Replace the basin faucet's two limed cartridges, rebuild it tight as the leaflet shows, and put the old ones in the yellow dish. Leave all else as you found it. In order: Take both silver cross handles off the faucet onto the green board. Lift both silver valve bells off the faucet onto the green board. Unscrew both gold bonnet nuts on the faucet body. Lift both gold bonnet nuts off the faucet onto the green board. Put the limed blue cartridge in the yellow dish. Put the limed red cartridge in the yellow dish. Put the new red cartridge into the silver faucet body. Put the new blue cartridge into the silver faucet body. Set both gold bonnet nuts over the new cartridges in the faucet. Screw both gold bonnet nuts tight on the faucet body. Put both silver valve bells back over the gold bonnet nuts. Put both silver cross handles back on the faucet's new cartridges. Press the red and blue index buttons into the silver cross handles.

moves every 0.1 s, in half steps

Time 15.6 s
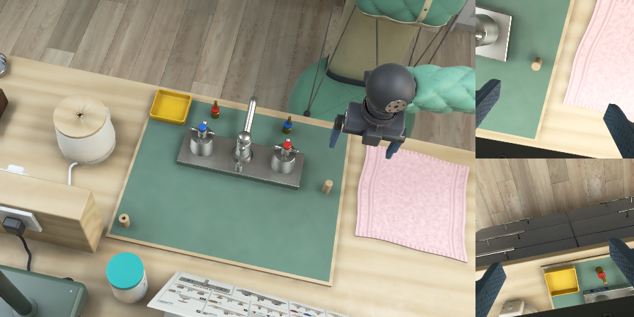C560 R493747507500600500598500480110e459748615 L581759404500600500598500480110e705723429

R504496502 L504496502
B501497500
B502490500
R498498501 L498498501 B503481500
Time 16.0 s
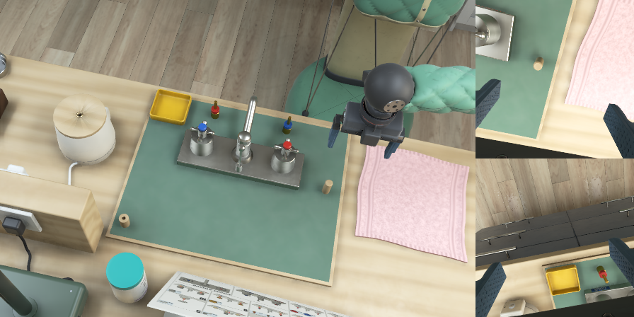C560 R491746507500600500598500480110e457748615 L579759404500600500598500480110e703723429

B505472501
B507465501
B508459500
B508457500
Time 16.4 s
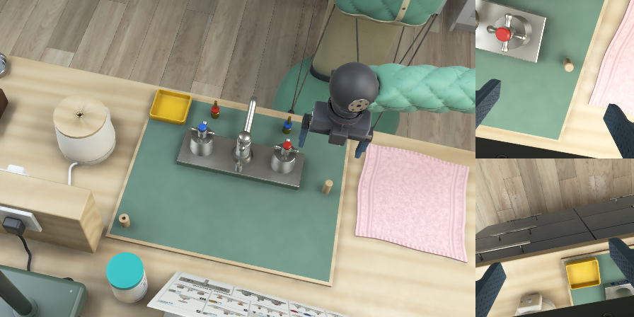C560 R474747507501600500598499480110e443748615 L562759404500600500598500480110e688723429

B508457500
B508459500
B507463500
B506469500
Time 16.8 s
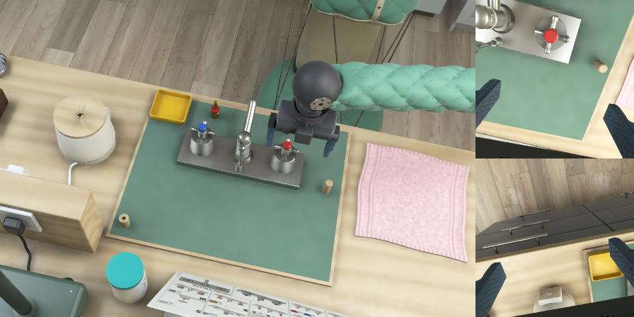C560 R457747507500600500598499480110e425748615 L546759404500600500598500480110e671723429

B504478500
B502488500
hold
L507496503
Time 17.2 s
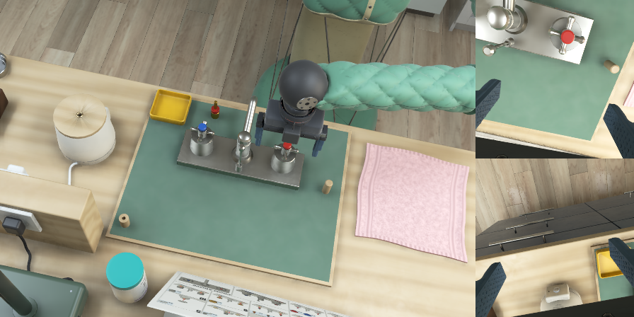C560 R453747507500600500598500480110e419748614 L542759405500600500598500480110e666723429

hold
hold
hold
R508502487500500500460 L504504512500500500460
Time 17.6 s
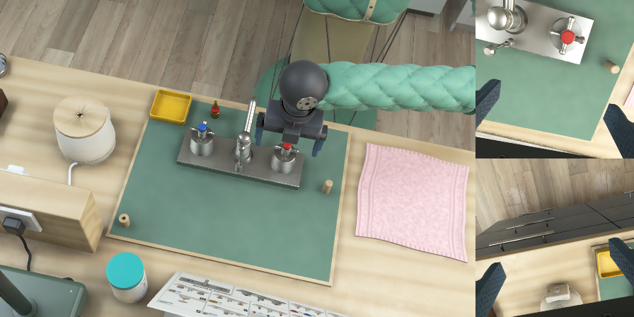C560 R453747507501600500598499480110e419748615 L542759405500600500598500480110e665723429

R523504470500500500460 L510510525500502500460
R537508448501500502460 L515520536500502500460
R544514430501500502460 L516528547500502500460
R548518418500500500460e492456422 L515534546500502500464e496516498
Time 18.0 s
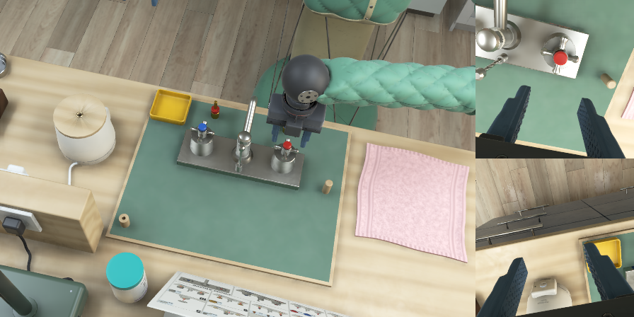C560 R460750495500600501598500480051e417744604 L545765413500600500598500479041e669725429

R550520414499502498473e497442422 L511536541e502524496
R557522400497502500500e500418410 L506530530500502500500
R569526382e507392391 L505520514
R569526382e514390388 L506510501
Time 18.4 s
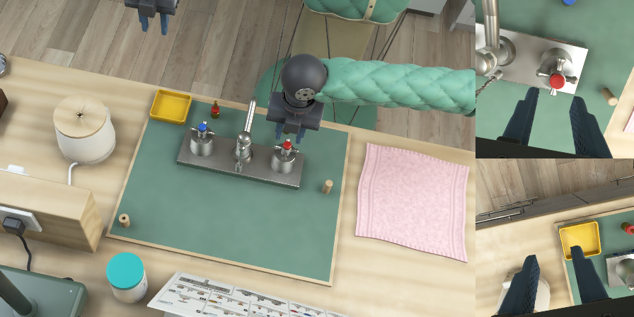C560 R471755475500600501598500480034e417730589 L545771417501600500598499478034e671728428

R560522400498502501500e519412404
R550520411e524424408
R550518411e528430400
R553518412e530444396
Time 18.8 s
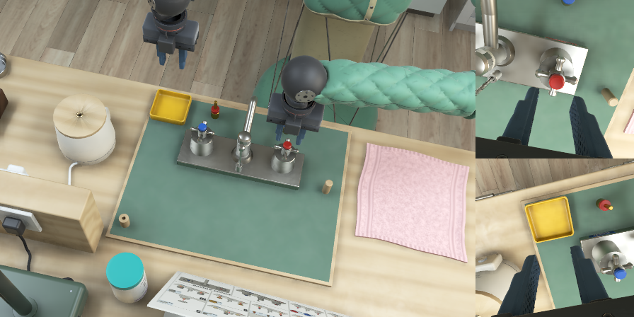C560 R481760456500600500598500479034e422713570 L545771417501600500598499478034e671729428

R555522408e534454388
R555522408499502498500 L503498500
R555522411e549446392
R551524419e549452402
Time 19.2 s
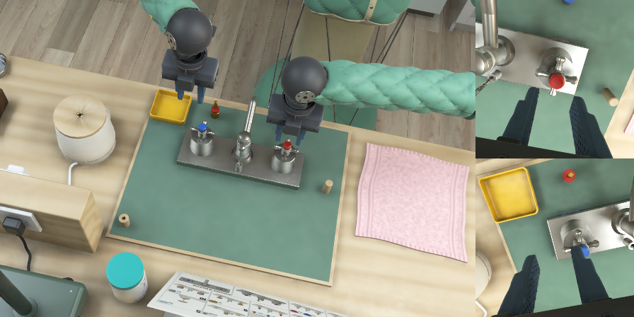C560 R492766436500600501597500478034e430702549 L545771417501600500598499478034e671728428

R542524434
R527526459e531482439
R516522477e527478459
R507512493e517484476
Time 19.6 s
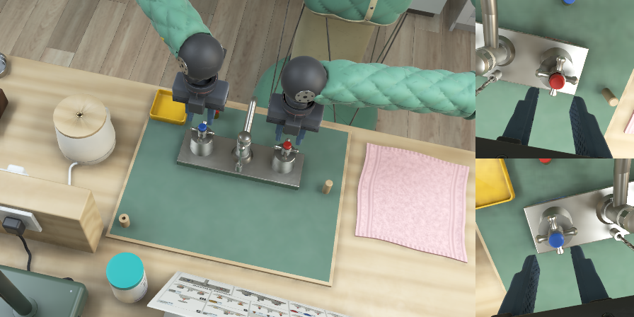C560 R496771428500600500597500478034e436695539 L545771417501600500598499478034e671728428

Re509498482
hold
hold
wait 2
R502494503 L502496503
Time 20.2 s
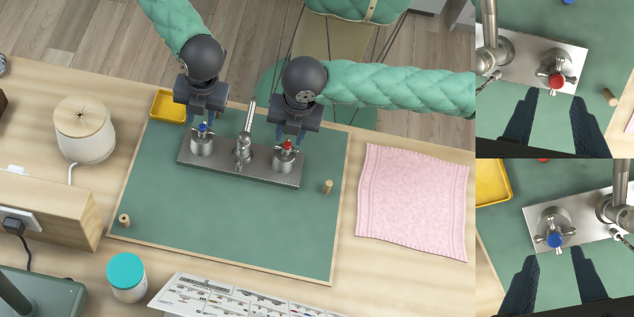C560 R497771428501600500598499478034e437694538 L545771417501600500598499478034e671728428

R503492505 L502494503
hold
hold
L504496502
hold
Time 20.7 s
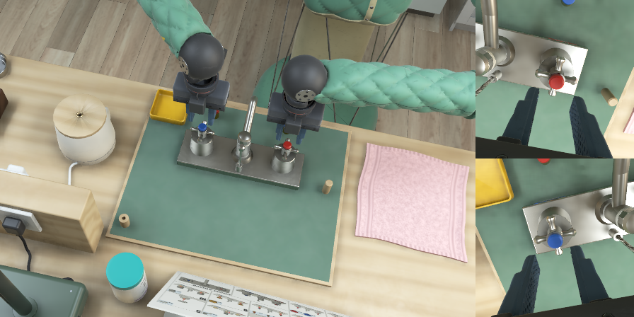C560 R497771428501600500598499478034e437694539 L546771417501600500598499478034e671728428

R505502504 L503502505
R506514508500500503500 L504514509500498503500
R506530508500498503500 L505530511
R505542507 L506542508500496500500
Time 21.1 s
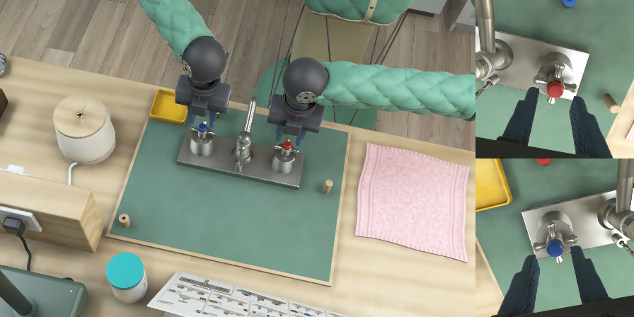C560 R497776429499600500598500479034e437694538 L546775419500600500598500479034e672730428

R502544503500498500500 L503544505
R502534503 L502536503
R504518502e501518480 L502520503
L504508502
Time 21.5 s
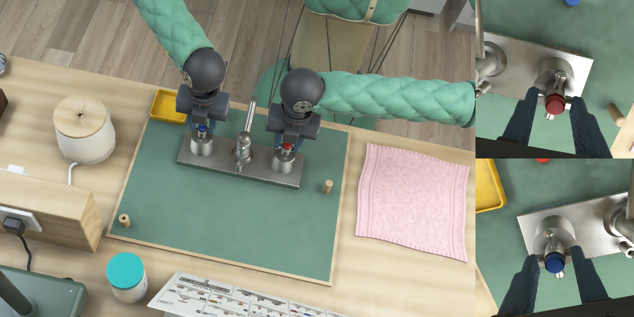C560 R497783430500600500598500479034e436697537 L546782419500600500598500480034e672734428

R502498503
hold
L502496503
hold
R503496500500500500466 L501496502501500502466
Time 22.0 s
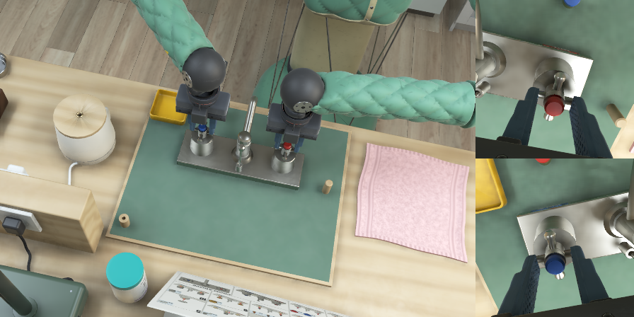C560 R497783430500600500598500479034e436698537 L546783419500600500598500480034e672735428

hold
hold
hold
hold
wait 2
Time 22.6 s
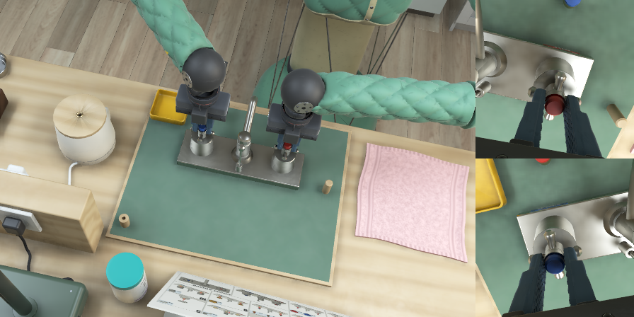C560 R497783430500600500598500479021e436698537 L546782419499600500598501480021e673735428

R502482503 L502484503
R502466503 L502468503
R500448503 L504446502
R496448505 L507444503
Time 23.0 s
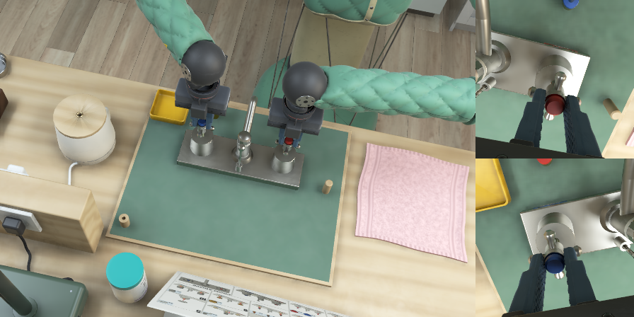C560 R497776430500600500598500479021e436696538 L546776419499600500598501480021e673732428

R479468512 L522466500
R460494516 L542498497
R442522521e476536522 L560530495
R433538527501502502500e471546528 L571544494500502500500
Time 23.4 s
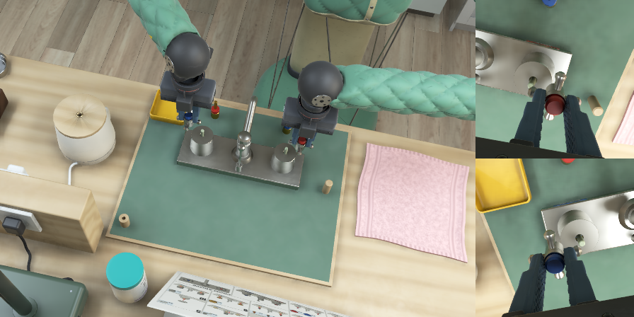C560 R487777433500600500598500479021e433698544 L555777418499600500598501480021e680732428

R428554530 L577556495
R433560530 L575560496500502500500
R450562523500500500500 L565564499
R469562515 L548562498e532534504
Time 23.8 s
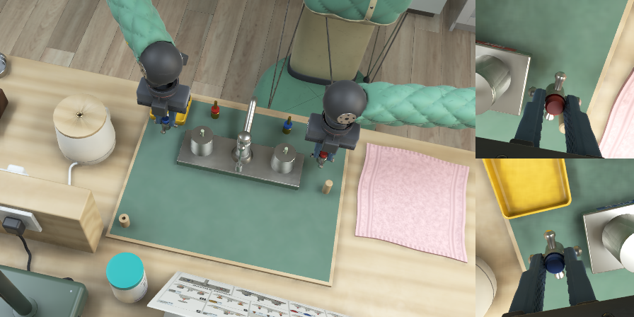C560 R475790438500600500598500478021e427707552 L569791417499600500598501479021e695740429

R486560507e500514483 L527560501500502500500
R496554505e511490470 L512550499
R503534500e511482470 L503534500
R504520502 L504522502
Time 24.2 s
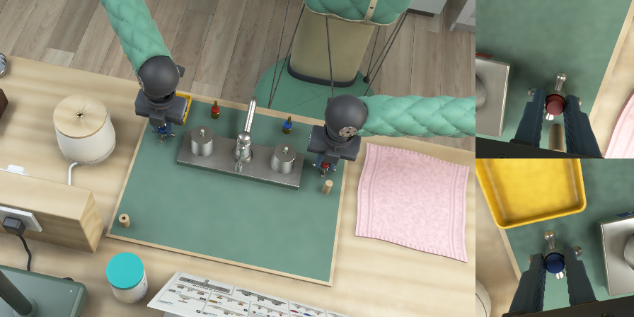C560 R473801439500600500598500478021e427707551 L572801417499600500598501478021e698744430

R502506503 L502506503
hold
hold
hold
R503498500500500500540 L501500502500500500540
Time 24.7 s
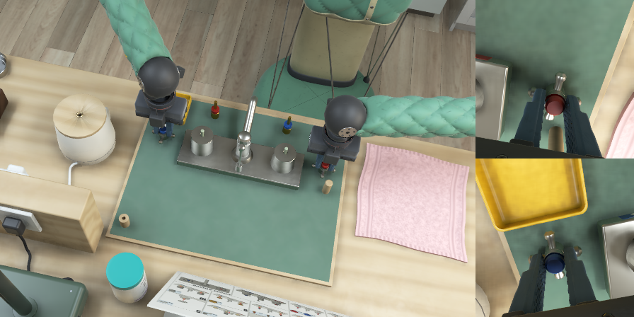C560 R473801439500600500598500478021e427707551 L572801417499600500598501478021e698744430

R503496500500500500540 L501498502500500500540
R503496500500500500540 L501498502500500500540
R501496502500500500540 L503498500500500500534
R501496502500500500519
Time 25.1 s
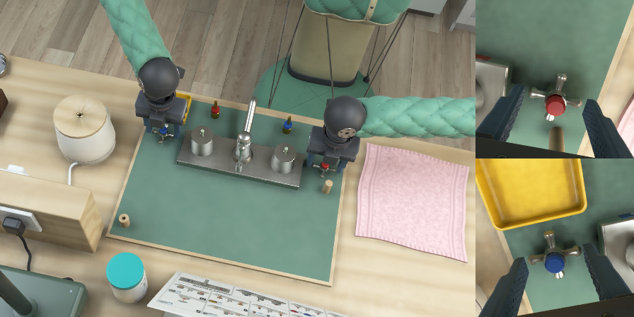C560 R473801439500600500598500478067e427707551 L571801417500600500598500478067e698744430

hold
hold
L501496502
R504494502 L501494502
R504480502 L501480502
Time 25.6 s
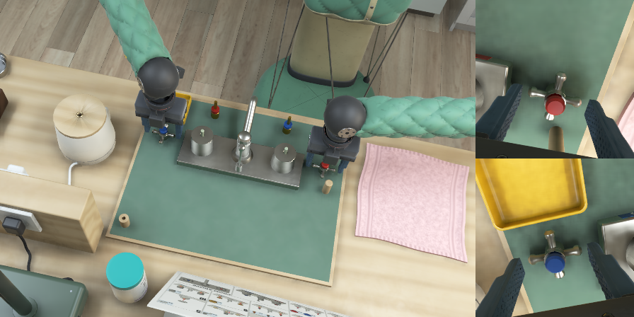C560 R473801439500600500598500478068e427707551 L571801417500600500598500478067e698744430

R506462501 L500462503
R513438498 L492440503
R523426494 L481428504
R540426487 L462426505
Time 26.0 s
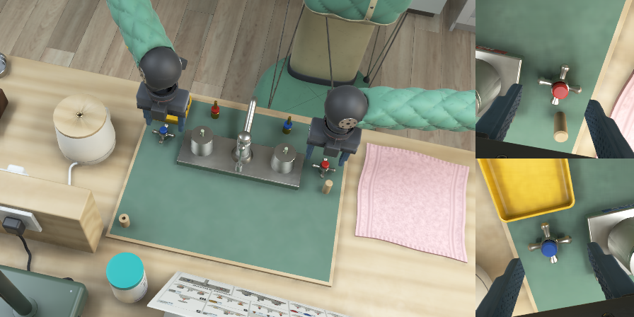C560 R476791438500600500598500478068e428703552 L569791417500600500598500478067e695739429

R557434480 L443434506
R572454474e534468440 L425454508
R580472471e536474433 L418470508
R573494476e534484433 L427496507
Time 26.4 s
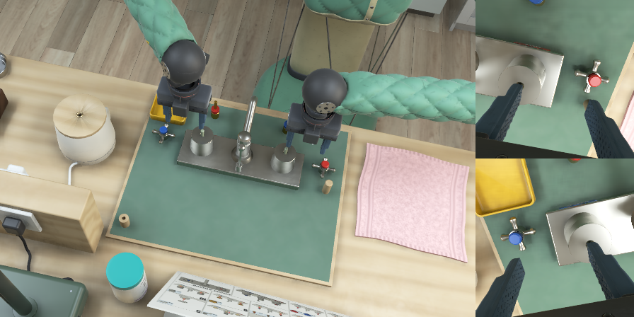C560 R489781432500600500598500478068e435695543 L554781418500600501598500478067e680734428

R556514483 L447516505
R533538492 L472538505
R518552497 L486554505
R508552501 L495552503
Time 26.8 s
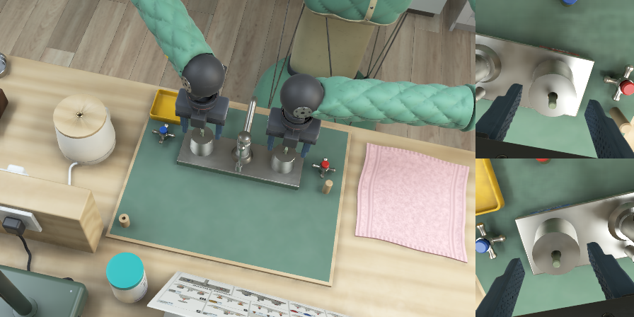C560 R497788430500600501598500478068e438695535 L546788419500600501598500478067e673738427

R503538500 L500538503
R501518502 L504518502
R502504503 L504504502
hold
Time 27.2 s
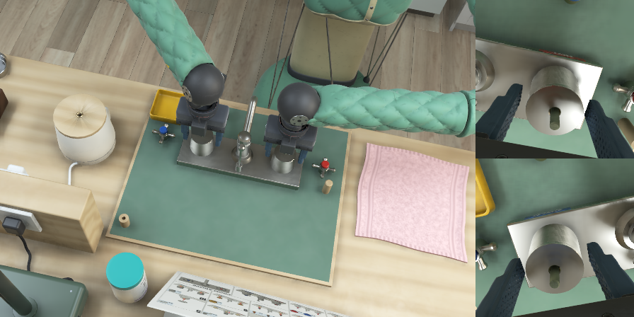C560 R497794430500600500598500478068e438696534 L546794419500600500598500478067e673741427

hold
R503496500500500500460 L501498502500500500460
R503496500500500500460 L501498502500500500460
R501496502500500500460 L503498500500500500460
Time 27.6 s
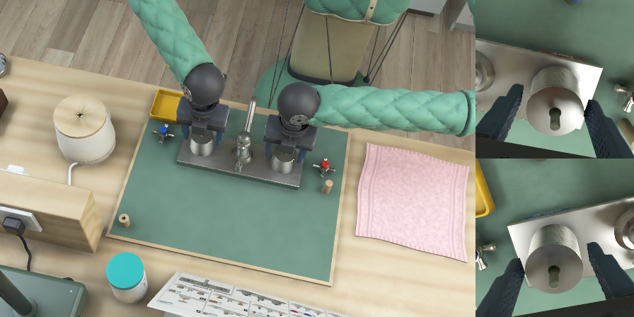C560 R497794430500600500598500478059e438696534 L546794419500600500598500478055e672741427

R501496502498500501460 L503496500498500501460
R502496503498500501490 L503494500498500501490
R504480502500500500490 L502480503500500500490
R503462500500500500490e503500493 L502462503500500500490
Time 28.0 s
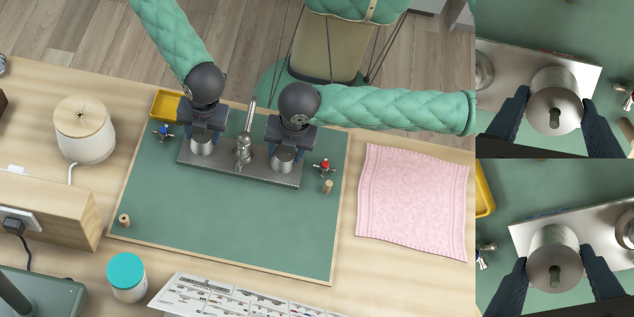C560 R497793430500600500598500478053e438696534 L546793419500600500598500478053e673740427

R503438500e504492499 L502438503
R502420503e507484503 L504422502
R502414503e509480503 L503416500
R501424502e509482499 L504422499
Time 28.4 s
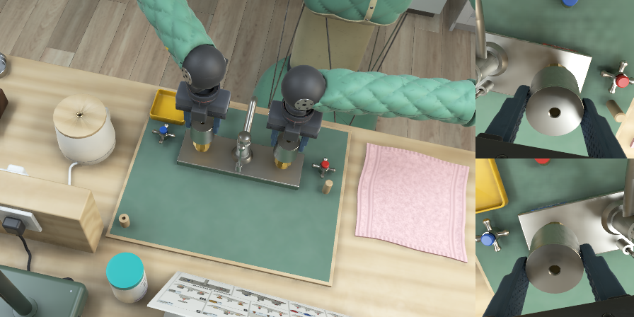C560 R497778430500600500598500478053e438692538 L546778419500600500598500478053e672732428

R485454489e508496490 L511454485
R466484475 L524482464
R447514462 L535514442
R434530451 L543530429
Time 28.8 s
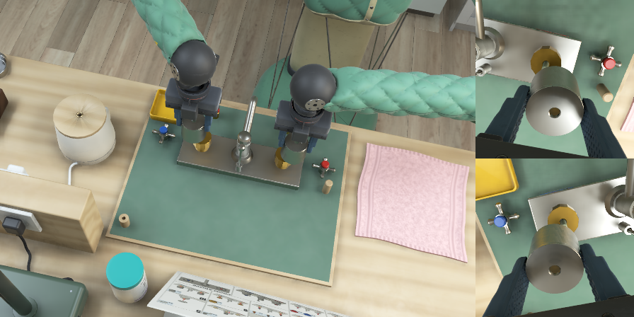C560 R491774425500600500598500479053e438692538 L550774412500600500597500478053e675731428

R427540448 L548542422
R427546451 L551548423
R436556457 L544556433
R447564466e502544454 L536564446
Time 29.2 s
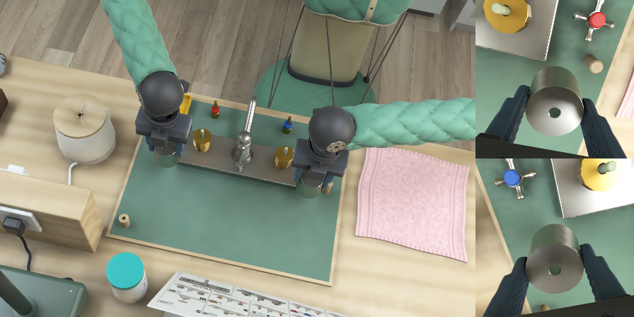C560 R476785414500600500598500479053e438697532 L559785396500600500597500478053e682738428

R466564480e501542460 L523564467
R484558491 L514558485
R497540500 L505542497
R502522503e512506472 L503524500
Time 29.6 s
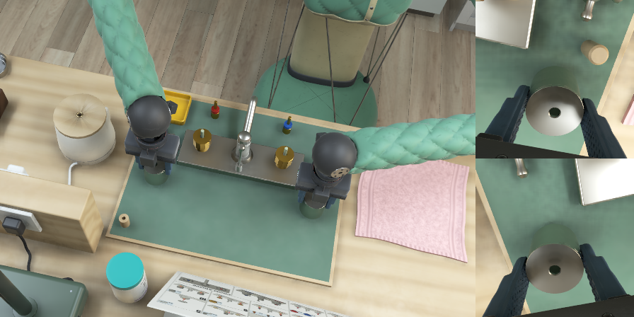C560 R470798411500600500598500479053e438703528 L562798391500600500598500478053e684744428

R502506503e514498475
L502498503
hold
hold
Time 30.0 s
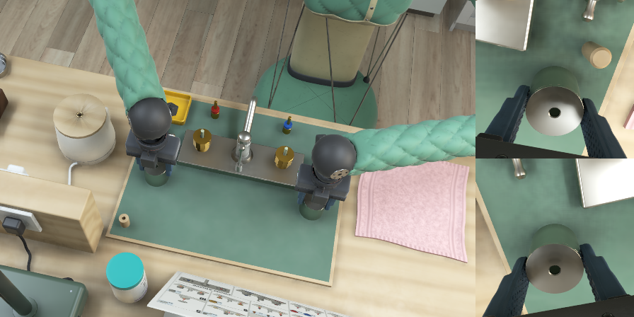C560 R471799411500600500598500478053e439702528 L562799391500600500598500478053e684745428

hold
hold
R504498502500500500514 L503496500500500500515
R504496502 L503496500500500500514
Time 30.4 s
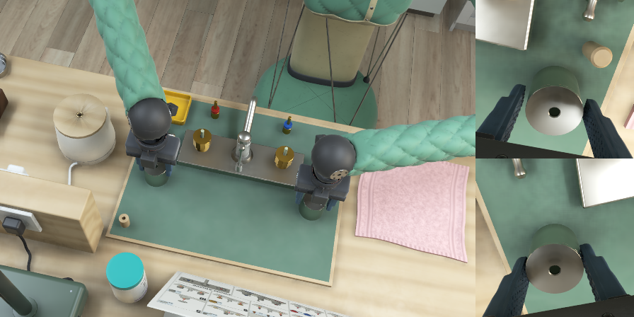C560 R471799411500600500598500478064e439702528 L562799391500600500598500478068e684745428

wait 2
R501496502
hold
R501486502500512500500 L502488503500504500500
R502468503500532500500 L502470503500512500500
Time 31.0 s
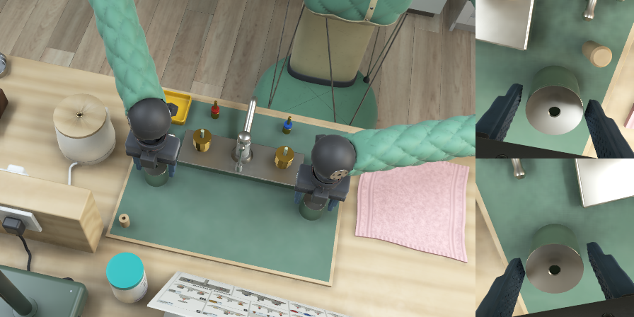C560 R470798411500600500597500475067e439701528 L562798391500600500597500477067e684744428

R506448505500554500500 L501454504500520500500
R513432508498574501500 L498446511500526500500
R526432516498588501500 L489446527500532500500e477478499
R545446530500594500500e519460499 L477450548498540501500e473480499
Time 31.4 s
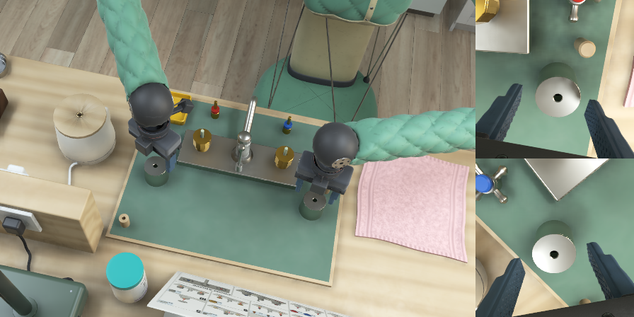C560 R473786412500600499573500431067e441692531 L561788393500600500591500459067e683739428

R557462540500596500500e522462500 L464456564500544500500e464486498
R565476548500600500500e526458499 L458466576500548500500e459494497
R570484549500600500500e531454495 L456470580500548500500e456494496
R571488550502598499500 L461478573500544500500
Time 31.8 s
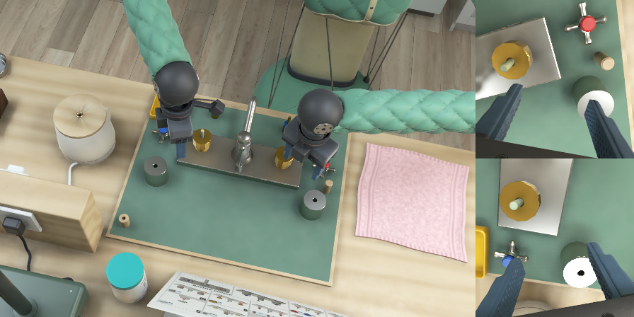C560 R486781421499600499510500401067e445682534 L553781408500600499573500431067e678735428

R570490549502596499500 L463484570500542500500
R552492537500574500500e518480490 L474494550501530502500
R537496525500550500500e498510490 L486502532501520502500
R516498513500524500500e489522488 L495506513
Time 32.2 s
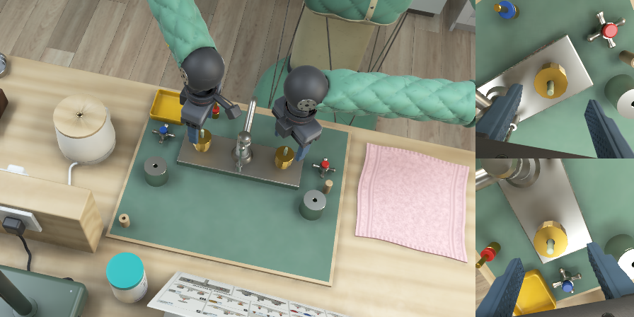C560 R497780429499600500457500410067e449675536 L547780418499600500555500416067e673735428

L497502507500504500500
hold
L504496502500500500500
R504496502500500500500
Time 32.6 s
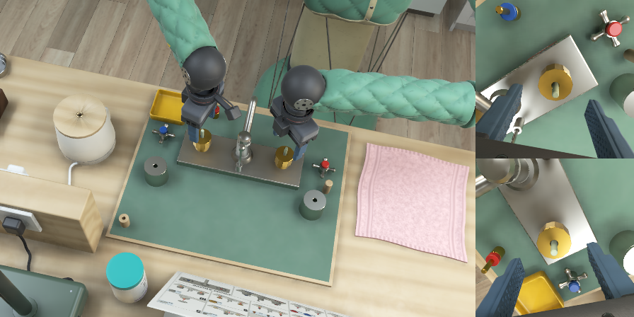C560 R497780429499600500454500411067e448676536 L546780419500600500553500415067e672735427

hold
R502504503500500500489 L501504502500500500489
R502518503500502500500 L503520500
R503536500 L503536500
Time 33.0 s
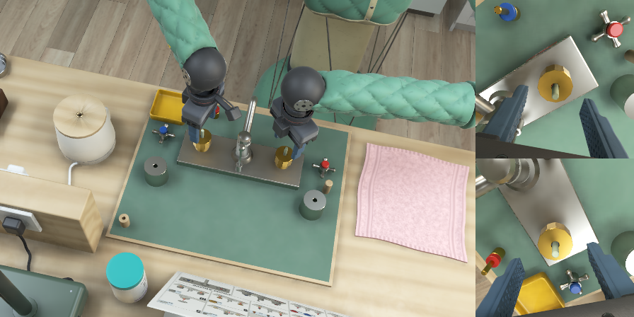C560 R497782430500600500453500412066e448677536 L546782419500600500553500415056e672736427

R503552500500502500500 L503552500
R503554500 L503554500
R502542503 L502544503
R502524503 L502524503
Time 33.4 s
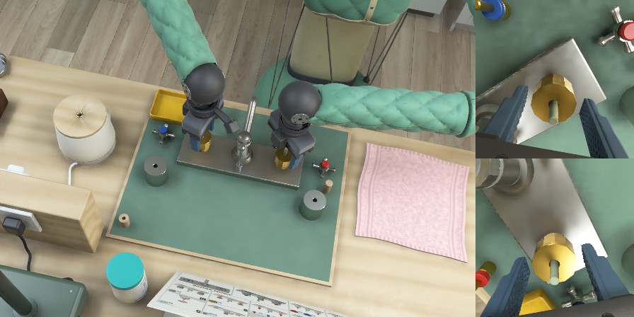C560 R497793429500600501452500412056e448680531 L546793418500600500553500415056e673742427

R502508503 L502508503
hold
hold
R503496500500500500460 L503498500500500500460
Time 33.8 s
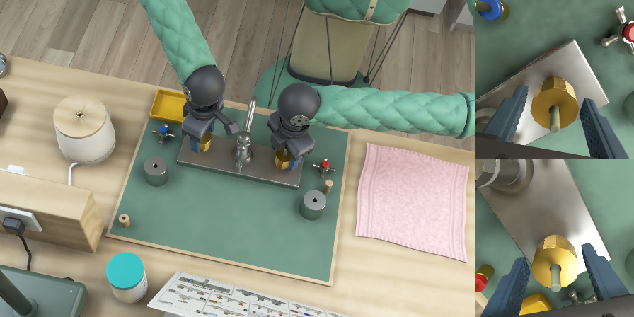C560 R497795430500600500452500412056e448680531 L546794419500600500553500415056e673743427

R503496500500500500460 L501498502500500500460
R501496502500500500460 L501498502500500500460
R502496503500500500490 L502496503500500500460
R502496503500500500490 L504496502500500500490
R502496503500500500490 L504496502500500500490
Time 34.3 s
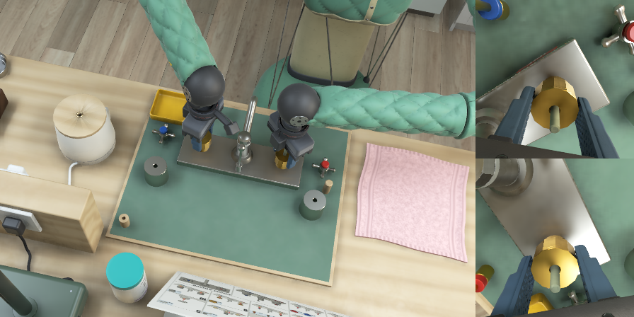C560 R498795429500600500452500412043e448680531 L546795419500600500553500415043e673743427

R502496503500480500500 L504496502500480500490
R502496503500440500500 L504496502500440500500
R501496502500406500500 L504496502500406500500
R501496502500392500500e474550491 L504496502500392500500
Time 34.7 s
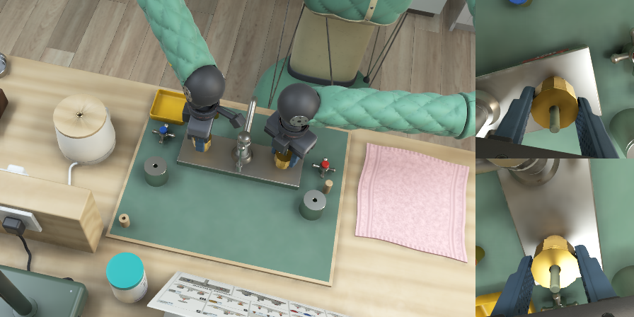C560 R498795430500600500489500401043e445684532 L546795419500600500581500441043e673743427

R501496502500394500500 L504496502500392500500
R501496502500394500500 L504496502500394500500
R503496500500394500500 L504496502500394500500e493498500
R503496500500390500500 L504496502500390500500
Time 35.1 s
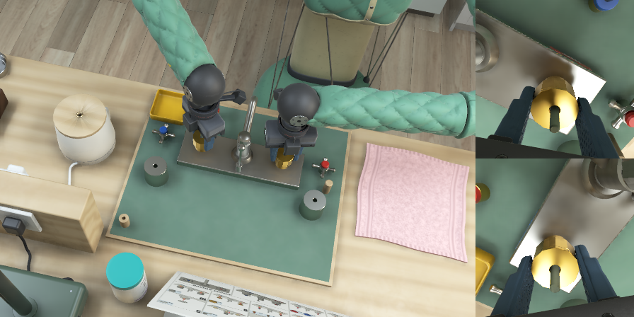C560 R497795430500600500562500421043e441691533 L546795419500600500599500515043e673742427

R503496500500392500500 L504496502500390500500
R503496500500392500500e488538486 L504496502500392500500
R503496500500390500500 L504496502500392500500
R503496500502392499500 L502496503500392500500
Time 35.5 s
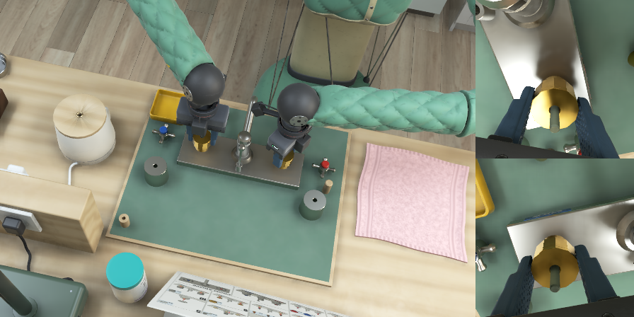C560 R497795430500600500599500489043e438697534 L546795419500600500558500581043e673740427

R503496500500394500500e494530487 L504496502500394500500
R504496499500394500500 L504496502500394500500
R504496499500390500500e493532486 L504496502500390500500e490496502
R504496499500390500500 L504496502500390500500
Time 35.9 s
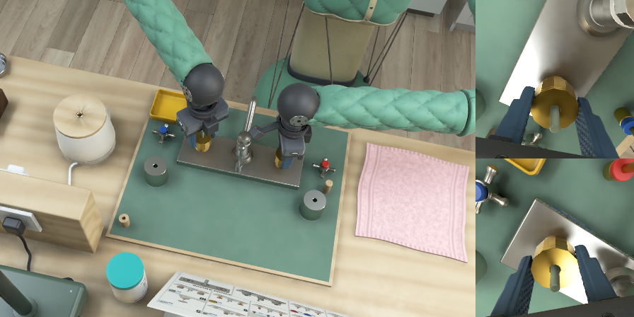C560 R497795430500600500579500562043e435702534 L546794419500600500484500599043e673739427

R504496499500394500500 L504496502500394500500
R506496501500396500500e504508485 L504496502500396500500
R506496501500396500500e510496483 L504496502500396500500
R506496501500394500500 L504496502500394500500
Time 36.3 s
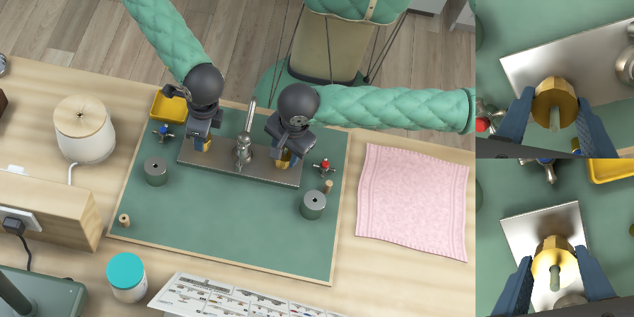C560 R497795430500600500514500599043e435702534 L546794419500600500420500560043e673737427

R506496501500392500500 L504496502500392500500
R506496501500396500500 L502496503500396500500
R506496501500398500500e509496484 L504496502500398500500e490494500
R505496504500396500500 L504496502500398500500
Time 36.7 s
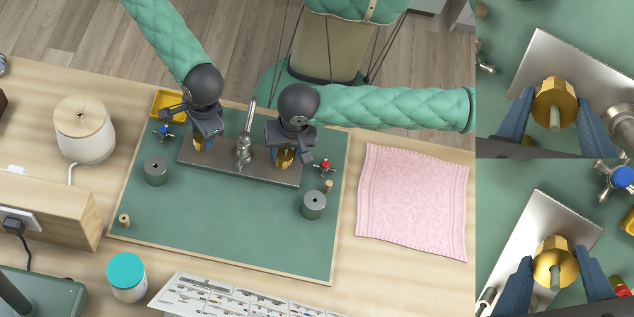C560 R497794429500600500441500581043e435703534 L546794419500600500401500487043e673736427

R505496504500406500500 L504496502500408500500
R505496504500446500500 L504496502500444500500
R505496504500480500500
hold
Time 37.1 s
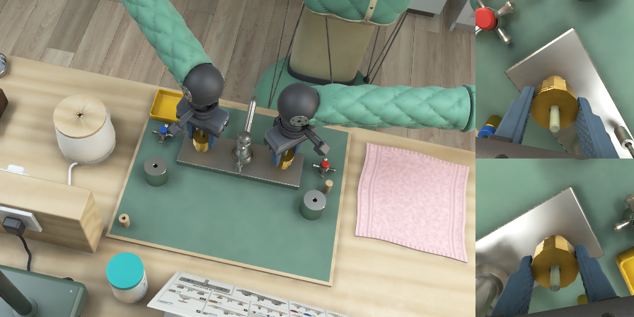C560 R497794429500600500412500548043e435703534 L546794419500600500416500446043e673734428

hold
R502496503
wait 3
R502496503500502500515e509496484 L501496502500502500514
R502496503500502500511e513488484 L501496502500502500511
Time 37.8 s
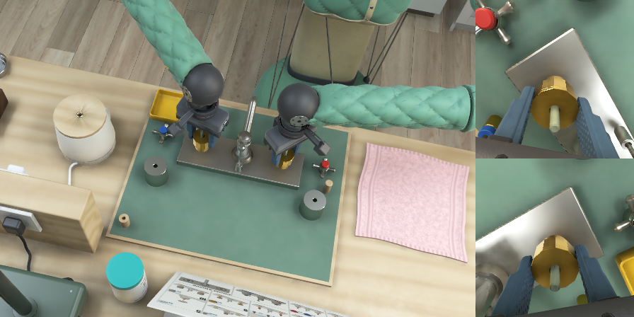C560 R497794429500600500412500548045e435703534 L546794419500600500415500447045e673734428

Re515484483
R502496503500510500500 L501498502500510500500
R501496502500546500500 L501498502500546500500
R501498502500584500500 L501498502500584500500
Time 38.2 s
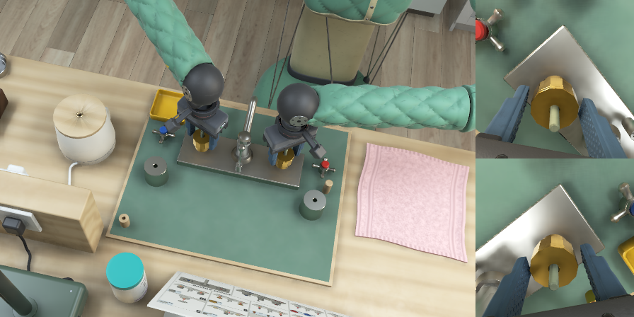C560 R497794430500600500425500566054e436699534 L546794419500600500406500466054e672735428

R503496500500602500500 L503496500500602500500
R504496502501608502500 L504496502498608501500
R504496502500608500500 L504498502498606501500
R502496503500608500500 L502498503500606500500
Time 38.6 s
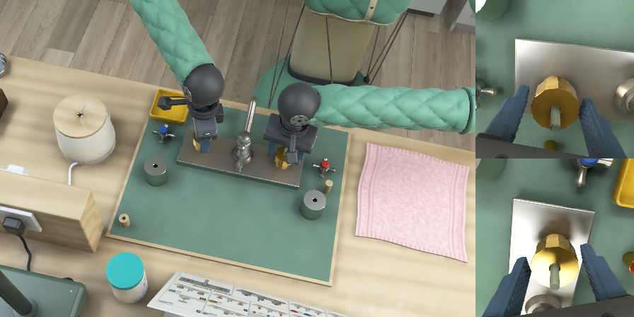C560 R497795430500600500493500600054e440693533 L546795419500600500409500542054e673737427

R501496502500606500500 L500496503500606500500
R503496500500604500500e515490480 L501496502500606500500
R501496502500604500500 L503498500500604500500
R501498502500604500500e518486480 L503498500500604500500
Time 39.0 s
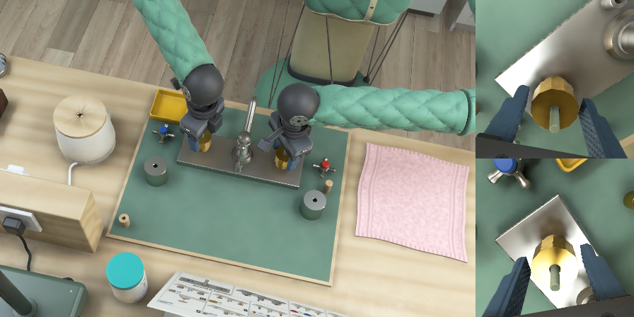C560 R497795430500600500564500577054e442688533 L546794419500600500464500593054e672739427

R504496502501606502500 L502496503500606500500
R504496502501606502500 L502496503500606500500
R503494500500608500500 L501496502500608500500
R501496502500606500500 L503498500501606502500e490508500
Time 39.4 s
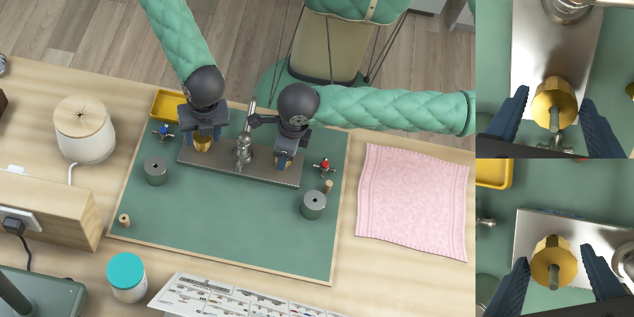C560 R497794429500600500600500509054e448681531 L546794419500600500541500591054e672740427

R500496503498606501500 L501496502501608502500
R502496503498606501500 L503496500498606501500
R504494502500608500500 L502496503498608501500
R503496500500608500500 L504498502500608500500
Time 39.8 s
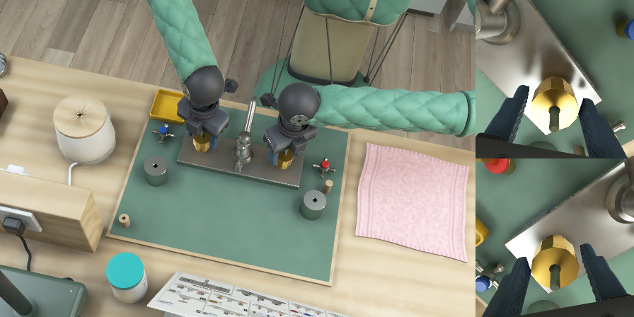C560 R497794430500600500577500437054e455672530 L546794419500600500593500536054e673741427

R501496502500602500500 L501496502500602500500
R501496502500600500500e532478473 L501496502500600500500
R501496502500598500500e507502478 L501498502500598500500
R502498503500598500500e495516482 L501498502500598500500
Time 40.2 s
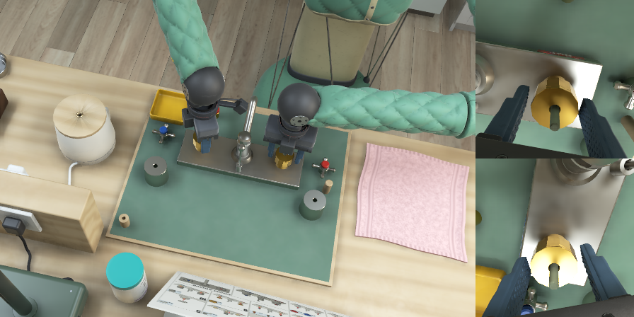C560 R497794429500600500515500401054e461666528 L546794419500600500594500465054e672742427

R502500503500598500500e497516482 L501498502500598500500
R501496502498598501500e512502479 L502496503500598500500
R503494500498580501500e503510483 L504496502498580501500
R504494502500544500500 L504498502498546501500
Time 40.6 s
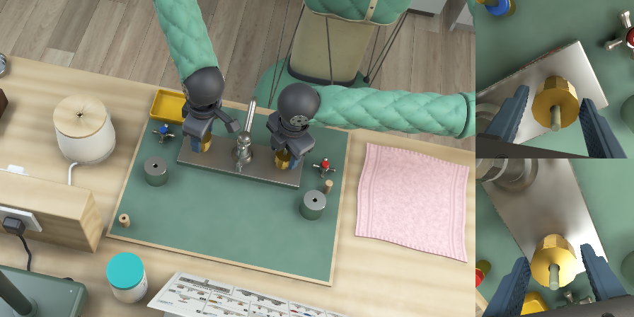C560 R497794430500600500454500411054e461665528 L546794419499600500555500417054e672743427

R502498503500516500500
hold
hold
R503496500500498500460 L504496502500498500460
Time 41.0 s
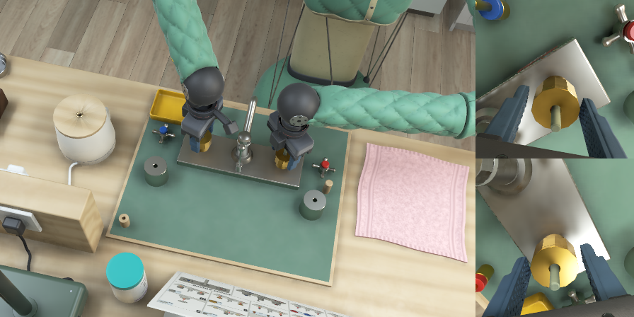C560 R497795430500600500452500412054e461666528 L546794419500600500553500415054e672743427

R503496500500498500460 L504496502500500500460
R502496503500500500460 L503496500500500500460
R501496502500500500490 L501498502500500500490
R501496502500484500490 L501498502500484500490
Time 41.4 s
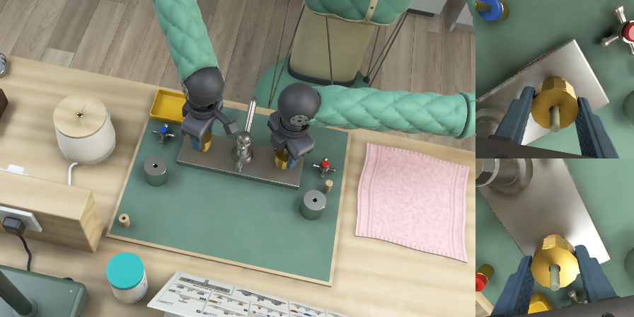C560 R497795430500600500453500412043e461666528 L546794419500600500554500416043e672743427

R501496502500444500490 L501496502500444500490
R501496502500410500500 L501496502500408500500
R501496502500394500500 L501496502500394500500
R501496502500394500500 L501496502500394500500
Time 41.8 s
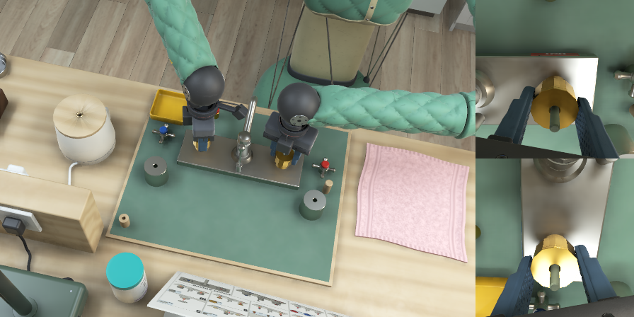C560 R497794430500600500516500401043e454673530 L546794419500600500594500465043e672743427

R503496500500392500500 L501496502500392500500e493498500
R503496500500392500500 L501496502500392500500
R503496500500392500500 L501496502501394502500
R501496502500392500500 L501496502501392502500
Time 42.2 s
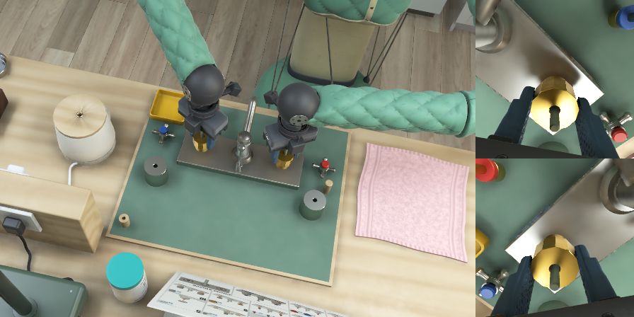C560 R497794430500600500581500442043e446682532 L546794419500600500591500542043e672741427

R501496502500392500500 L501496502500390500500
R501496502500394500500 L501496502500392500500
R501496502500394500500 L501496502500394500500
R501496502500394500500 L501496502500394500500e493498500
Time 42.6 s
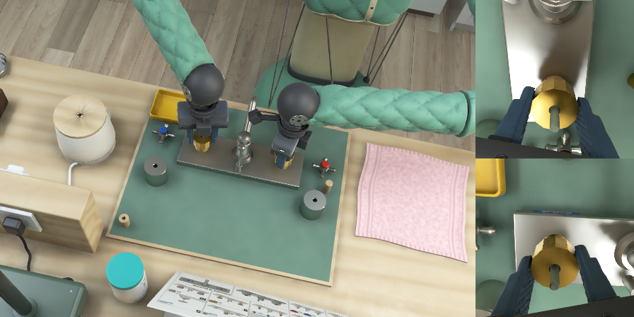C560 R497794430500600500599500516043e442690533 L546794419500600500534500594043e672740427

R501496502500394500500 L501496502500394500500
R501496502500392500500e488538486 L501496502500392500500
R501496502500394500500 L501496502500394500500
R501496502500394500500 L502496503500394500500
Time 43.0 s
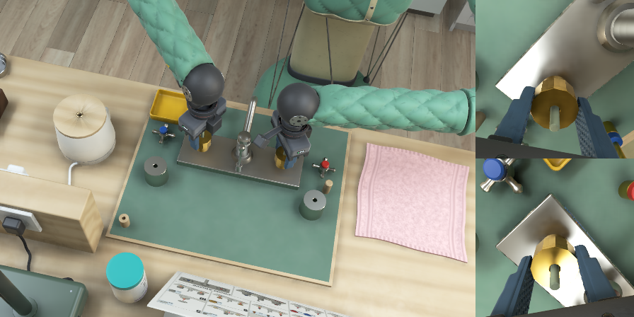C560 R497794430500600500558500581043e438696534 L546794419500600500457500590043e672739427

R501496502500392500500e493532486 L502496503500394500500
R501496502500394500500 L502496503500394500500
R501496502500392500500 L502496503500390500500
R501496502500394500500e495528486 L502496503500394500500
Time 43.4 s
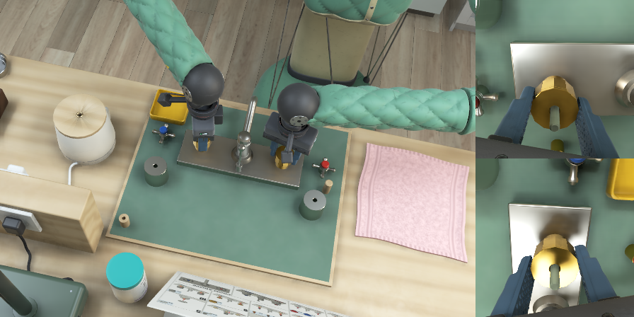C560 R497794430500600500485500599043e436700534 L546794419500600500406500534043e672737427

R501496502500394500500 L502496503500394500500
R501496502500392500500 L502496503500394500500e493496500
R501496502500394500500e502508486 L502496503500396500500
R501496502500410500500e512492482 L501496502500410500500
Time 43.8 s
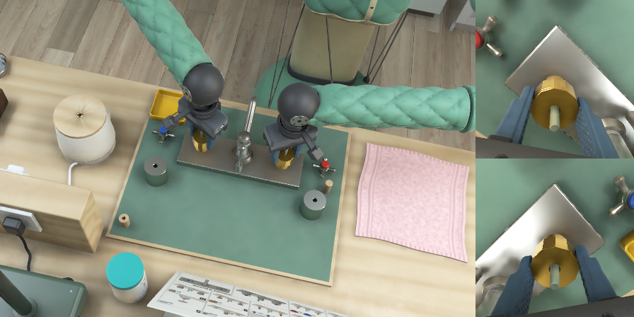C560 R497794430500600500420500560043e434704534 L546794419500600500408500460043e673735427

R501496502500446500500 L501498502500446500500
hold
hold
L501498502500500500500
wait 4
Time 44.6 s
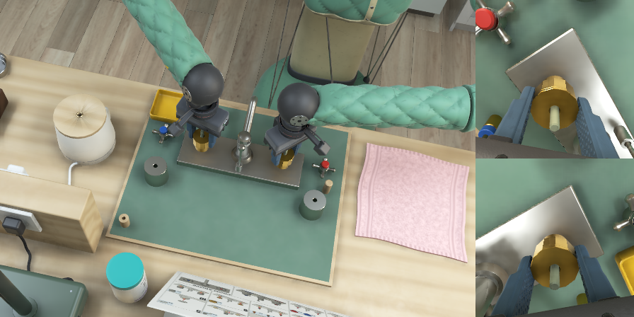C560 R497794430500600500412500547043e435702534 L546794419500600500415500447043e672735428

R504496502500502503514e510494483 L501498502500500500515
R503496500498502501511e515486483 L501498502500502500511
R504496502500502500500e518480480
R502494503501510502500e516480481 L502496503500508500500
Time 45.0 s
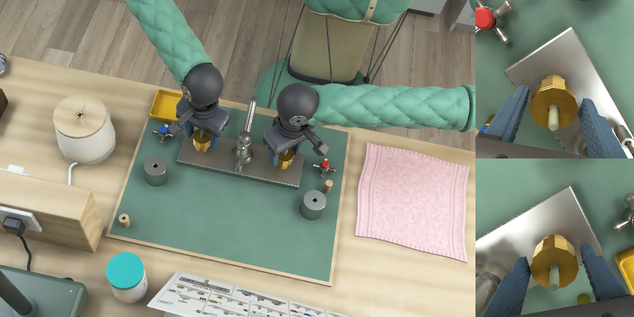C560 R497794430500600500413500549054e436699534 L546794419500600500415500448054e672735428

R502496503501544502500 L504496502500544500500
R504496502500584500500 L504496502500584500500
R503496500500604500500 L503498500500604500500
R501496502500608500500 L501496502498608501500
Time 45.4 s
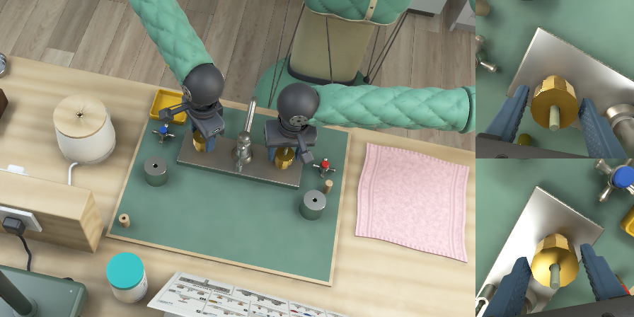C560 R497794430500600500455500589054e439694533 L546794419500600500400500505054e672736427

R501496502501608502500 L501498502500608503500
R502496503501606502500 L502496503500606500500
R504496502498604501500e513494484 L504496502500604500500
R501496502498602501500 L501496502500604500500
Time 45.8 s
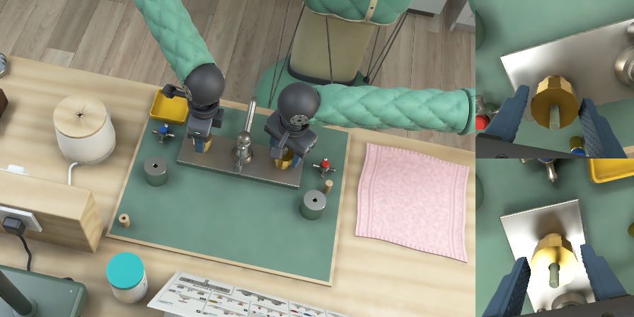C560 R498794430500600500531500595054e442688533 L546794419500600500432500573054e672738427

R501498502500604500500 L501498502500604500500
R503496500500604500500 L501498502500604500500e490506500
R504496502500606500500 L504498502500606500500
R504494502500608500500 L504496502498608501500
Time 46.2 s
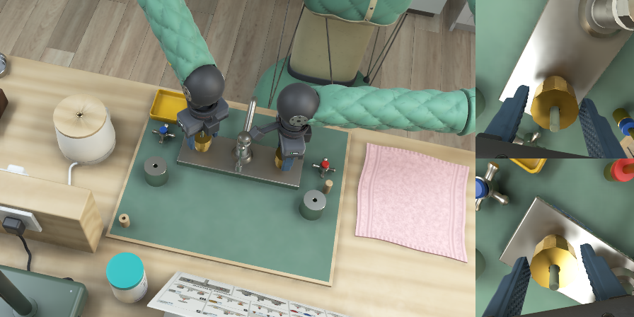C560 R498794430500600500588500547054e447682532 L546794419500600500502500600054e672739427

R501494502500608500500 L502496503500608500500
R501496502500608500500 L503498500500606500500
R501496502500608500500 L500498500500608500500
R502496503500606500500 L501496502500608500500
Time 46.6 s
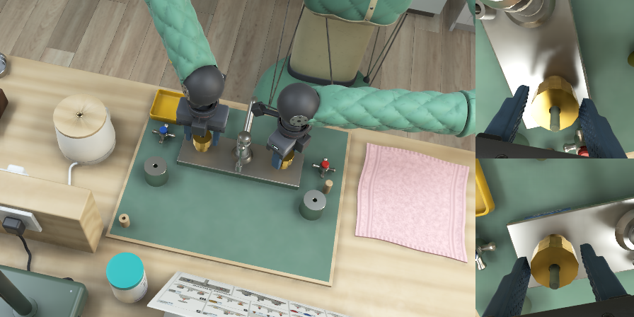C560 R497794430500600500596500470054e453674530 L546794419500600500573500569054e672741427

R502496503500606500500 L502496503500606500500
R503496500500606500500 L504496502500606500500
R503496500501602502500e523488474 L503496500500602500500
R501496502501600502500e505506479 L501496502500600500500
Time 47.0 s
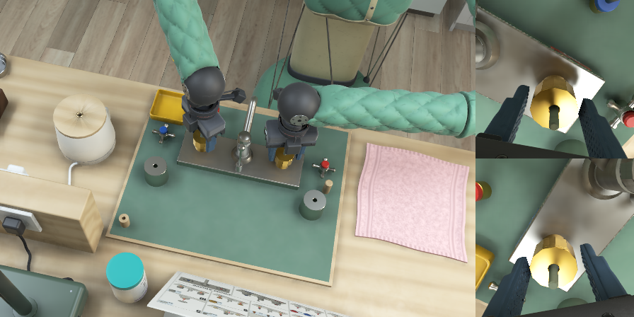C560 R498794429500600501548501412054e461666528 L546794419500600500600500499054e672742427

R500498503500596500500e496514483 L501498502500596500500
R501498502498596501500e500512483 L501498502500596500500
R504496502498596501500e496516483 L504496502500596500500
R504496502500594500500 L504498502500594500500
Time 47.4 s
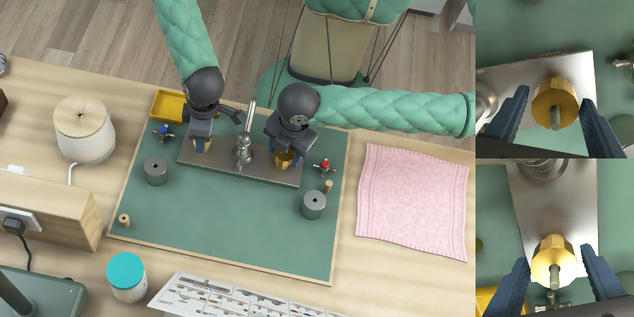C560 R497794430500600500480500402054e461666528 L546794419500600500576500435054e672743427

R502496503500582500500 L501498502500582500500
R503496500498548501500 L501496502500548500500
hold
R501496502
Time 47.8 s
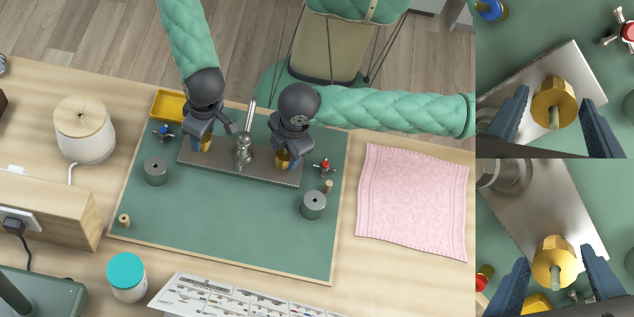C560 R497794429500600500452500412054e465662527 L546794419500600500553500415054e672743427

hold
R501496502500500500460 L501498502500500500460
R504496502500500500460 L504498502500500500460
R504496502500500500460 L504498502500500500460
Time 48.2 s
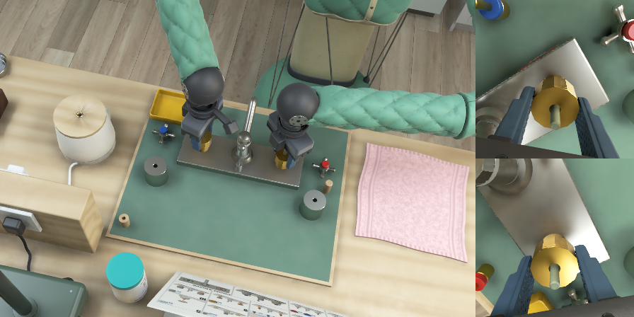C560 R497794430500600500452500412043e465662527 L546794419500600500553500415043e672743427

R503496500500500500490 L504496502501500502490
R503496500500484500490 L502496503501484502490
R503496500500442500490 L504496502500444500490
R504496502500408500500 L502496503500408500500
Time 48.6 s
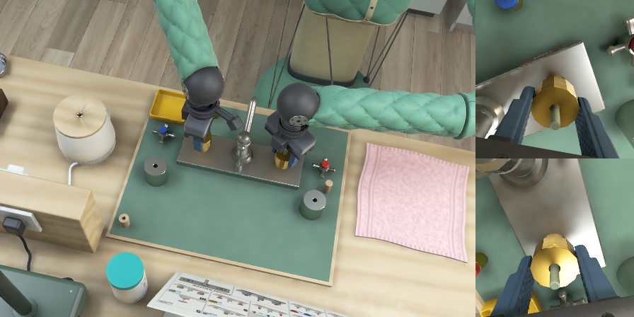C560 R497794430500600500477500403043e462665528 L546794418500600500573500432043e672743427

R504496502500394500500 L502496503500392500500e493498500
R504496502500392500500 L502496503500392500500
R504496502500390500500 L502496503500392500500
R504496502500392500500 L502496503500394500500
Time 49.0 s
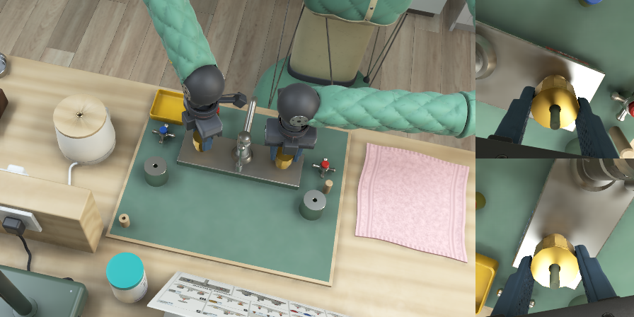C560 R497794429500600500552500415043e452675531 L546794418500600500600500504043e672742427

R504496502500390500500 L502496503500392500500
R504496502500392500500 L502496503500392500500
R504496502500392500500 L502496503500394500500
R504496502500392500500 L502496503500394500500
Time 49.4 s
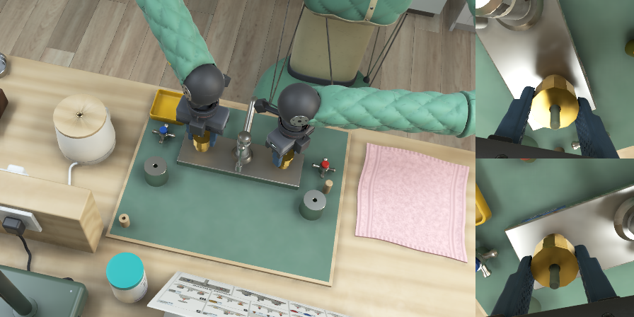C560 R497794429500600500597500476043e445684533 L546794419500600500568500573043e673741427

R504496502500392500500 L501496504500392500500
R502496503500390500500 L500496503500390500500e493498500
R502496503501390502500 L500496503500392500500
R502496503501394502500 L500496503500396500500
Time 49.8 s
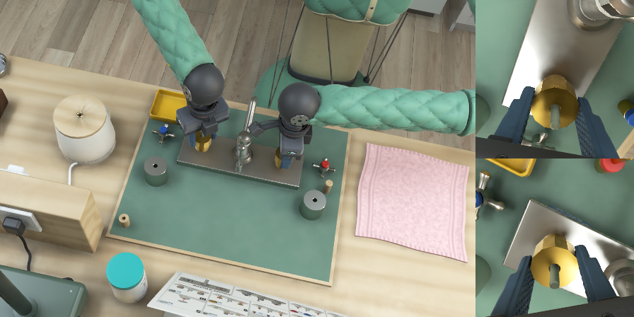C560 R497794429500600500585500553043e441691533 L546794419500600500496500600043e673739427

R502496503501394502500 L501496502500394500500
R502496503501394502500e490536485 L501496502500392500500
R502496503501392502500 L501496502500392500500
R501496502500394500500 L500496500500394500500
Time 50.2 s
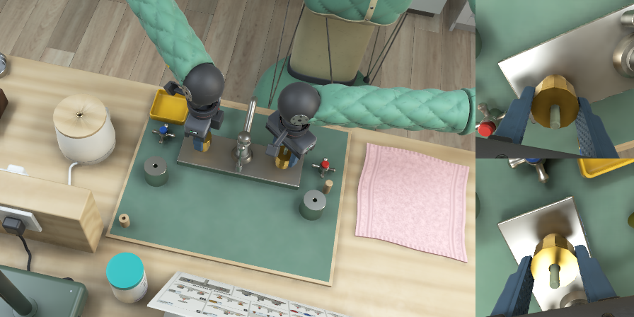C560 R497794430500600500523500597043e437697534 L546794419500600500427500568043e673738427

R501496502500392500500 L500496500500392500500
R501496502501392502500e494530485 L500496500500392500500
R501496502500392500500 L500496500500390500500
R501496502500392500500 L502496499500390500500e493494500
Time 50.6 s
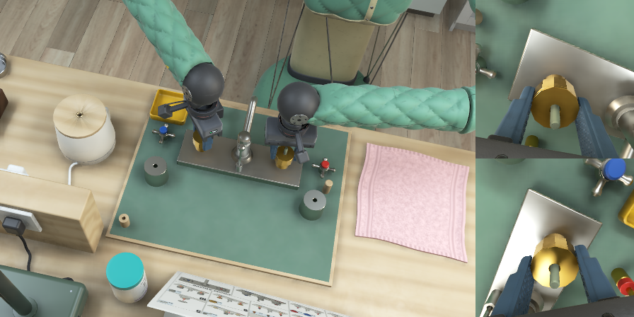C560 R497794430500600500448500586043e435702534 L546794419500600500400500496043e672737427

R501496502500390500500 L502496499500392500500
R501496502500408500500e498522487 L503496500500408500500
R501496502500450500500 L503496500500450500500
L503496500500484500500
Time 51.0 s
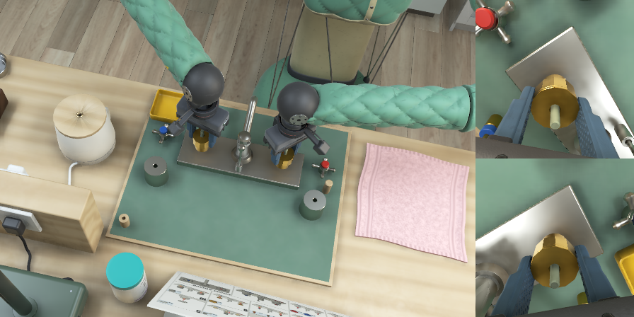C560 R497794430500600500412500548043e434705534 L546794419500600500415500447043e672735427

R501496502500498500500
hold
hold
R503496500500502500515 L503496500500500500514
R503496500500502500511e511488485 L503496500500502500511
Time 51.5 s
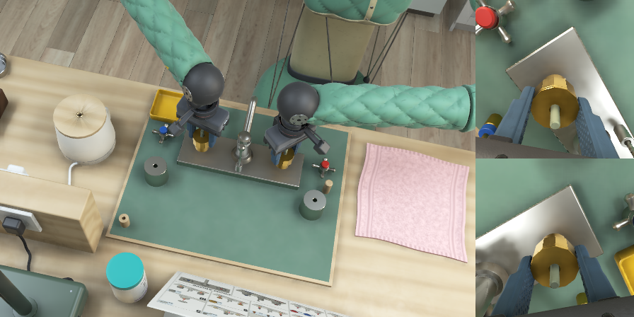C560 R497794430500600500412500548043e434705534 L546794419500600500415500447043e672735427

Re516480484
R501496502498510501500 L503496500500508500500
R502496503498546501500 L504498502500544500500
R502496503500584500500 L502498503500584500500
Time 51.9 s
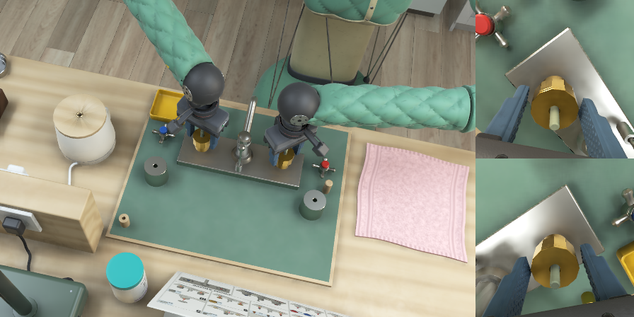C560 R497794430500600500420500560054e436701534 L546794419500600500409500459054e673735427

R503494500500602500500 L501498502500602500500
R501496502500606500500 L501496502500606500500e492514499
R501496502500606500500 L501496502500606500500
R504496502500606500500 L501496502500606500500
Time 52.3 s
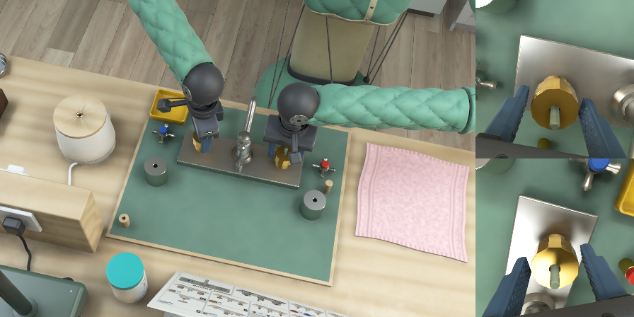C560 R497794429500600500483500598054e438695534 L546794419500600500405500533054e672737427

R504498502500608500500 L502498503501608502500
R501496502500606500500 L504496502501606502500
R501496502500604500500e518488480 L504496502498604501500
R501496502500602500500e512498482 L501498502498602501500
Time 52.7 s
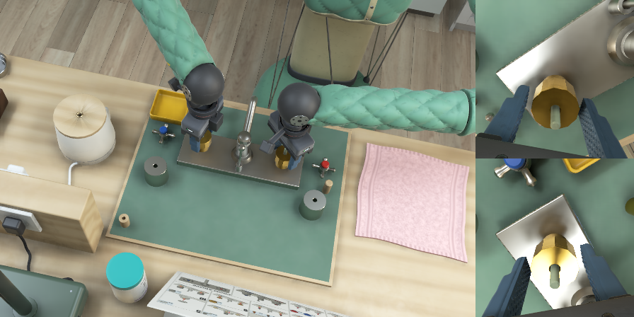C560 R497794430500600500557500582054e442689533 L546794419500600500456500590054e673739427

R501496502500604500500 L501498502500604500500
R502496503500604500500 L501496502500604500500e487508499
R504496502500606500500 L501496502500608500500
R504496502500606500500 L504496502498608501500
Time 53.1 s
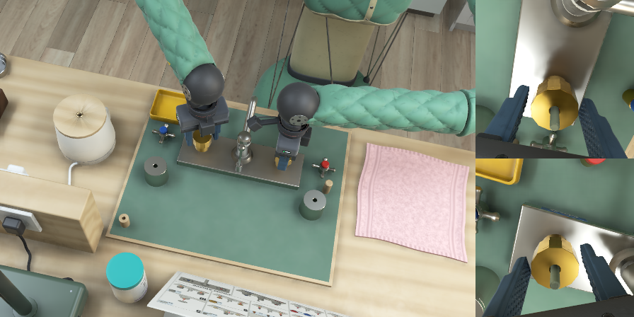C560 R497794430500600500598500519054e445683532 L546794419500600500531500595054e672740427

R503496500500608500500 L504498502500606500500
R501494502500606500500 L503496500500604500500
R501496502500606500500 L501496502500606500500
R501496502500606500500 L501496502500608500500
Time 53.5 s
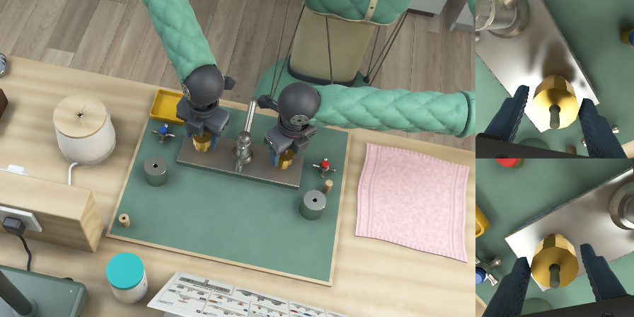C560 R497794429500600500583500444054e452675531 L546794419500600500589500546054e672741427

R504496502500608500500 L501498502500608500500
R502496503500608500500 L501498502500608500500
R502496503500604500500e539476473 L504498502500604500500
R501496502500600500500e512502479 L502496503500600500500e493506500
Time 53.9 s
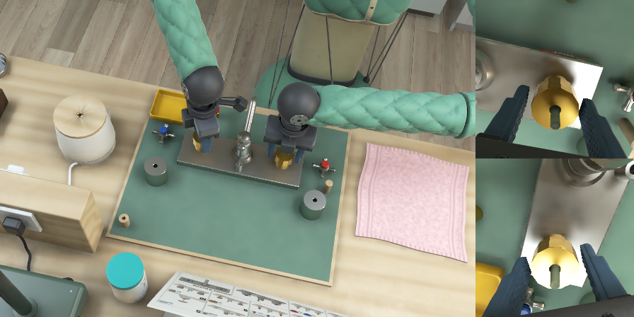C560 R497794430500600500520500402054e461666528 L546794419500600500595500469054e672743427

R501496502500596500500e503510481 L501496502500596500500
R500498503500598500500e508506480 L500496503500598500500
R503496500500576503500e503512481 L502498503500578500500
R506496501501540502500 L504498502500540500500
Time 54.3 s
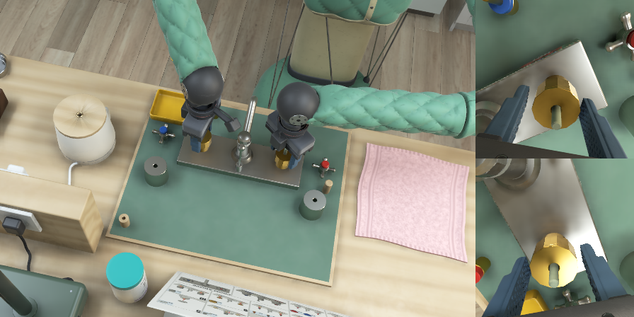C560 R497794429500600500456500410054e461665528 L546794419500600500557500418054e672743427

R504496502500510500500
hold
hold
R501496502500500500460 L503496500498500501460
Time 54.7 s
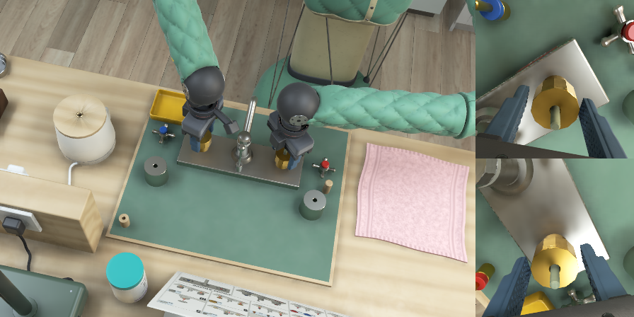C560 R497794430500600500452500412054e461666528 L546794419500600500553500415054e672743427

R501496502500500500460 L503496500498500501460
R502498503500500500460 L504496502500500500460
R501498502500500500490 L502498503500500500460
R501498502500500500490 L501498502500500500490
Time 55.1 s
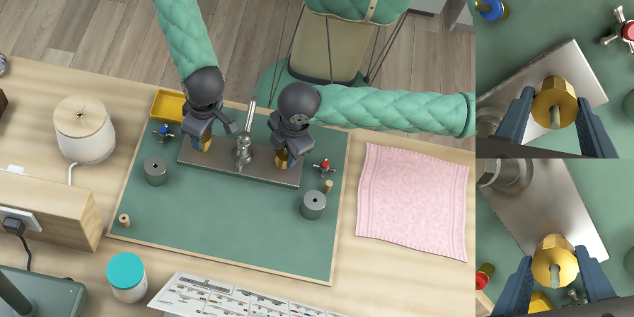C560 R497794430500600500452500412043e461666528 L546794419500600499553500415043e672743427

R501498502500500500490 L501498502500500500490
R503496500500476500500 L501498502500476500490
R503496500500432500500 L501496502500432500500
R503496500500402500500 L501496502501402502500
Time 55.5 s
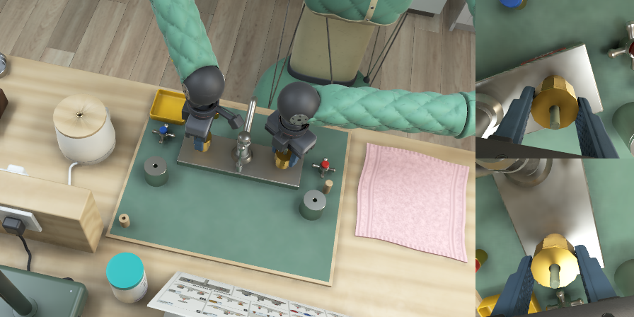C560 R497794430500600500481500402043e458669529 L546794419500600500577500436043e672743427

R501496502500390500500 L501496502501390502500
R503496500500388500500 L501496502501388502500
R503496500500388500500 L501496502501388502500e493496500
R503496500500390500500 L501496502501390502500
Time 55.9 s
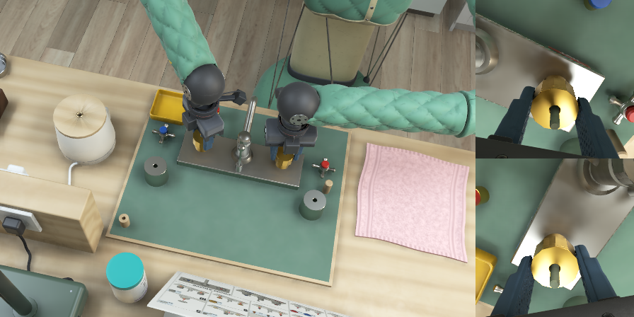C560 R497794430500600500558500418043e449679531 L546794419500600500599500510043e672741427

R503496500500390500500 L501496502501390502500
R503496500500388500500 L501496502501388502500
R503496500500390500500 L501496502501390502500
R503494500500390500500 L501496502501390502500
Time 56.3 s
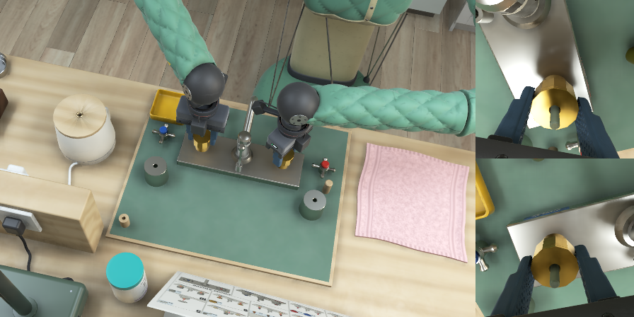C560 R497794430500600500599500486043e443687533 L546794419500600500560500580043e672740427

R503494500500390500500 L501496502501390502500
R503494500500392500500 L501494502498392501500
R503494500500390500500 L501494502498390501500
R503494500500390500500e488536486 L501494502498390501500
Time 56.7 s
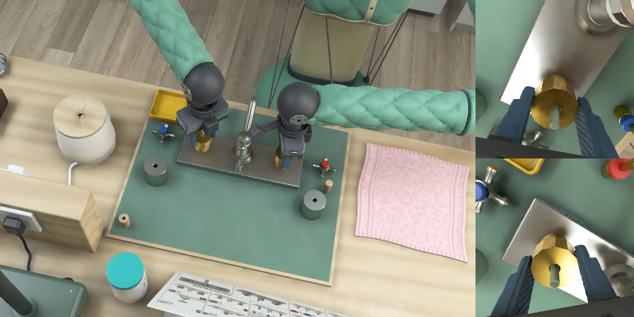C560 R497794430500600500579500561043e439693534 L546794419500600500486500599043e672739427

R504494502500388500500 L501494502498388501500
R504494502500390500500 L501494502498388501500
R504494502501390502500e493532486 L501494502498390501500
R504494502501388502500 L501494502500390500500e493496500
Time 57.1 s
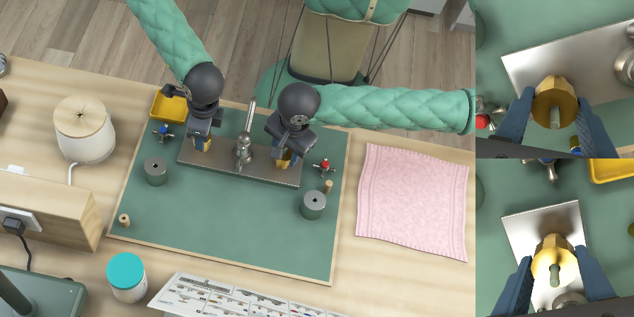C560 R497794430500600500512500599043e436699534 L546794419500600500419500559043e673738427

R503494500500388500500 L501494502500388500500
R504492502500388500500 L501494502500388500500
R504492502500390500500e498526487 L501494502500390500500
R504492502500390500500e496528488 L501492502500390500500
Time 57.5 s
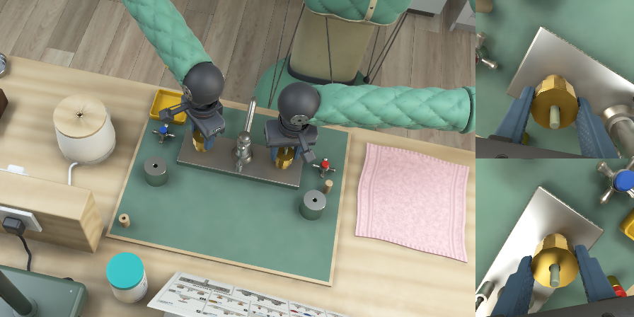C560 R497794430500600500436500576043e434703535 L546793419500600500402500481043e673736427

R504492502500390500500e496524488 L501492502500390500500
R504492502500390500500e499522484 L501492502500390500500
R504492502500392500500e500520486 L501492502500392500500
R504492502500416500500e499516488 L503492500500416500500
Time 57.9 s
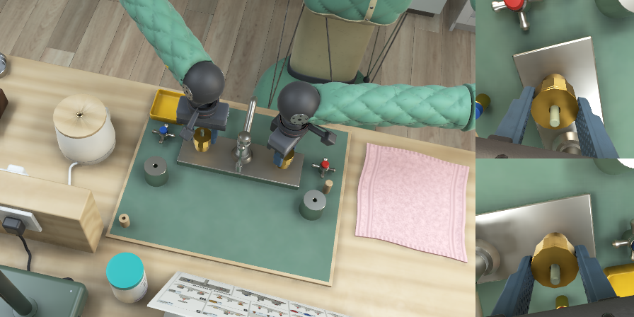C560 R497793430500600500400500508043e433707535 L546793419500600500444500417043e673734428

R501498502500456500500 L504496502500456500500
R501498502500488500500 L503498500500488500500
L501498502
hold
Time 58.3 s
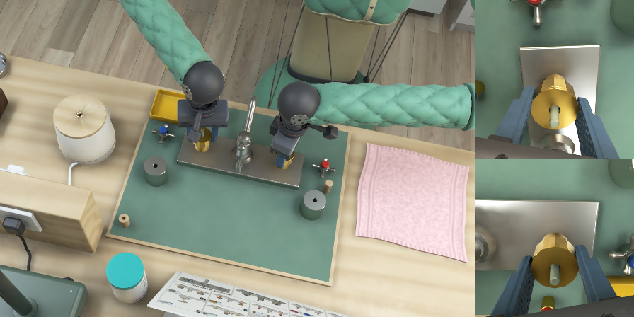C560 R497793430500600500400500497043e433708535 L546793419500600500454500411043e673733428

R503486500 L502486503
R503468500e512480489 L504468502
R504448502 L504450502
R502432503 L504436502
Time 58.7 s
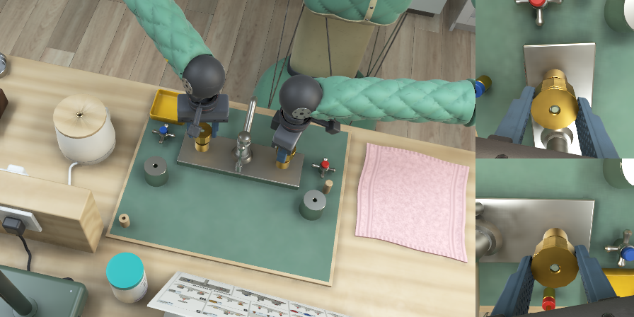C560 R498786430500600500400500497043e434704536 L546786419500600500453500412043e673730428

R500432500500524500500 L501436502500520500500
R500444493500568500500 L500446500500556500500
R499466481501600502500e522474475 L500456497500586500500
R497494471501608502500e524484464 L501462492500600500500
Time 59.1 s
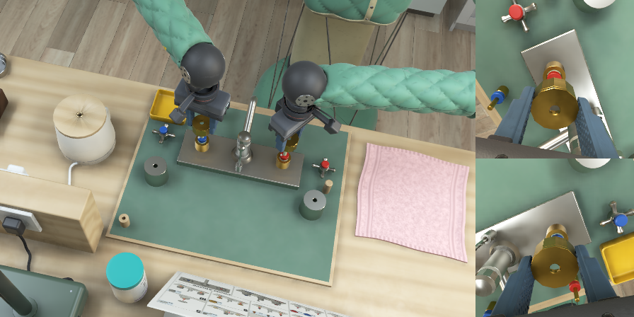C560 R497777427500600500412500548043e436698536 L546776418500600500419500441043e672727429

R495514465500610500500 L499470484500606500500
R494522467498610501500 L497490478500606500500e479512498
R494524470498610501500 L496508476498606501500
R493526473498608501500 L497516475498604501500
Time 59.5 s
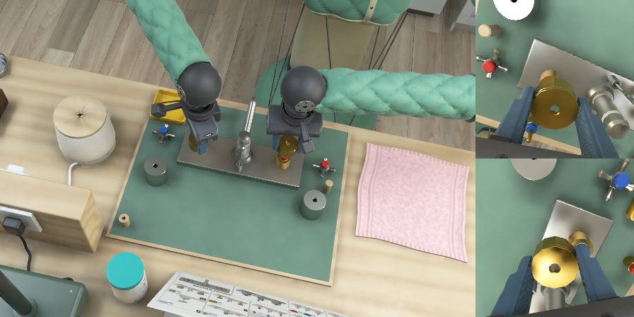C560 R495783419500600500475500597043e441694530 L545775413500600500401500515043e671728428

R496530473500610500500 L498524477498606501500
R497530475500608500500e527498455 L498526480500606500500
R497532475498612501500e527500455 L496528481500608500500
R496532476498612501500e528498453 L496528481498608501500
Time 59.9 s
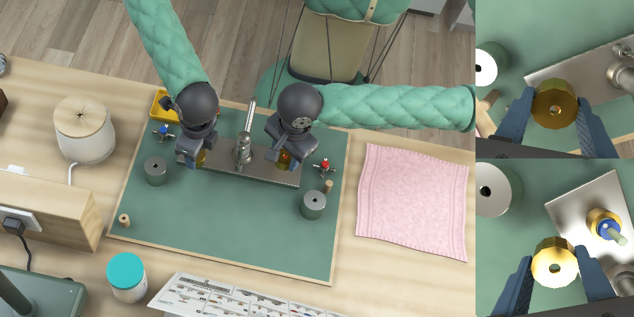C560 R494790413499600500552500585043e446691524 L544781408500600500440500580043e669734428

R496532476500610500500e533494453 L497526482498606501500
R497532478500608500500 L499528484500606500500
R498532480498608501500 L499528484500606500500
R499534484498610501500 L497528482500608500500
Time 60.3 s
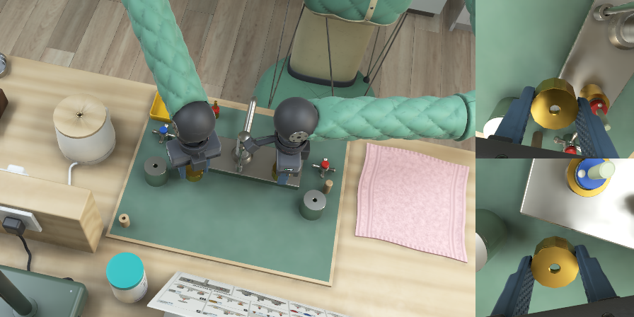C560 R493798409500600500598500522043e452687517 L543788404500600500514500599043e667739427

R499536488498608501500 L498528480498608501500
R498530494498572501500 L497528482498606501500
R502522499500532500500e503528473 L499528484500606500500
R502510503500508500500e492534481 L499528484500604500500
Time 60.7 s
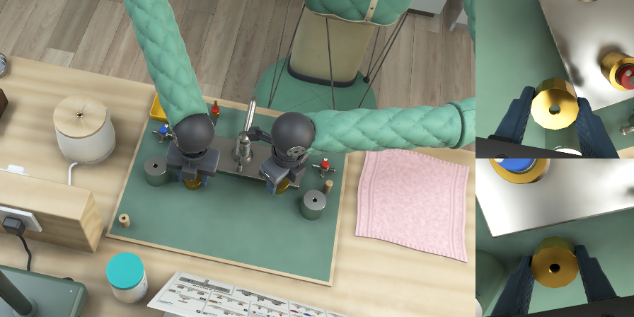C560 R492805407499600500598501479043e456686513 L542795400500600500580500560043e666743427

R501502504e497524485 L496528483500606500500
Re503516483 L497530485500606500500
R504500502500500500500 L501532487500608500500
L501528492500580500500
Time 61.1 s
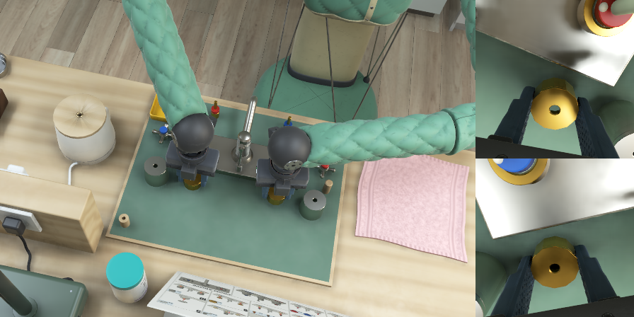C560 R492805407500600500598500478043e455687513 L541802397500600500599500488043e665747427

L502522499498538501500
L501512502498510501500
L501502502500502500500
L501498502
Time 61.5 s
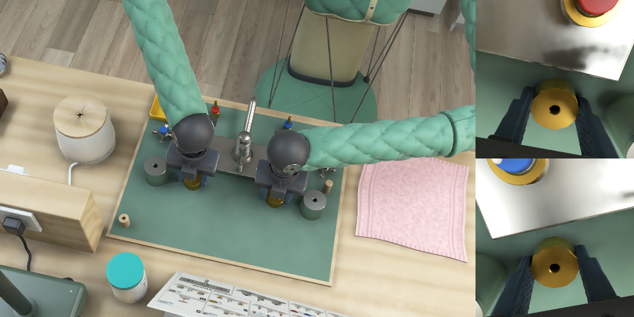C560 R492805407500600500598500478043e455687513 L541805396500600500598500479043e664749427

hold
R501496502
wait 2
R504496502
hold
R504498502500500500514 L503498500500500500514
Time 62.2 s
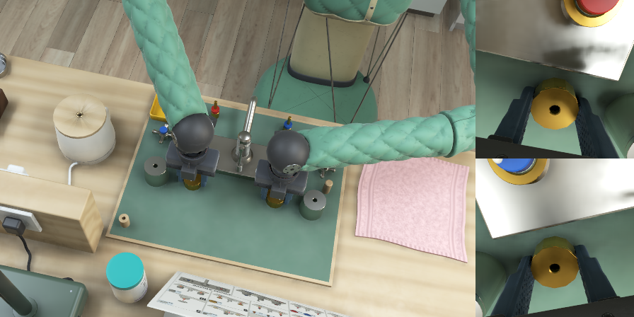C560 R492805407500600500598500478043e455687513 L541805396500600500598500479043e664749427

R501498502500500500512 L503498500500500500512
hold
hold
hold
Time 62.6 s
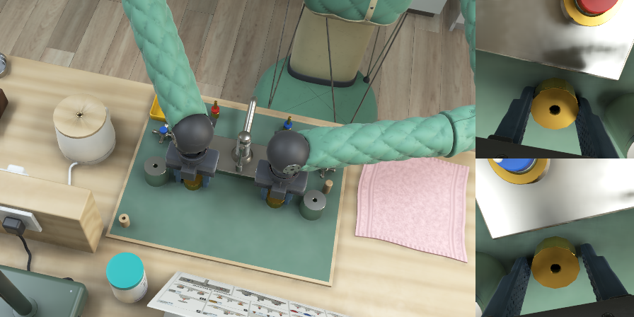C560 R492805407500600500598500478055e455687513 L541805396500600500598500478043e664749427

L502498503
hold
R502496503
hold
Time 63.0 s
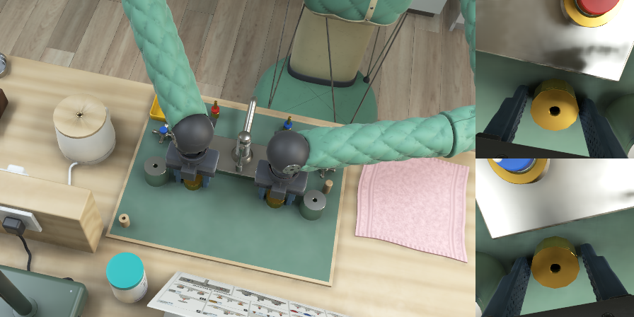C560 R492805407500600500598500478055e455687513 L541805396500600500598500479055e664749427

L501494502
R503488500 L501488502
R503472500 L503472500
R505458507e497504500 L505460507
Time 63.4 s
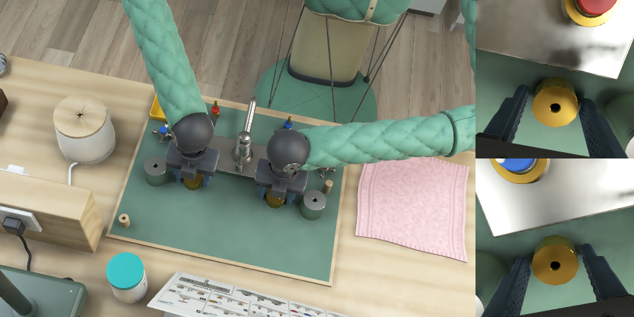C560 R492803407500600500598500478055e455687514 L541803396500600500598500479055e664748427

R507454517e482516510 L507456517
R510460535e475518520 L509464538
R511470558e472508534 L514472559
R518478575 L518480575
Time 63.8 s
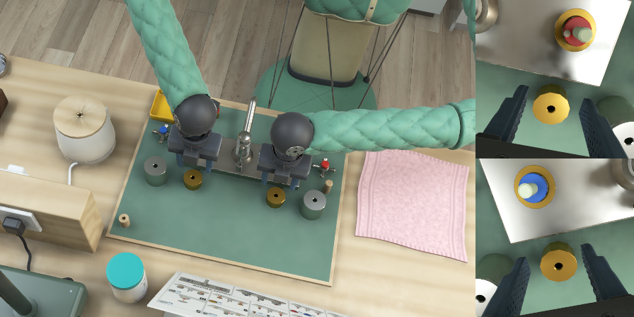C560 R494795414500600500598500478055e450686522 L542795404500600500598500478055e667744427

R520484578 L519484577
R519490570 L518488571
R514494551 L513492550
R507494531 L508496529
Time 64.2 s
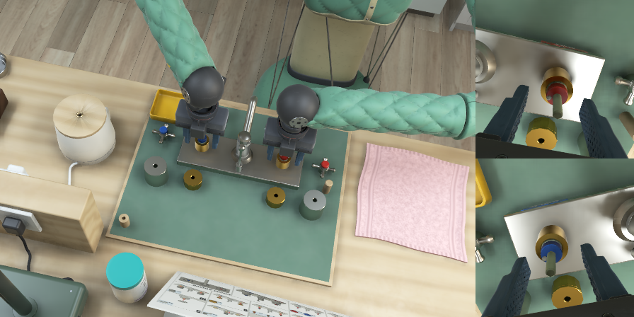C560 R497793428500600499598500478055e446683531 L546793417500600499598500478055e672744427

L505498514
hold
hold
hold
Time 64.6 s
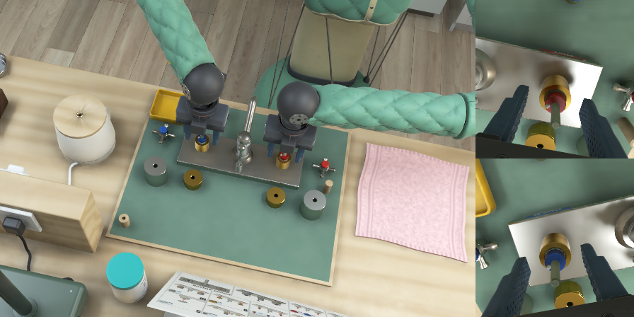C560 R497793430500600500598500478055e445683532 L546793419500600500598500479055e672744427

hold
hold
R504496502 L504496502
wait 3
R501496502500500500460 L501498502500500500460
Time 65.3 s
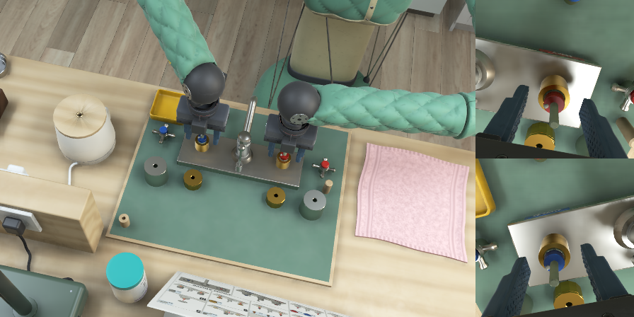C560 R497793430500600500598500478055e445683532 L546793419500600500598500479055e672744427

R501496502500500500460 L501498502500500500460
R501496502500500500460 L502496503500500500460
R504496502500500500464 L504496502501500502460
L503496500500500503471
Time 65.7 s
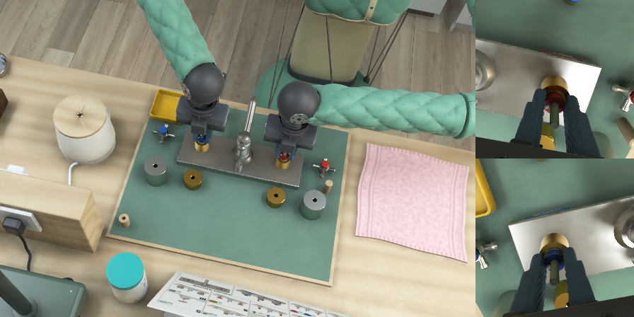C560 R497793430500600500598500478020e445683532 L546793419500600500598500479020e672744427

hold
L501498502500500500500
hold
R501490502 L502490503
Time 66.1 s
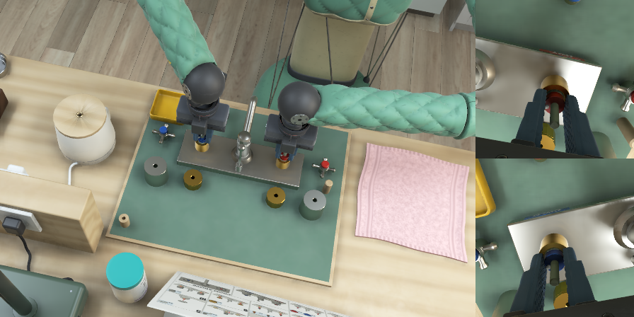C560 R497793430500600500598500478019e445683532 L546793419500600500598500479019e672744427

R501476502 L502476503
R501458502 L504456502
R504442502 L502440503
R497444509 L502438503
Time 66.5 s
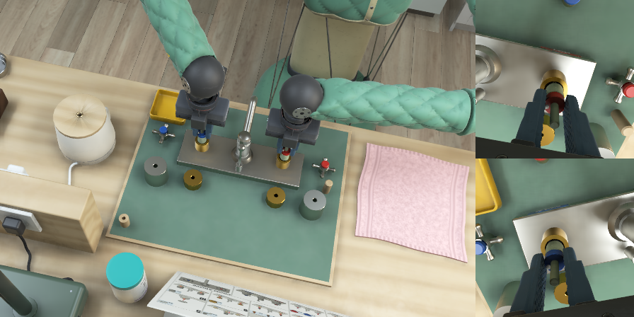C560 R497786430500600500598500478019e446681535 L546786419500600500598500479019e672740427

R486466522 L501450502
R470490538 L503468500
R457512554 L501486502
R450524564 L501494502
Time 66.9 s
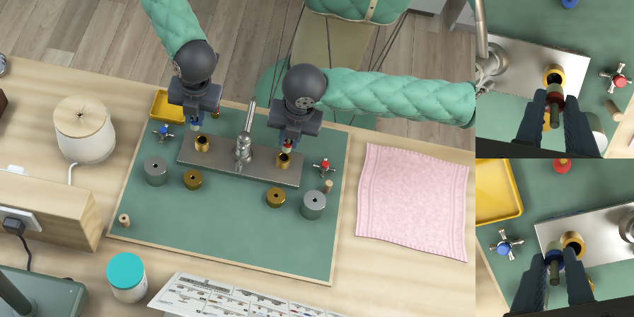C560 R492783437500600500598500478019e441682544 L546779419500600500598500478019e672737427

R443530572
R446528569
R455524561e465544548
R464520550
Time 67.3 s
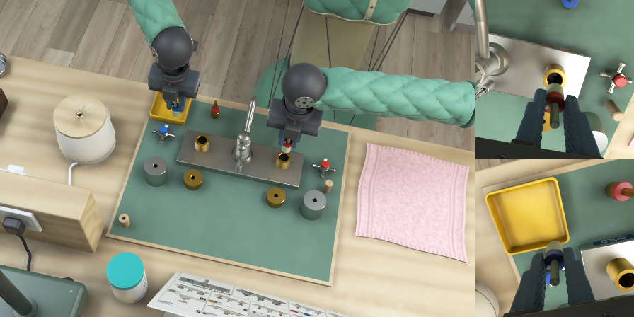C560 R480790451500600500598500478019e432690560 L546779419500600500598500479019e672737427

R475512534
R485508520
R494500509
R501496504
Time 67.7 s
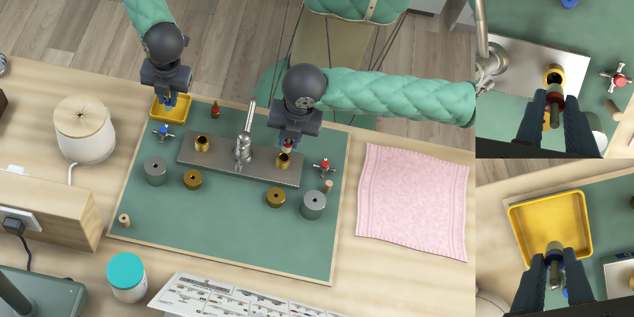C560 R476793455500600500598500478019e429694565 L546779419500600500598500479019e672737427

hold
hold
R503514500
R503530498
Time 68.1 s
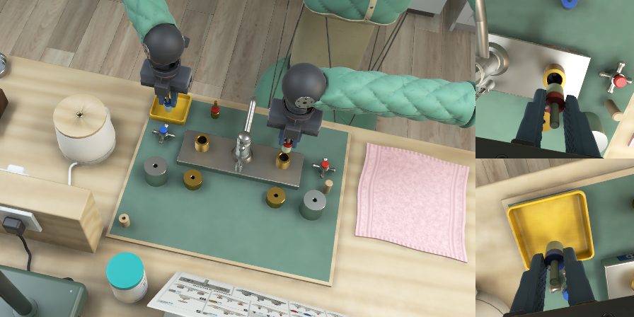C560 R476795455500600500598500478019e429694565 L546779419500600500598500478019e672737427

R503530498498500501500
R503520500
R502508503
hold
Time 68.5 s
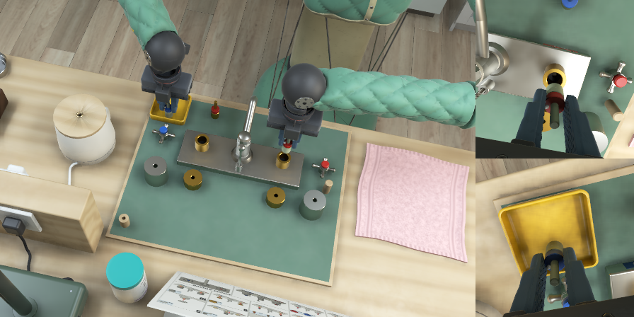C560 R476799455500600500598500478019e429695563 L546779419500600500598500478019e672737427

hold
hold
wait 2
R504496502500500500516 L500478503
L496458505
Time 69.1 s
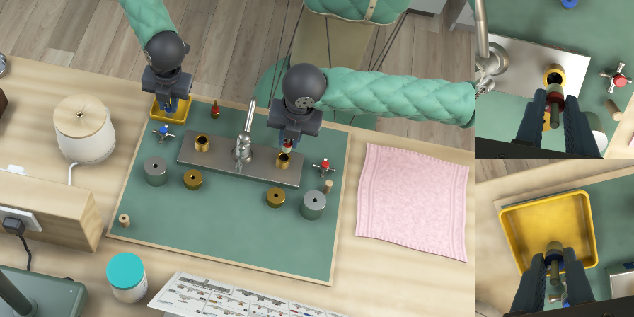C560 R476799455500600500598500478019e429695563 L546778419500600500598500478019e672736427

L483444514
R501492502 L469444526
R501478502 L449460538
R500462503 L431482548
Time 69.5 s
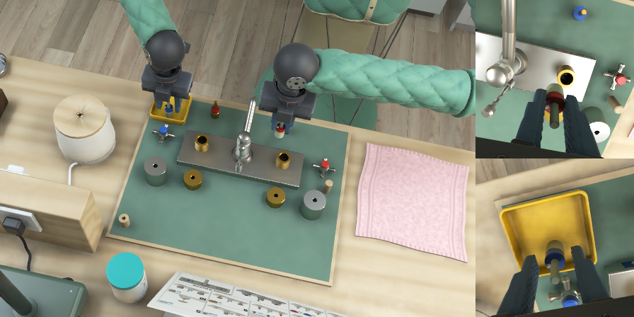C560 R476797455500600500598500478035e429695563 L539768424500600500598500478019e664730428

R495444506 L420504556
R487430509 L413516561
R474424515 L409522566
R458432524 L411522564
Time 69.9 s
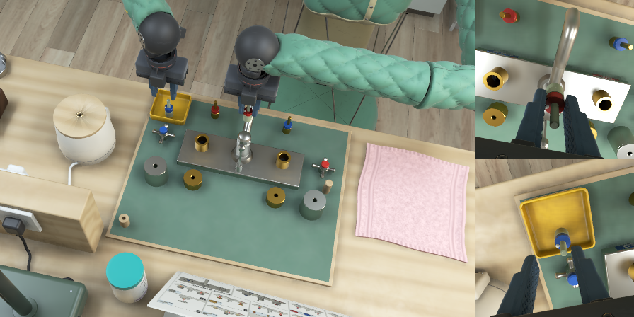C560 R473785456500600500598500478035e429693570 L521771436500600500598500479019e646731430

R441444534e481532553 L408524564
R428454540e477548558 L408522564
R422464545 L410522563
R415468547 L410522563
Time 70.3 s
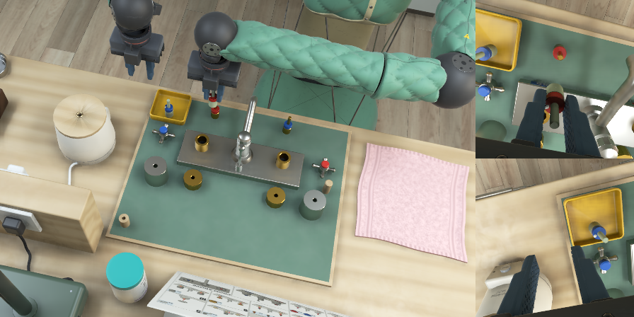C560 R458775464500600499598500478035e424703586 L501776449500600500598500479019e626733435

R413470546 L411526562
R415474547 L416532561
R425484543 L427544553
R439496535 L446550538
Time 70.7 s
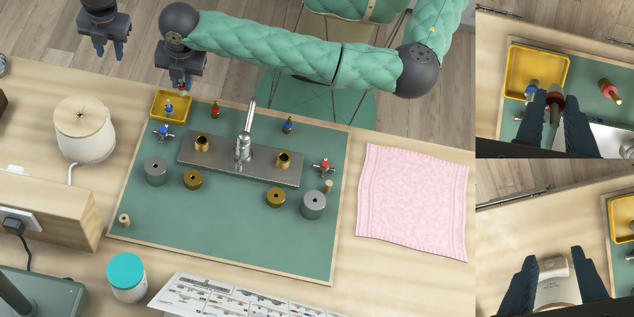C560 R440771473501600499598499478035e420720598 L483784461500600500598500479019e608736443

R458508524 L470548521
R476516514 L490536510
R493512507 L500518503
hold
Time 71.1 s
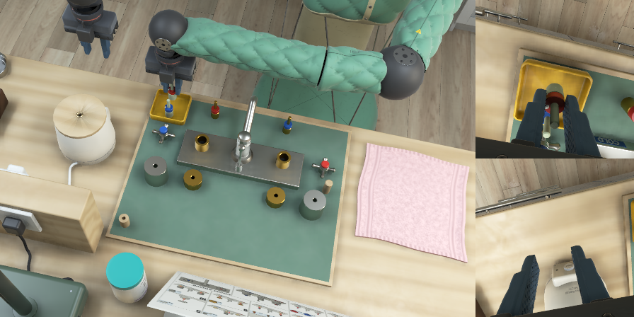C560 R434774476500600500598500478035e418729602 L478793464500600500598500479019e604741444

hold
hold
L502514503
L504530502
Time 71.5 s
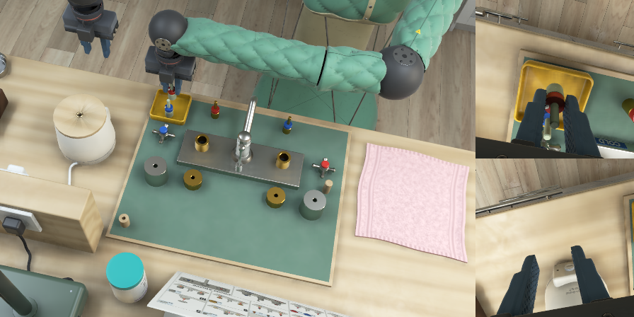C560 R434774477500600500598500478035e418729602 L478794464500600500598500478019e604741444

L503530500
L503520500
L502508503
hold
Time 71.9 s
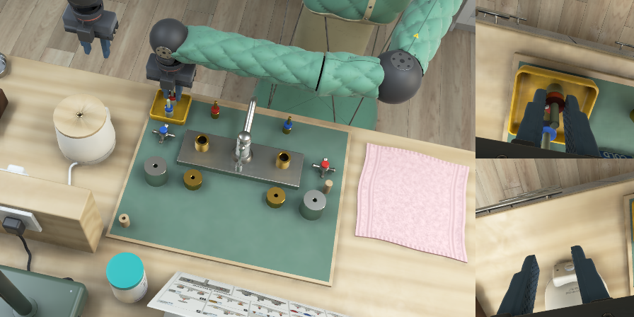C560 R434774476500600500598500478035e418729602 L478799464500600500598500479019e604744444

hold
L503496500500502500516
hold
hold
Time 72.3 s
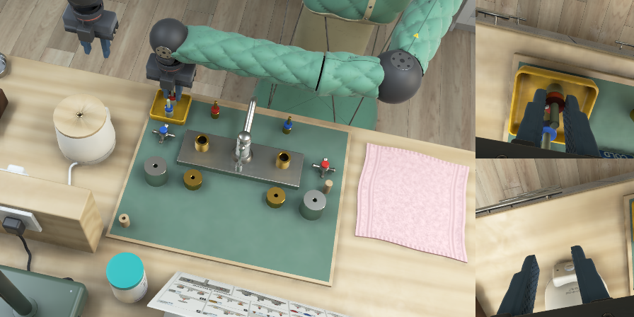C560 R434774477500600500598500478035e418729602 L478799464500600500597500478026e604744444

hold
hold
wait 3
L502486503
L502472503
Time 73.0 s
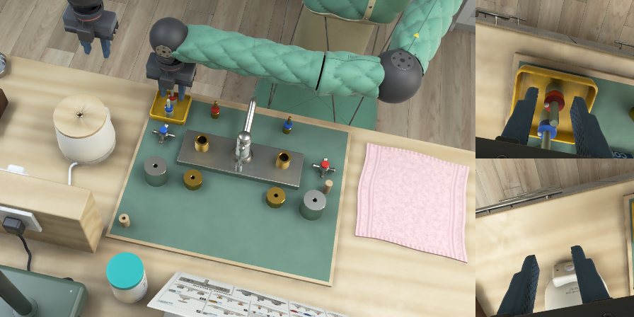C560 R434774476500600500598500478035e418729602 L478797464500600500597500478035e604744444

L506454501
L513442498
L529442492
L550450487
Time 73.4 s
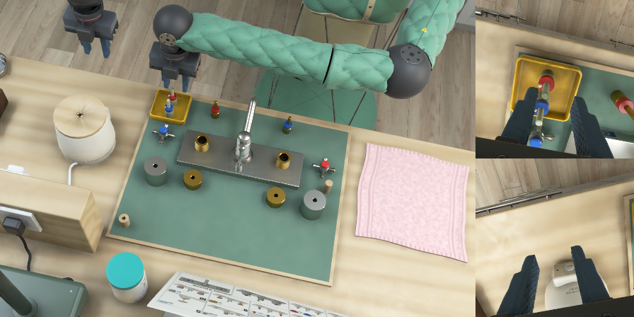C560 R434774477500600500598500478035e418729602 L482787463500600500597500478035e607738443

L570470481
L588484475
L588496475
L580504478
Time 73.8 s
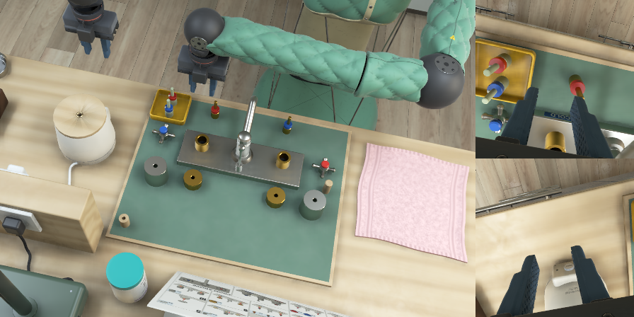C560 R434774476500600500598500478035e418729602 L499785458499600500597501478035e622736436

R501498504 L557510487499500498500
L534512493
L516510499
L509504499
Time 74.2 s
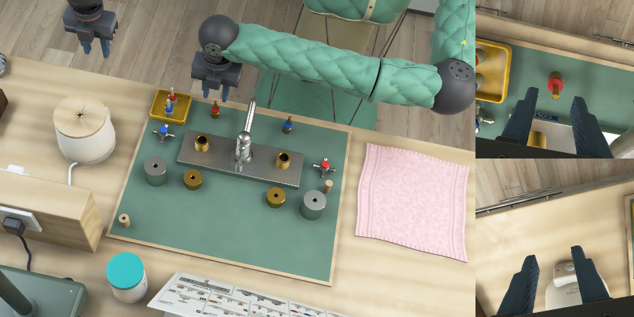C560 R433774477500600500598500478035e418730602 L505787456500600500597500478035e630738434

hold
hold
hold
L500510500
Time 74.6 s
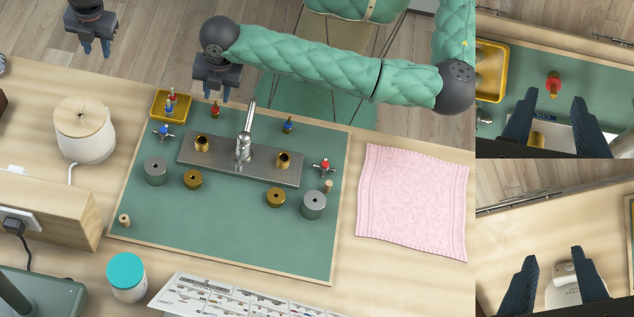C560 R434774476500600500598500478035e418730602 L506787456500600500598500478035e630738433

R502496503 L499526498
L502542499
L503548500
L503544500
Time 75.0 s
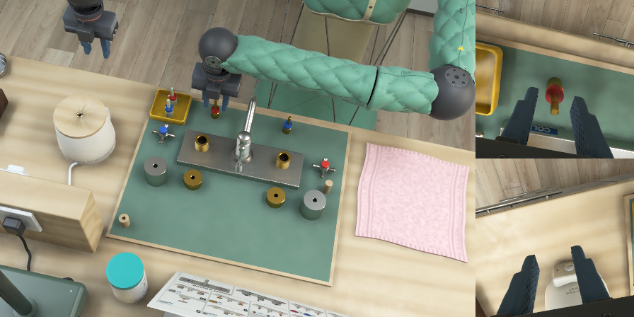C560 R434774476500600500598500478035e418729602 L505797455500600500597500478035e630742433

L504530502
L502514503
hold
hold
hold
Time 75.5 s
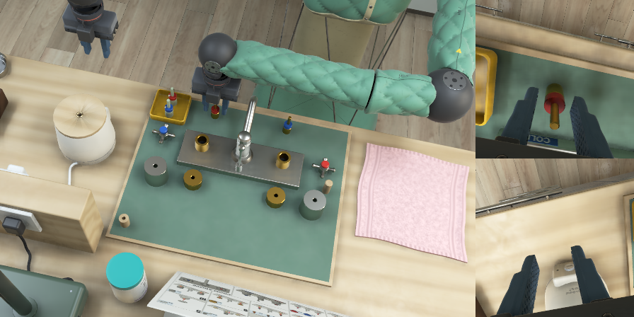C560 R434774477500600500598500478035e418730602 L505800456500600500597500478035e630745433

L503496500500498500464
hold
hold
hold
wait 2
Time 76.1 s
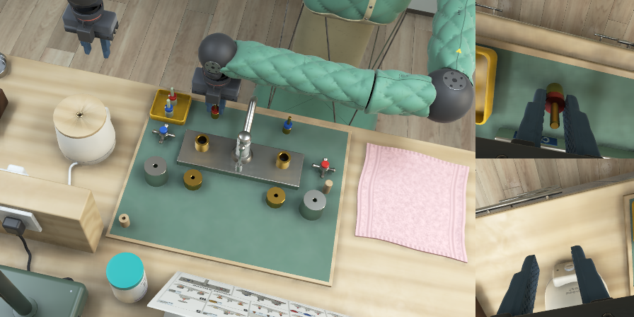C560 R434774477500600500598500478035e418729602 L505800455500600500598500479019e630745433

L501486502
L501470502
L503448500
L507426500
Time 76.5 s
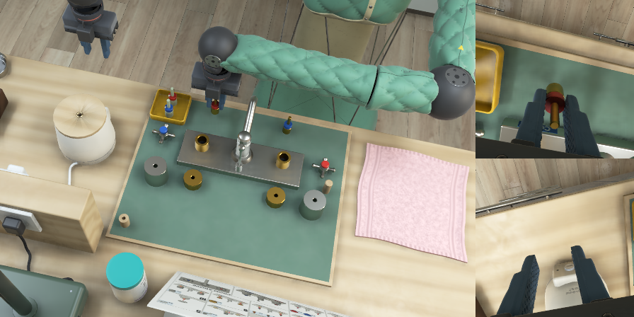C560 R434774476500600500598500478035e418730602 L505793455500600500598500479019e630742433

L511410495
L516406489
L526416482
L535430473
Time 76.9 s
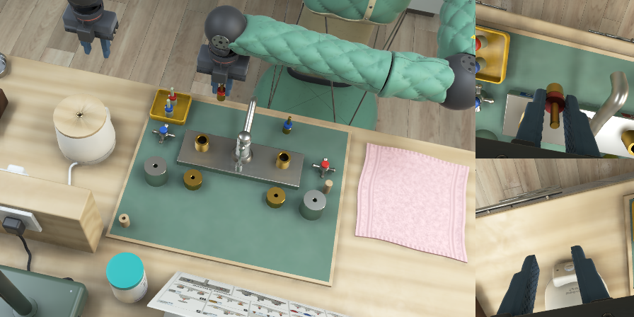C560 R434774477500600500598500478035e418729602 L509775452500600500598500479019e633732433

L542452466
L549468459
L559488452
L572502443
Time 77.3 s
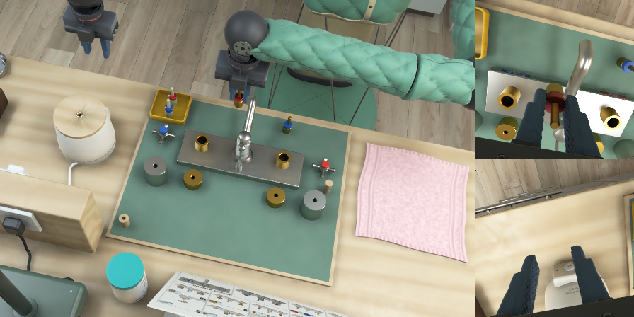C560 R434774476500600500598500478035e418729602 L520771442500600500598500479019e644730431

L578512436
L580512432
L578516434
L578522434500500500500
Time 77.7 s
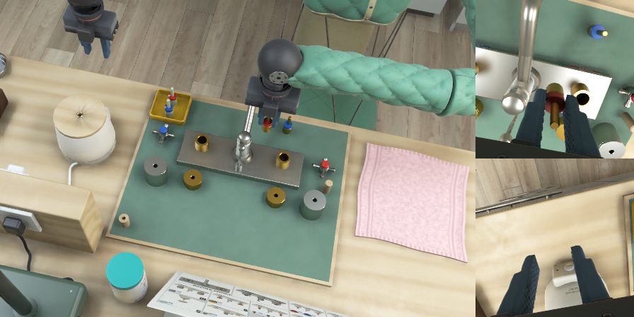C560 R434774476500600500598500478035e418730602 L536775428500600500598500479019e661733428

L567532446
L554542458
L537544472
L518536487
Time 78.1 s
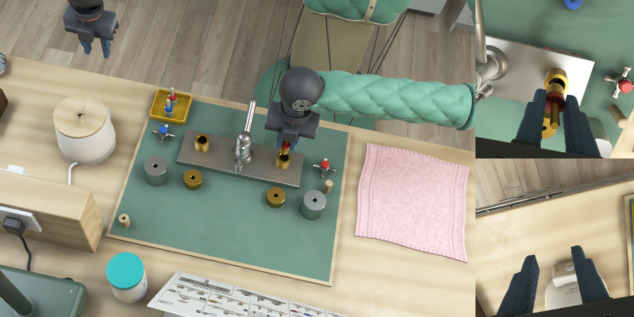C560 R434774476500600500598500478035e418730602 L546783419500600500598500479019e672739427

L508524497
hold
hold
hold
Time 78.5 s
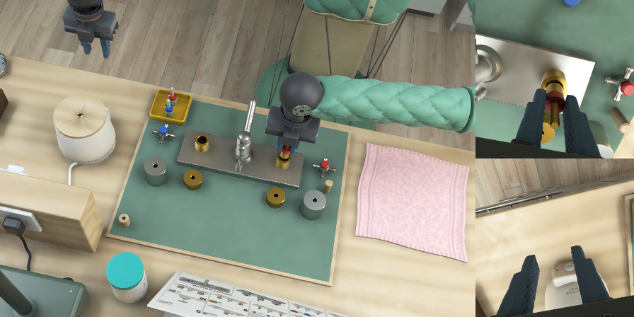C560 R434774476500600500598500478035e418730602 L546786419500600500598500479019e673740427

L503500500
L502504499
L500508500
L501508502
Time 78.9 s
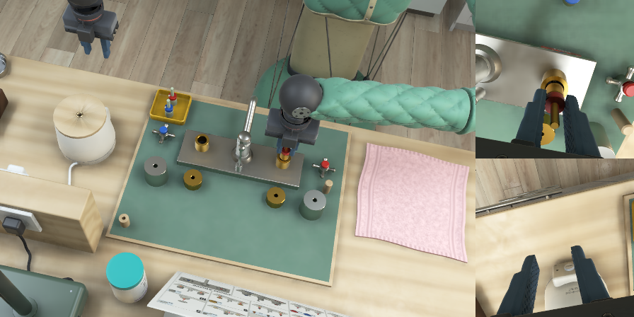C560 R434774476500600500598500478035e418730602 L546788419500600500598500479019e672741427

L502508503
L504508502
L503508500
L501508502
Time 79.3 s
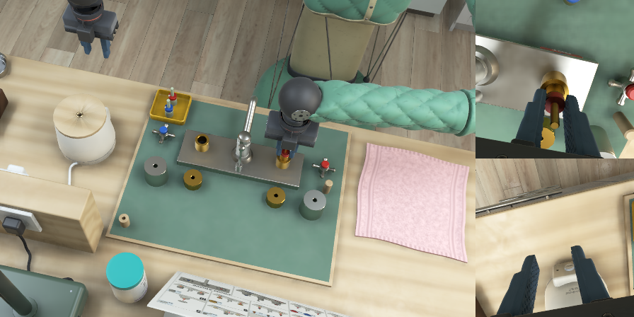C560 R434774476500600500598500478035e418730602 L546790419500600500598500479019e673743427

L502510503e490506500
L502510503
L503508500
L501508502
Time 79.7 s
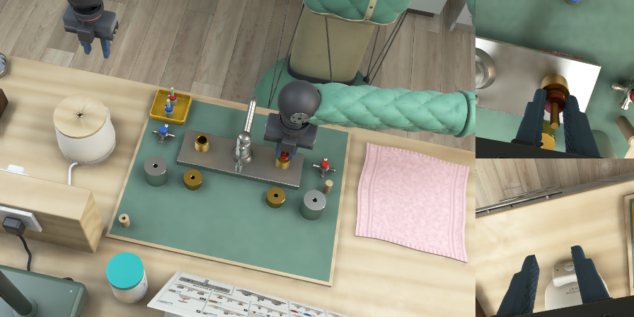C560 R434774476500600500598500478035e418730602 L546793419500600500598500479019e673743427

L503506500
hold
hold
hold
R519496499e502472486 L502498503500500500536
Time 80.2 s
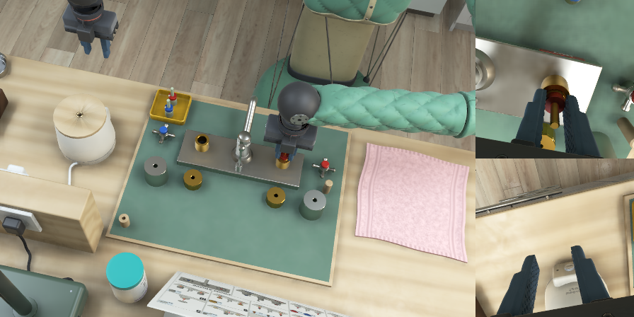C560 R434774477500600500598500478035e418730602 L546793419500600500598500479019e673744427

R540498494
R562498488 L504496502
R581496483 L502496499
R597498479 L500498486
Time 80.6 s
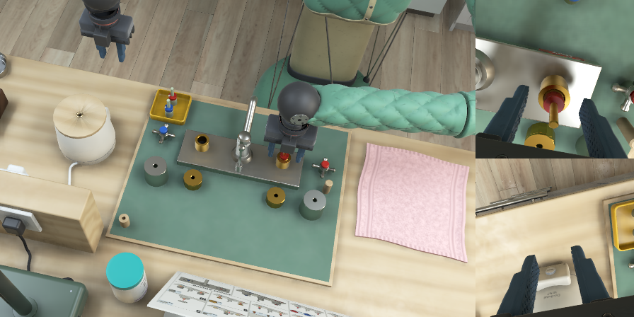C560 R445774474499600500598501478035e420719598 L546793419500600500598500479055e673744427

R605500476 L495502469
R605500476 L489506446
R605500476e525426427 L484508431
R608500476e527430420 L485508425
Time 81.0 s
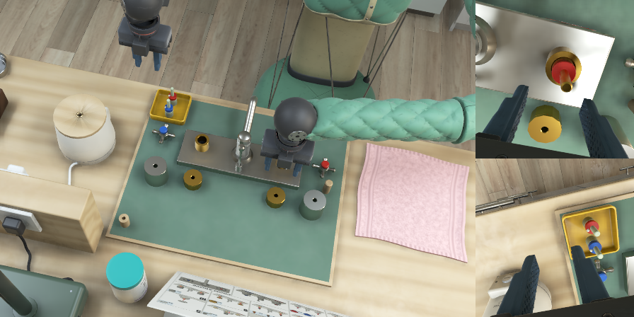C560 R467775468499600500598501478035e424701586 L544795408500600501598500479055e669745427

R607500475e532432417 L486508434
R609498475e537434413 L491504452
R608498476 L497502471
R608498476 L501496487
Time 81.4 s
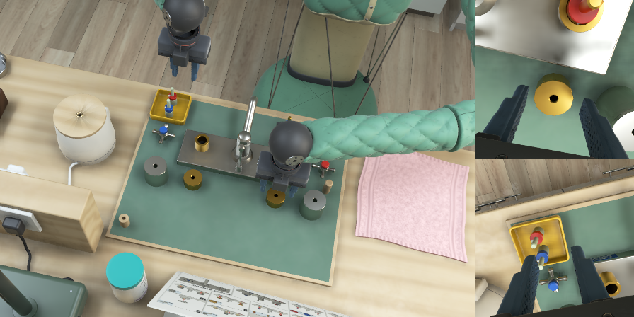C560 R489776462499600500598501478035e432687570 L541797397500600501598500479055e665745427

R609498475
R607500475
R607500475
R605498473e553466405
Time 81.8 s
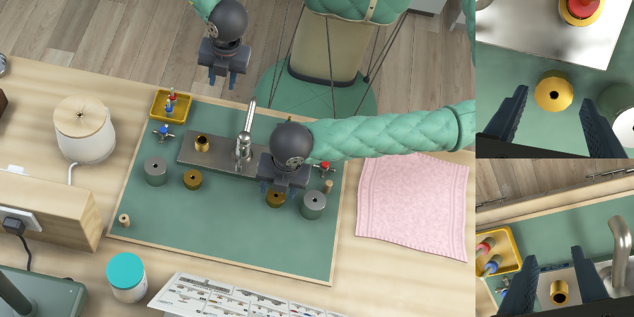C560 R511776457499600500598501478035e443674553 L541797396500600500598500479055e664745427

R608498473e552478403
R607500475e539504402
R604502474e526530401
R602508475e528534400
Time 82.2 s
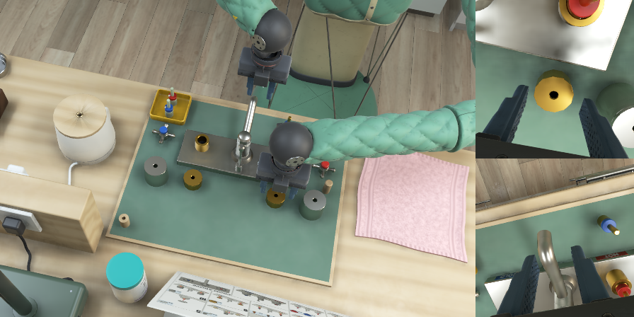C560 R534777451499600500598501478035e452672534 L541797396500600500598500479055e664745427

R596516477e529538402
R578528482e522546412
R554538487e519542429
R530536494
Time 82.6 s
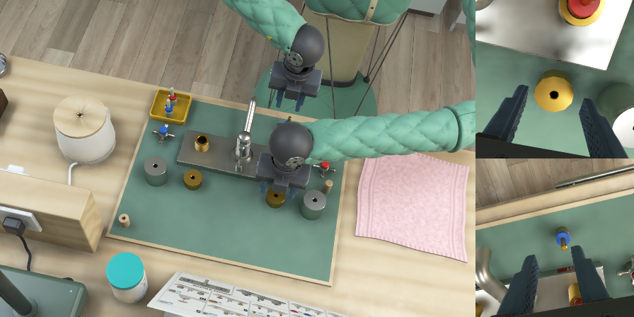C560 R550784447499600500598501478035e458679518 L541797396500600500598500479055e664745427

R512524499
R504514502
L501496502
hold
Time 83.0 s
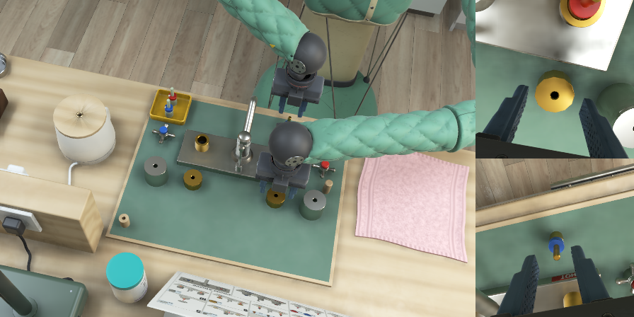C560 R551787446500600500598500478035e459680515 L541797396500600500598500479055e664745427

hold
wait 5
R502512499
R501528494
R501544494
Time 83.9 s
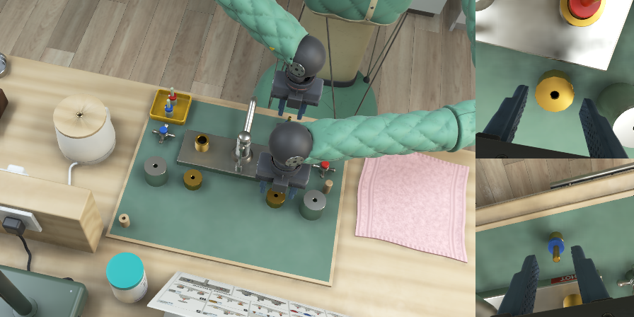C560 R551790446500600500598500478035e459681514 L541797396500600500598500479055e664745427

R502550496
R502542499
R503528500e500528476
R502514503
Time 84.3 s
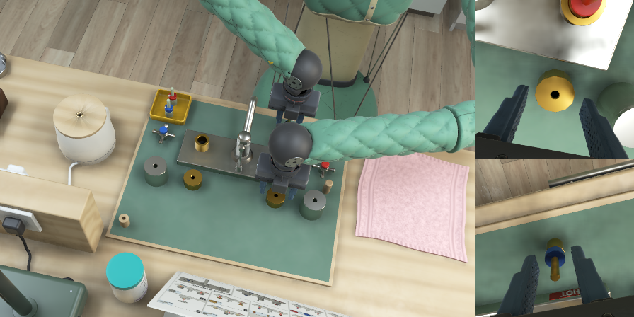C560 R551800445500600500598500478035e460684509 L541797396500600500598500479055e664745427

hold
hold
hold
R503496500500500500464
hold
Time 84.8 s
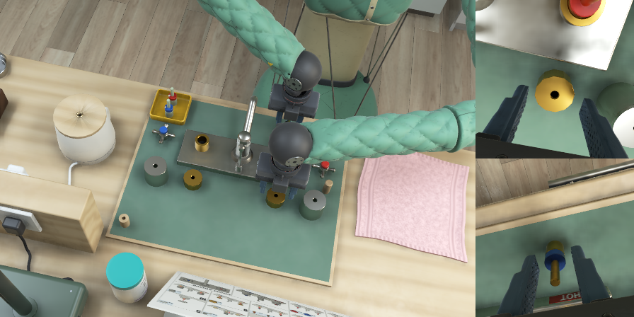C560 R551800445500600500598500478035e460685509 L541797396500600500598500479055e664745427

hold
hold
hold
hold
R502488503
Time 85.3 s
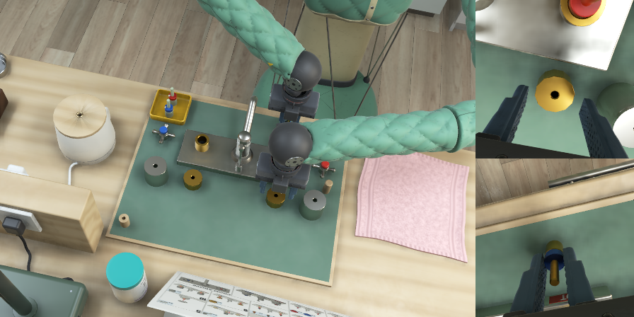C560 R551800445500600500598500478019e460685509 L541797396500600500598500479055e664745427

R502472503
R501448502
R500426500
R492412499e489486527
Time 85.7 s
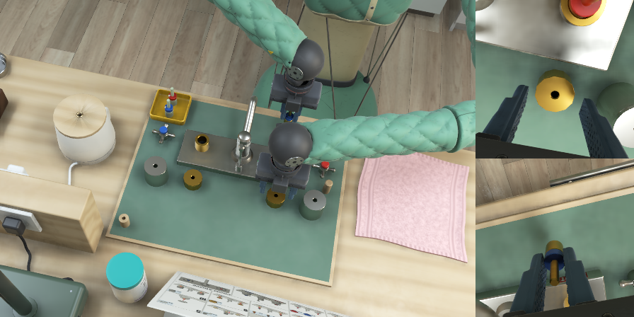C560 R550789445500600500598500478019e459681513 L541797396500600500598500479055e664745427

R479412495
R463424489
R449442487
R434458482
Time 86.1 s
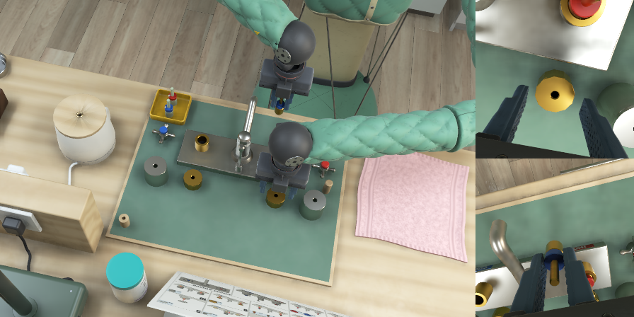C560 R541774442500600500598500478019e454678523 L541797396500600500598500479055e664745427

R421474477e465528527
R411484474e461536525
R405492471e464538522
R402494471
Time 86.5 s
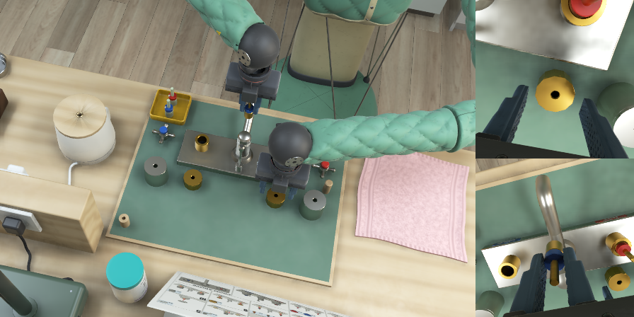C560 R521772436501600500598500478019e446684531 L541797396500600500598500479055e664745427

R400496472
R410504475
R422518479
R440536483e484538491
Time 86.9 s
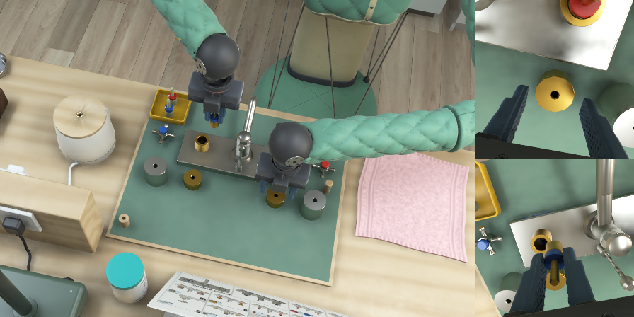C560 R502775431500600500598500478019e440689537 L541797396500600500598500479055e664745427

R458550488e487540482
R475552493
R491540497
R500524503
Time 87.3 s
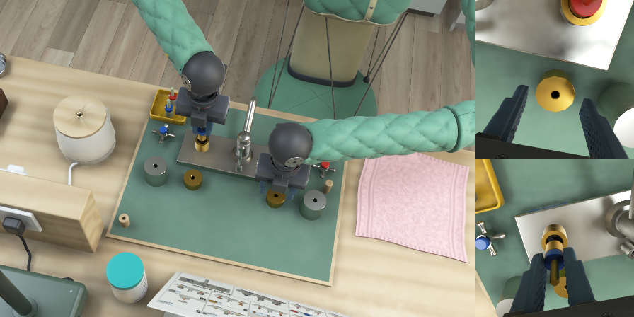C560 R497786429500600500598500478019e438694536 L541797396500600500598500479055e664745427

hold
hold
hold
hold
R503500500
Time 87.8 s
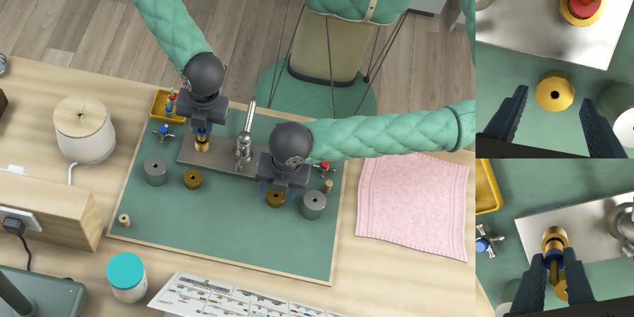C560 R497786430500600500598500478019e437695536 L541797396500600500598500479055e664745427

R503504500
R503506500
R503506500
R501506502
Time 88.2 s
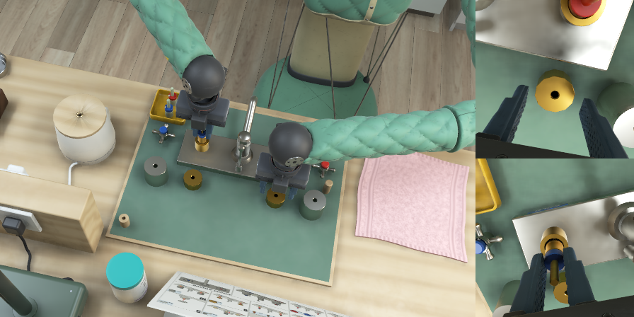C560 R497788429500600500598500478019e438695535 L541797396500600500598500479055e664745427

R501506502
R501506502
R503508500
R503506500
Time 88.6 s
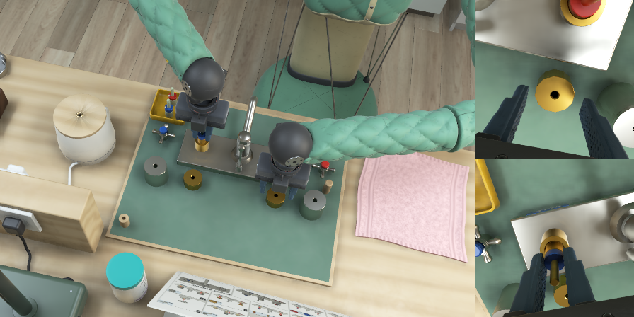C560 R497790429500600500598500478019e438696535 L541797396500600500598500479055e664745427

R501506502
R501506502
R503508500
R503508500
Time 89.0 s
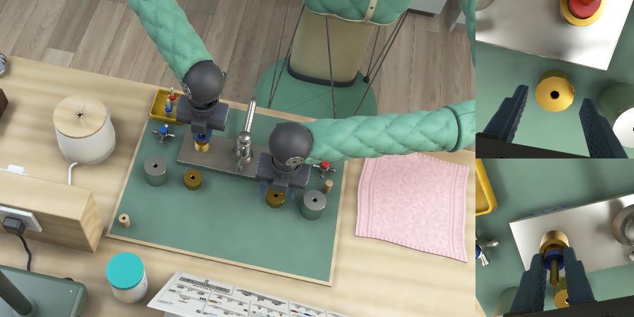C560 R497792429500600500598500478019e438697534 L541797396500600500598500479055e664745427

R503506500
R501504502
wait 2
R501496502
hold
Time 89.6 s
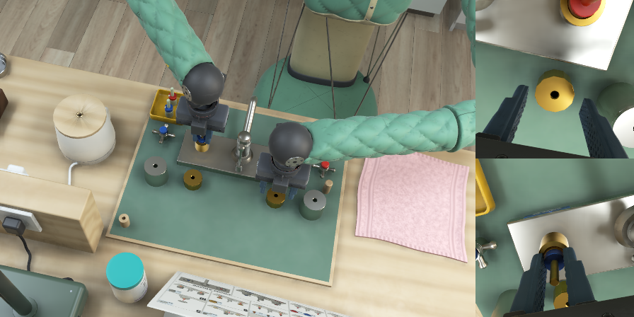C560 R497793429500600500598500478019e438697534 L541797396500600500598500479055e664745427

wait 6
R502496503500500500536
R503498500
R503498500
hold
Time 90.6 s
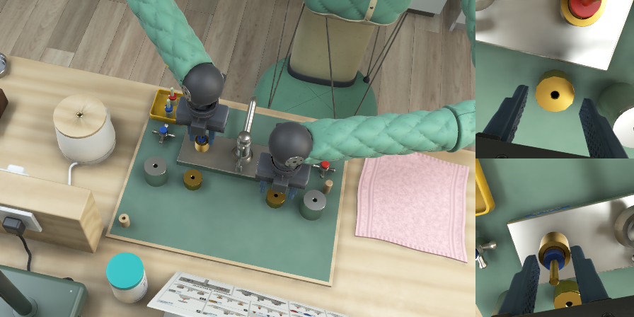C560 R497793429500600500598500478045e438697534 L541797396500600500598500479055e664745427

hold
hold
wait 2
R502496499
R499498484
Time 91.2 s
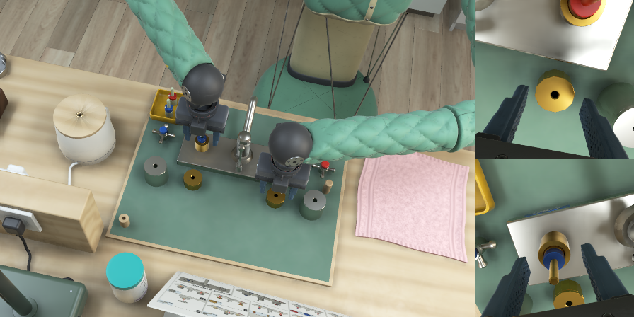C560 R497793429500600500598500478055e438697534 L541797396500600500598500479055e664745427

R494502467
R491506445
R486510431
R486508427
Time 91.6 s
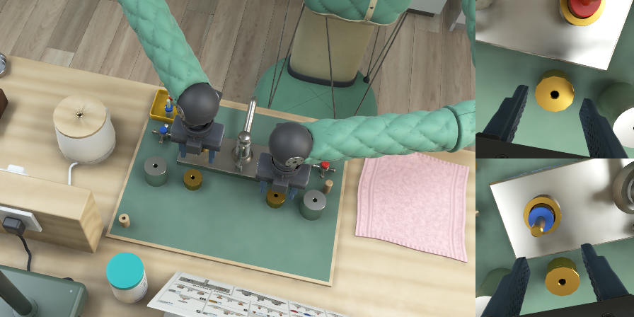C560 R494796416500600500598500478055e442697526 L541797396500600500598500479055e664745427

R487506436498498501500
R491502455498498501500e518522453
R497500475
R499498491
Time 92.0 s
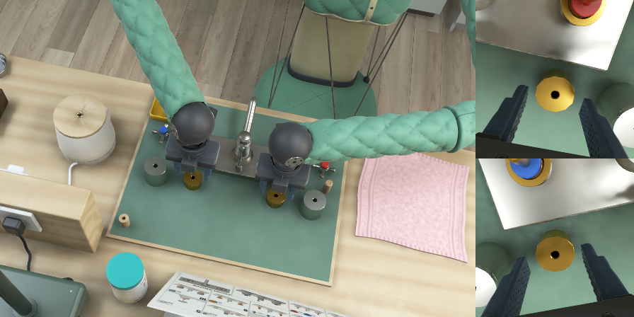C560 R492797407500600500598500479055e445699519 L541797396500600500598500479055e664745427

hold
hold
R503500500 L503500500
R503514500 L503514500
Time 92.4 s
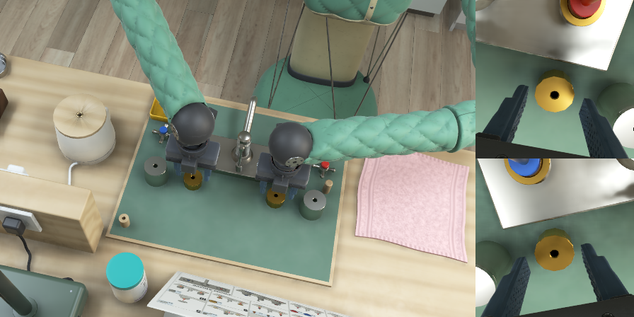C560 R492797407500600500598500479055e445699518 L541797396500600500598500479055e664745427

R501528502 L501528502
R501534502 L502534503
R503528500 L502530503
R504514502 L504516502
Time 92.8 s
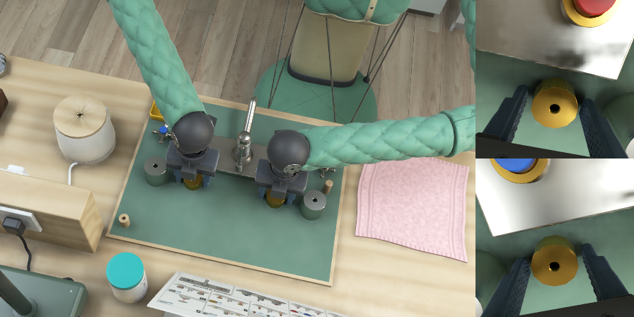C560 R492805407500600500598500479055e445702516 L541804396500600500598500479055e664748427

hold
L501496502
hold
hold
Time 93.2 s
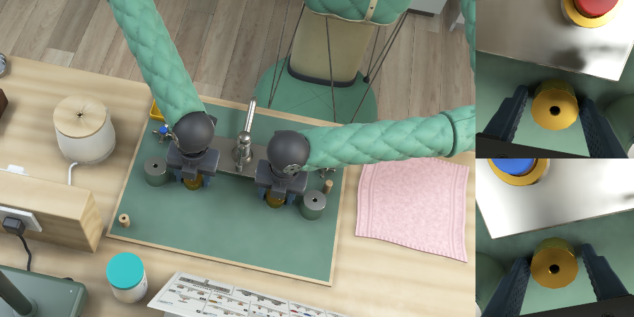C560 R492805407500600500598500479055e445702516 L541805396500600500598500479055e664749427

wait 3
L503496500
hold
R501496502
hold
R501496502500500500460 L501498502500500500460
R502496503500500500460 L501498502500500500460
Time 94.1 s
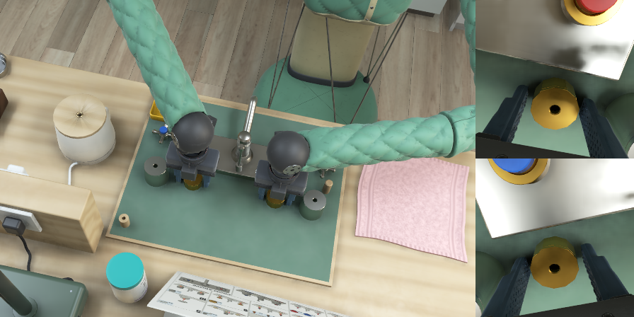C560 R492805407500600500598500479052e445702516 L541805396500600500598500479055e664749427

R502496503500500500460 L502496503500500500460
R503496500500500500490 L504496502498498501460
R503496500500500500490 L503496500498500501490
R504496502500500500490 L501496502500500500490
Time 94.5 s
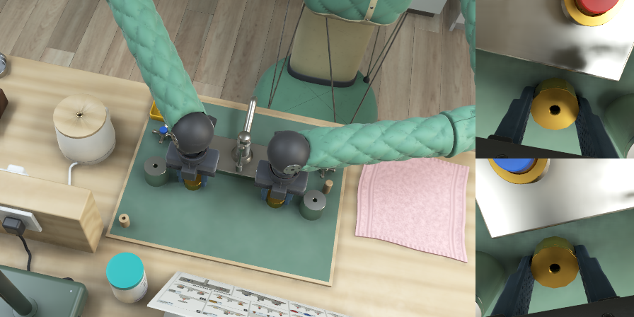C560 R492805407500600500598500479043e445702516 L541805396500600500598500479043e665749427

R502488503500490500500 L502490503500490500490
R501474502500474500500 L503476505500474500500
R502460506500446500500 L503466508500448500500
R504454509500418500500 L504464512500418500500
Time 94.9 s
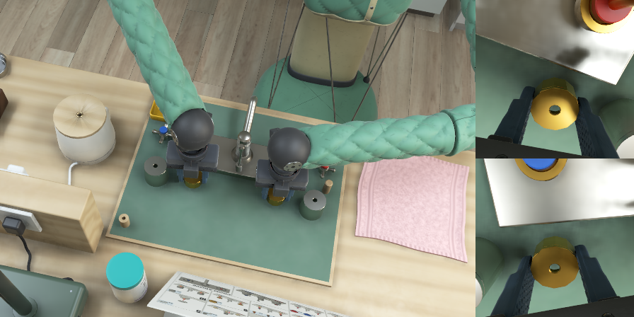C560 R492801407500600500600500499043e444701518 L541801397500600500600500498043e665747427

R505454514498400501500e489520505 L504468517500400500500
R505456518498396501500e489520505 L505470518500394500500
R505458521500394500500e499496506 L507468520501392502500
R507458524500394500500e503484505 L507466520501392502500
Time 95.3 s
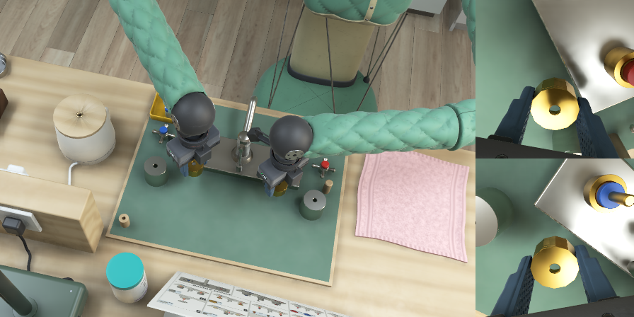C560 R493792411501600500573500568043e441702522 L542795400500600500573500568043e666744427

R511460526501394502500e497496507 L509468520500392500500
R509464530501396502500e500490507 L508470519500392500500
R508466533500392500500e500488510 L507470520500388500500
R508466533500394500500 L506470523500390500500
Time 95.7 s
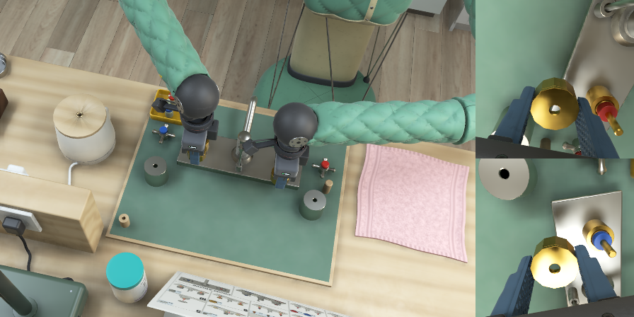C560 R495785417500600500504500600043e440698528 L543789404500600500502500600043e668741427

R508468536500394500500e498490514 L506470523500392500500
R508470536500394500500e499488513 L505470521500392500500
R512470538500394500500e492504513 L508470521500392500500
R511476541501392502500e485520513 L508470521500390500500
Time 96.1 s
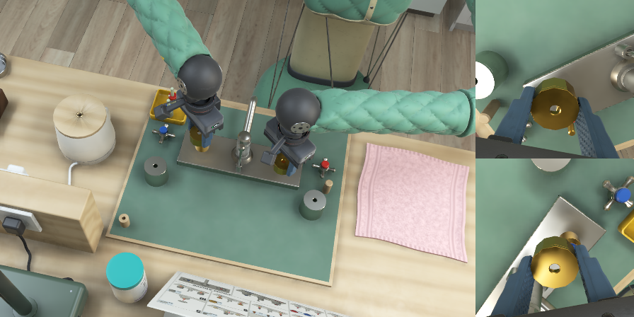C560 R496779424500600500433500575043e438696534 L544783408500600500430500572043e669737427

R510488535500400500500e492508510 L506472523500390500500
R507504527500412500500e503496500 L506470525500390500500
R507510517500436500500 L507472524500390500500
R505504507500472500500 L509474523501394502500
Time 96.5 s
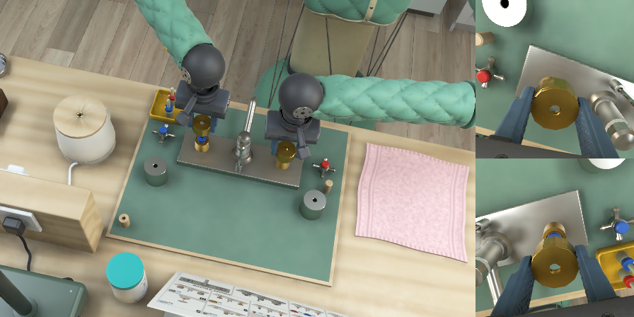C560 R497779430500600500402500521043e436696538 L545778413500600499400500500043e670733428

L508482526501396502500e498486501
R503496500500500500500 L508492526500396500500e498488501
R502496503 L507504524502398499500e496494501
L504516517502404499500
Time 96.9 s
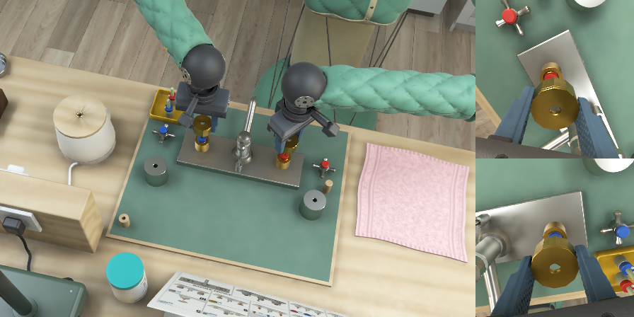C560 R497780430500600500402500518043e436696537 L546777418500600500428500431043e672729428

L503516508500422500500
L502510503500456500500
hold
hold
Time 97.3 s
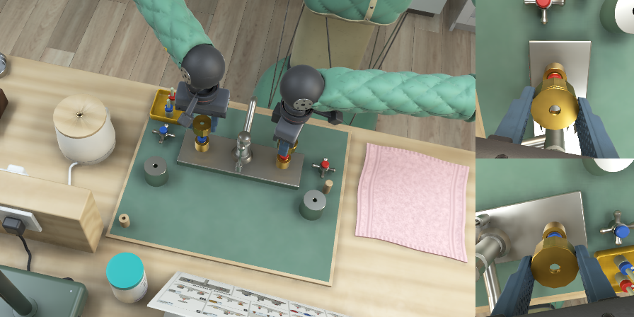C560 R497780430500600500402500518043e436696538 L546780419500600500457500410043e672729428

hold
hold
R503514500 L503514500
R503534500 L503534500498498501500
R502552503 L503552500
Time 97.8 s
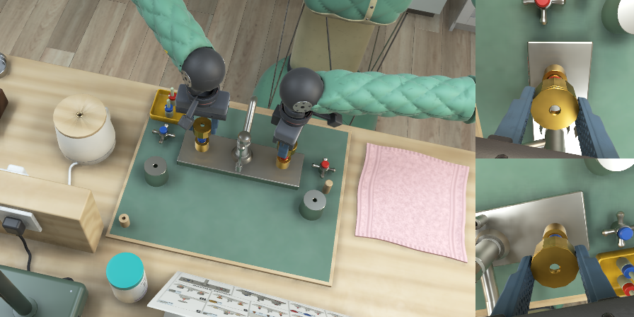C560 R497783429500600500402500518043e436697536 L546783419500600500457500410043e672731428

R502556503e508512473 L501556502
R502544503e513498474 L502546503
R503524500498506501500e516490477 L502526503500508500500
R502508503498544501500e517486479 L504510502500544500500
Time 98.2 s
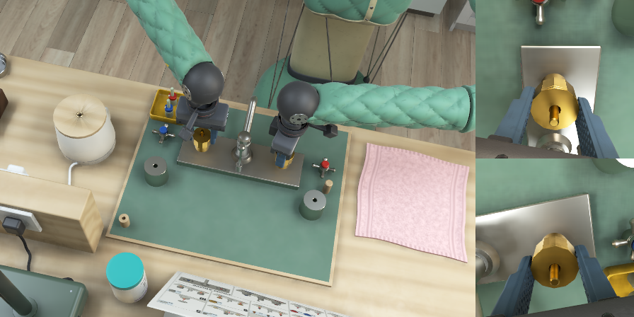C560 R497793429500600500402500520043e438696534 L546793419500600500456500410043e672736427

R502500503500582500500 L502500503500582500500
R501498502500604500500 L501498502500604500500
R501498502500608500500 L501498502500606500500
R501498502500606500500 L501498502500604500500
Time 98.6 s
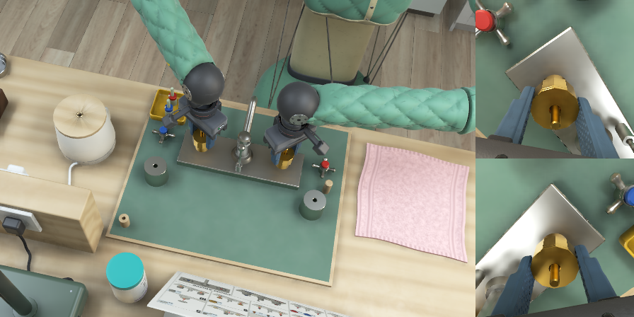C560 R497794430500600500436500577043e441691533 L546794419500600500409500458043e672738427

R501498502500604500500e512494482 L501498502500604500500
R501498502500604500500 L501498502500606500500
R501498502500604500500 L501498502500606500500
R501498502500606500500 L501498502500606500500
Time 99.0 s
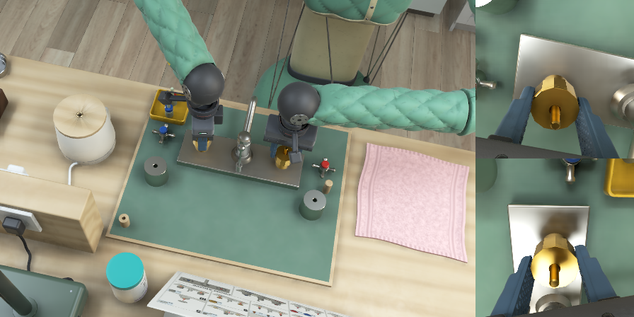C560 R497794430500600500507500600043e444686532 L546794419500600500406500533043e673740427

R502498503500608500500 L501498502500606500500
R502500503500608500500 L501498502500608500500
R502500503500608500500 L501498502500608500500
R502500503500608500500 L501498502500608500500
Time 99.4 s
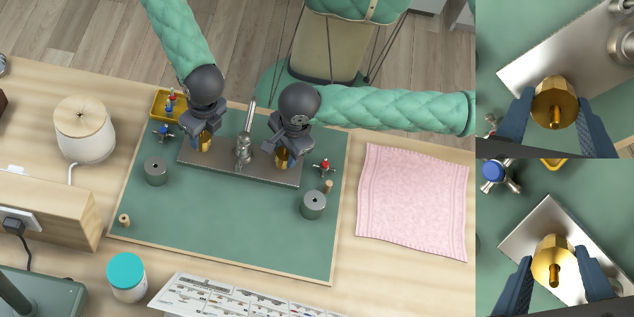C560 R497794429500600500576500565043e449678531 L546794419500600500456500590043e673741427

R502500503500608500500 L501498502500608500500
R502500503500608500500 L500498503500608500500e490506500
R502500503500606500500 L500498503500608500500
R502500503500604500500 L500498503500606500500
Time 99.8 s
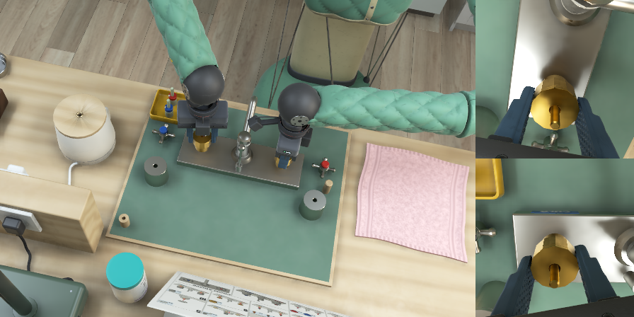C560 R497794429500600500600500492043e457670529 L546794419500600500533500594043e672742427

R502498503500600500500e538478474 L500498503500600500500
R502498503500596500500e512502479 L500498503498596501500
R502498503500596500500e496516483 L500498503498596501500
R502498503500596500500e497516482 L500498503498596501500
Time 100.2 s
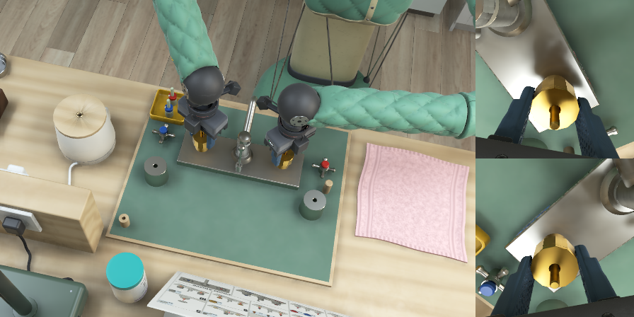C560 R497794429500600500570500428043e461666528 L546794418500600500587500549043e672743427

R502498503500598500500e501514480 L500498503498598501500
R502498503500598500500e502512482 L501498504498598501500
R502498503500598500500e497516482 L501498504498598501500
R502498503500588500500 L501498504498588501500
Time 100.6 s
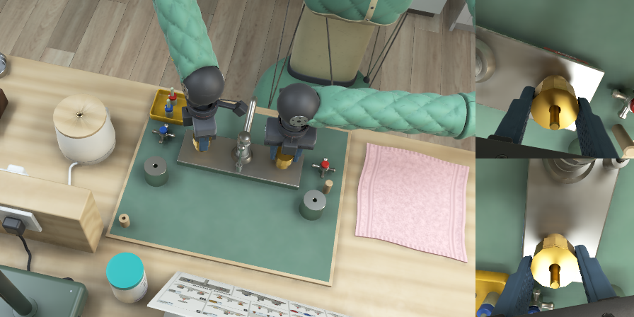C560 R497794430500600500506500400043e461666528 L546794418500600500598500481043e672743427

R502498503500554500500e511504478 L501498504498556501500
R504498502500518500500
hold
hold
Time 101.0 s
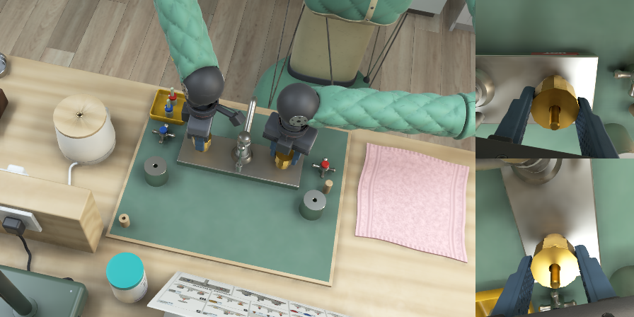C560 R497794430500600500482500402043e462664528 L546794418500600500590500457043e672743427

L504496502500500500500
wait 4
L504496502500500500500
hold
hold
R502498503500498500515e490522482 L502496503500498500514
R504500502500498500511e483530485 L502498503498496501511
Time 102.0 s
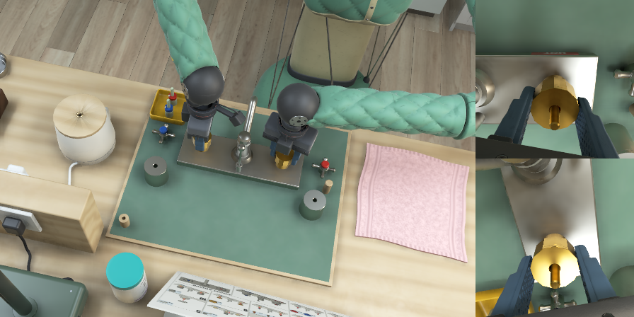C560 R497794430500600500482500402043e462665528 L546794418500600500590500457044e672743427

Re478534486
R501498502500490500500e476536487 L501496502500490500500
R500494500500454500500e470544492 L501496502500456500500
R503496500500416500500 L501498502500416500500
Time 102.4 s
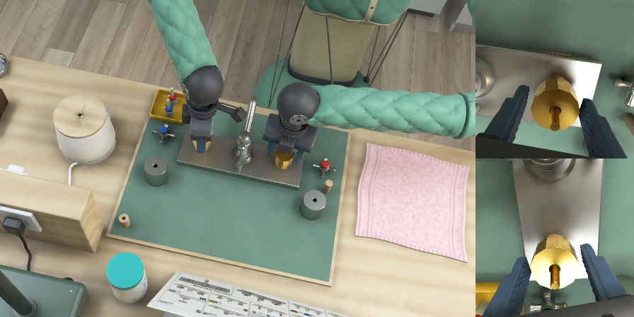C560 R497794430500600500504500400054e456670529 L546794419500600500598500478054e672743427

R504498502500398500500 L503498500500398500500
R501496502500392500500 L503496500501392502500
R501496502498394501500 L504496502501394502500
R504496502500392500500 L502496503500392500500
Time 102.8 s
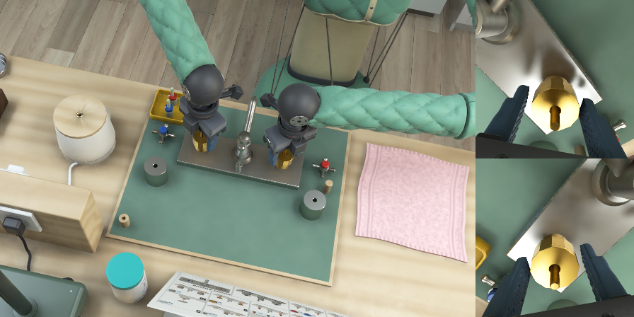C560 R497794430500600500573500432054e448680532 L546794419500600500585500553054e672743427

R504496502500392500500 L502496503500392500500
R501498502500392500500 L501498502500392500500
R501498502500396500500 L503498500500396500500
R503498500500396500500e488530486 L502498503500396500500e493498500
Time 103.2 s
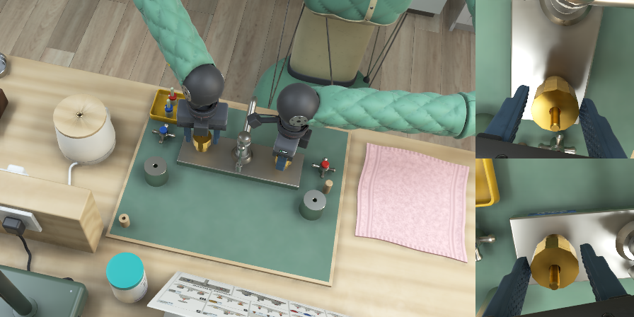C560 R497794429500600500600500503054e443687533 L546794419500600500523500597054e672743427

R504496502500396500500 L504498502500396500500
R504496502500396500500 L504496502500396500500
R502496503498392501500 L503496500500392500500
R501496502498394501500 L501496502498394501500
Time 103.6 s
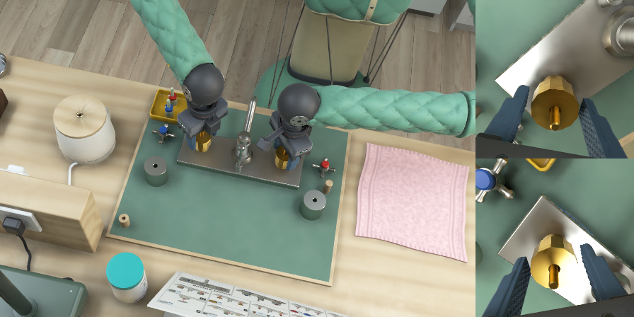C560 R497794430500600500570500571054e440692533 L546794419500600500449500586054e672741427

R501498502500392500500 L501496502500392500500
R501498502500392500500 L501496502500392500500
R503496500500394500500 L501496502500394500500
R504496502500392500500 L502498503500392500500
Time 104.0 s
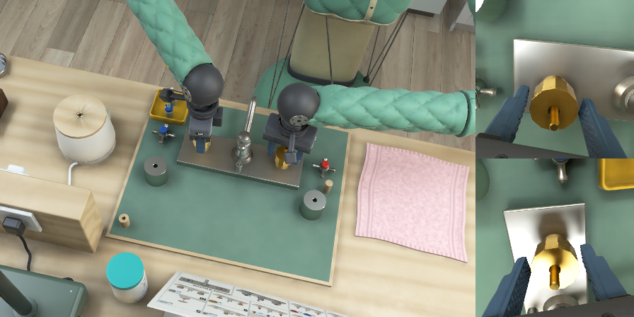C560 R497794429500600500499500600054e437697534 L546794419500600500403500525054e672741427

R504496502500394500500e492532489 L503496500500392500500e490496500
R502498503498392501500 L503496500500392500500
R501498502498394501500 L501496502500394500500
R501496502500396500500e495526489 L502500503500394500500
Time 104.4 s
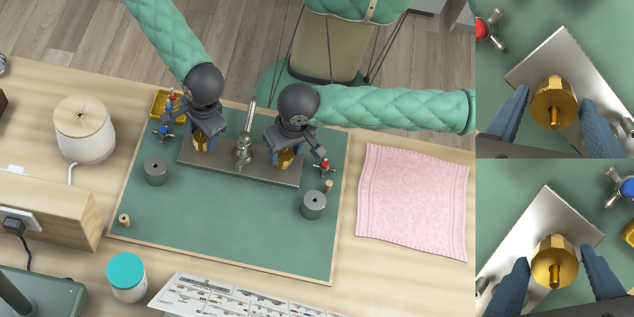C560 R497794430500600500429500570054e435702534 L546794419500600500414500449054e673739427

R503496500500394500500 L504498502500394500500
R503496500500400500500e502510486 L504498502500400500500
R502496503500432500500 L501496502500432500500
R502496503500470500500 L501496502500472500500
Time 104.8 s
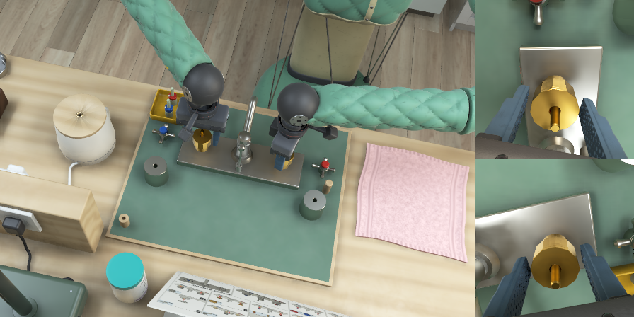C560 R497794430500600500402500518054e435704534 L546794419500600500457500410054e672738427

hold
L503496500500500500500
R501498502500502500460 L504496502500500500460
R503496500498502501460 L502496503500500500460
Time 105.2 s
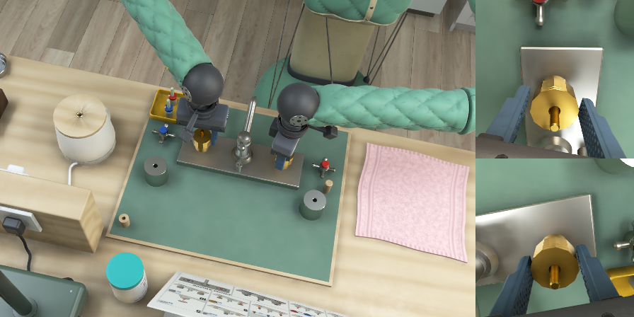C560 R497794430500600500402500518043e434704534 L546794419500600500458500409043e672737427

R503496500498500501460 L501496502500500500460
R503496500500500500490 L501496502500500500490
R503496500500504500490 L501496502500504500490
R503496500500536500490 L501496502500536500490
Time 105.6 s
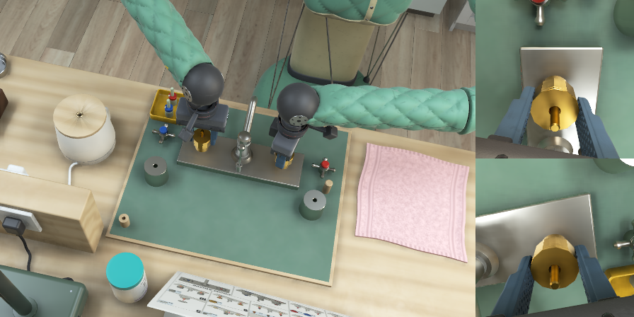C560 R497794430500600500402500522043e434704534 L546794419500600500454500411043e672737427

R503496500500576500500 L501496502500576500500
R504496502500600500500 L501496502500600500500
R504496502500608500500e513486484 L501496502500608500500
R504496502500608500500 L501496502500610500500
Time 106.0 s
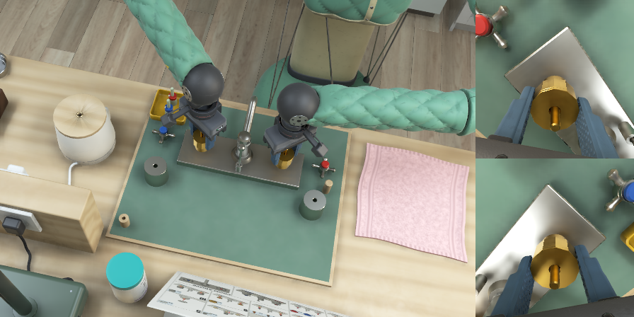C560 R497794430500600500440500580043e436700534 L546794419500600500407500462043e672739427

R502496503500608500500 L501496502500610500500
R504496502500610500500 L501496502500610500500
R504496502500610500500e516484481 L501496502500610500500
R504496502500608500500 L501496502500608500500
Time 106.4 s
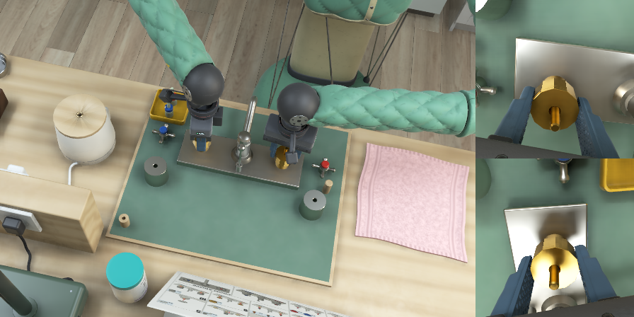C560 R497794430500600500515500599043e439695534 L546794419500600500408500540043e672741427

R502496503500606500500 L501496502500606500500
R504496502500608500500 L501496502500608500500
R504496502500608500500 L501496502500610500500e490506500
R504496502500608500500 L501496502500608500500
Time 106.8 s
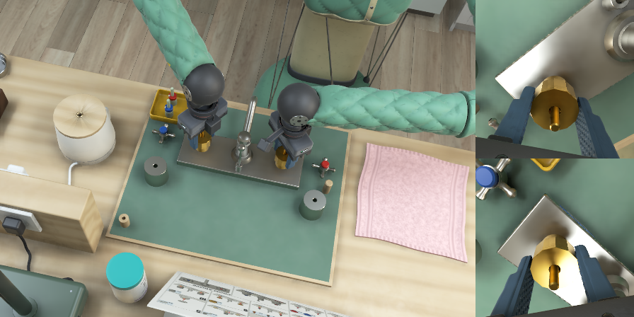C560 R497794430500600500581500559043e442688533 L546794419500600500464500593043e672741427

R504496502500608500500 L501496502500608500500
R504496502500606500500 L501496502500606500500
R504496502500608500500 L501496502500608500500
R504496502499608498500 L501496502500608500500
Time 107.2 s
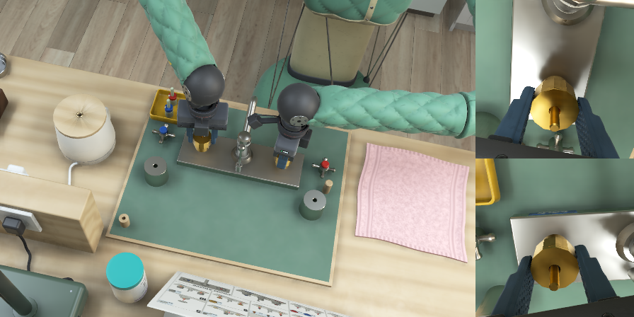C560 R497794430500600500599500485043e448680531 L546794419500600500540500592043e672742427

R504496502500606500500 L501496502500608500500
R504496502500608500500 L501496502500608500500
R504496502499608498500 L501496502500608500500
R504496502500610500500 L501496502500608500500
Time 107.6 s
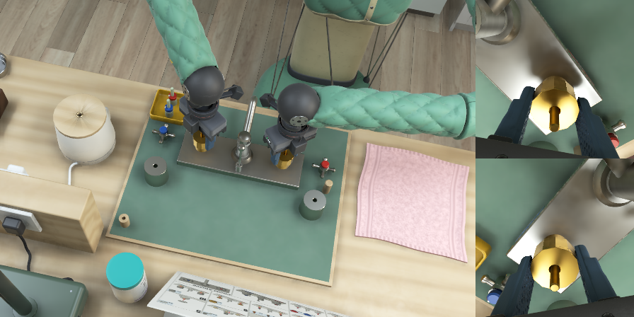C560 R497794430500600500559500419043e455671529 L546794419500600500593500536043e672744427

R504496502500606500500 L501496502500604500500
R504496502499604498500e526488477 L501496502500604500500e490504500
R503496500500598500500e507504483 L501496502500600500500
R501496502500572500500e497514485 L501496502500574500500
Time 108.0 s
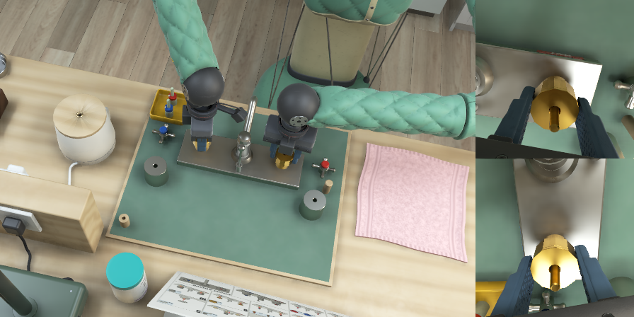C560 R497794430500600500490500400043e461666528 L546794419500600500594500465043e672744427

R503496500498536501500 L501496502500536500500
hold
hold
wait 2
R504496502500498500514e488522486 L501496502500498500514
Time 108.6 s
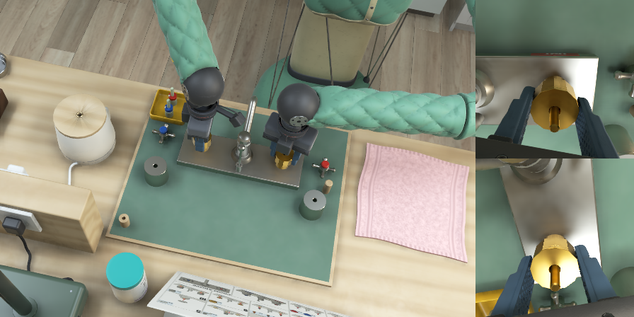C560 R497795430500600500482500402043e461666528 L546794419500600500590500457043e672744427

R504496502500498500511e480530489 L501496502500498500511
Re479532490
R501496502500490500500e476536490 L504498502500492500500
R501496502500456500500 L504498502498456501500
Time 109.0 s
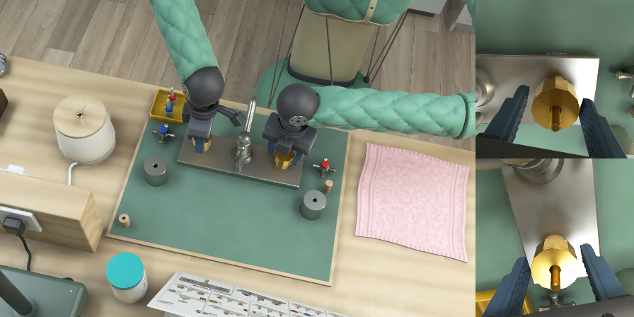C560 R497794430500600500485500401054e457670529 L546794419500600500592500460054e672744427

R501498502500418500500 L502498503498416501500
R502498503500396500500 L501496502500396500500
R501496502500392500500 L501496502501392502500
R501496502500394500500 L503496500501394502500
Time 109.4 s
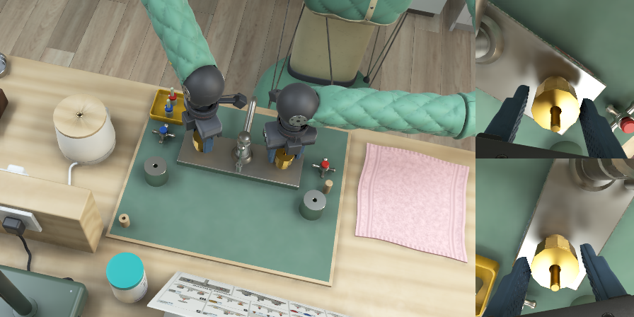C560 R497794430500600500549500413054e449679531 L546794419500600500597500526054e672743427

R503496500499392498500 L504498502500392500500
R504498502500394500500 L504498502500394500500
R502496503500392500500 L502498503500392500500e493498500
R504496502500396500500 L503496500500396500500
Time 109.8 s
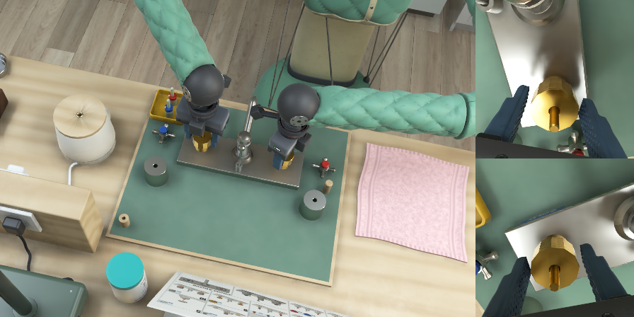C560 R497794430500600500597500474054e443687532 L546795419500600500550500587054e672743427

R501496502500398500500e491526487 L501496502500396500500
R503498500500396500500 L501496502500394500500
R503498500500394500500 L504496502500394500500
R502498503500394500500 L504498502500396500500
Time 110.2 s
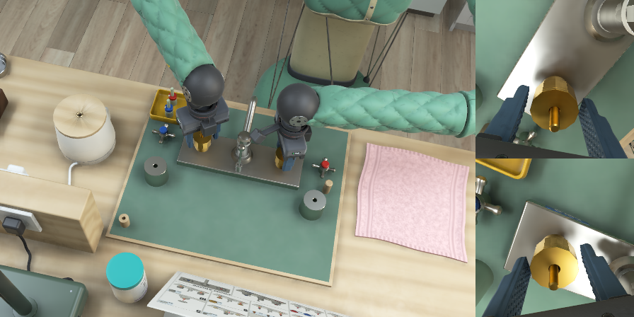C560 R497794429500600500588500548054e440692533 L546794419500600500475500597054e672741427

R502496503500394500500 L501496502498394501500
R504496502498392501500 L501496502498392501500
R503496500498392501500 L501496502500392500500
R501496502500394500500e490534490 L501496502500394500500
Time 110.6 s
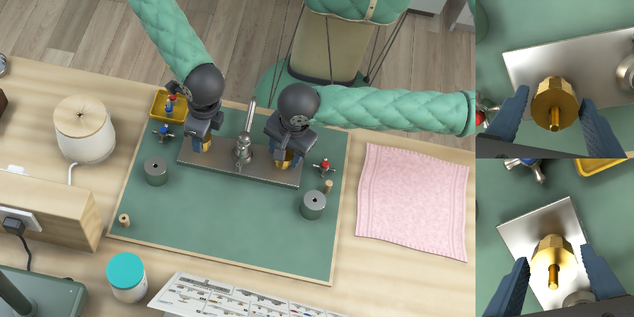C560 R497795430500600500528500596054e438696534 L546794419500600500414500552054e672741427

R501496502500394500500 L501496502500394500500
R501498502500392500500 L503498500500392500500
R504496502500392500500 L504498502500392500500
R504496502500392500500e494530487 L504496502500392500500
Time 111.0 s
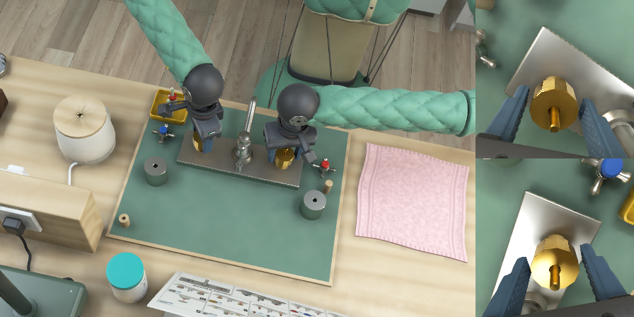C560 R497795430500600500452500588054e436701534 L546794419500600500403500476054e672740427

R504496502500392500500 L502496503500392500500
R501498502500396500500e501512487 L501498502500396500500e490496500
R501496502498398501500 L501498502500398500500
R501496502498432501500 L503496500500432500500
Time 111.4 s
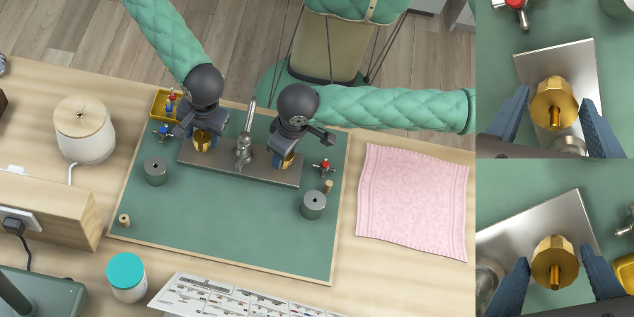C560 R497794430500600500405500530054e434704534 L546795419500600500446500416054e672738427

hold
R501496502500496500500
L502496503500500500500
hold
hold
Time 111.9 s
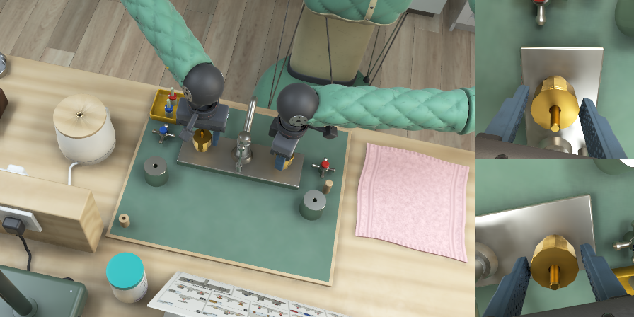C560 R497794430500600500402500518054e434704534 L546794419500600500457500409054e672737427

R504498502500500500460 L503496500500500500460
R504498502500500500460 L503498500500500500460
R503496500500500500460 L501498502498500501460
R501496502500500500460 L501498502498500501490
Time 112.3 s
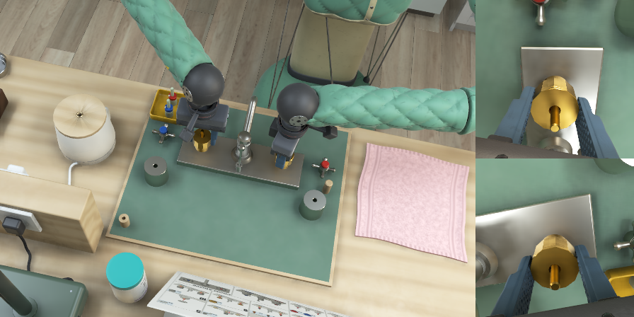C560 R497795430500600500402500518043e434704534 L546794419500600500458500409043e672737427

R503496500500502500490 L501498502498504501490
R503496500500536500490 L501498502498536501490
R503496500500578500490 L501498502498576501500
R503496500500600500500 L501498502500600500500
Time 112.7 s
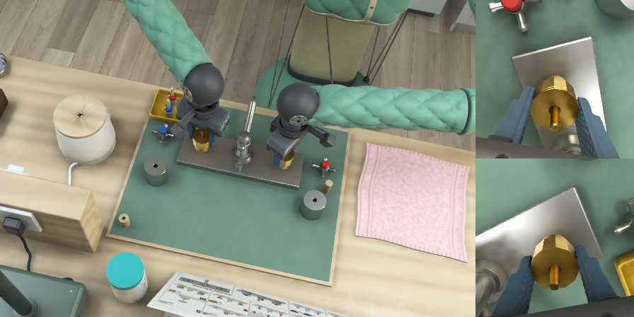C560 R497795430500600500414500552043e435702534 L546794419500600500428500430043e672738427

R503496500500608500500e511488485 L501498502500608500500
R503496500500608500500 L501498502501608502500
R501496502500608500500 L501498502501608502500
R503496500500608500500 L501498502500608500500
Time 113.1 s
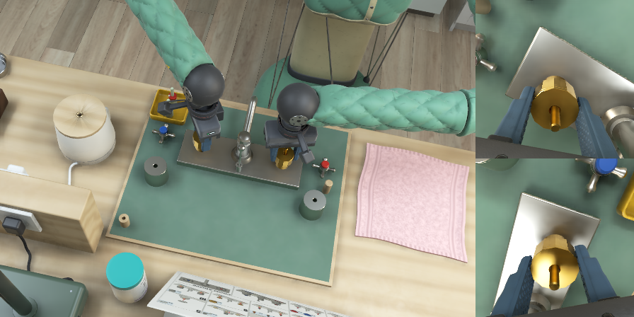C560 R497795430500600500476500597043e437698534 L546794419500600500400500502043e672740427

R503496500500606500500e514486485 L501498502500608500500
R501496502500606500500 L501498502500608500500
R501496502500608500500 L501498502500608500500
R501496502500610500500 L501498502500608500500
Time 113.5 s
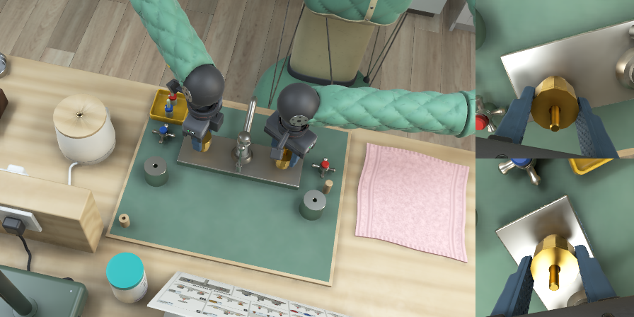C560 R497795429500600500552500586043e440693533 L546794419500600500431500572043e672741427

R504496502500606500500 L501498502500606500500e490504500
R504496502500608500500 L501498502500608500500
R502496503500608500500 L501498502500608500500
R502496503500606500500e522478480 L501498502500606500500
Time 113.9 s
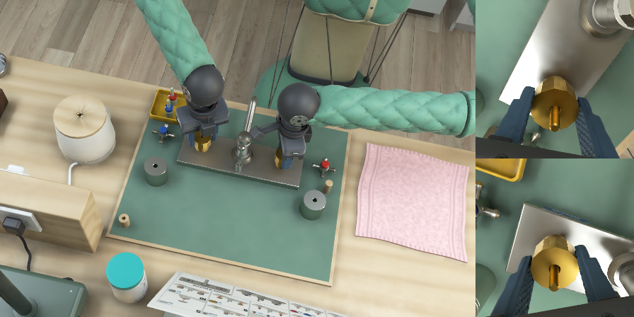C560 R497795429500600500597500524043e444686532 L546794419500600500501500600043e672741427

R502496503500608500500 L501498502500608500500
R502496503500610500500 L501498502500610500500
R504496502500608500500 L501498502500608500500
R504496502500606500500 L501498502500608500500
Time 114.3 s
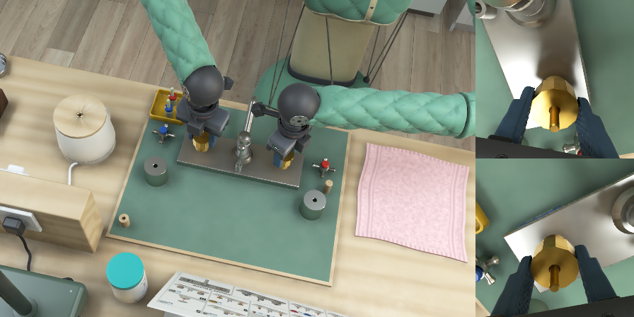C560 R497795429500600500585500448043e450678531 L546794419500600500572500569043e672743427

R504496502500608500500 L501498502500608500500
R504496502500606500500 L501498502500606500500
R504496502500608500500 L501498502500608500500
R502496503500604500500e539474473 L501498502500602500500
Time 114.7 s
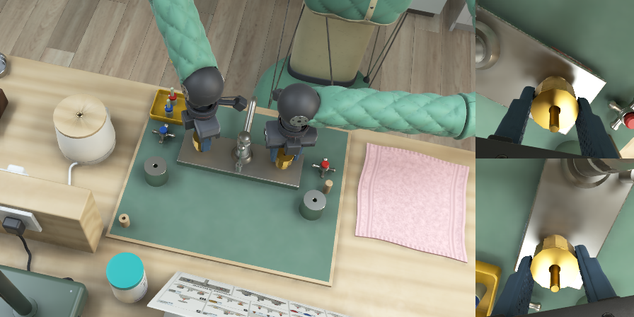C560 R497795429500600500525500403043e458669529 L546795419500600500600500499043e672744427

R502496503500600500500e521492478 L501498502500600500500
R502496503500574500500 L501498502500576500500
R502496503500534500500 L501498502500534500500
hold
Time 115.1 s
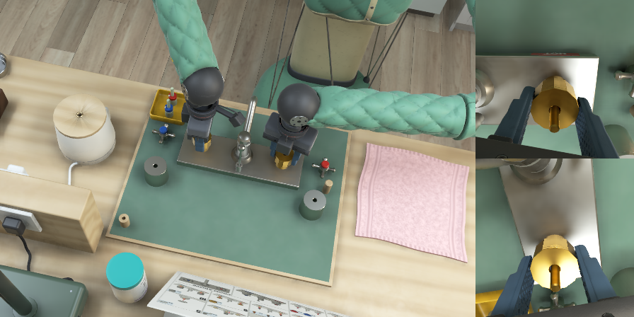C560 R497795430500600500481500402043e462665528 L546795419500600500590500457043e672744427

hold
L501496502500500500500
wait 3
R504496502500498500514e493520483 L501498502500498500514
R504496502500498500511e485528486 L501498502500498500511
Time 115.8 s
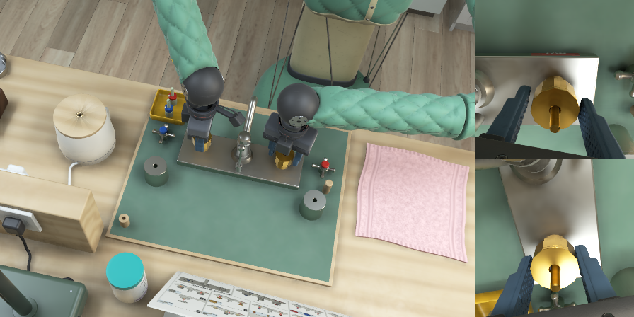C560 R497795430500600500482500402049e461666528 L546795419500600500590500457057e672744427

Re479532488 L502498503500498500500
R501496502500492500500e478536489 L502496503500490500500
R501496502500454500500e469544490 L503496500500454500500
R501496502500416500500 L503496500500416500500
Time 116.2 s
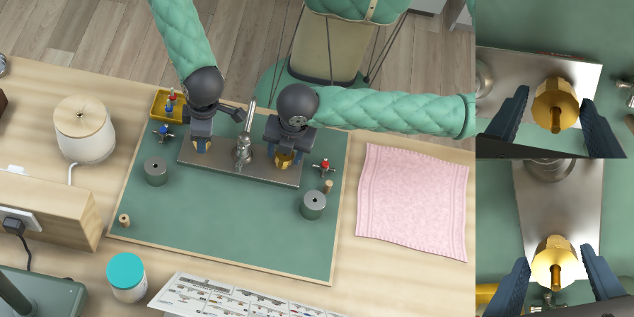C560 R497795430500600500504500400054e456671529 L546795419500600500598500478054e672744427

R501498502500396500500 L501496502498396501500
R501498502498394501500 L502498503498394501500
R504496502498394501500 L504498502501394502500
R504496502500392500500 L503496500501392502500
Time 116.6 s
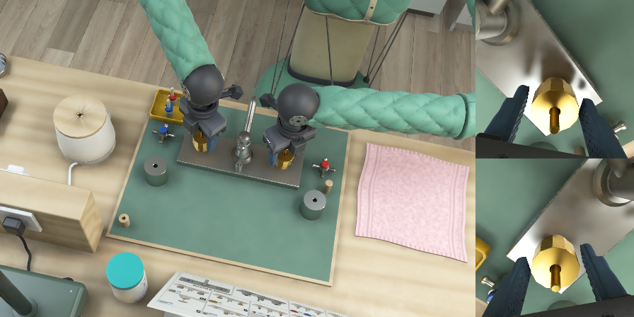C560 R497795430500600500574499432054e448680531 L546795419500600500584500554054e672744427

R503498500501394502500 L503496500500394500500
R501498502500396500500 L501496502500396500500
R502496503500394500500 L502498503500394500500
R501496502500398500500 L502498503500396500500
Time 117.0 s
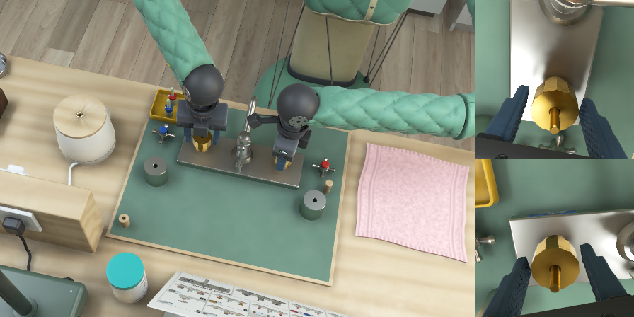C560 R497795430500600500600500502054e443687533 L546795419500600500524500597054e672744427

R503496500500396500500e495524486 L502496503500394500500e493498500
R503498500500394500500 L503496500498394501500
R504496502498392501500 L503496500498392501500
R502496503498394501500 L504498502500394500500
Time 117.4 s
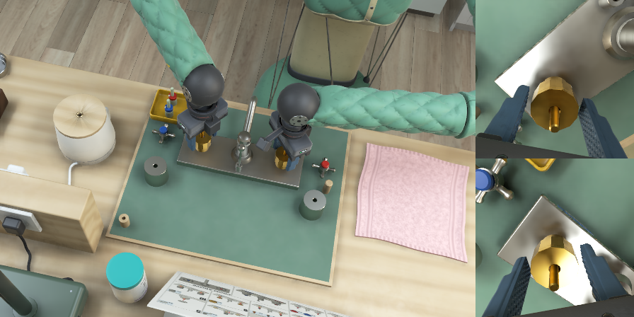C560 R497795430500600500570500571054e440692533 L546795419500600500449500586054e672742427

R502496503500392500500 L502498503500392500500
R501496502500392500500 L501498502500394500500
R501496502500394500500e489536488 L501496502500396500500
R503498500500392500500 L503496500500392500500
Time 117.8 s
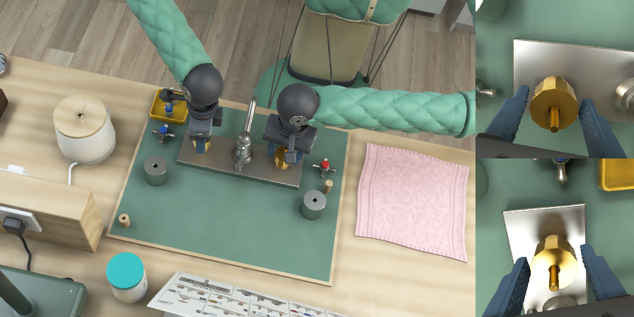C560 R497795430500600500498500600054e437698534 L546795419500600500403500524054e672742427

R503498500500394500500 L501496502500394500500
R504496502498394501500 L504498502500394500500
R502496503498392501500e493528490 L502496503500392500500
R502496503500394500500 L501496502498394501500
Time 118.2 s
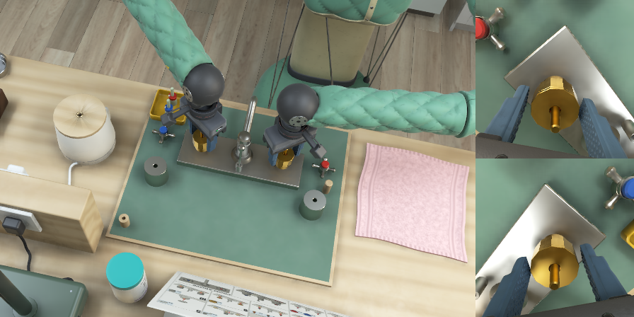C560 R497795430500600500428500570054e435702534 L546795419500600500414500449054e672741427

R501498502500396500500 L501496502498396501500e493496500
R503496500500402500500e502508486 L503498500501400502500
R503496500500434500500 L503496500501432502500
R503496500500472500500 L504498502500472500500
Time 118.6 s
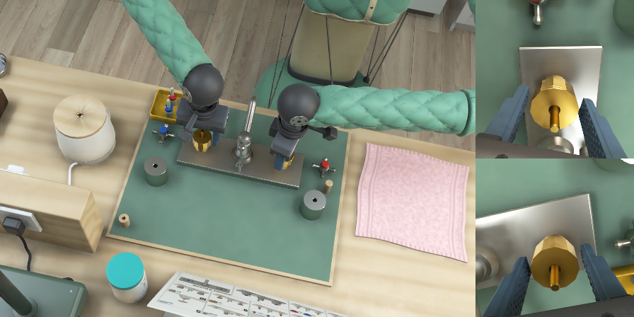C560 R497795429500600500402500519054e435704534 L546795419499600500457500410054e673739427

hold
hold
R502496503498502501460 L501498502500502500460
R502496503498500501460 L501496502500500500460
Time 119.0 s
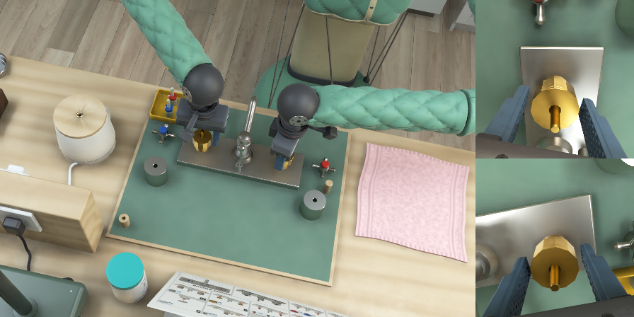C560 R497795430500600500402500518054e434704534 L546795419500600500457500410054e672739427

R502496503500500500460 L503496500500500500460
R503496500500500500460 L503496500500500500460
R503496500500504500490 L503498500500504500490
R503496500500536500490 L503498500500536500490
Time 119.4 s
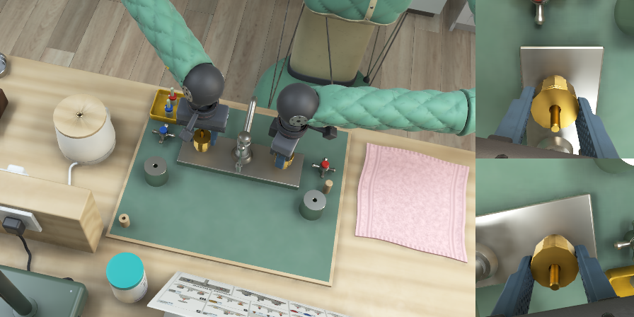C560 R497795430500600500402500522043e434704534 L546795419500600500454500411043e672739427

R501496502500578500490 L503498500500578500490
R501498502500602500500 L503498500500602500500
R501498502500608500500e511488485 L503498500500608500500
R501498502500608500500 L503498500500608500500
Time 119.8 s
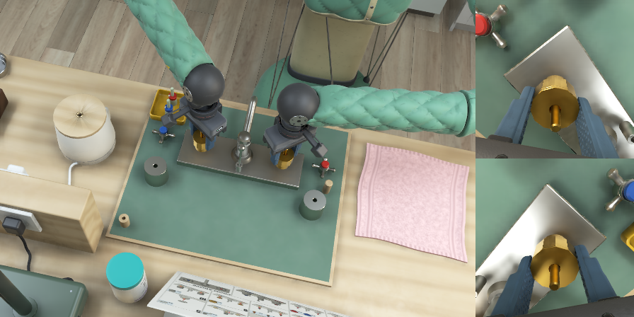C560 R497795430500600500441500581043e436700534 L546795419500600500407500464043e672741427

R501498502500610500500 L503498500500610500500
R501498502500608500500 L503498500500608500500
R501498502500606500500e514486485 L503498500500608500500
R501498502500606500500 L500498500500608500500
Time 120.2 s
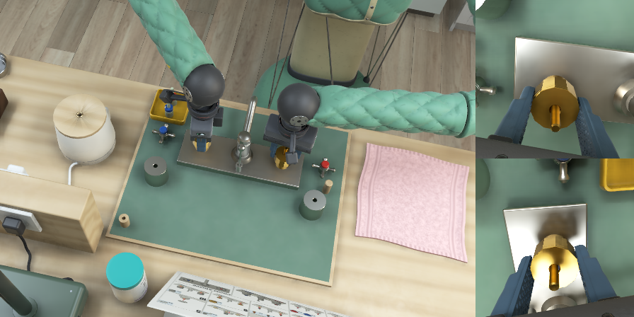C560 R497795430500600500516500599043e439695533 L546795419500600500409500541043e672742427

R501498502500608500500 L500498500500608500500
R501498502500608500500 L500498500500608500500
R502498503500610500500 L500498500500610500500
R502498503500610500500 L500498500500610500500
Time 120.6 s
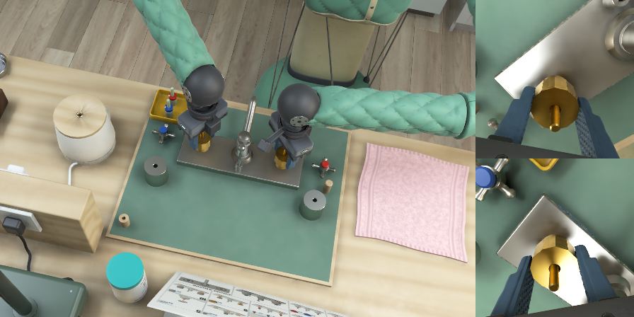C560 R497795429500600500582500557043e443688532 L546795419500600500465500594043e672743427

R502498503500610500500e522478482 L500498500500612500500
R502498503500606500500 L500498503500608500500e490506500
R502498503500608500500 L500498503500610500500
R502498503500606500500 L500498503500608500500
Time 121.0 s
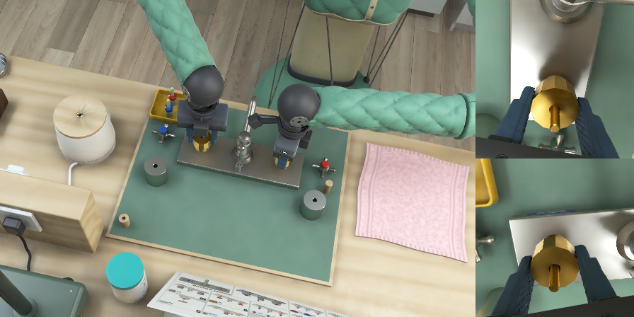C560 R497795429500600500598500482043e447681531 L546795418500600500542500591043e672743427

R502498503500606500500 L500498503500608500500
R502498503500608500500 L500498503500608500500
R502498503500610500500 L500498503500610500500
R502498503500610500500 L501498504500610500500
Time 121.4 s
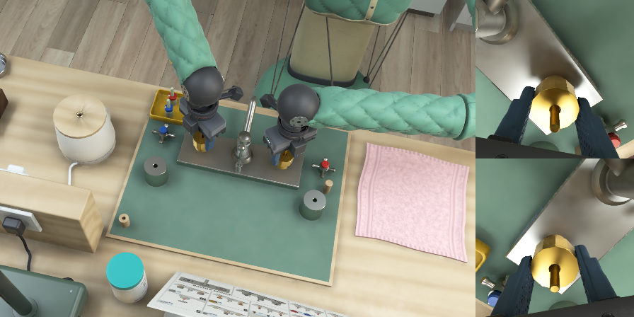C560 R497795429500600500557500418043e454672529 L546795418500600500594500535043e672744427

R502498503500608500500 L501498504500610500500
R502496503500604500500e533482474 L501498504500606500500
R502496503500600500500e523492477 L501498504500602500500
R502496503500590500500e512504479 L501498504500590500500
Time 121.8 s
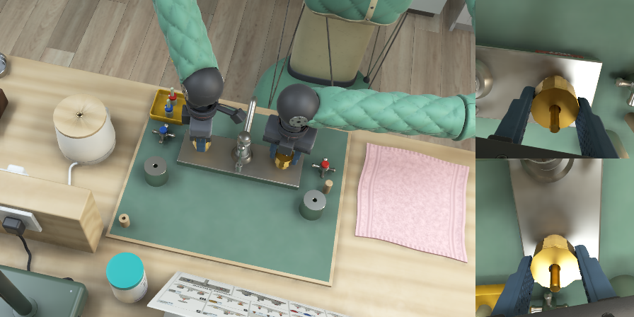C560 R497795430500600500485500401043e462665528 L546795418500600500592500461043e672745427

R504496502500572500500e491522484 L501498504500572500500
R504496502500554500500e476536487 L501498504500556500500
R502496503500544500500e476536487 L501498504500546500500
R504496502500532500500e483530485 L502498503500532500500
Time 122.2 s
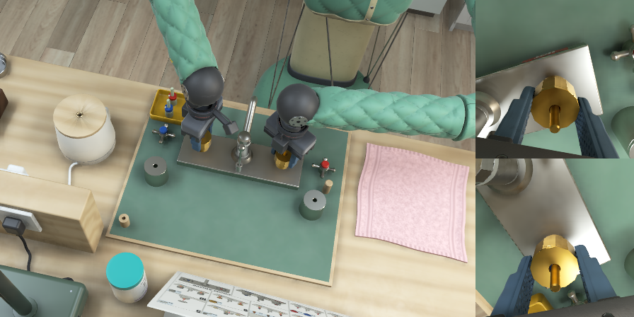C560 R497795430500600500450500414043e459668529 L546795418500600500571500430043e672745427

L502498503500516500500
hold
hold
R504496502500510500500e497518482
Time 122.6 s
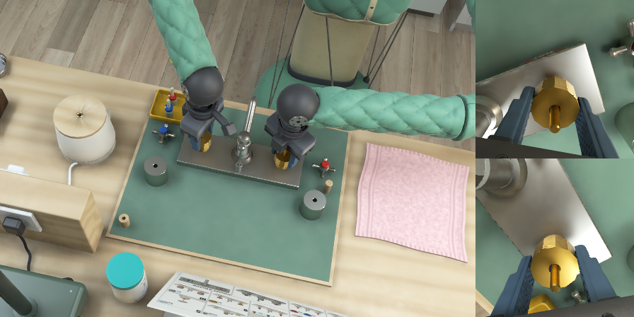C560 R497795430500600500447500416043e457669529 L546795418500600500569500427043e672745427

R504496502500516500500e493522483
R504496502500520500500e491524484
R504496502500520500500e491524484
R503496500500514500500
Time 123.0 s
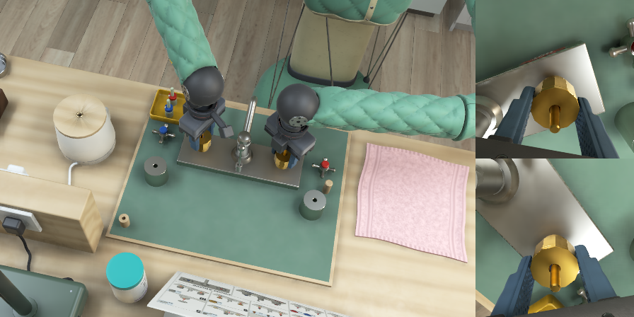C560 R497795430500600500437500422043e455671529 L546795418500600500568500427043e672745427

R503496500500508500500
hold
hold
L502498503500514500500
L502498503500524500500
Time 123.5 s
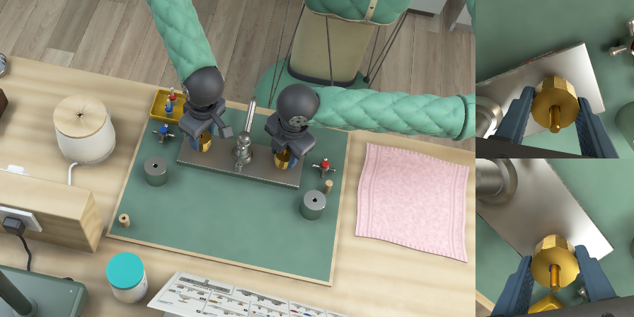C560 R497795430500600500436500423043e455672529 L546795418500600500566500425043e672745427

L502498503500520500500
hold
hold
R503496500500504500525 L502498503500504500525
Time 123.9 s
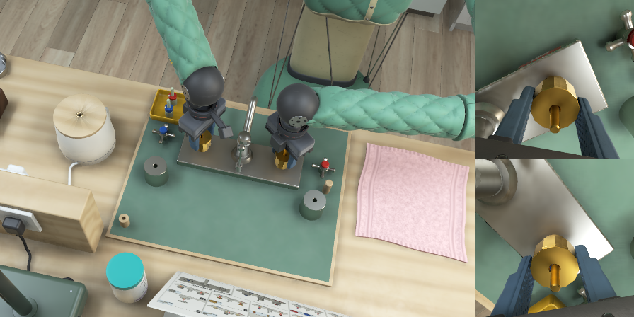C560 R497795430500600500436500423043e455672529 L546795418500600500561500421043e672745427

Re494520485
Re486528488 L502496503
hold
hold
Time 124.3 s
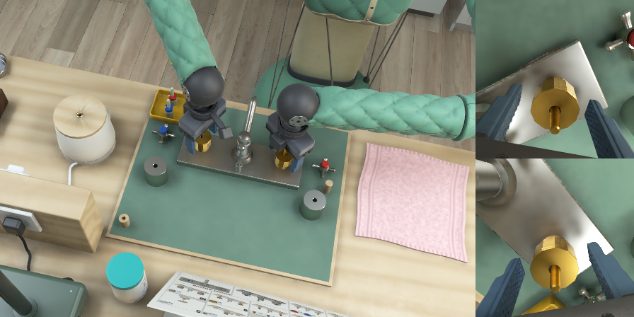C560 R497795429500600500435500424068e453674530 L546795419500600500560500420068e672745427

Re494518485
R502492503500496500500e486528488 L504492502
R501480502500478500500e482528495 L503480500500494500500
R497466500500456500500 L503464498500484500500
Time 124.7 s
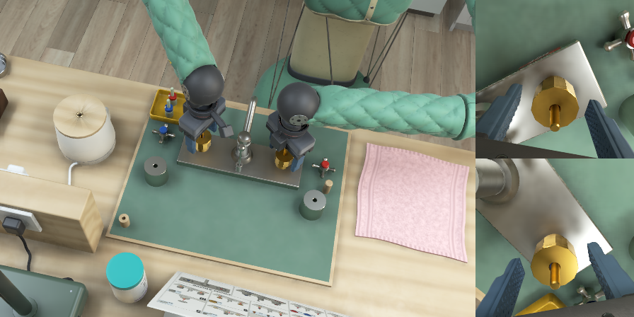C560 R497793429500600500440500420068e451676531 L546793419500600500561500421068e672744427

R491454494500434500500 L511446488500476500500
R482450488500416500500 L520438476501470502500
R468460478500408500500 L527446459501468502500
R457476469500406500500 L536462446500466500500
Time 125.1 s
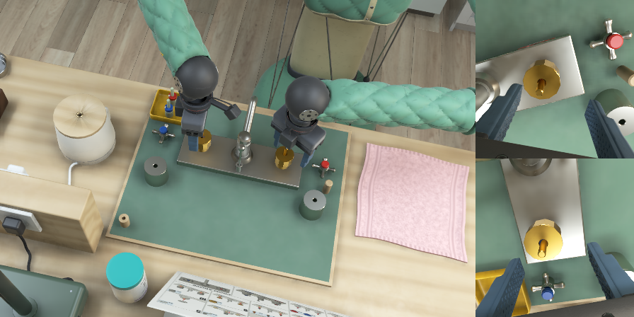C560 R493785427500600500493500400068e445681535 L549782413500600500576500435068e675739427

R450496464500404500500 L540480438500466500500
R448510463498402501500 L542494434500464500500e518496502
R448514463498400501500 L540506435500464500500
R449516465498400501500 L540514438498466501500
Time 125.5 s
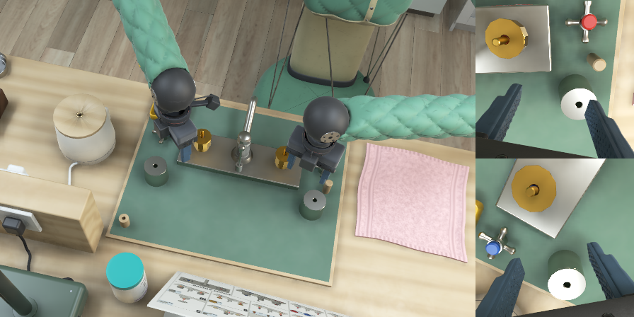C560 R481786418500600500560500420068e441692533 L557781399500600500590500456068e680737428

R451514468498404501500e498534462 L535526449498468501500
R457516469501412502500e501532463 L527540462500472500500
R470510477501436502500e502528467 L513536481500480500500
R478508486498458501500 L507528493499486498500
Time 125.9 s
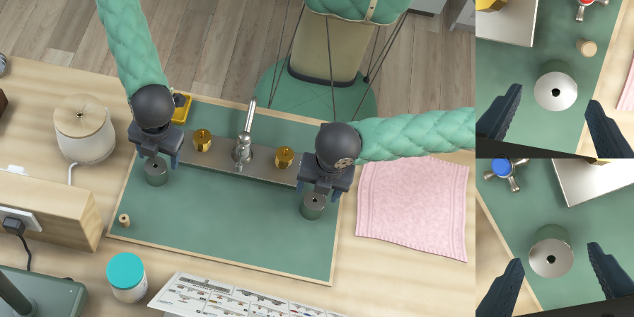C560 R472790412500600501595500469068e439697530 L562789391500600501597500475068e684740428

R489498495498478501500 L503510500
R498496501 L502500503498498501500
hold
R504496502500500500500
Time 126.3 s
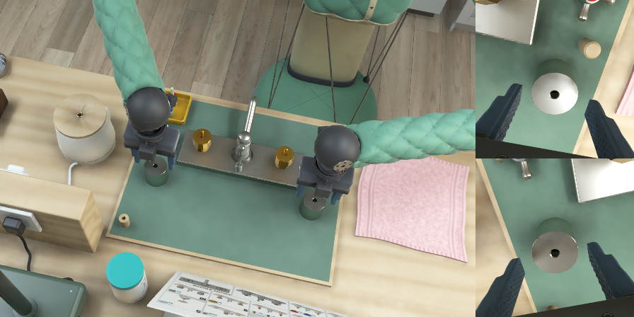C560 R471790411500600500598500478068e439698529 L562790391500600500598500478068e684741428

hold
L501498502
R501500502 L502500503
R501514502 L502514503
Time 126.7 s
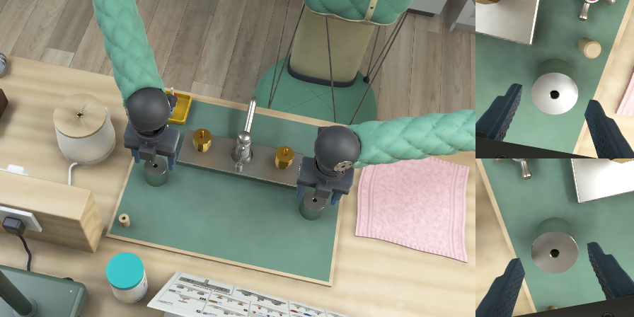C560 R471791411500600500598500478068e439698529 L562791391500600500598500478068e684741428

R503530500 L501530502
R503536500 L501538502
R501532502 L501534502
R502516503 L503518500
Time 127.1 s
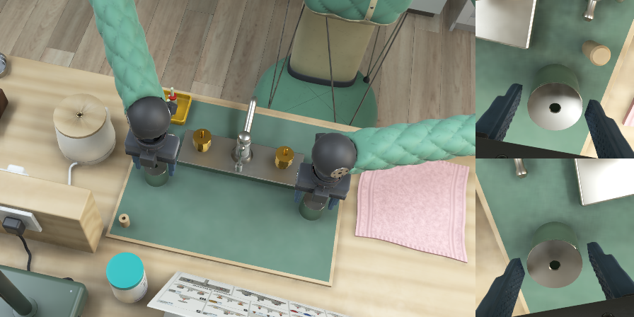C560 R470798411500600500598500478068e439701528 L562798390500600500598500478068e684745428

L502504503500500500500
L502496503
hold
R503496500498500501460 L503496500500500500460
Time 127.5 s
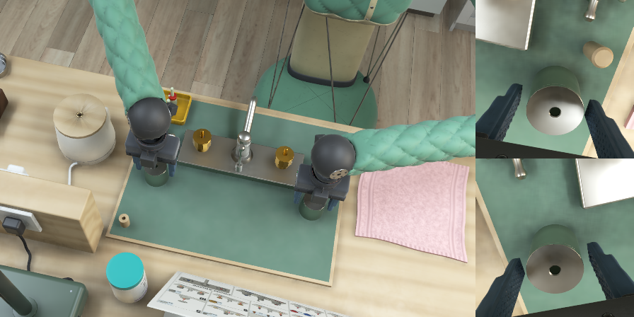C560 R471799411500600500598500478068e439701528 L562799391500600500598500478068e684745428

R503498500500500500460 L503498500500500500460
R501496502500500500460 L501498502500500500460
R501496502500500500460 L502498503500500500490
R501496502500500500490 L502498503500500500490
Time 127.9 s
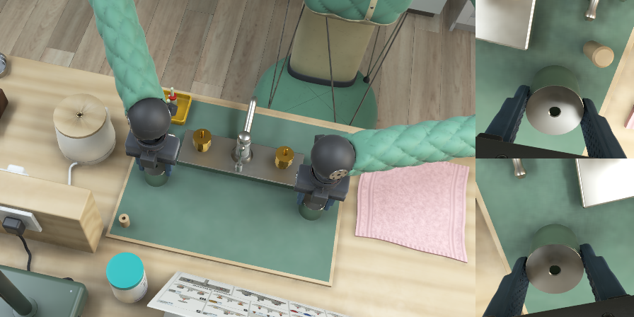C560 R470799411500600500598500478053e439701528 L562799391500600500598500478053e684745428

R503496500500500500490 L504498502500500500490
R504492502500500500490 L503494500
R505480504 L502480503
R507462507 L499462508
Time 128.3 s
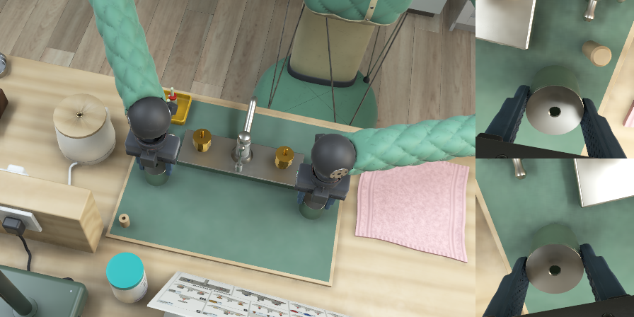C560 R471797411500600500598500478053e439701528 L562797391500600500598500478053e684745428

R521444517 L490444524
R538430527 L480434541
R553428538 L470428558
R564430546 L464430567
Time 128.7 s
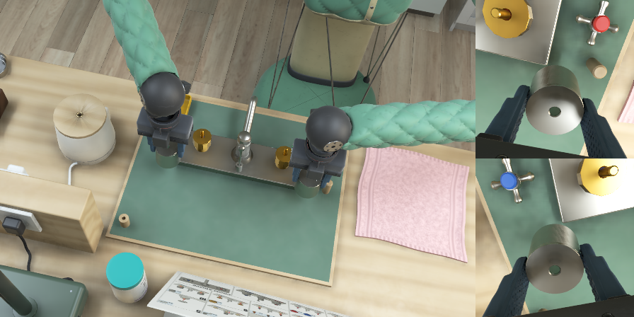C560 R479783417500600500598500478053e439694533 L557783400500600499598500478053e681739428

R570436549e507478510 L460436572
R572440547e507480507 L460440572
R562454544e509482503 L465452566
R556466539500500500500e509486499 L468468559
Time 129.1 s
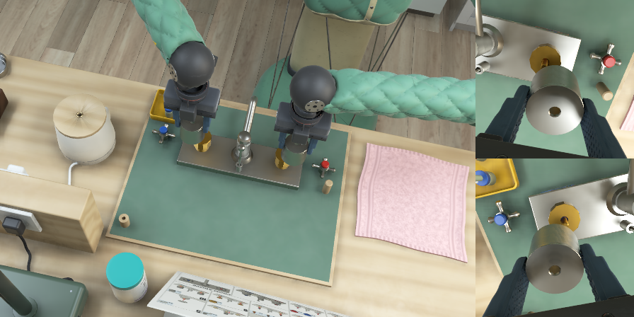C560 R493773427500600500598500478053e440688538 L549773414500600500598500478053e674732428

R541490527 L480492541
R526506516 L490506524
R511510509 L497510509
hold
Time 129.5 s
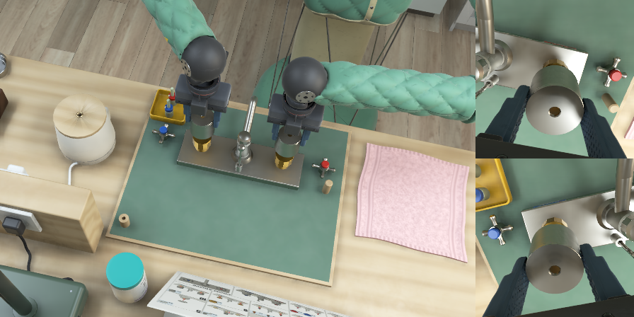C560 R497774429500600500598500478053e440687539 L546774419500600500598500478053e671732428

hold
hold
L504496502
hold
R503496500
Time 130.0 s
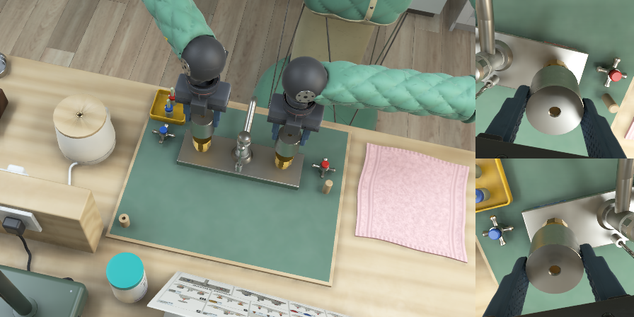C560 R497774430500600500598500478053e440687539 L546774419500600500598500478053e671732428

L504498502
L504496502
hold
hold
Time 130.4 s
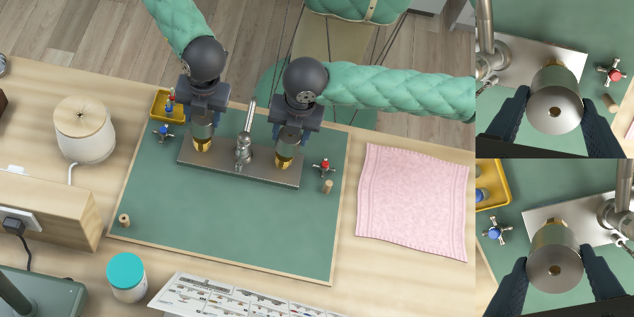C560 R497774430500600500598500478053e440687539 L546774419500600500598500478053e672732428

hold
R503512500 L501514502
R503530500 L501532502
R501554502 L503554500
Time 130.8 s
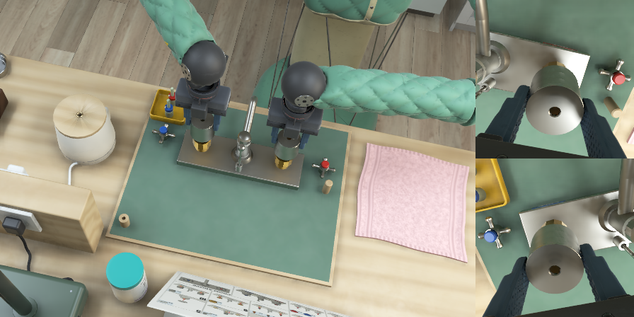C560 R497778429500600500598500478053e440688538 L546779419500600500598500478053e672734428

R501566502 L503566500
R502566503 L504566502
R502552503e500530468 L502552503
R502536503 L502536503
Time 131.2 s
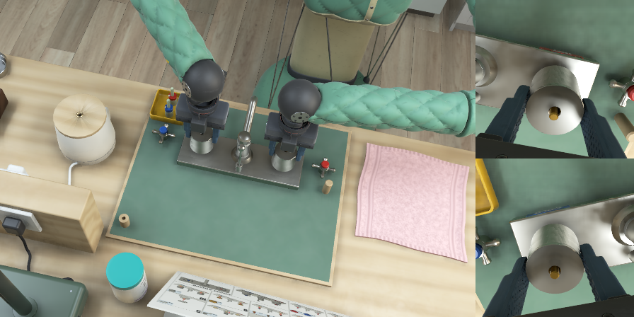C560 R497792429500600500598500478053e439692535 L546792418500600500598500478053e672742427

R504518502 L502520503
R504504502 L502506503
hold
hold
hold
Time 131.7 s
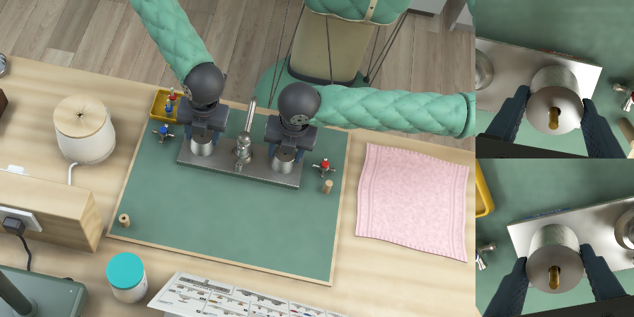C560 R497794430500600500598500478053e439694534 L546794419500600500598500478053e672743427

R501496502500500500514 L501498502500500500514
hold
hold
hold
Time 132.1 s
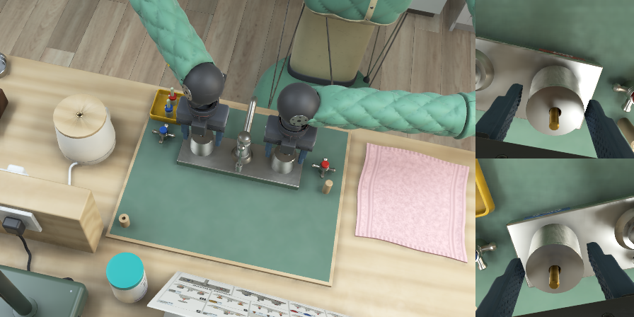C560 R497794430500600500598500478067e439694534 L546794419500600500598500478067e672743427

hold
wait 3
R501484502 L504484502
R501466502 L504466502
R500448503 L506448501
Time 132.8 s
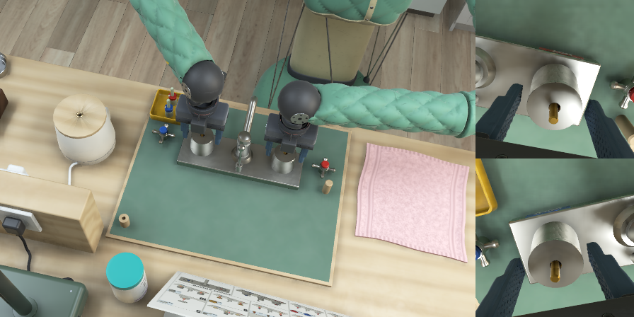C560 R497791429500600500598500478067e439693535 L546791418500600500598500478067e672742427

R493438507 L513438501
R478442513 L530442501
R455460519 L553460499
R435490529e472530534 L575490496
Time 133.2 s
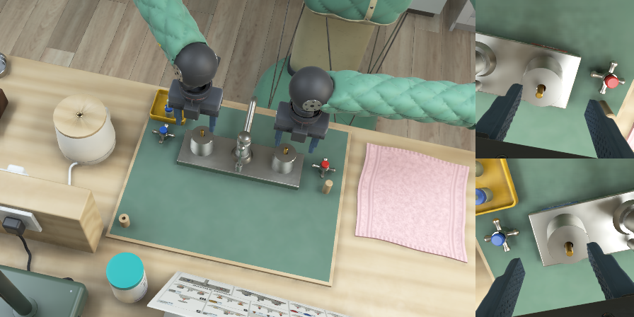C560 R492780432500600499598500478067e437691542 L552780418500600500598500478067e678737428

R418518533e466544538 L593518494
R418540533501498502500e466548536 L591540495
R438552526 L569554498
R464552518 L543554499
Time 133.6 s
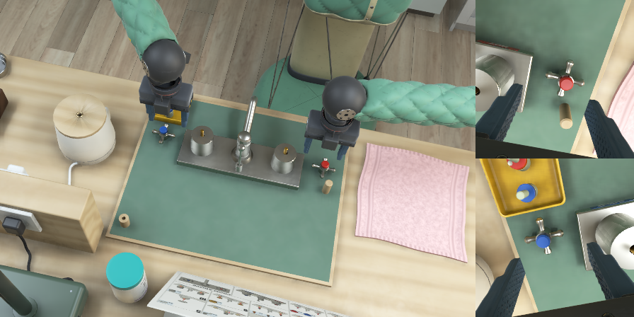C560 R476788438500600500598500479067e430700552 L569788417500600500598500478067e695741429

R484542509 L522542500
R496524505 L510524500
L504508502
R502498503 L502498503
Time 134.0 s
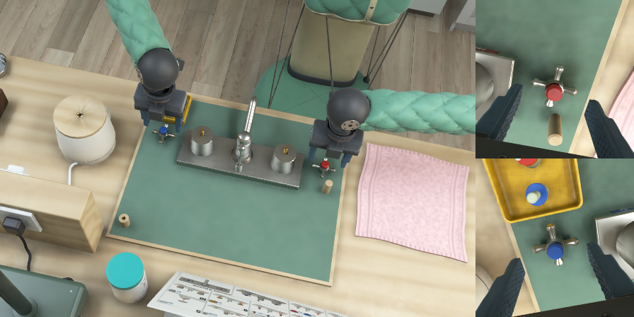C560 R473794439500600500598500479067e429702552 L572794417500600500598500478067e698745430

hold
hold
hold
R503496500
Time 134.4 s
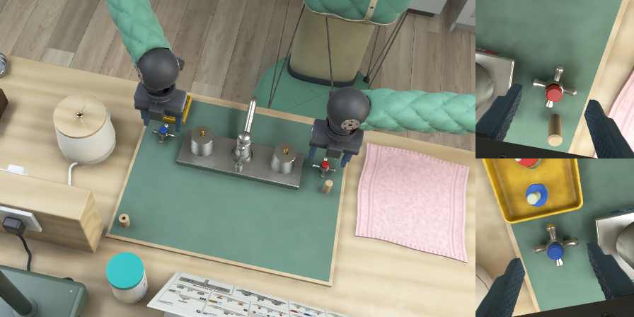C560 R473794439500600500598500479067e429702552 L572794417500600500598500478067e698745430

L501496502
hold
L501496502
L501498502
hold
R501498502500500500467 L501500502500500500467
R501510502500502500500 L501512502
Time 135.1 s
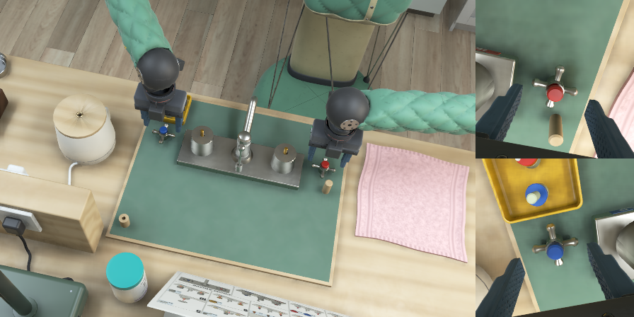C560 R473794439500600500598500479067e429702552 L571794417500600500598500478061e697745430

R504524502500504500500 L503526500
R504530502 L503530500
R501526502 L503526500
R501514502 L502514503
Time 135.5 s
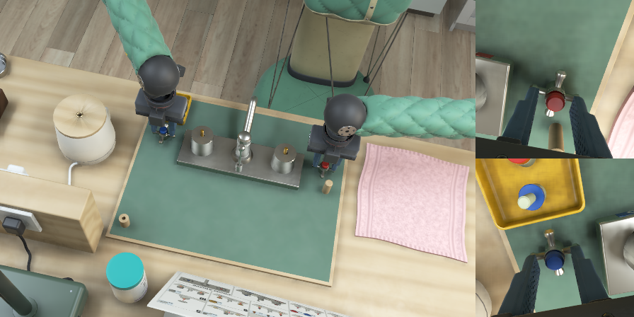C560 R473800439500600500597500478034e429703550 L571800417500600500598500478034e697748430

R502502503 L502504503
hold
hold
R503496500500500500466 L501496502501500502466
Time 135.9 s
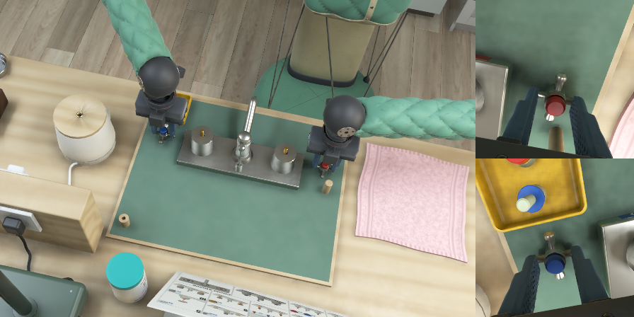C560 R474801439500600500597500478034e429703550 L571801417500600500598500478034e697749430

hold
L503498500
hold
R502494503 L504496502e491494497
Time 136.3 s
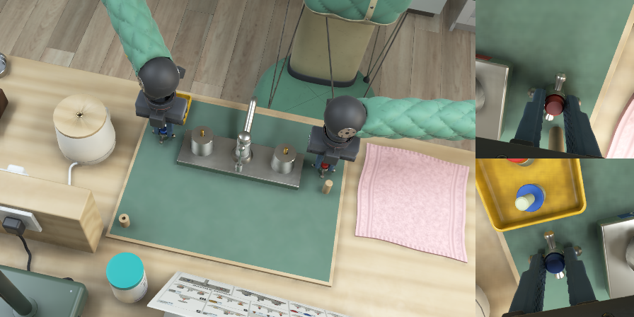C560 R474801439500600500597500478021e429703550 L571801417500600501598500478021e698749430

R502480503 L502482503e491492497
R501462502e505496489 L501464502e489488498
R504442502e505492497 L492444503500498500500
R508428501 L482428503
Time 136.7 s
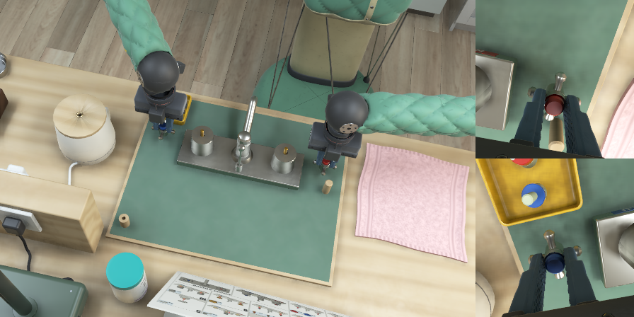C560 R474795439500600500597500478021e429702552 L571795417500600501598500479021e697745430

R523420494 L462420505
R543424485 L445422504500498500500
R565438474 L429432506
R577452471 L426442505498496501500
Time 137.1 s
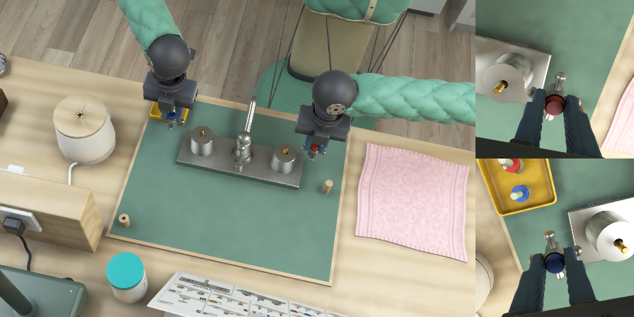C560 R482780436500600500597500478021e433694549 L560780418500600501598500480021e685737428

R578464472e536472436 L433458505
R572474477 L443474506
R550488485 L463496506
R534498489 L479508505
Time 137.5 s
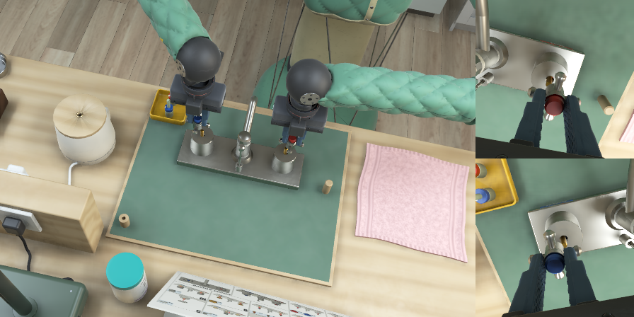C560 R495776430500600500597501478021e439688540 L547775418500600500598500481021e673733428

R517502496 L492510503
hold
R502496503
hold
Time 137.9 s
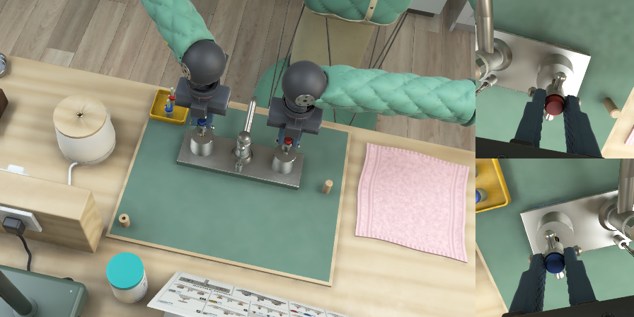C560 R497776429500600500597500478021e440688538 L546776418500600500598500481021e672734428

hold
hold
R503500500 L503500500
R503504500 L504504502
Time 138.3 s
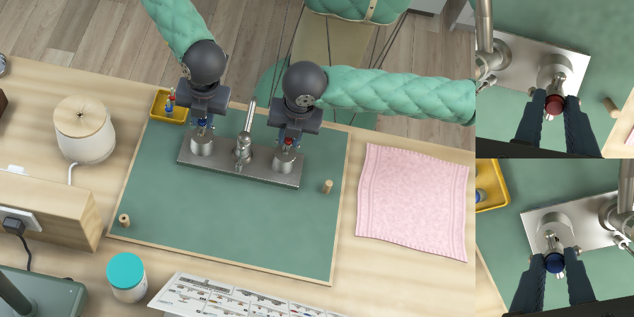C560 R497777429500600500597500478021e440688538 L546777418500600500598500481021e672734428

R503506500500502500500 L504506502500498500500
R502508503 L501508502
R502508503 L501508502
R501508502 L502508503
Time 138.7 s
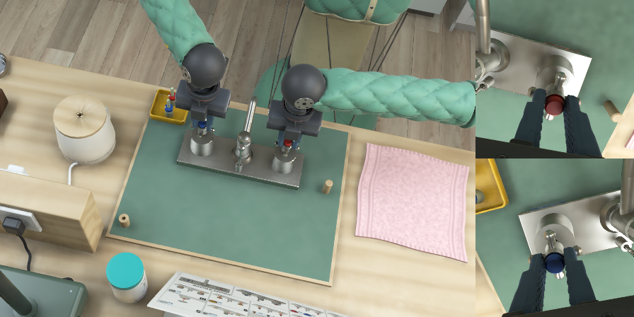C560 R497779429500600500597500477021e440688538 L546779419500600500598500482021e672736427

R501508502 L503508500
R503508500 L503508500
R504506502 L503508500
R504506502 L503508500
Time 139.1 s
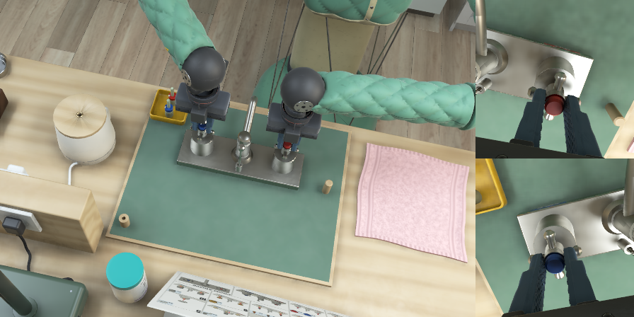C560 R497781429500600500597500477021e440689537 L546782418500600500598500482021e672737427

R501508502 L503508500
R501508502 L501508502
hold
R503500500 L503502500
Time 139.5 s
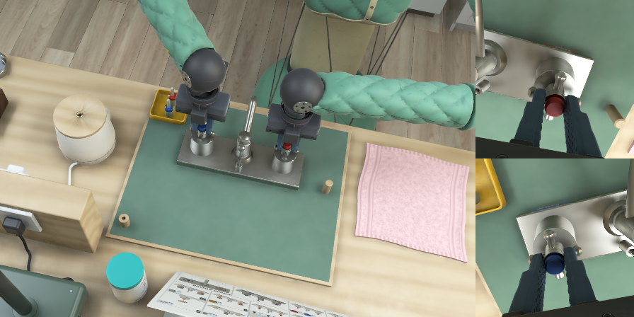C560 R497783430500600500597500477021e440689536 L546783419500600500598500482021e672738427

R503498500 L503500500
hold
hold
L503498500500500500500
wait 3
R503498500500500500515 L503498500500500500514
R503498500500500500509 L503498500500500500509
hold
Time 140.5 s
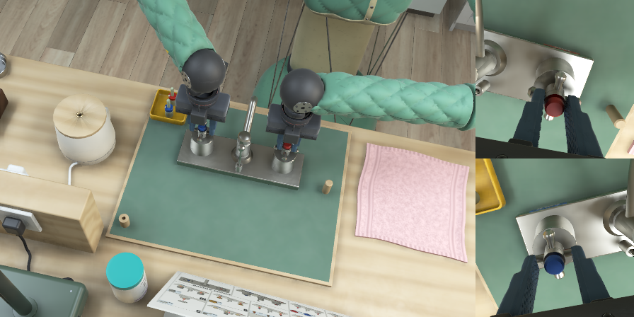C560 R497783429500600500597500477031e440689536 L546783418500600500598500482032e672738427

hold
hold
hold
hold
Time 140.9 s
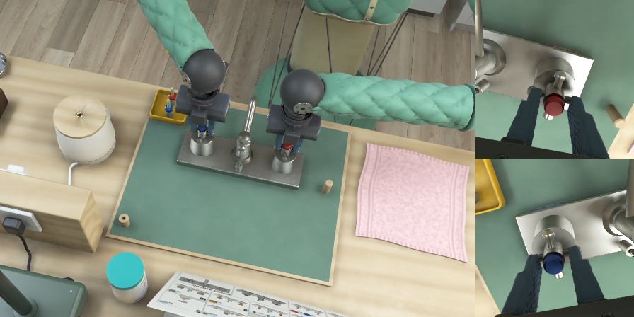C560 R497783429500600500597500477030e440689536 L546783418500600500598500482030e672738427

L501496502
R501490502 L501492502
R501480502 L501482502
R504472502 L504472502
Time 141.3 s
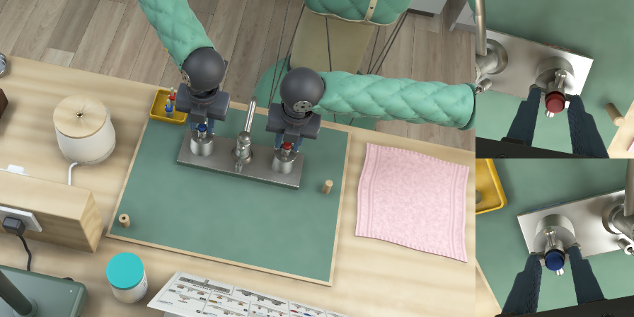C560 R497781429500600500597500477030e440689537 L546781418500600500598500482030e672737427

R504470502 L504468502
R502472503 L504474502
L501486502
hold
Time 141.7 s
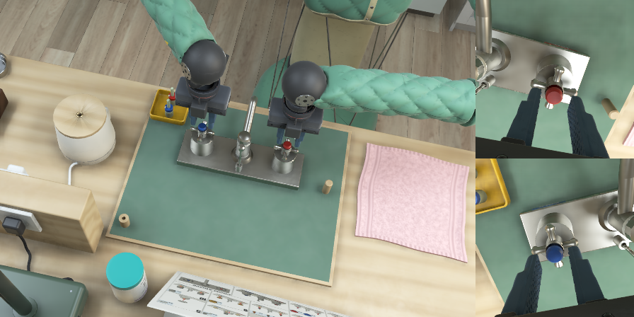C560 R497777430500600500597500477030e440687538 L546777419500600500598500482030e672735428

R503498500
hold
L504496502
hold
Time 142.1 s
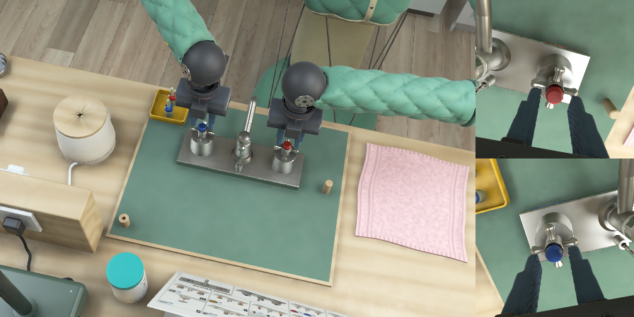C560 R497777429500600500597500477030e440687538 L546777418500600500598500482030e672735428

R502496503 L503494505
R502496503
hold
hold
R504498502500500500470 L503500500500502500470
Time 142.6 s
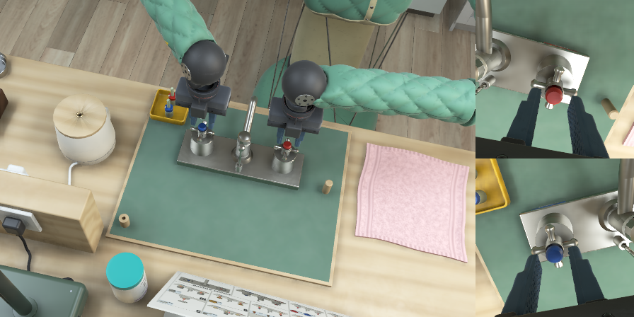C560 R497777430500600500597500477030e440687538 L546777419500600500598500482030e672735428

hold
R501498502 L503500500
R501500502 L501500502
R501502502 L501502502
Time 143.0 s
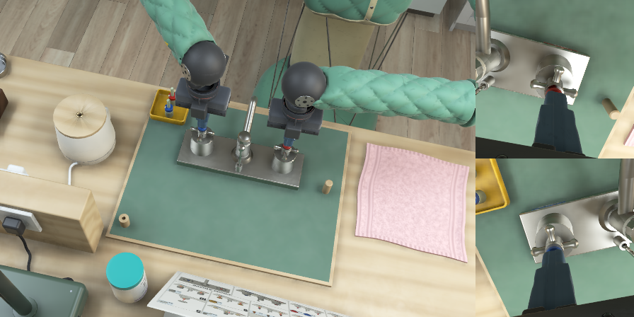C560 R497777430500600500597500477000e440687538 L546777419500600500598500481000e672735427

R504502502 L501504502
R504502502 L503504500
R502504503 L504504502
R501504502 L504504502
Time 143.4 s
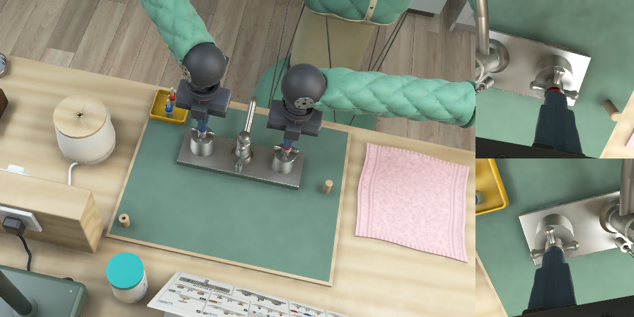C560 R497779430500600500597500477000e440688538 L546779419500600500598500482000e672736427

R501504502 L502504503
hold
L501504502
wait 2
R503484500500500500540 L501486502501500502540
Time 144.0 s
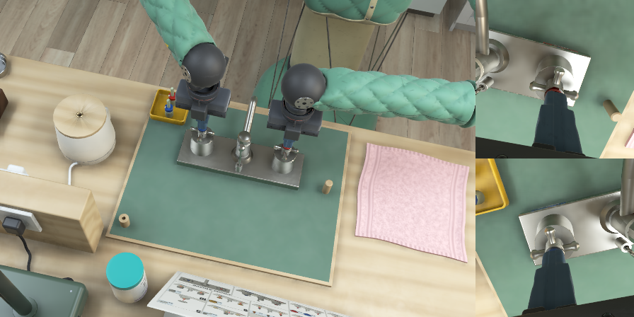C560 R497779430500600500597500477000e440688537 L546779419500600500598500482000e672736427

R502464503500498500540 L504466502501500502540
R498436511498498501540 L513436508500502500540
R492416523498500501540e496488522 L523416516500504500540
R487408531500500500532e493492529 L530410523498504501520
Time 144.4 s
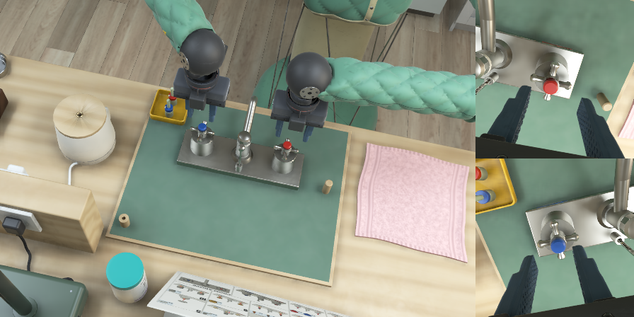C560 R496768431500600500597500477046e440685543 L548768419500600500598500480059e673730428

R484418533500498500500e492496527 L533420523500504500500
R487438526 L529438517
R490456517 L520454511
R496478508 L509480506500502500500
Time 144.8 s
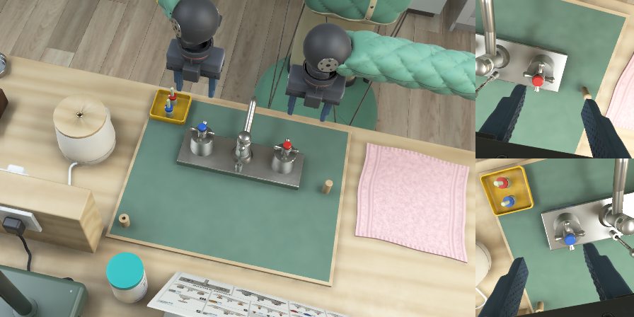C560 R493754437500600499598500478060e438684551 L554755423500600500598500479060e678724429

hold
hold
hold
hold
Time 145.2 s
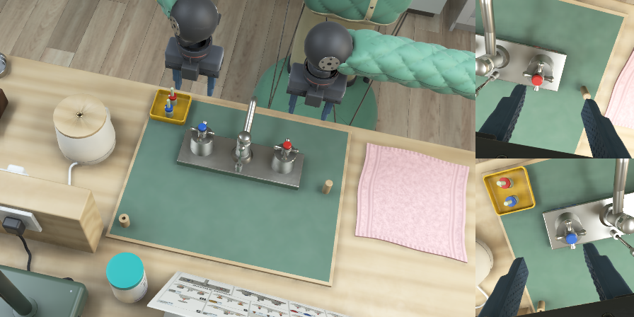C560 R493754437500600500598500478060e438683551 L554754423500600500597500478060e678724429

hold
hold
hold
hold
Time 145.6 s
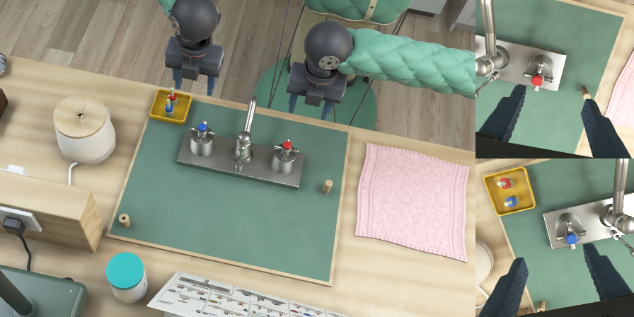C560 R493754437500600500598500478060e438683551 L554754423500600500597500478060e678724429

L502498503
hold
hold
hold
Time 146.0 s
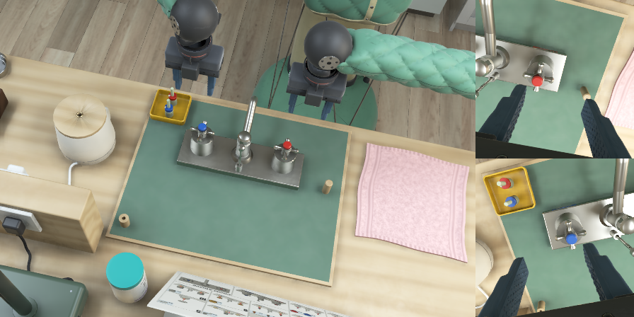C560 R493754437500600500598500478060e438683551 L554754424500600500597500478060e678724429

done
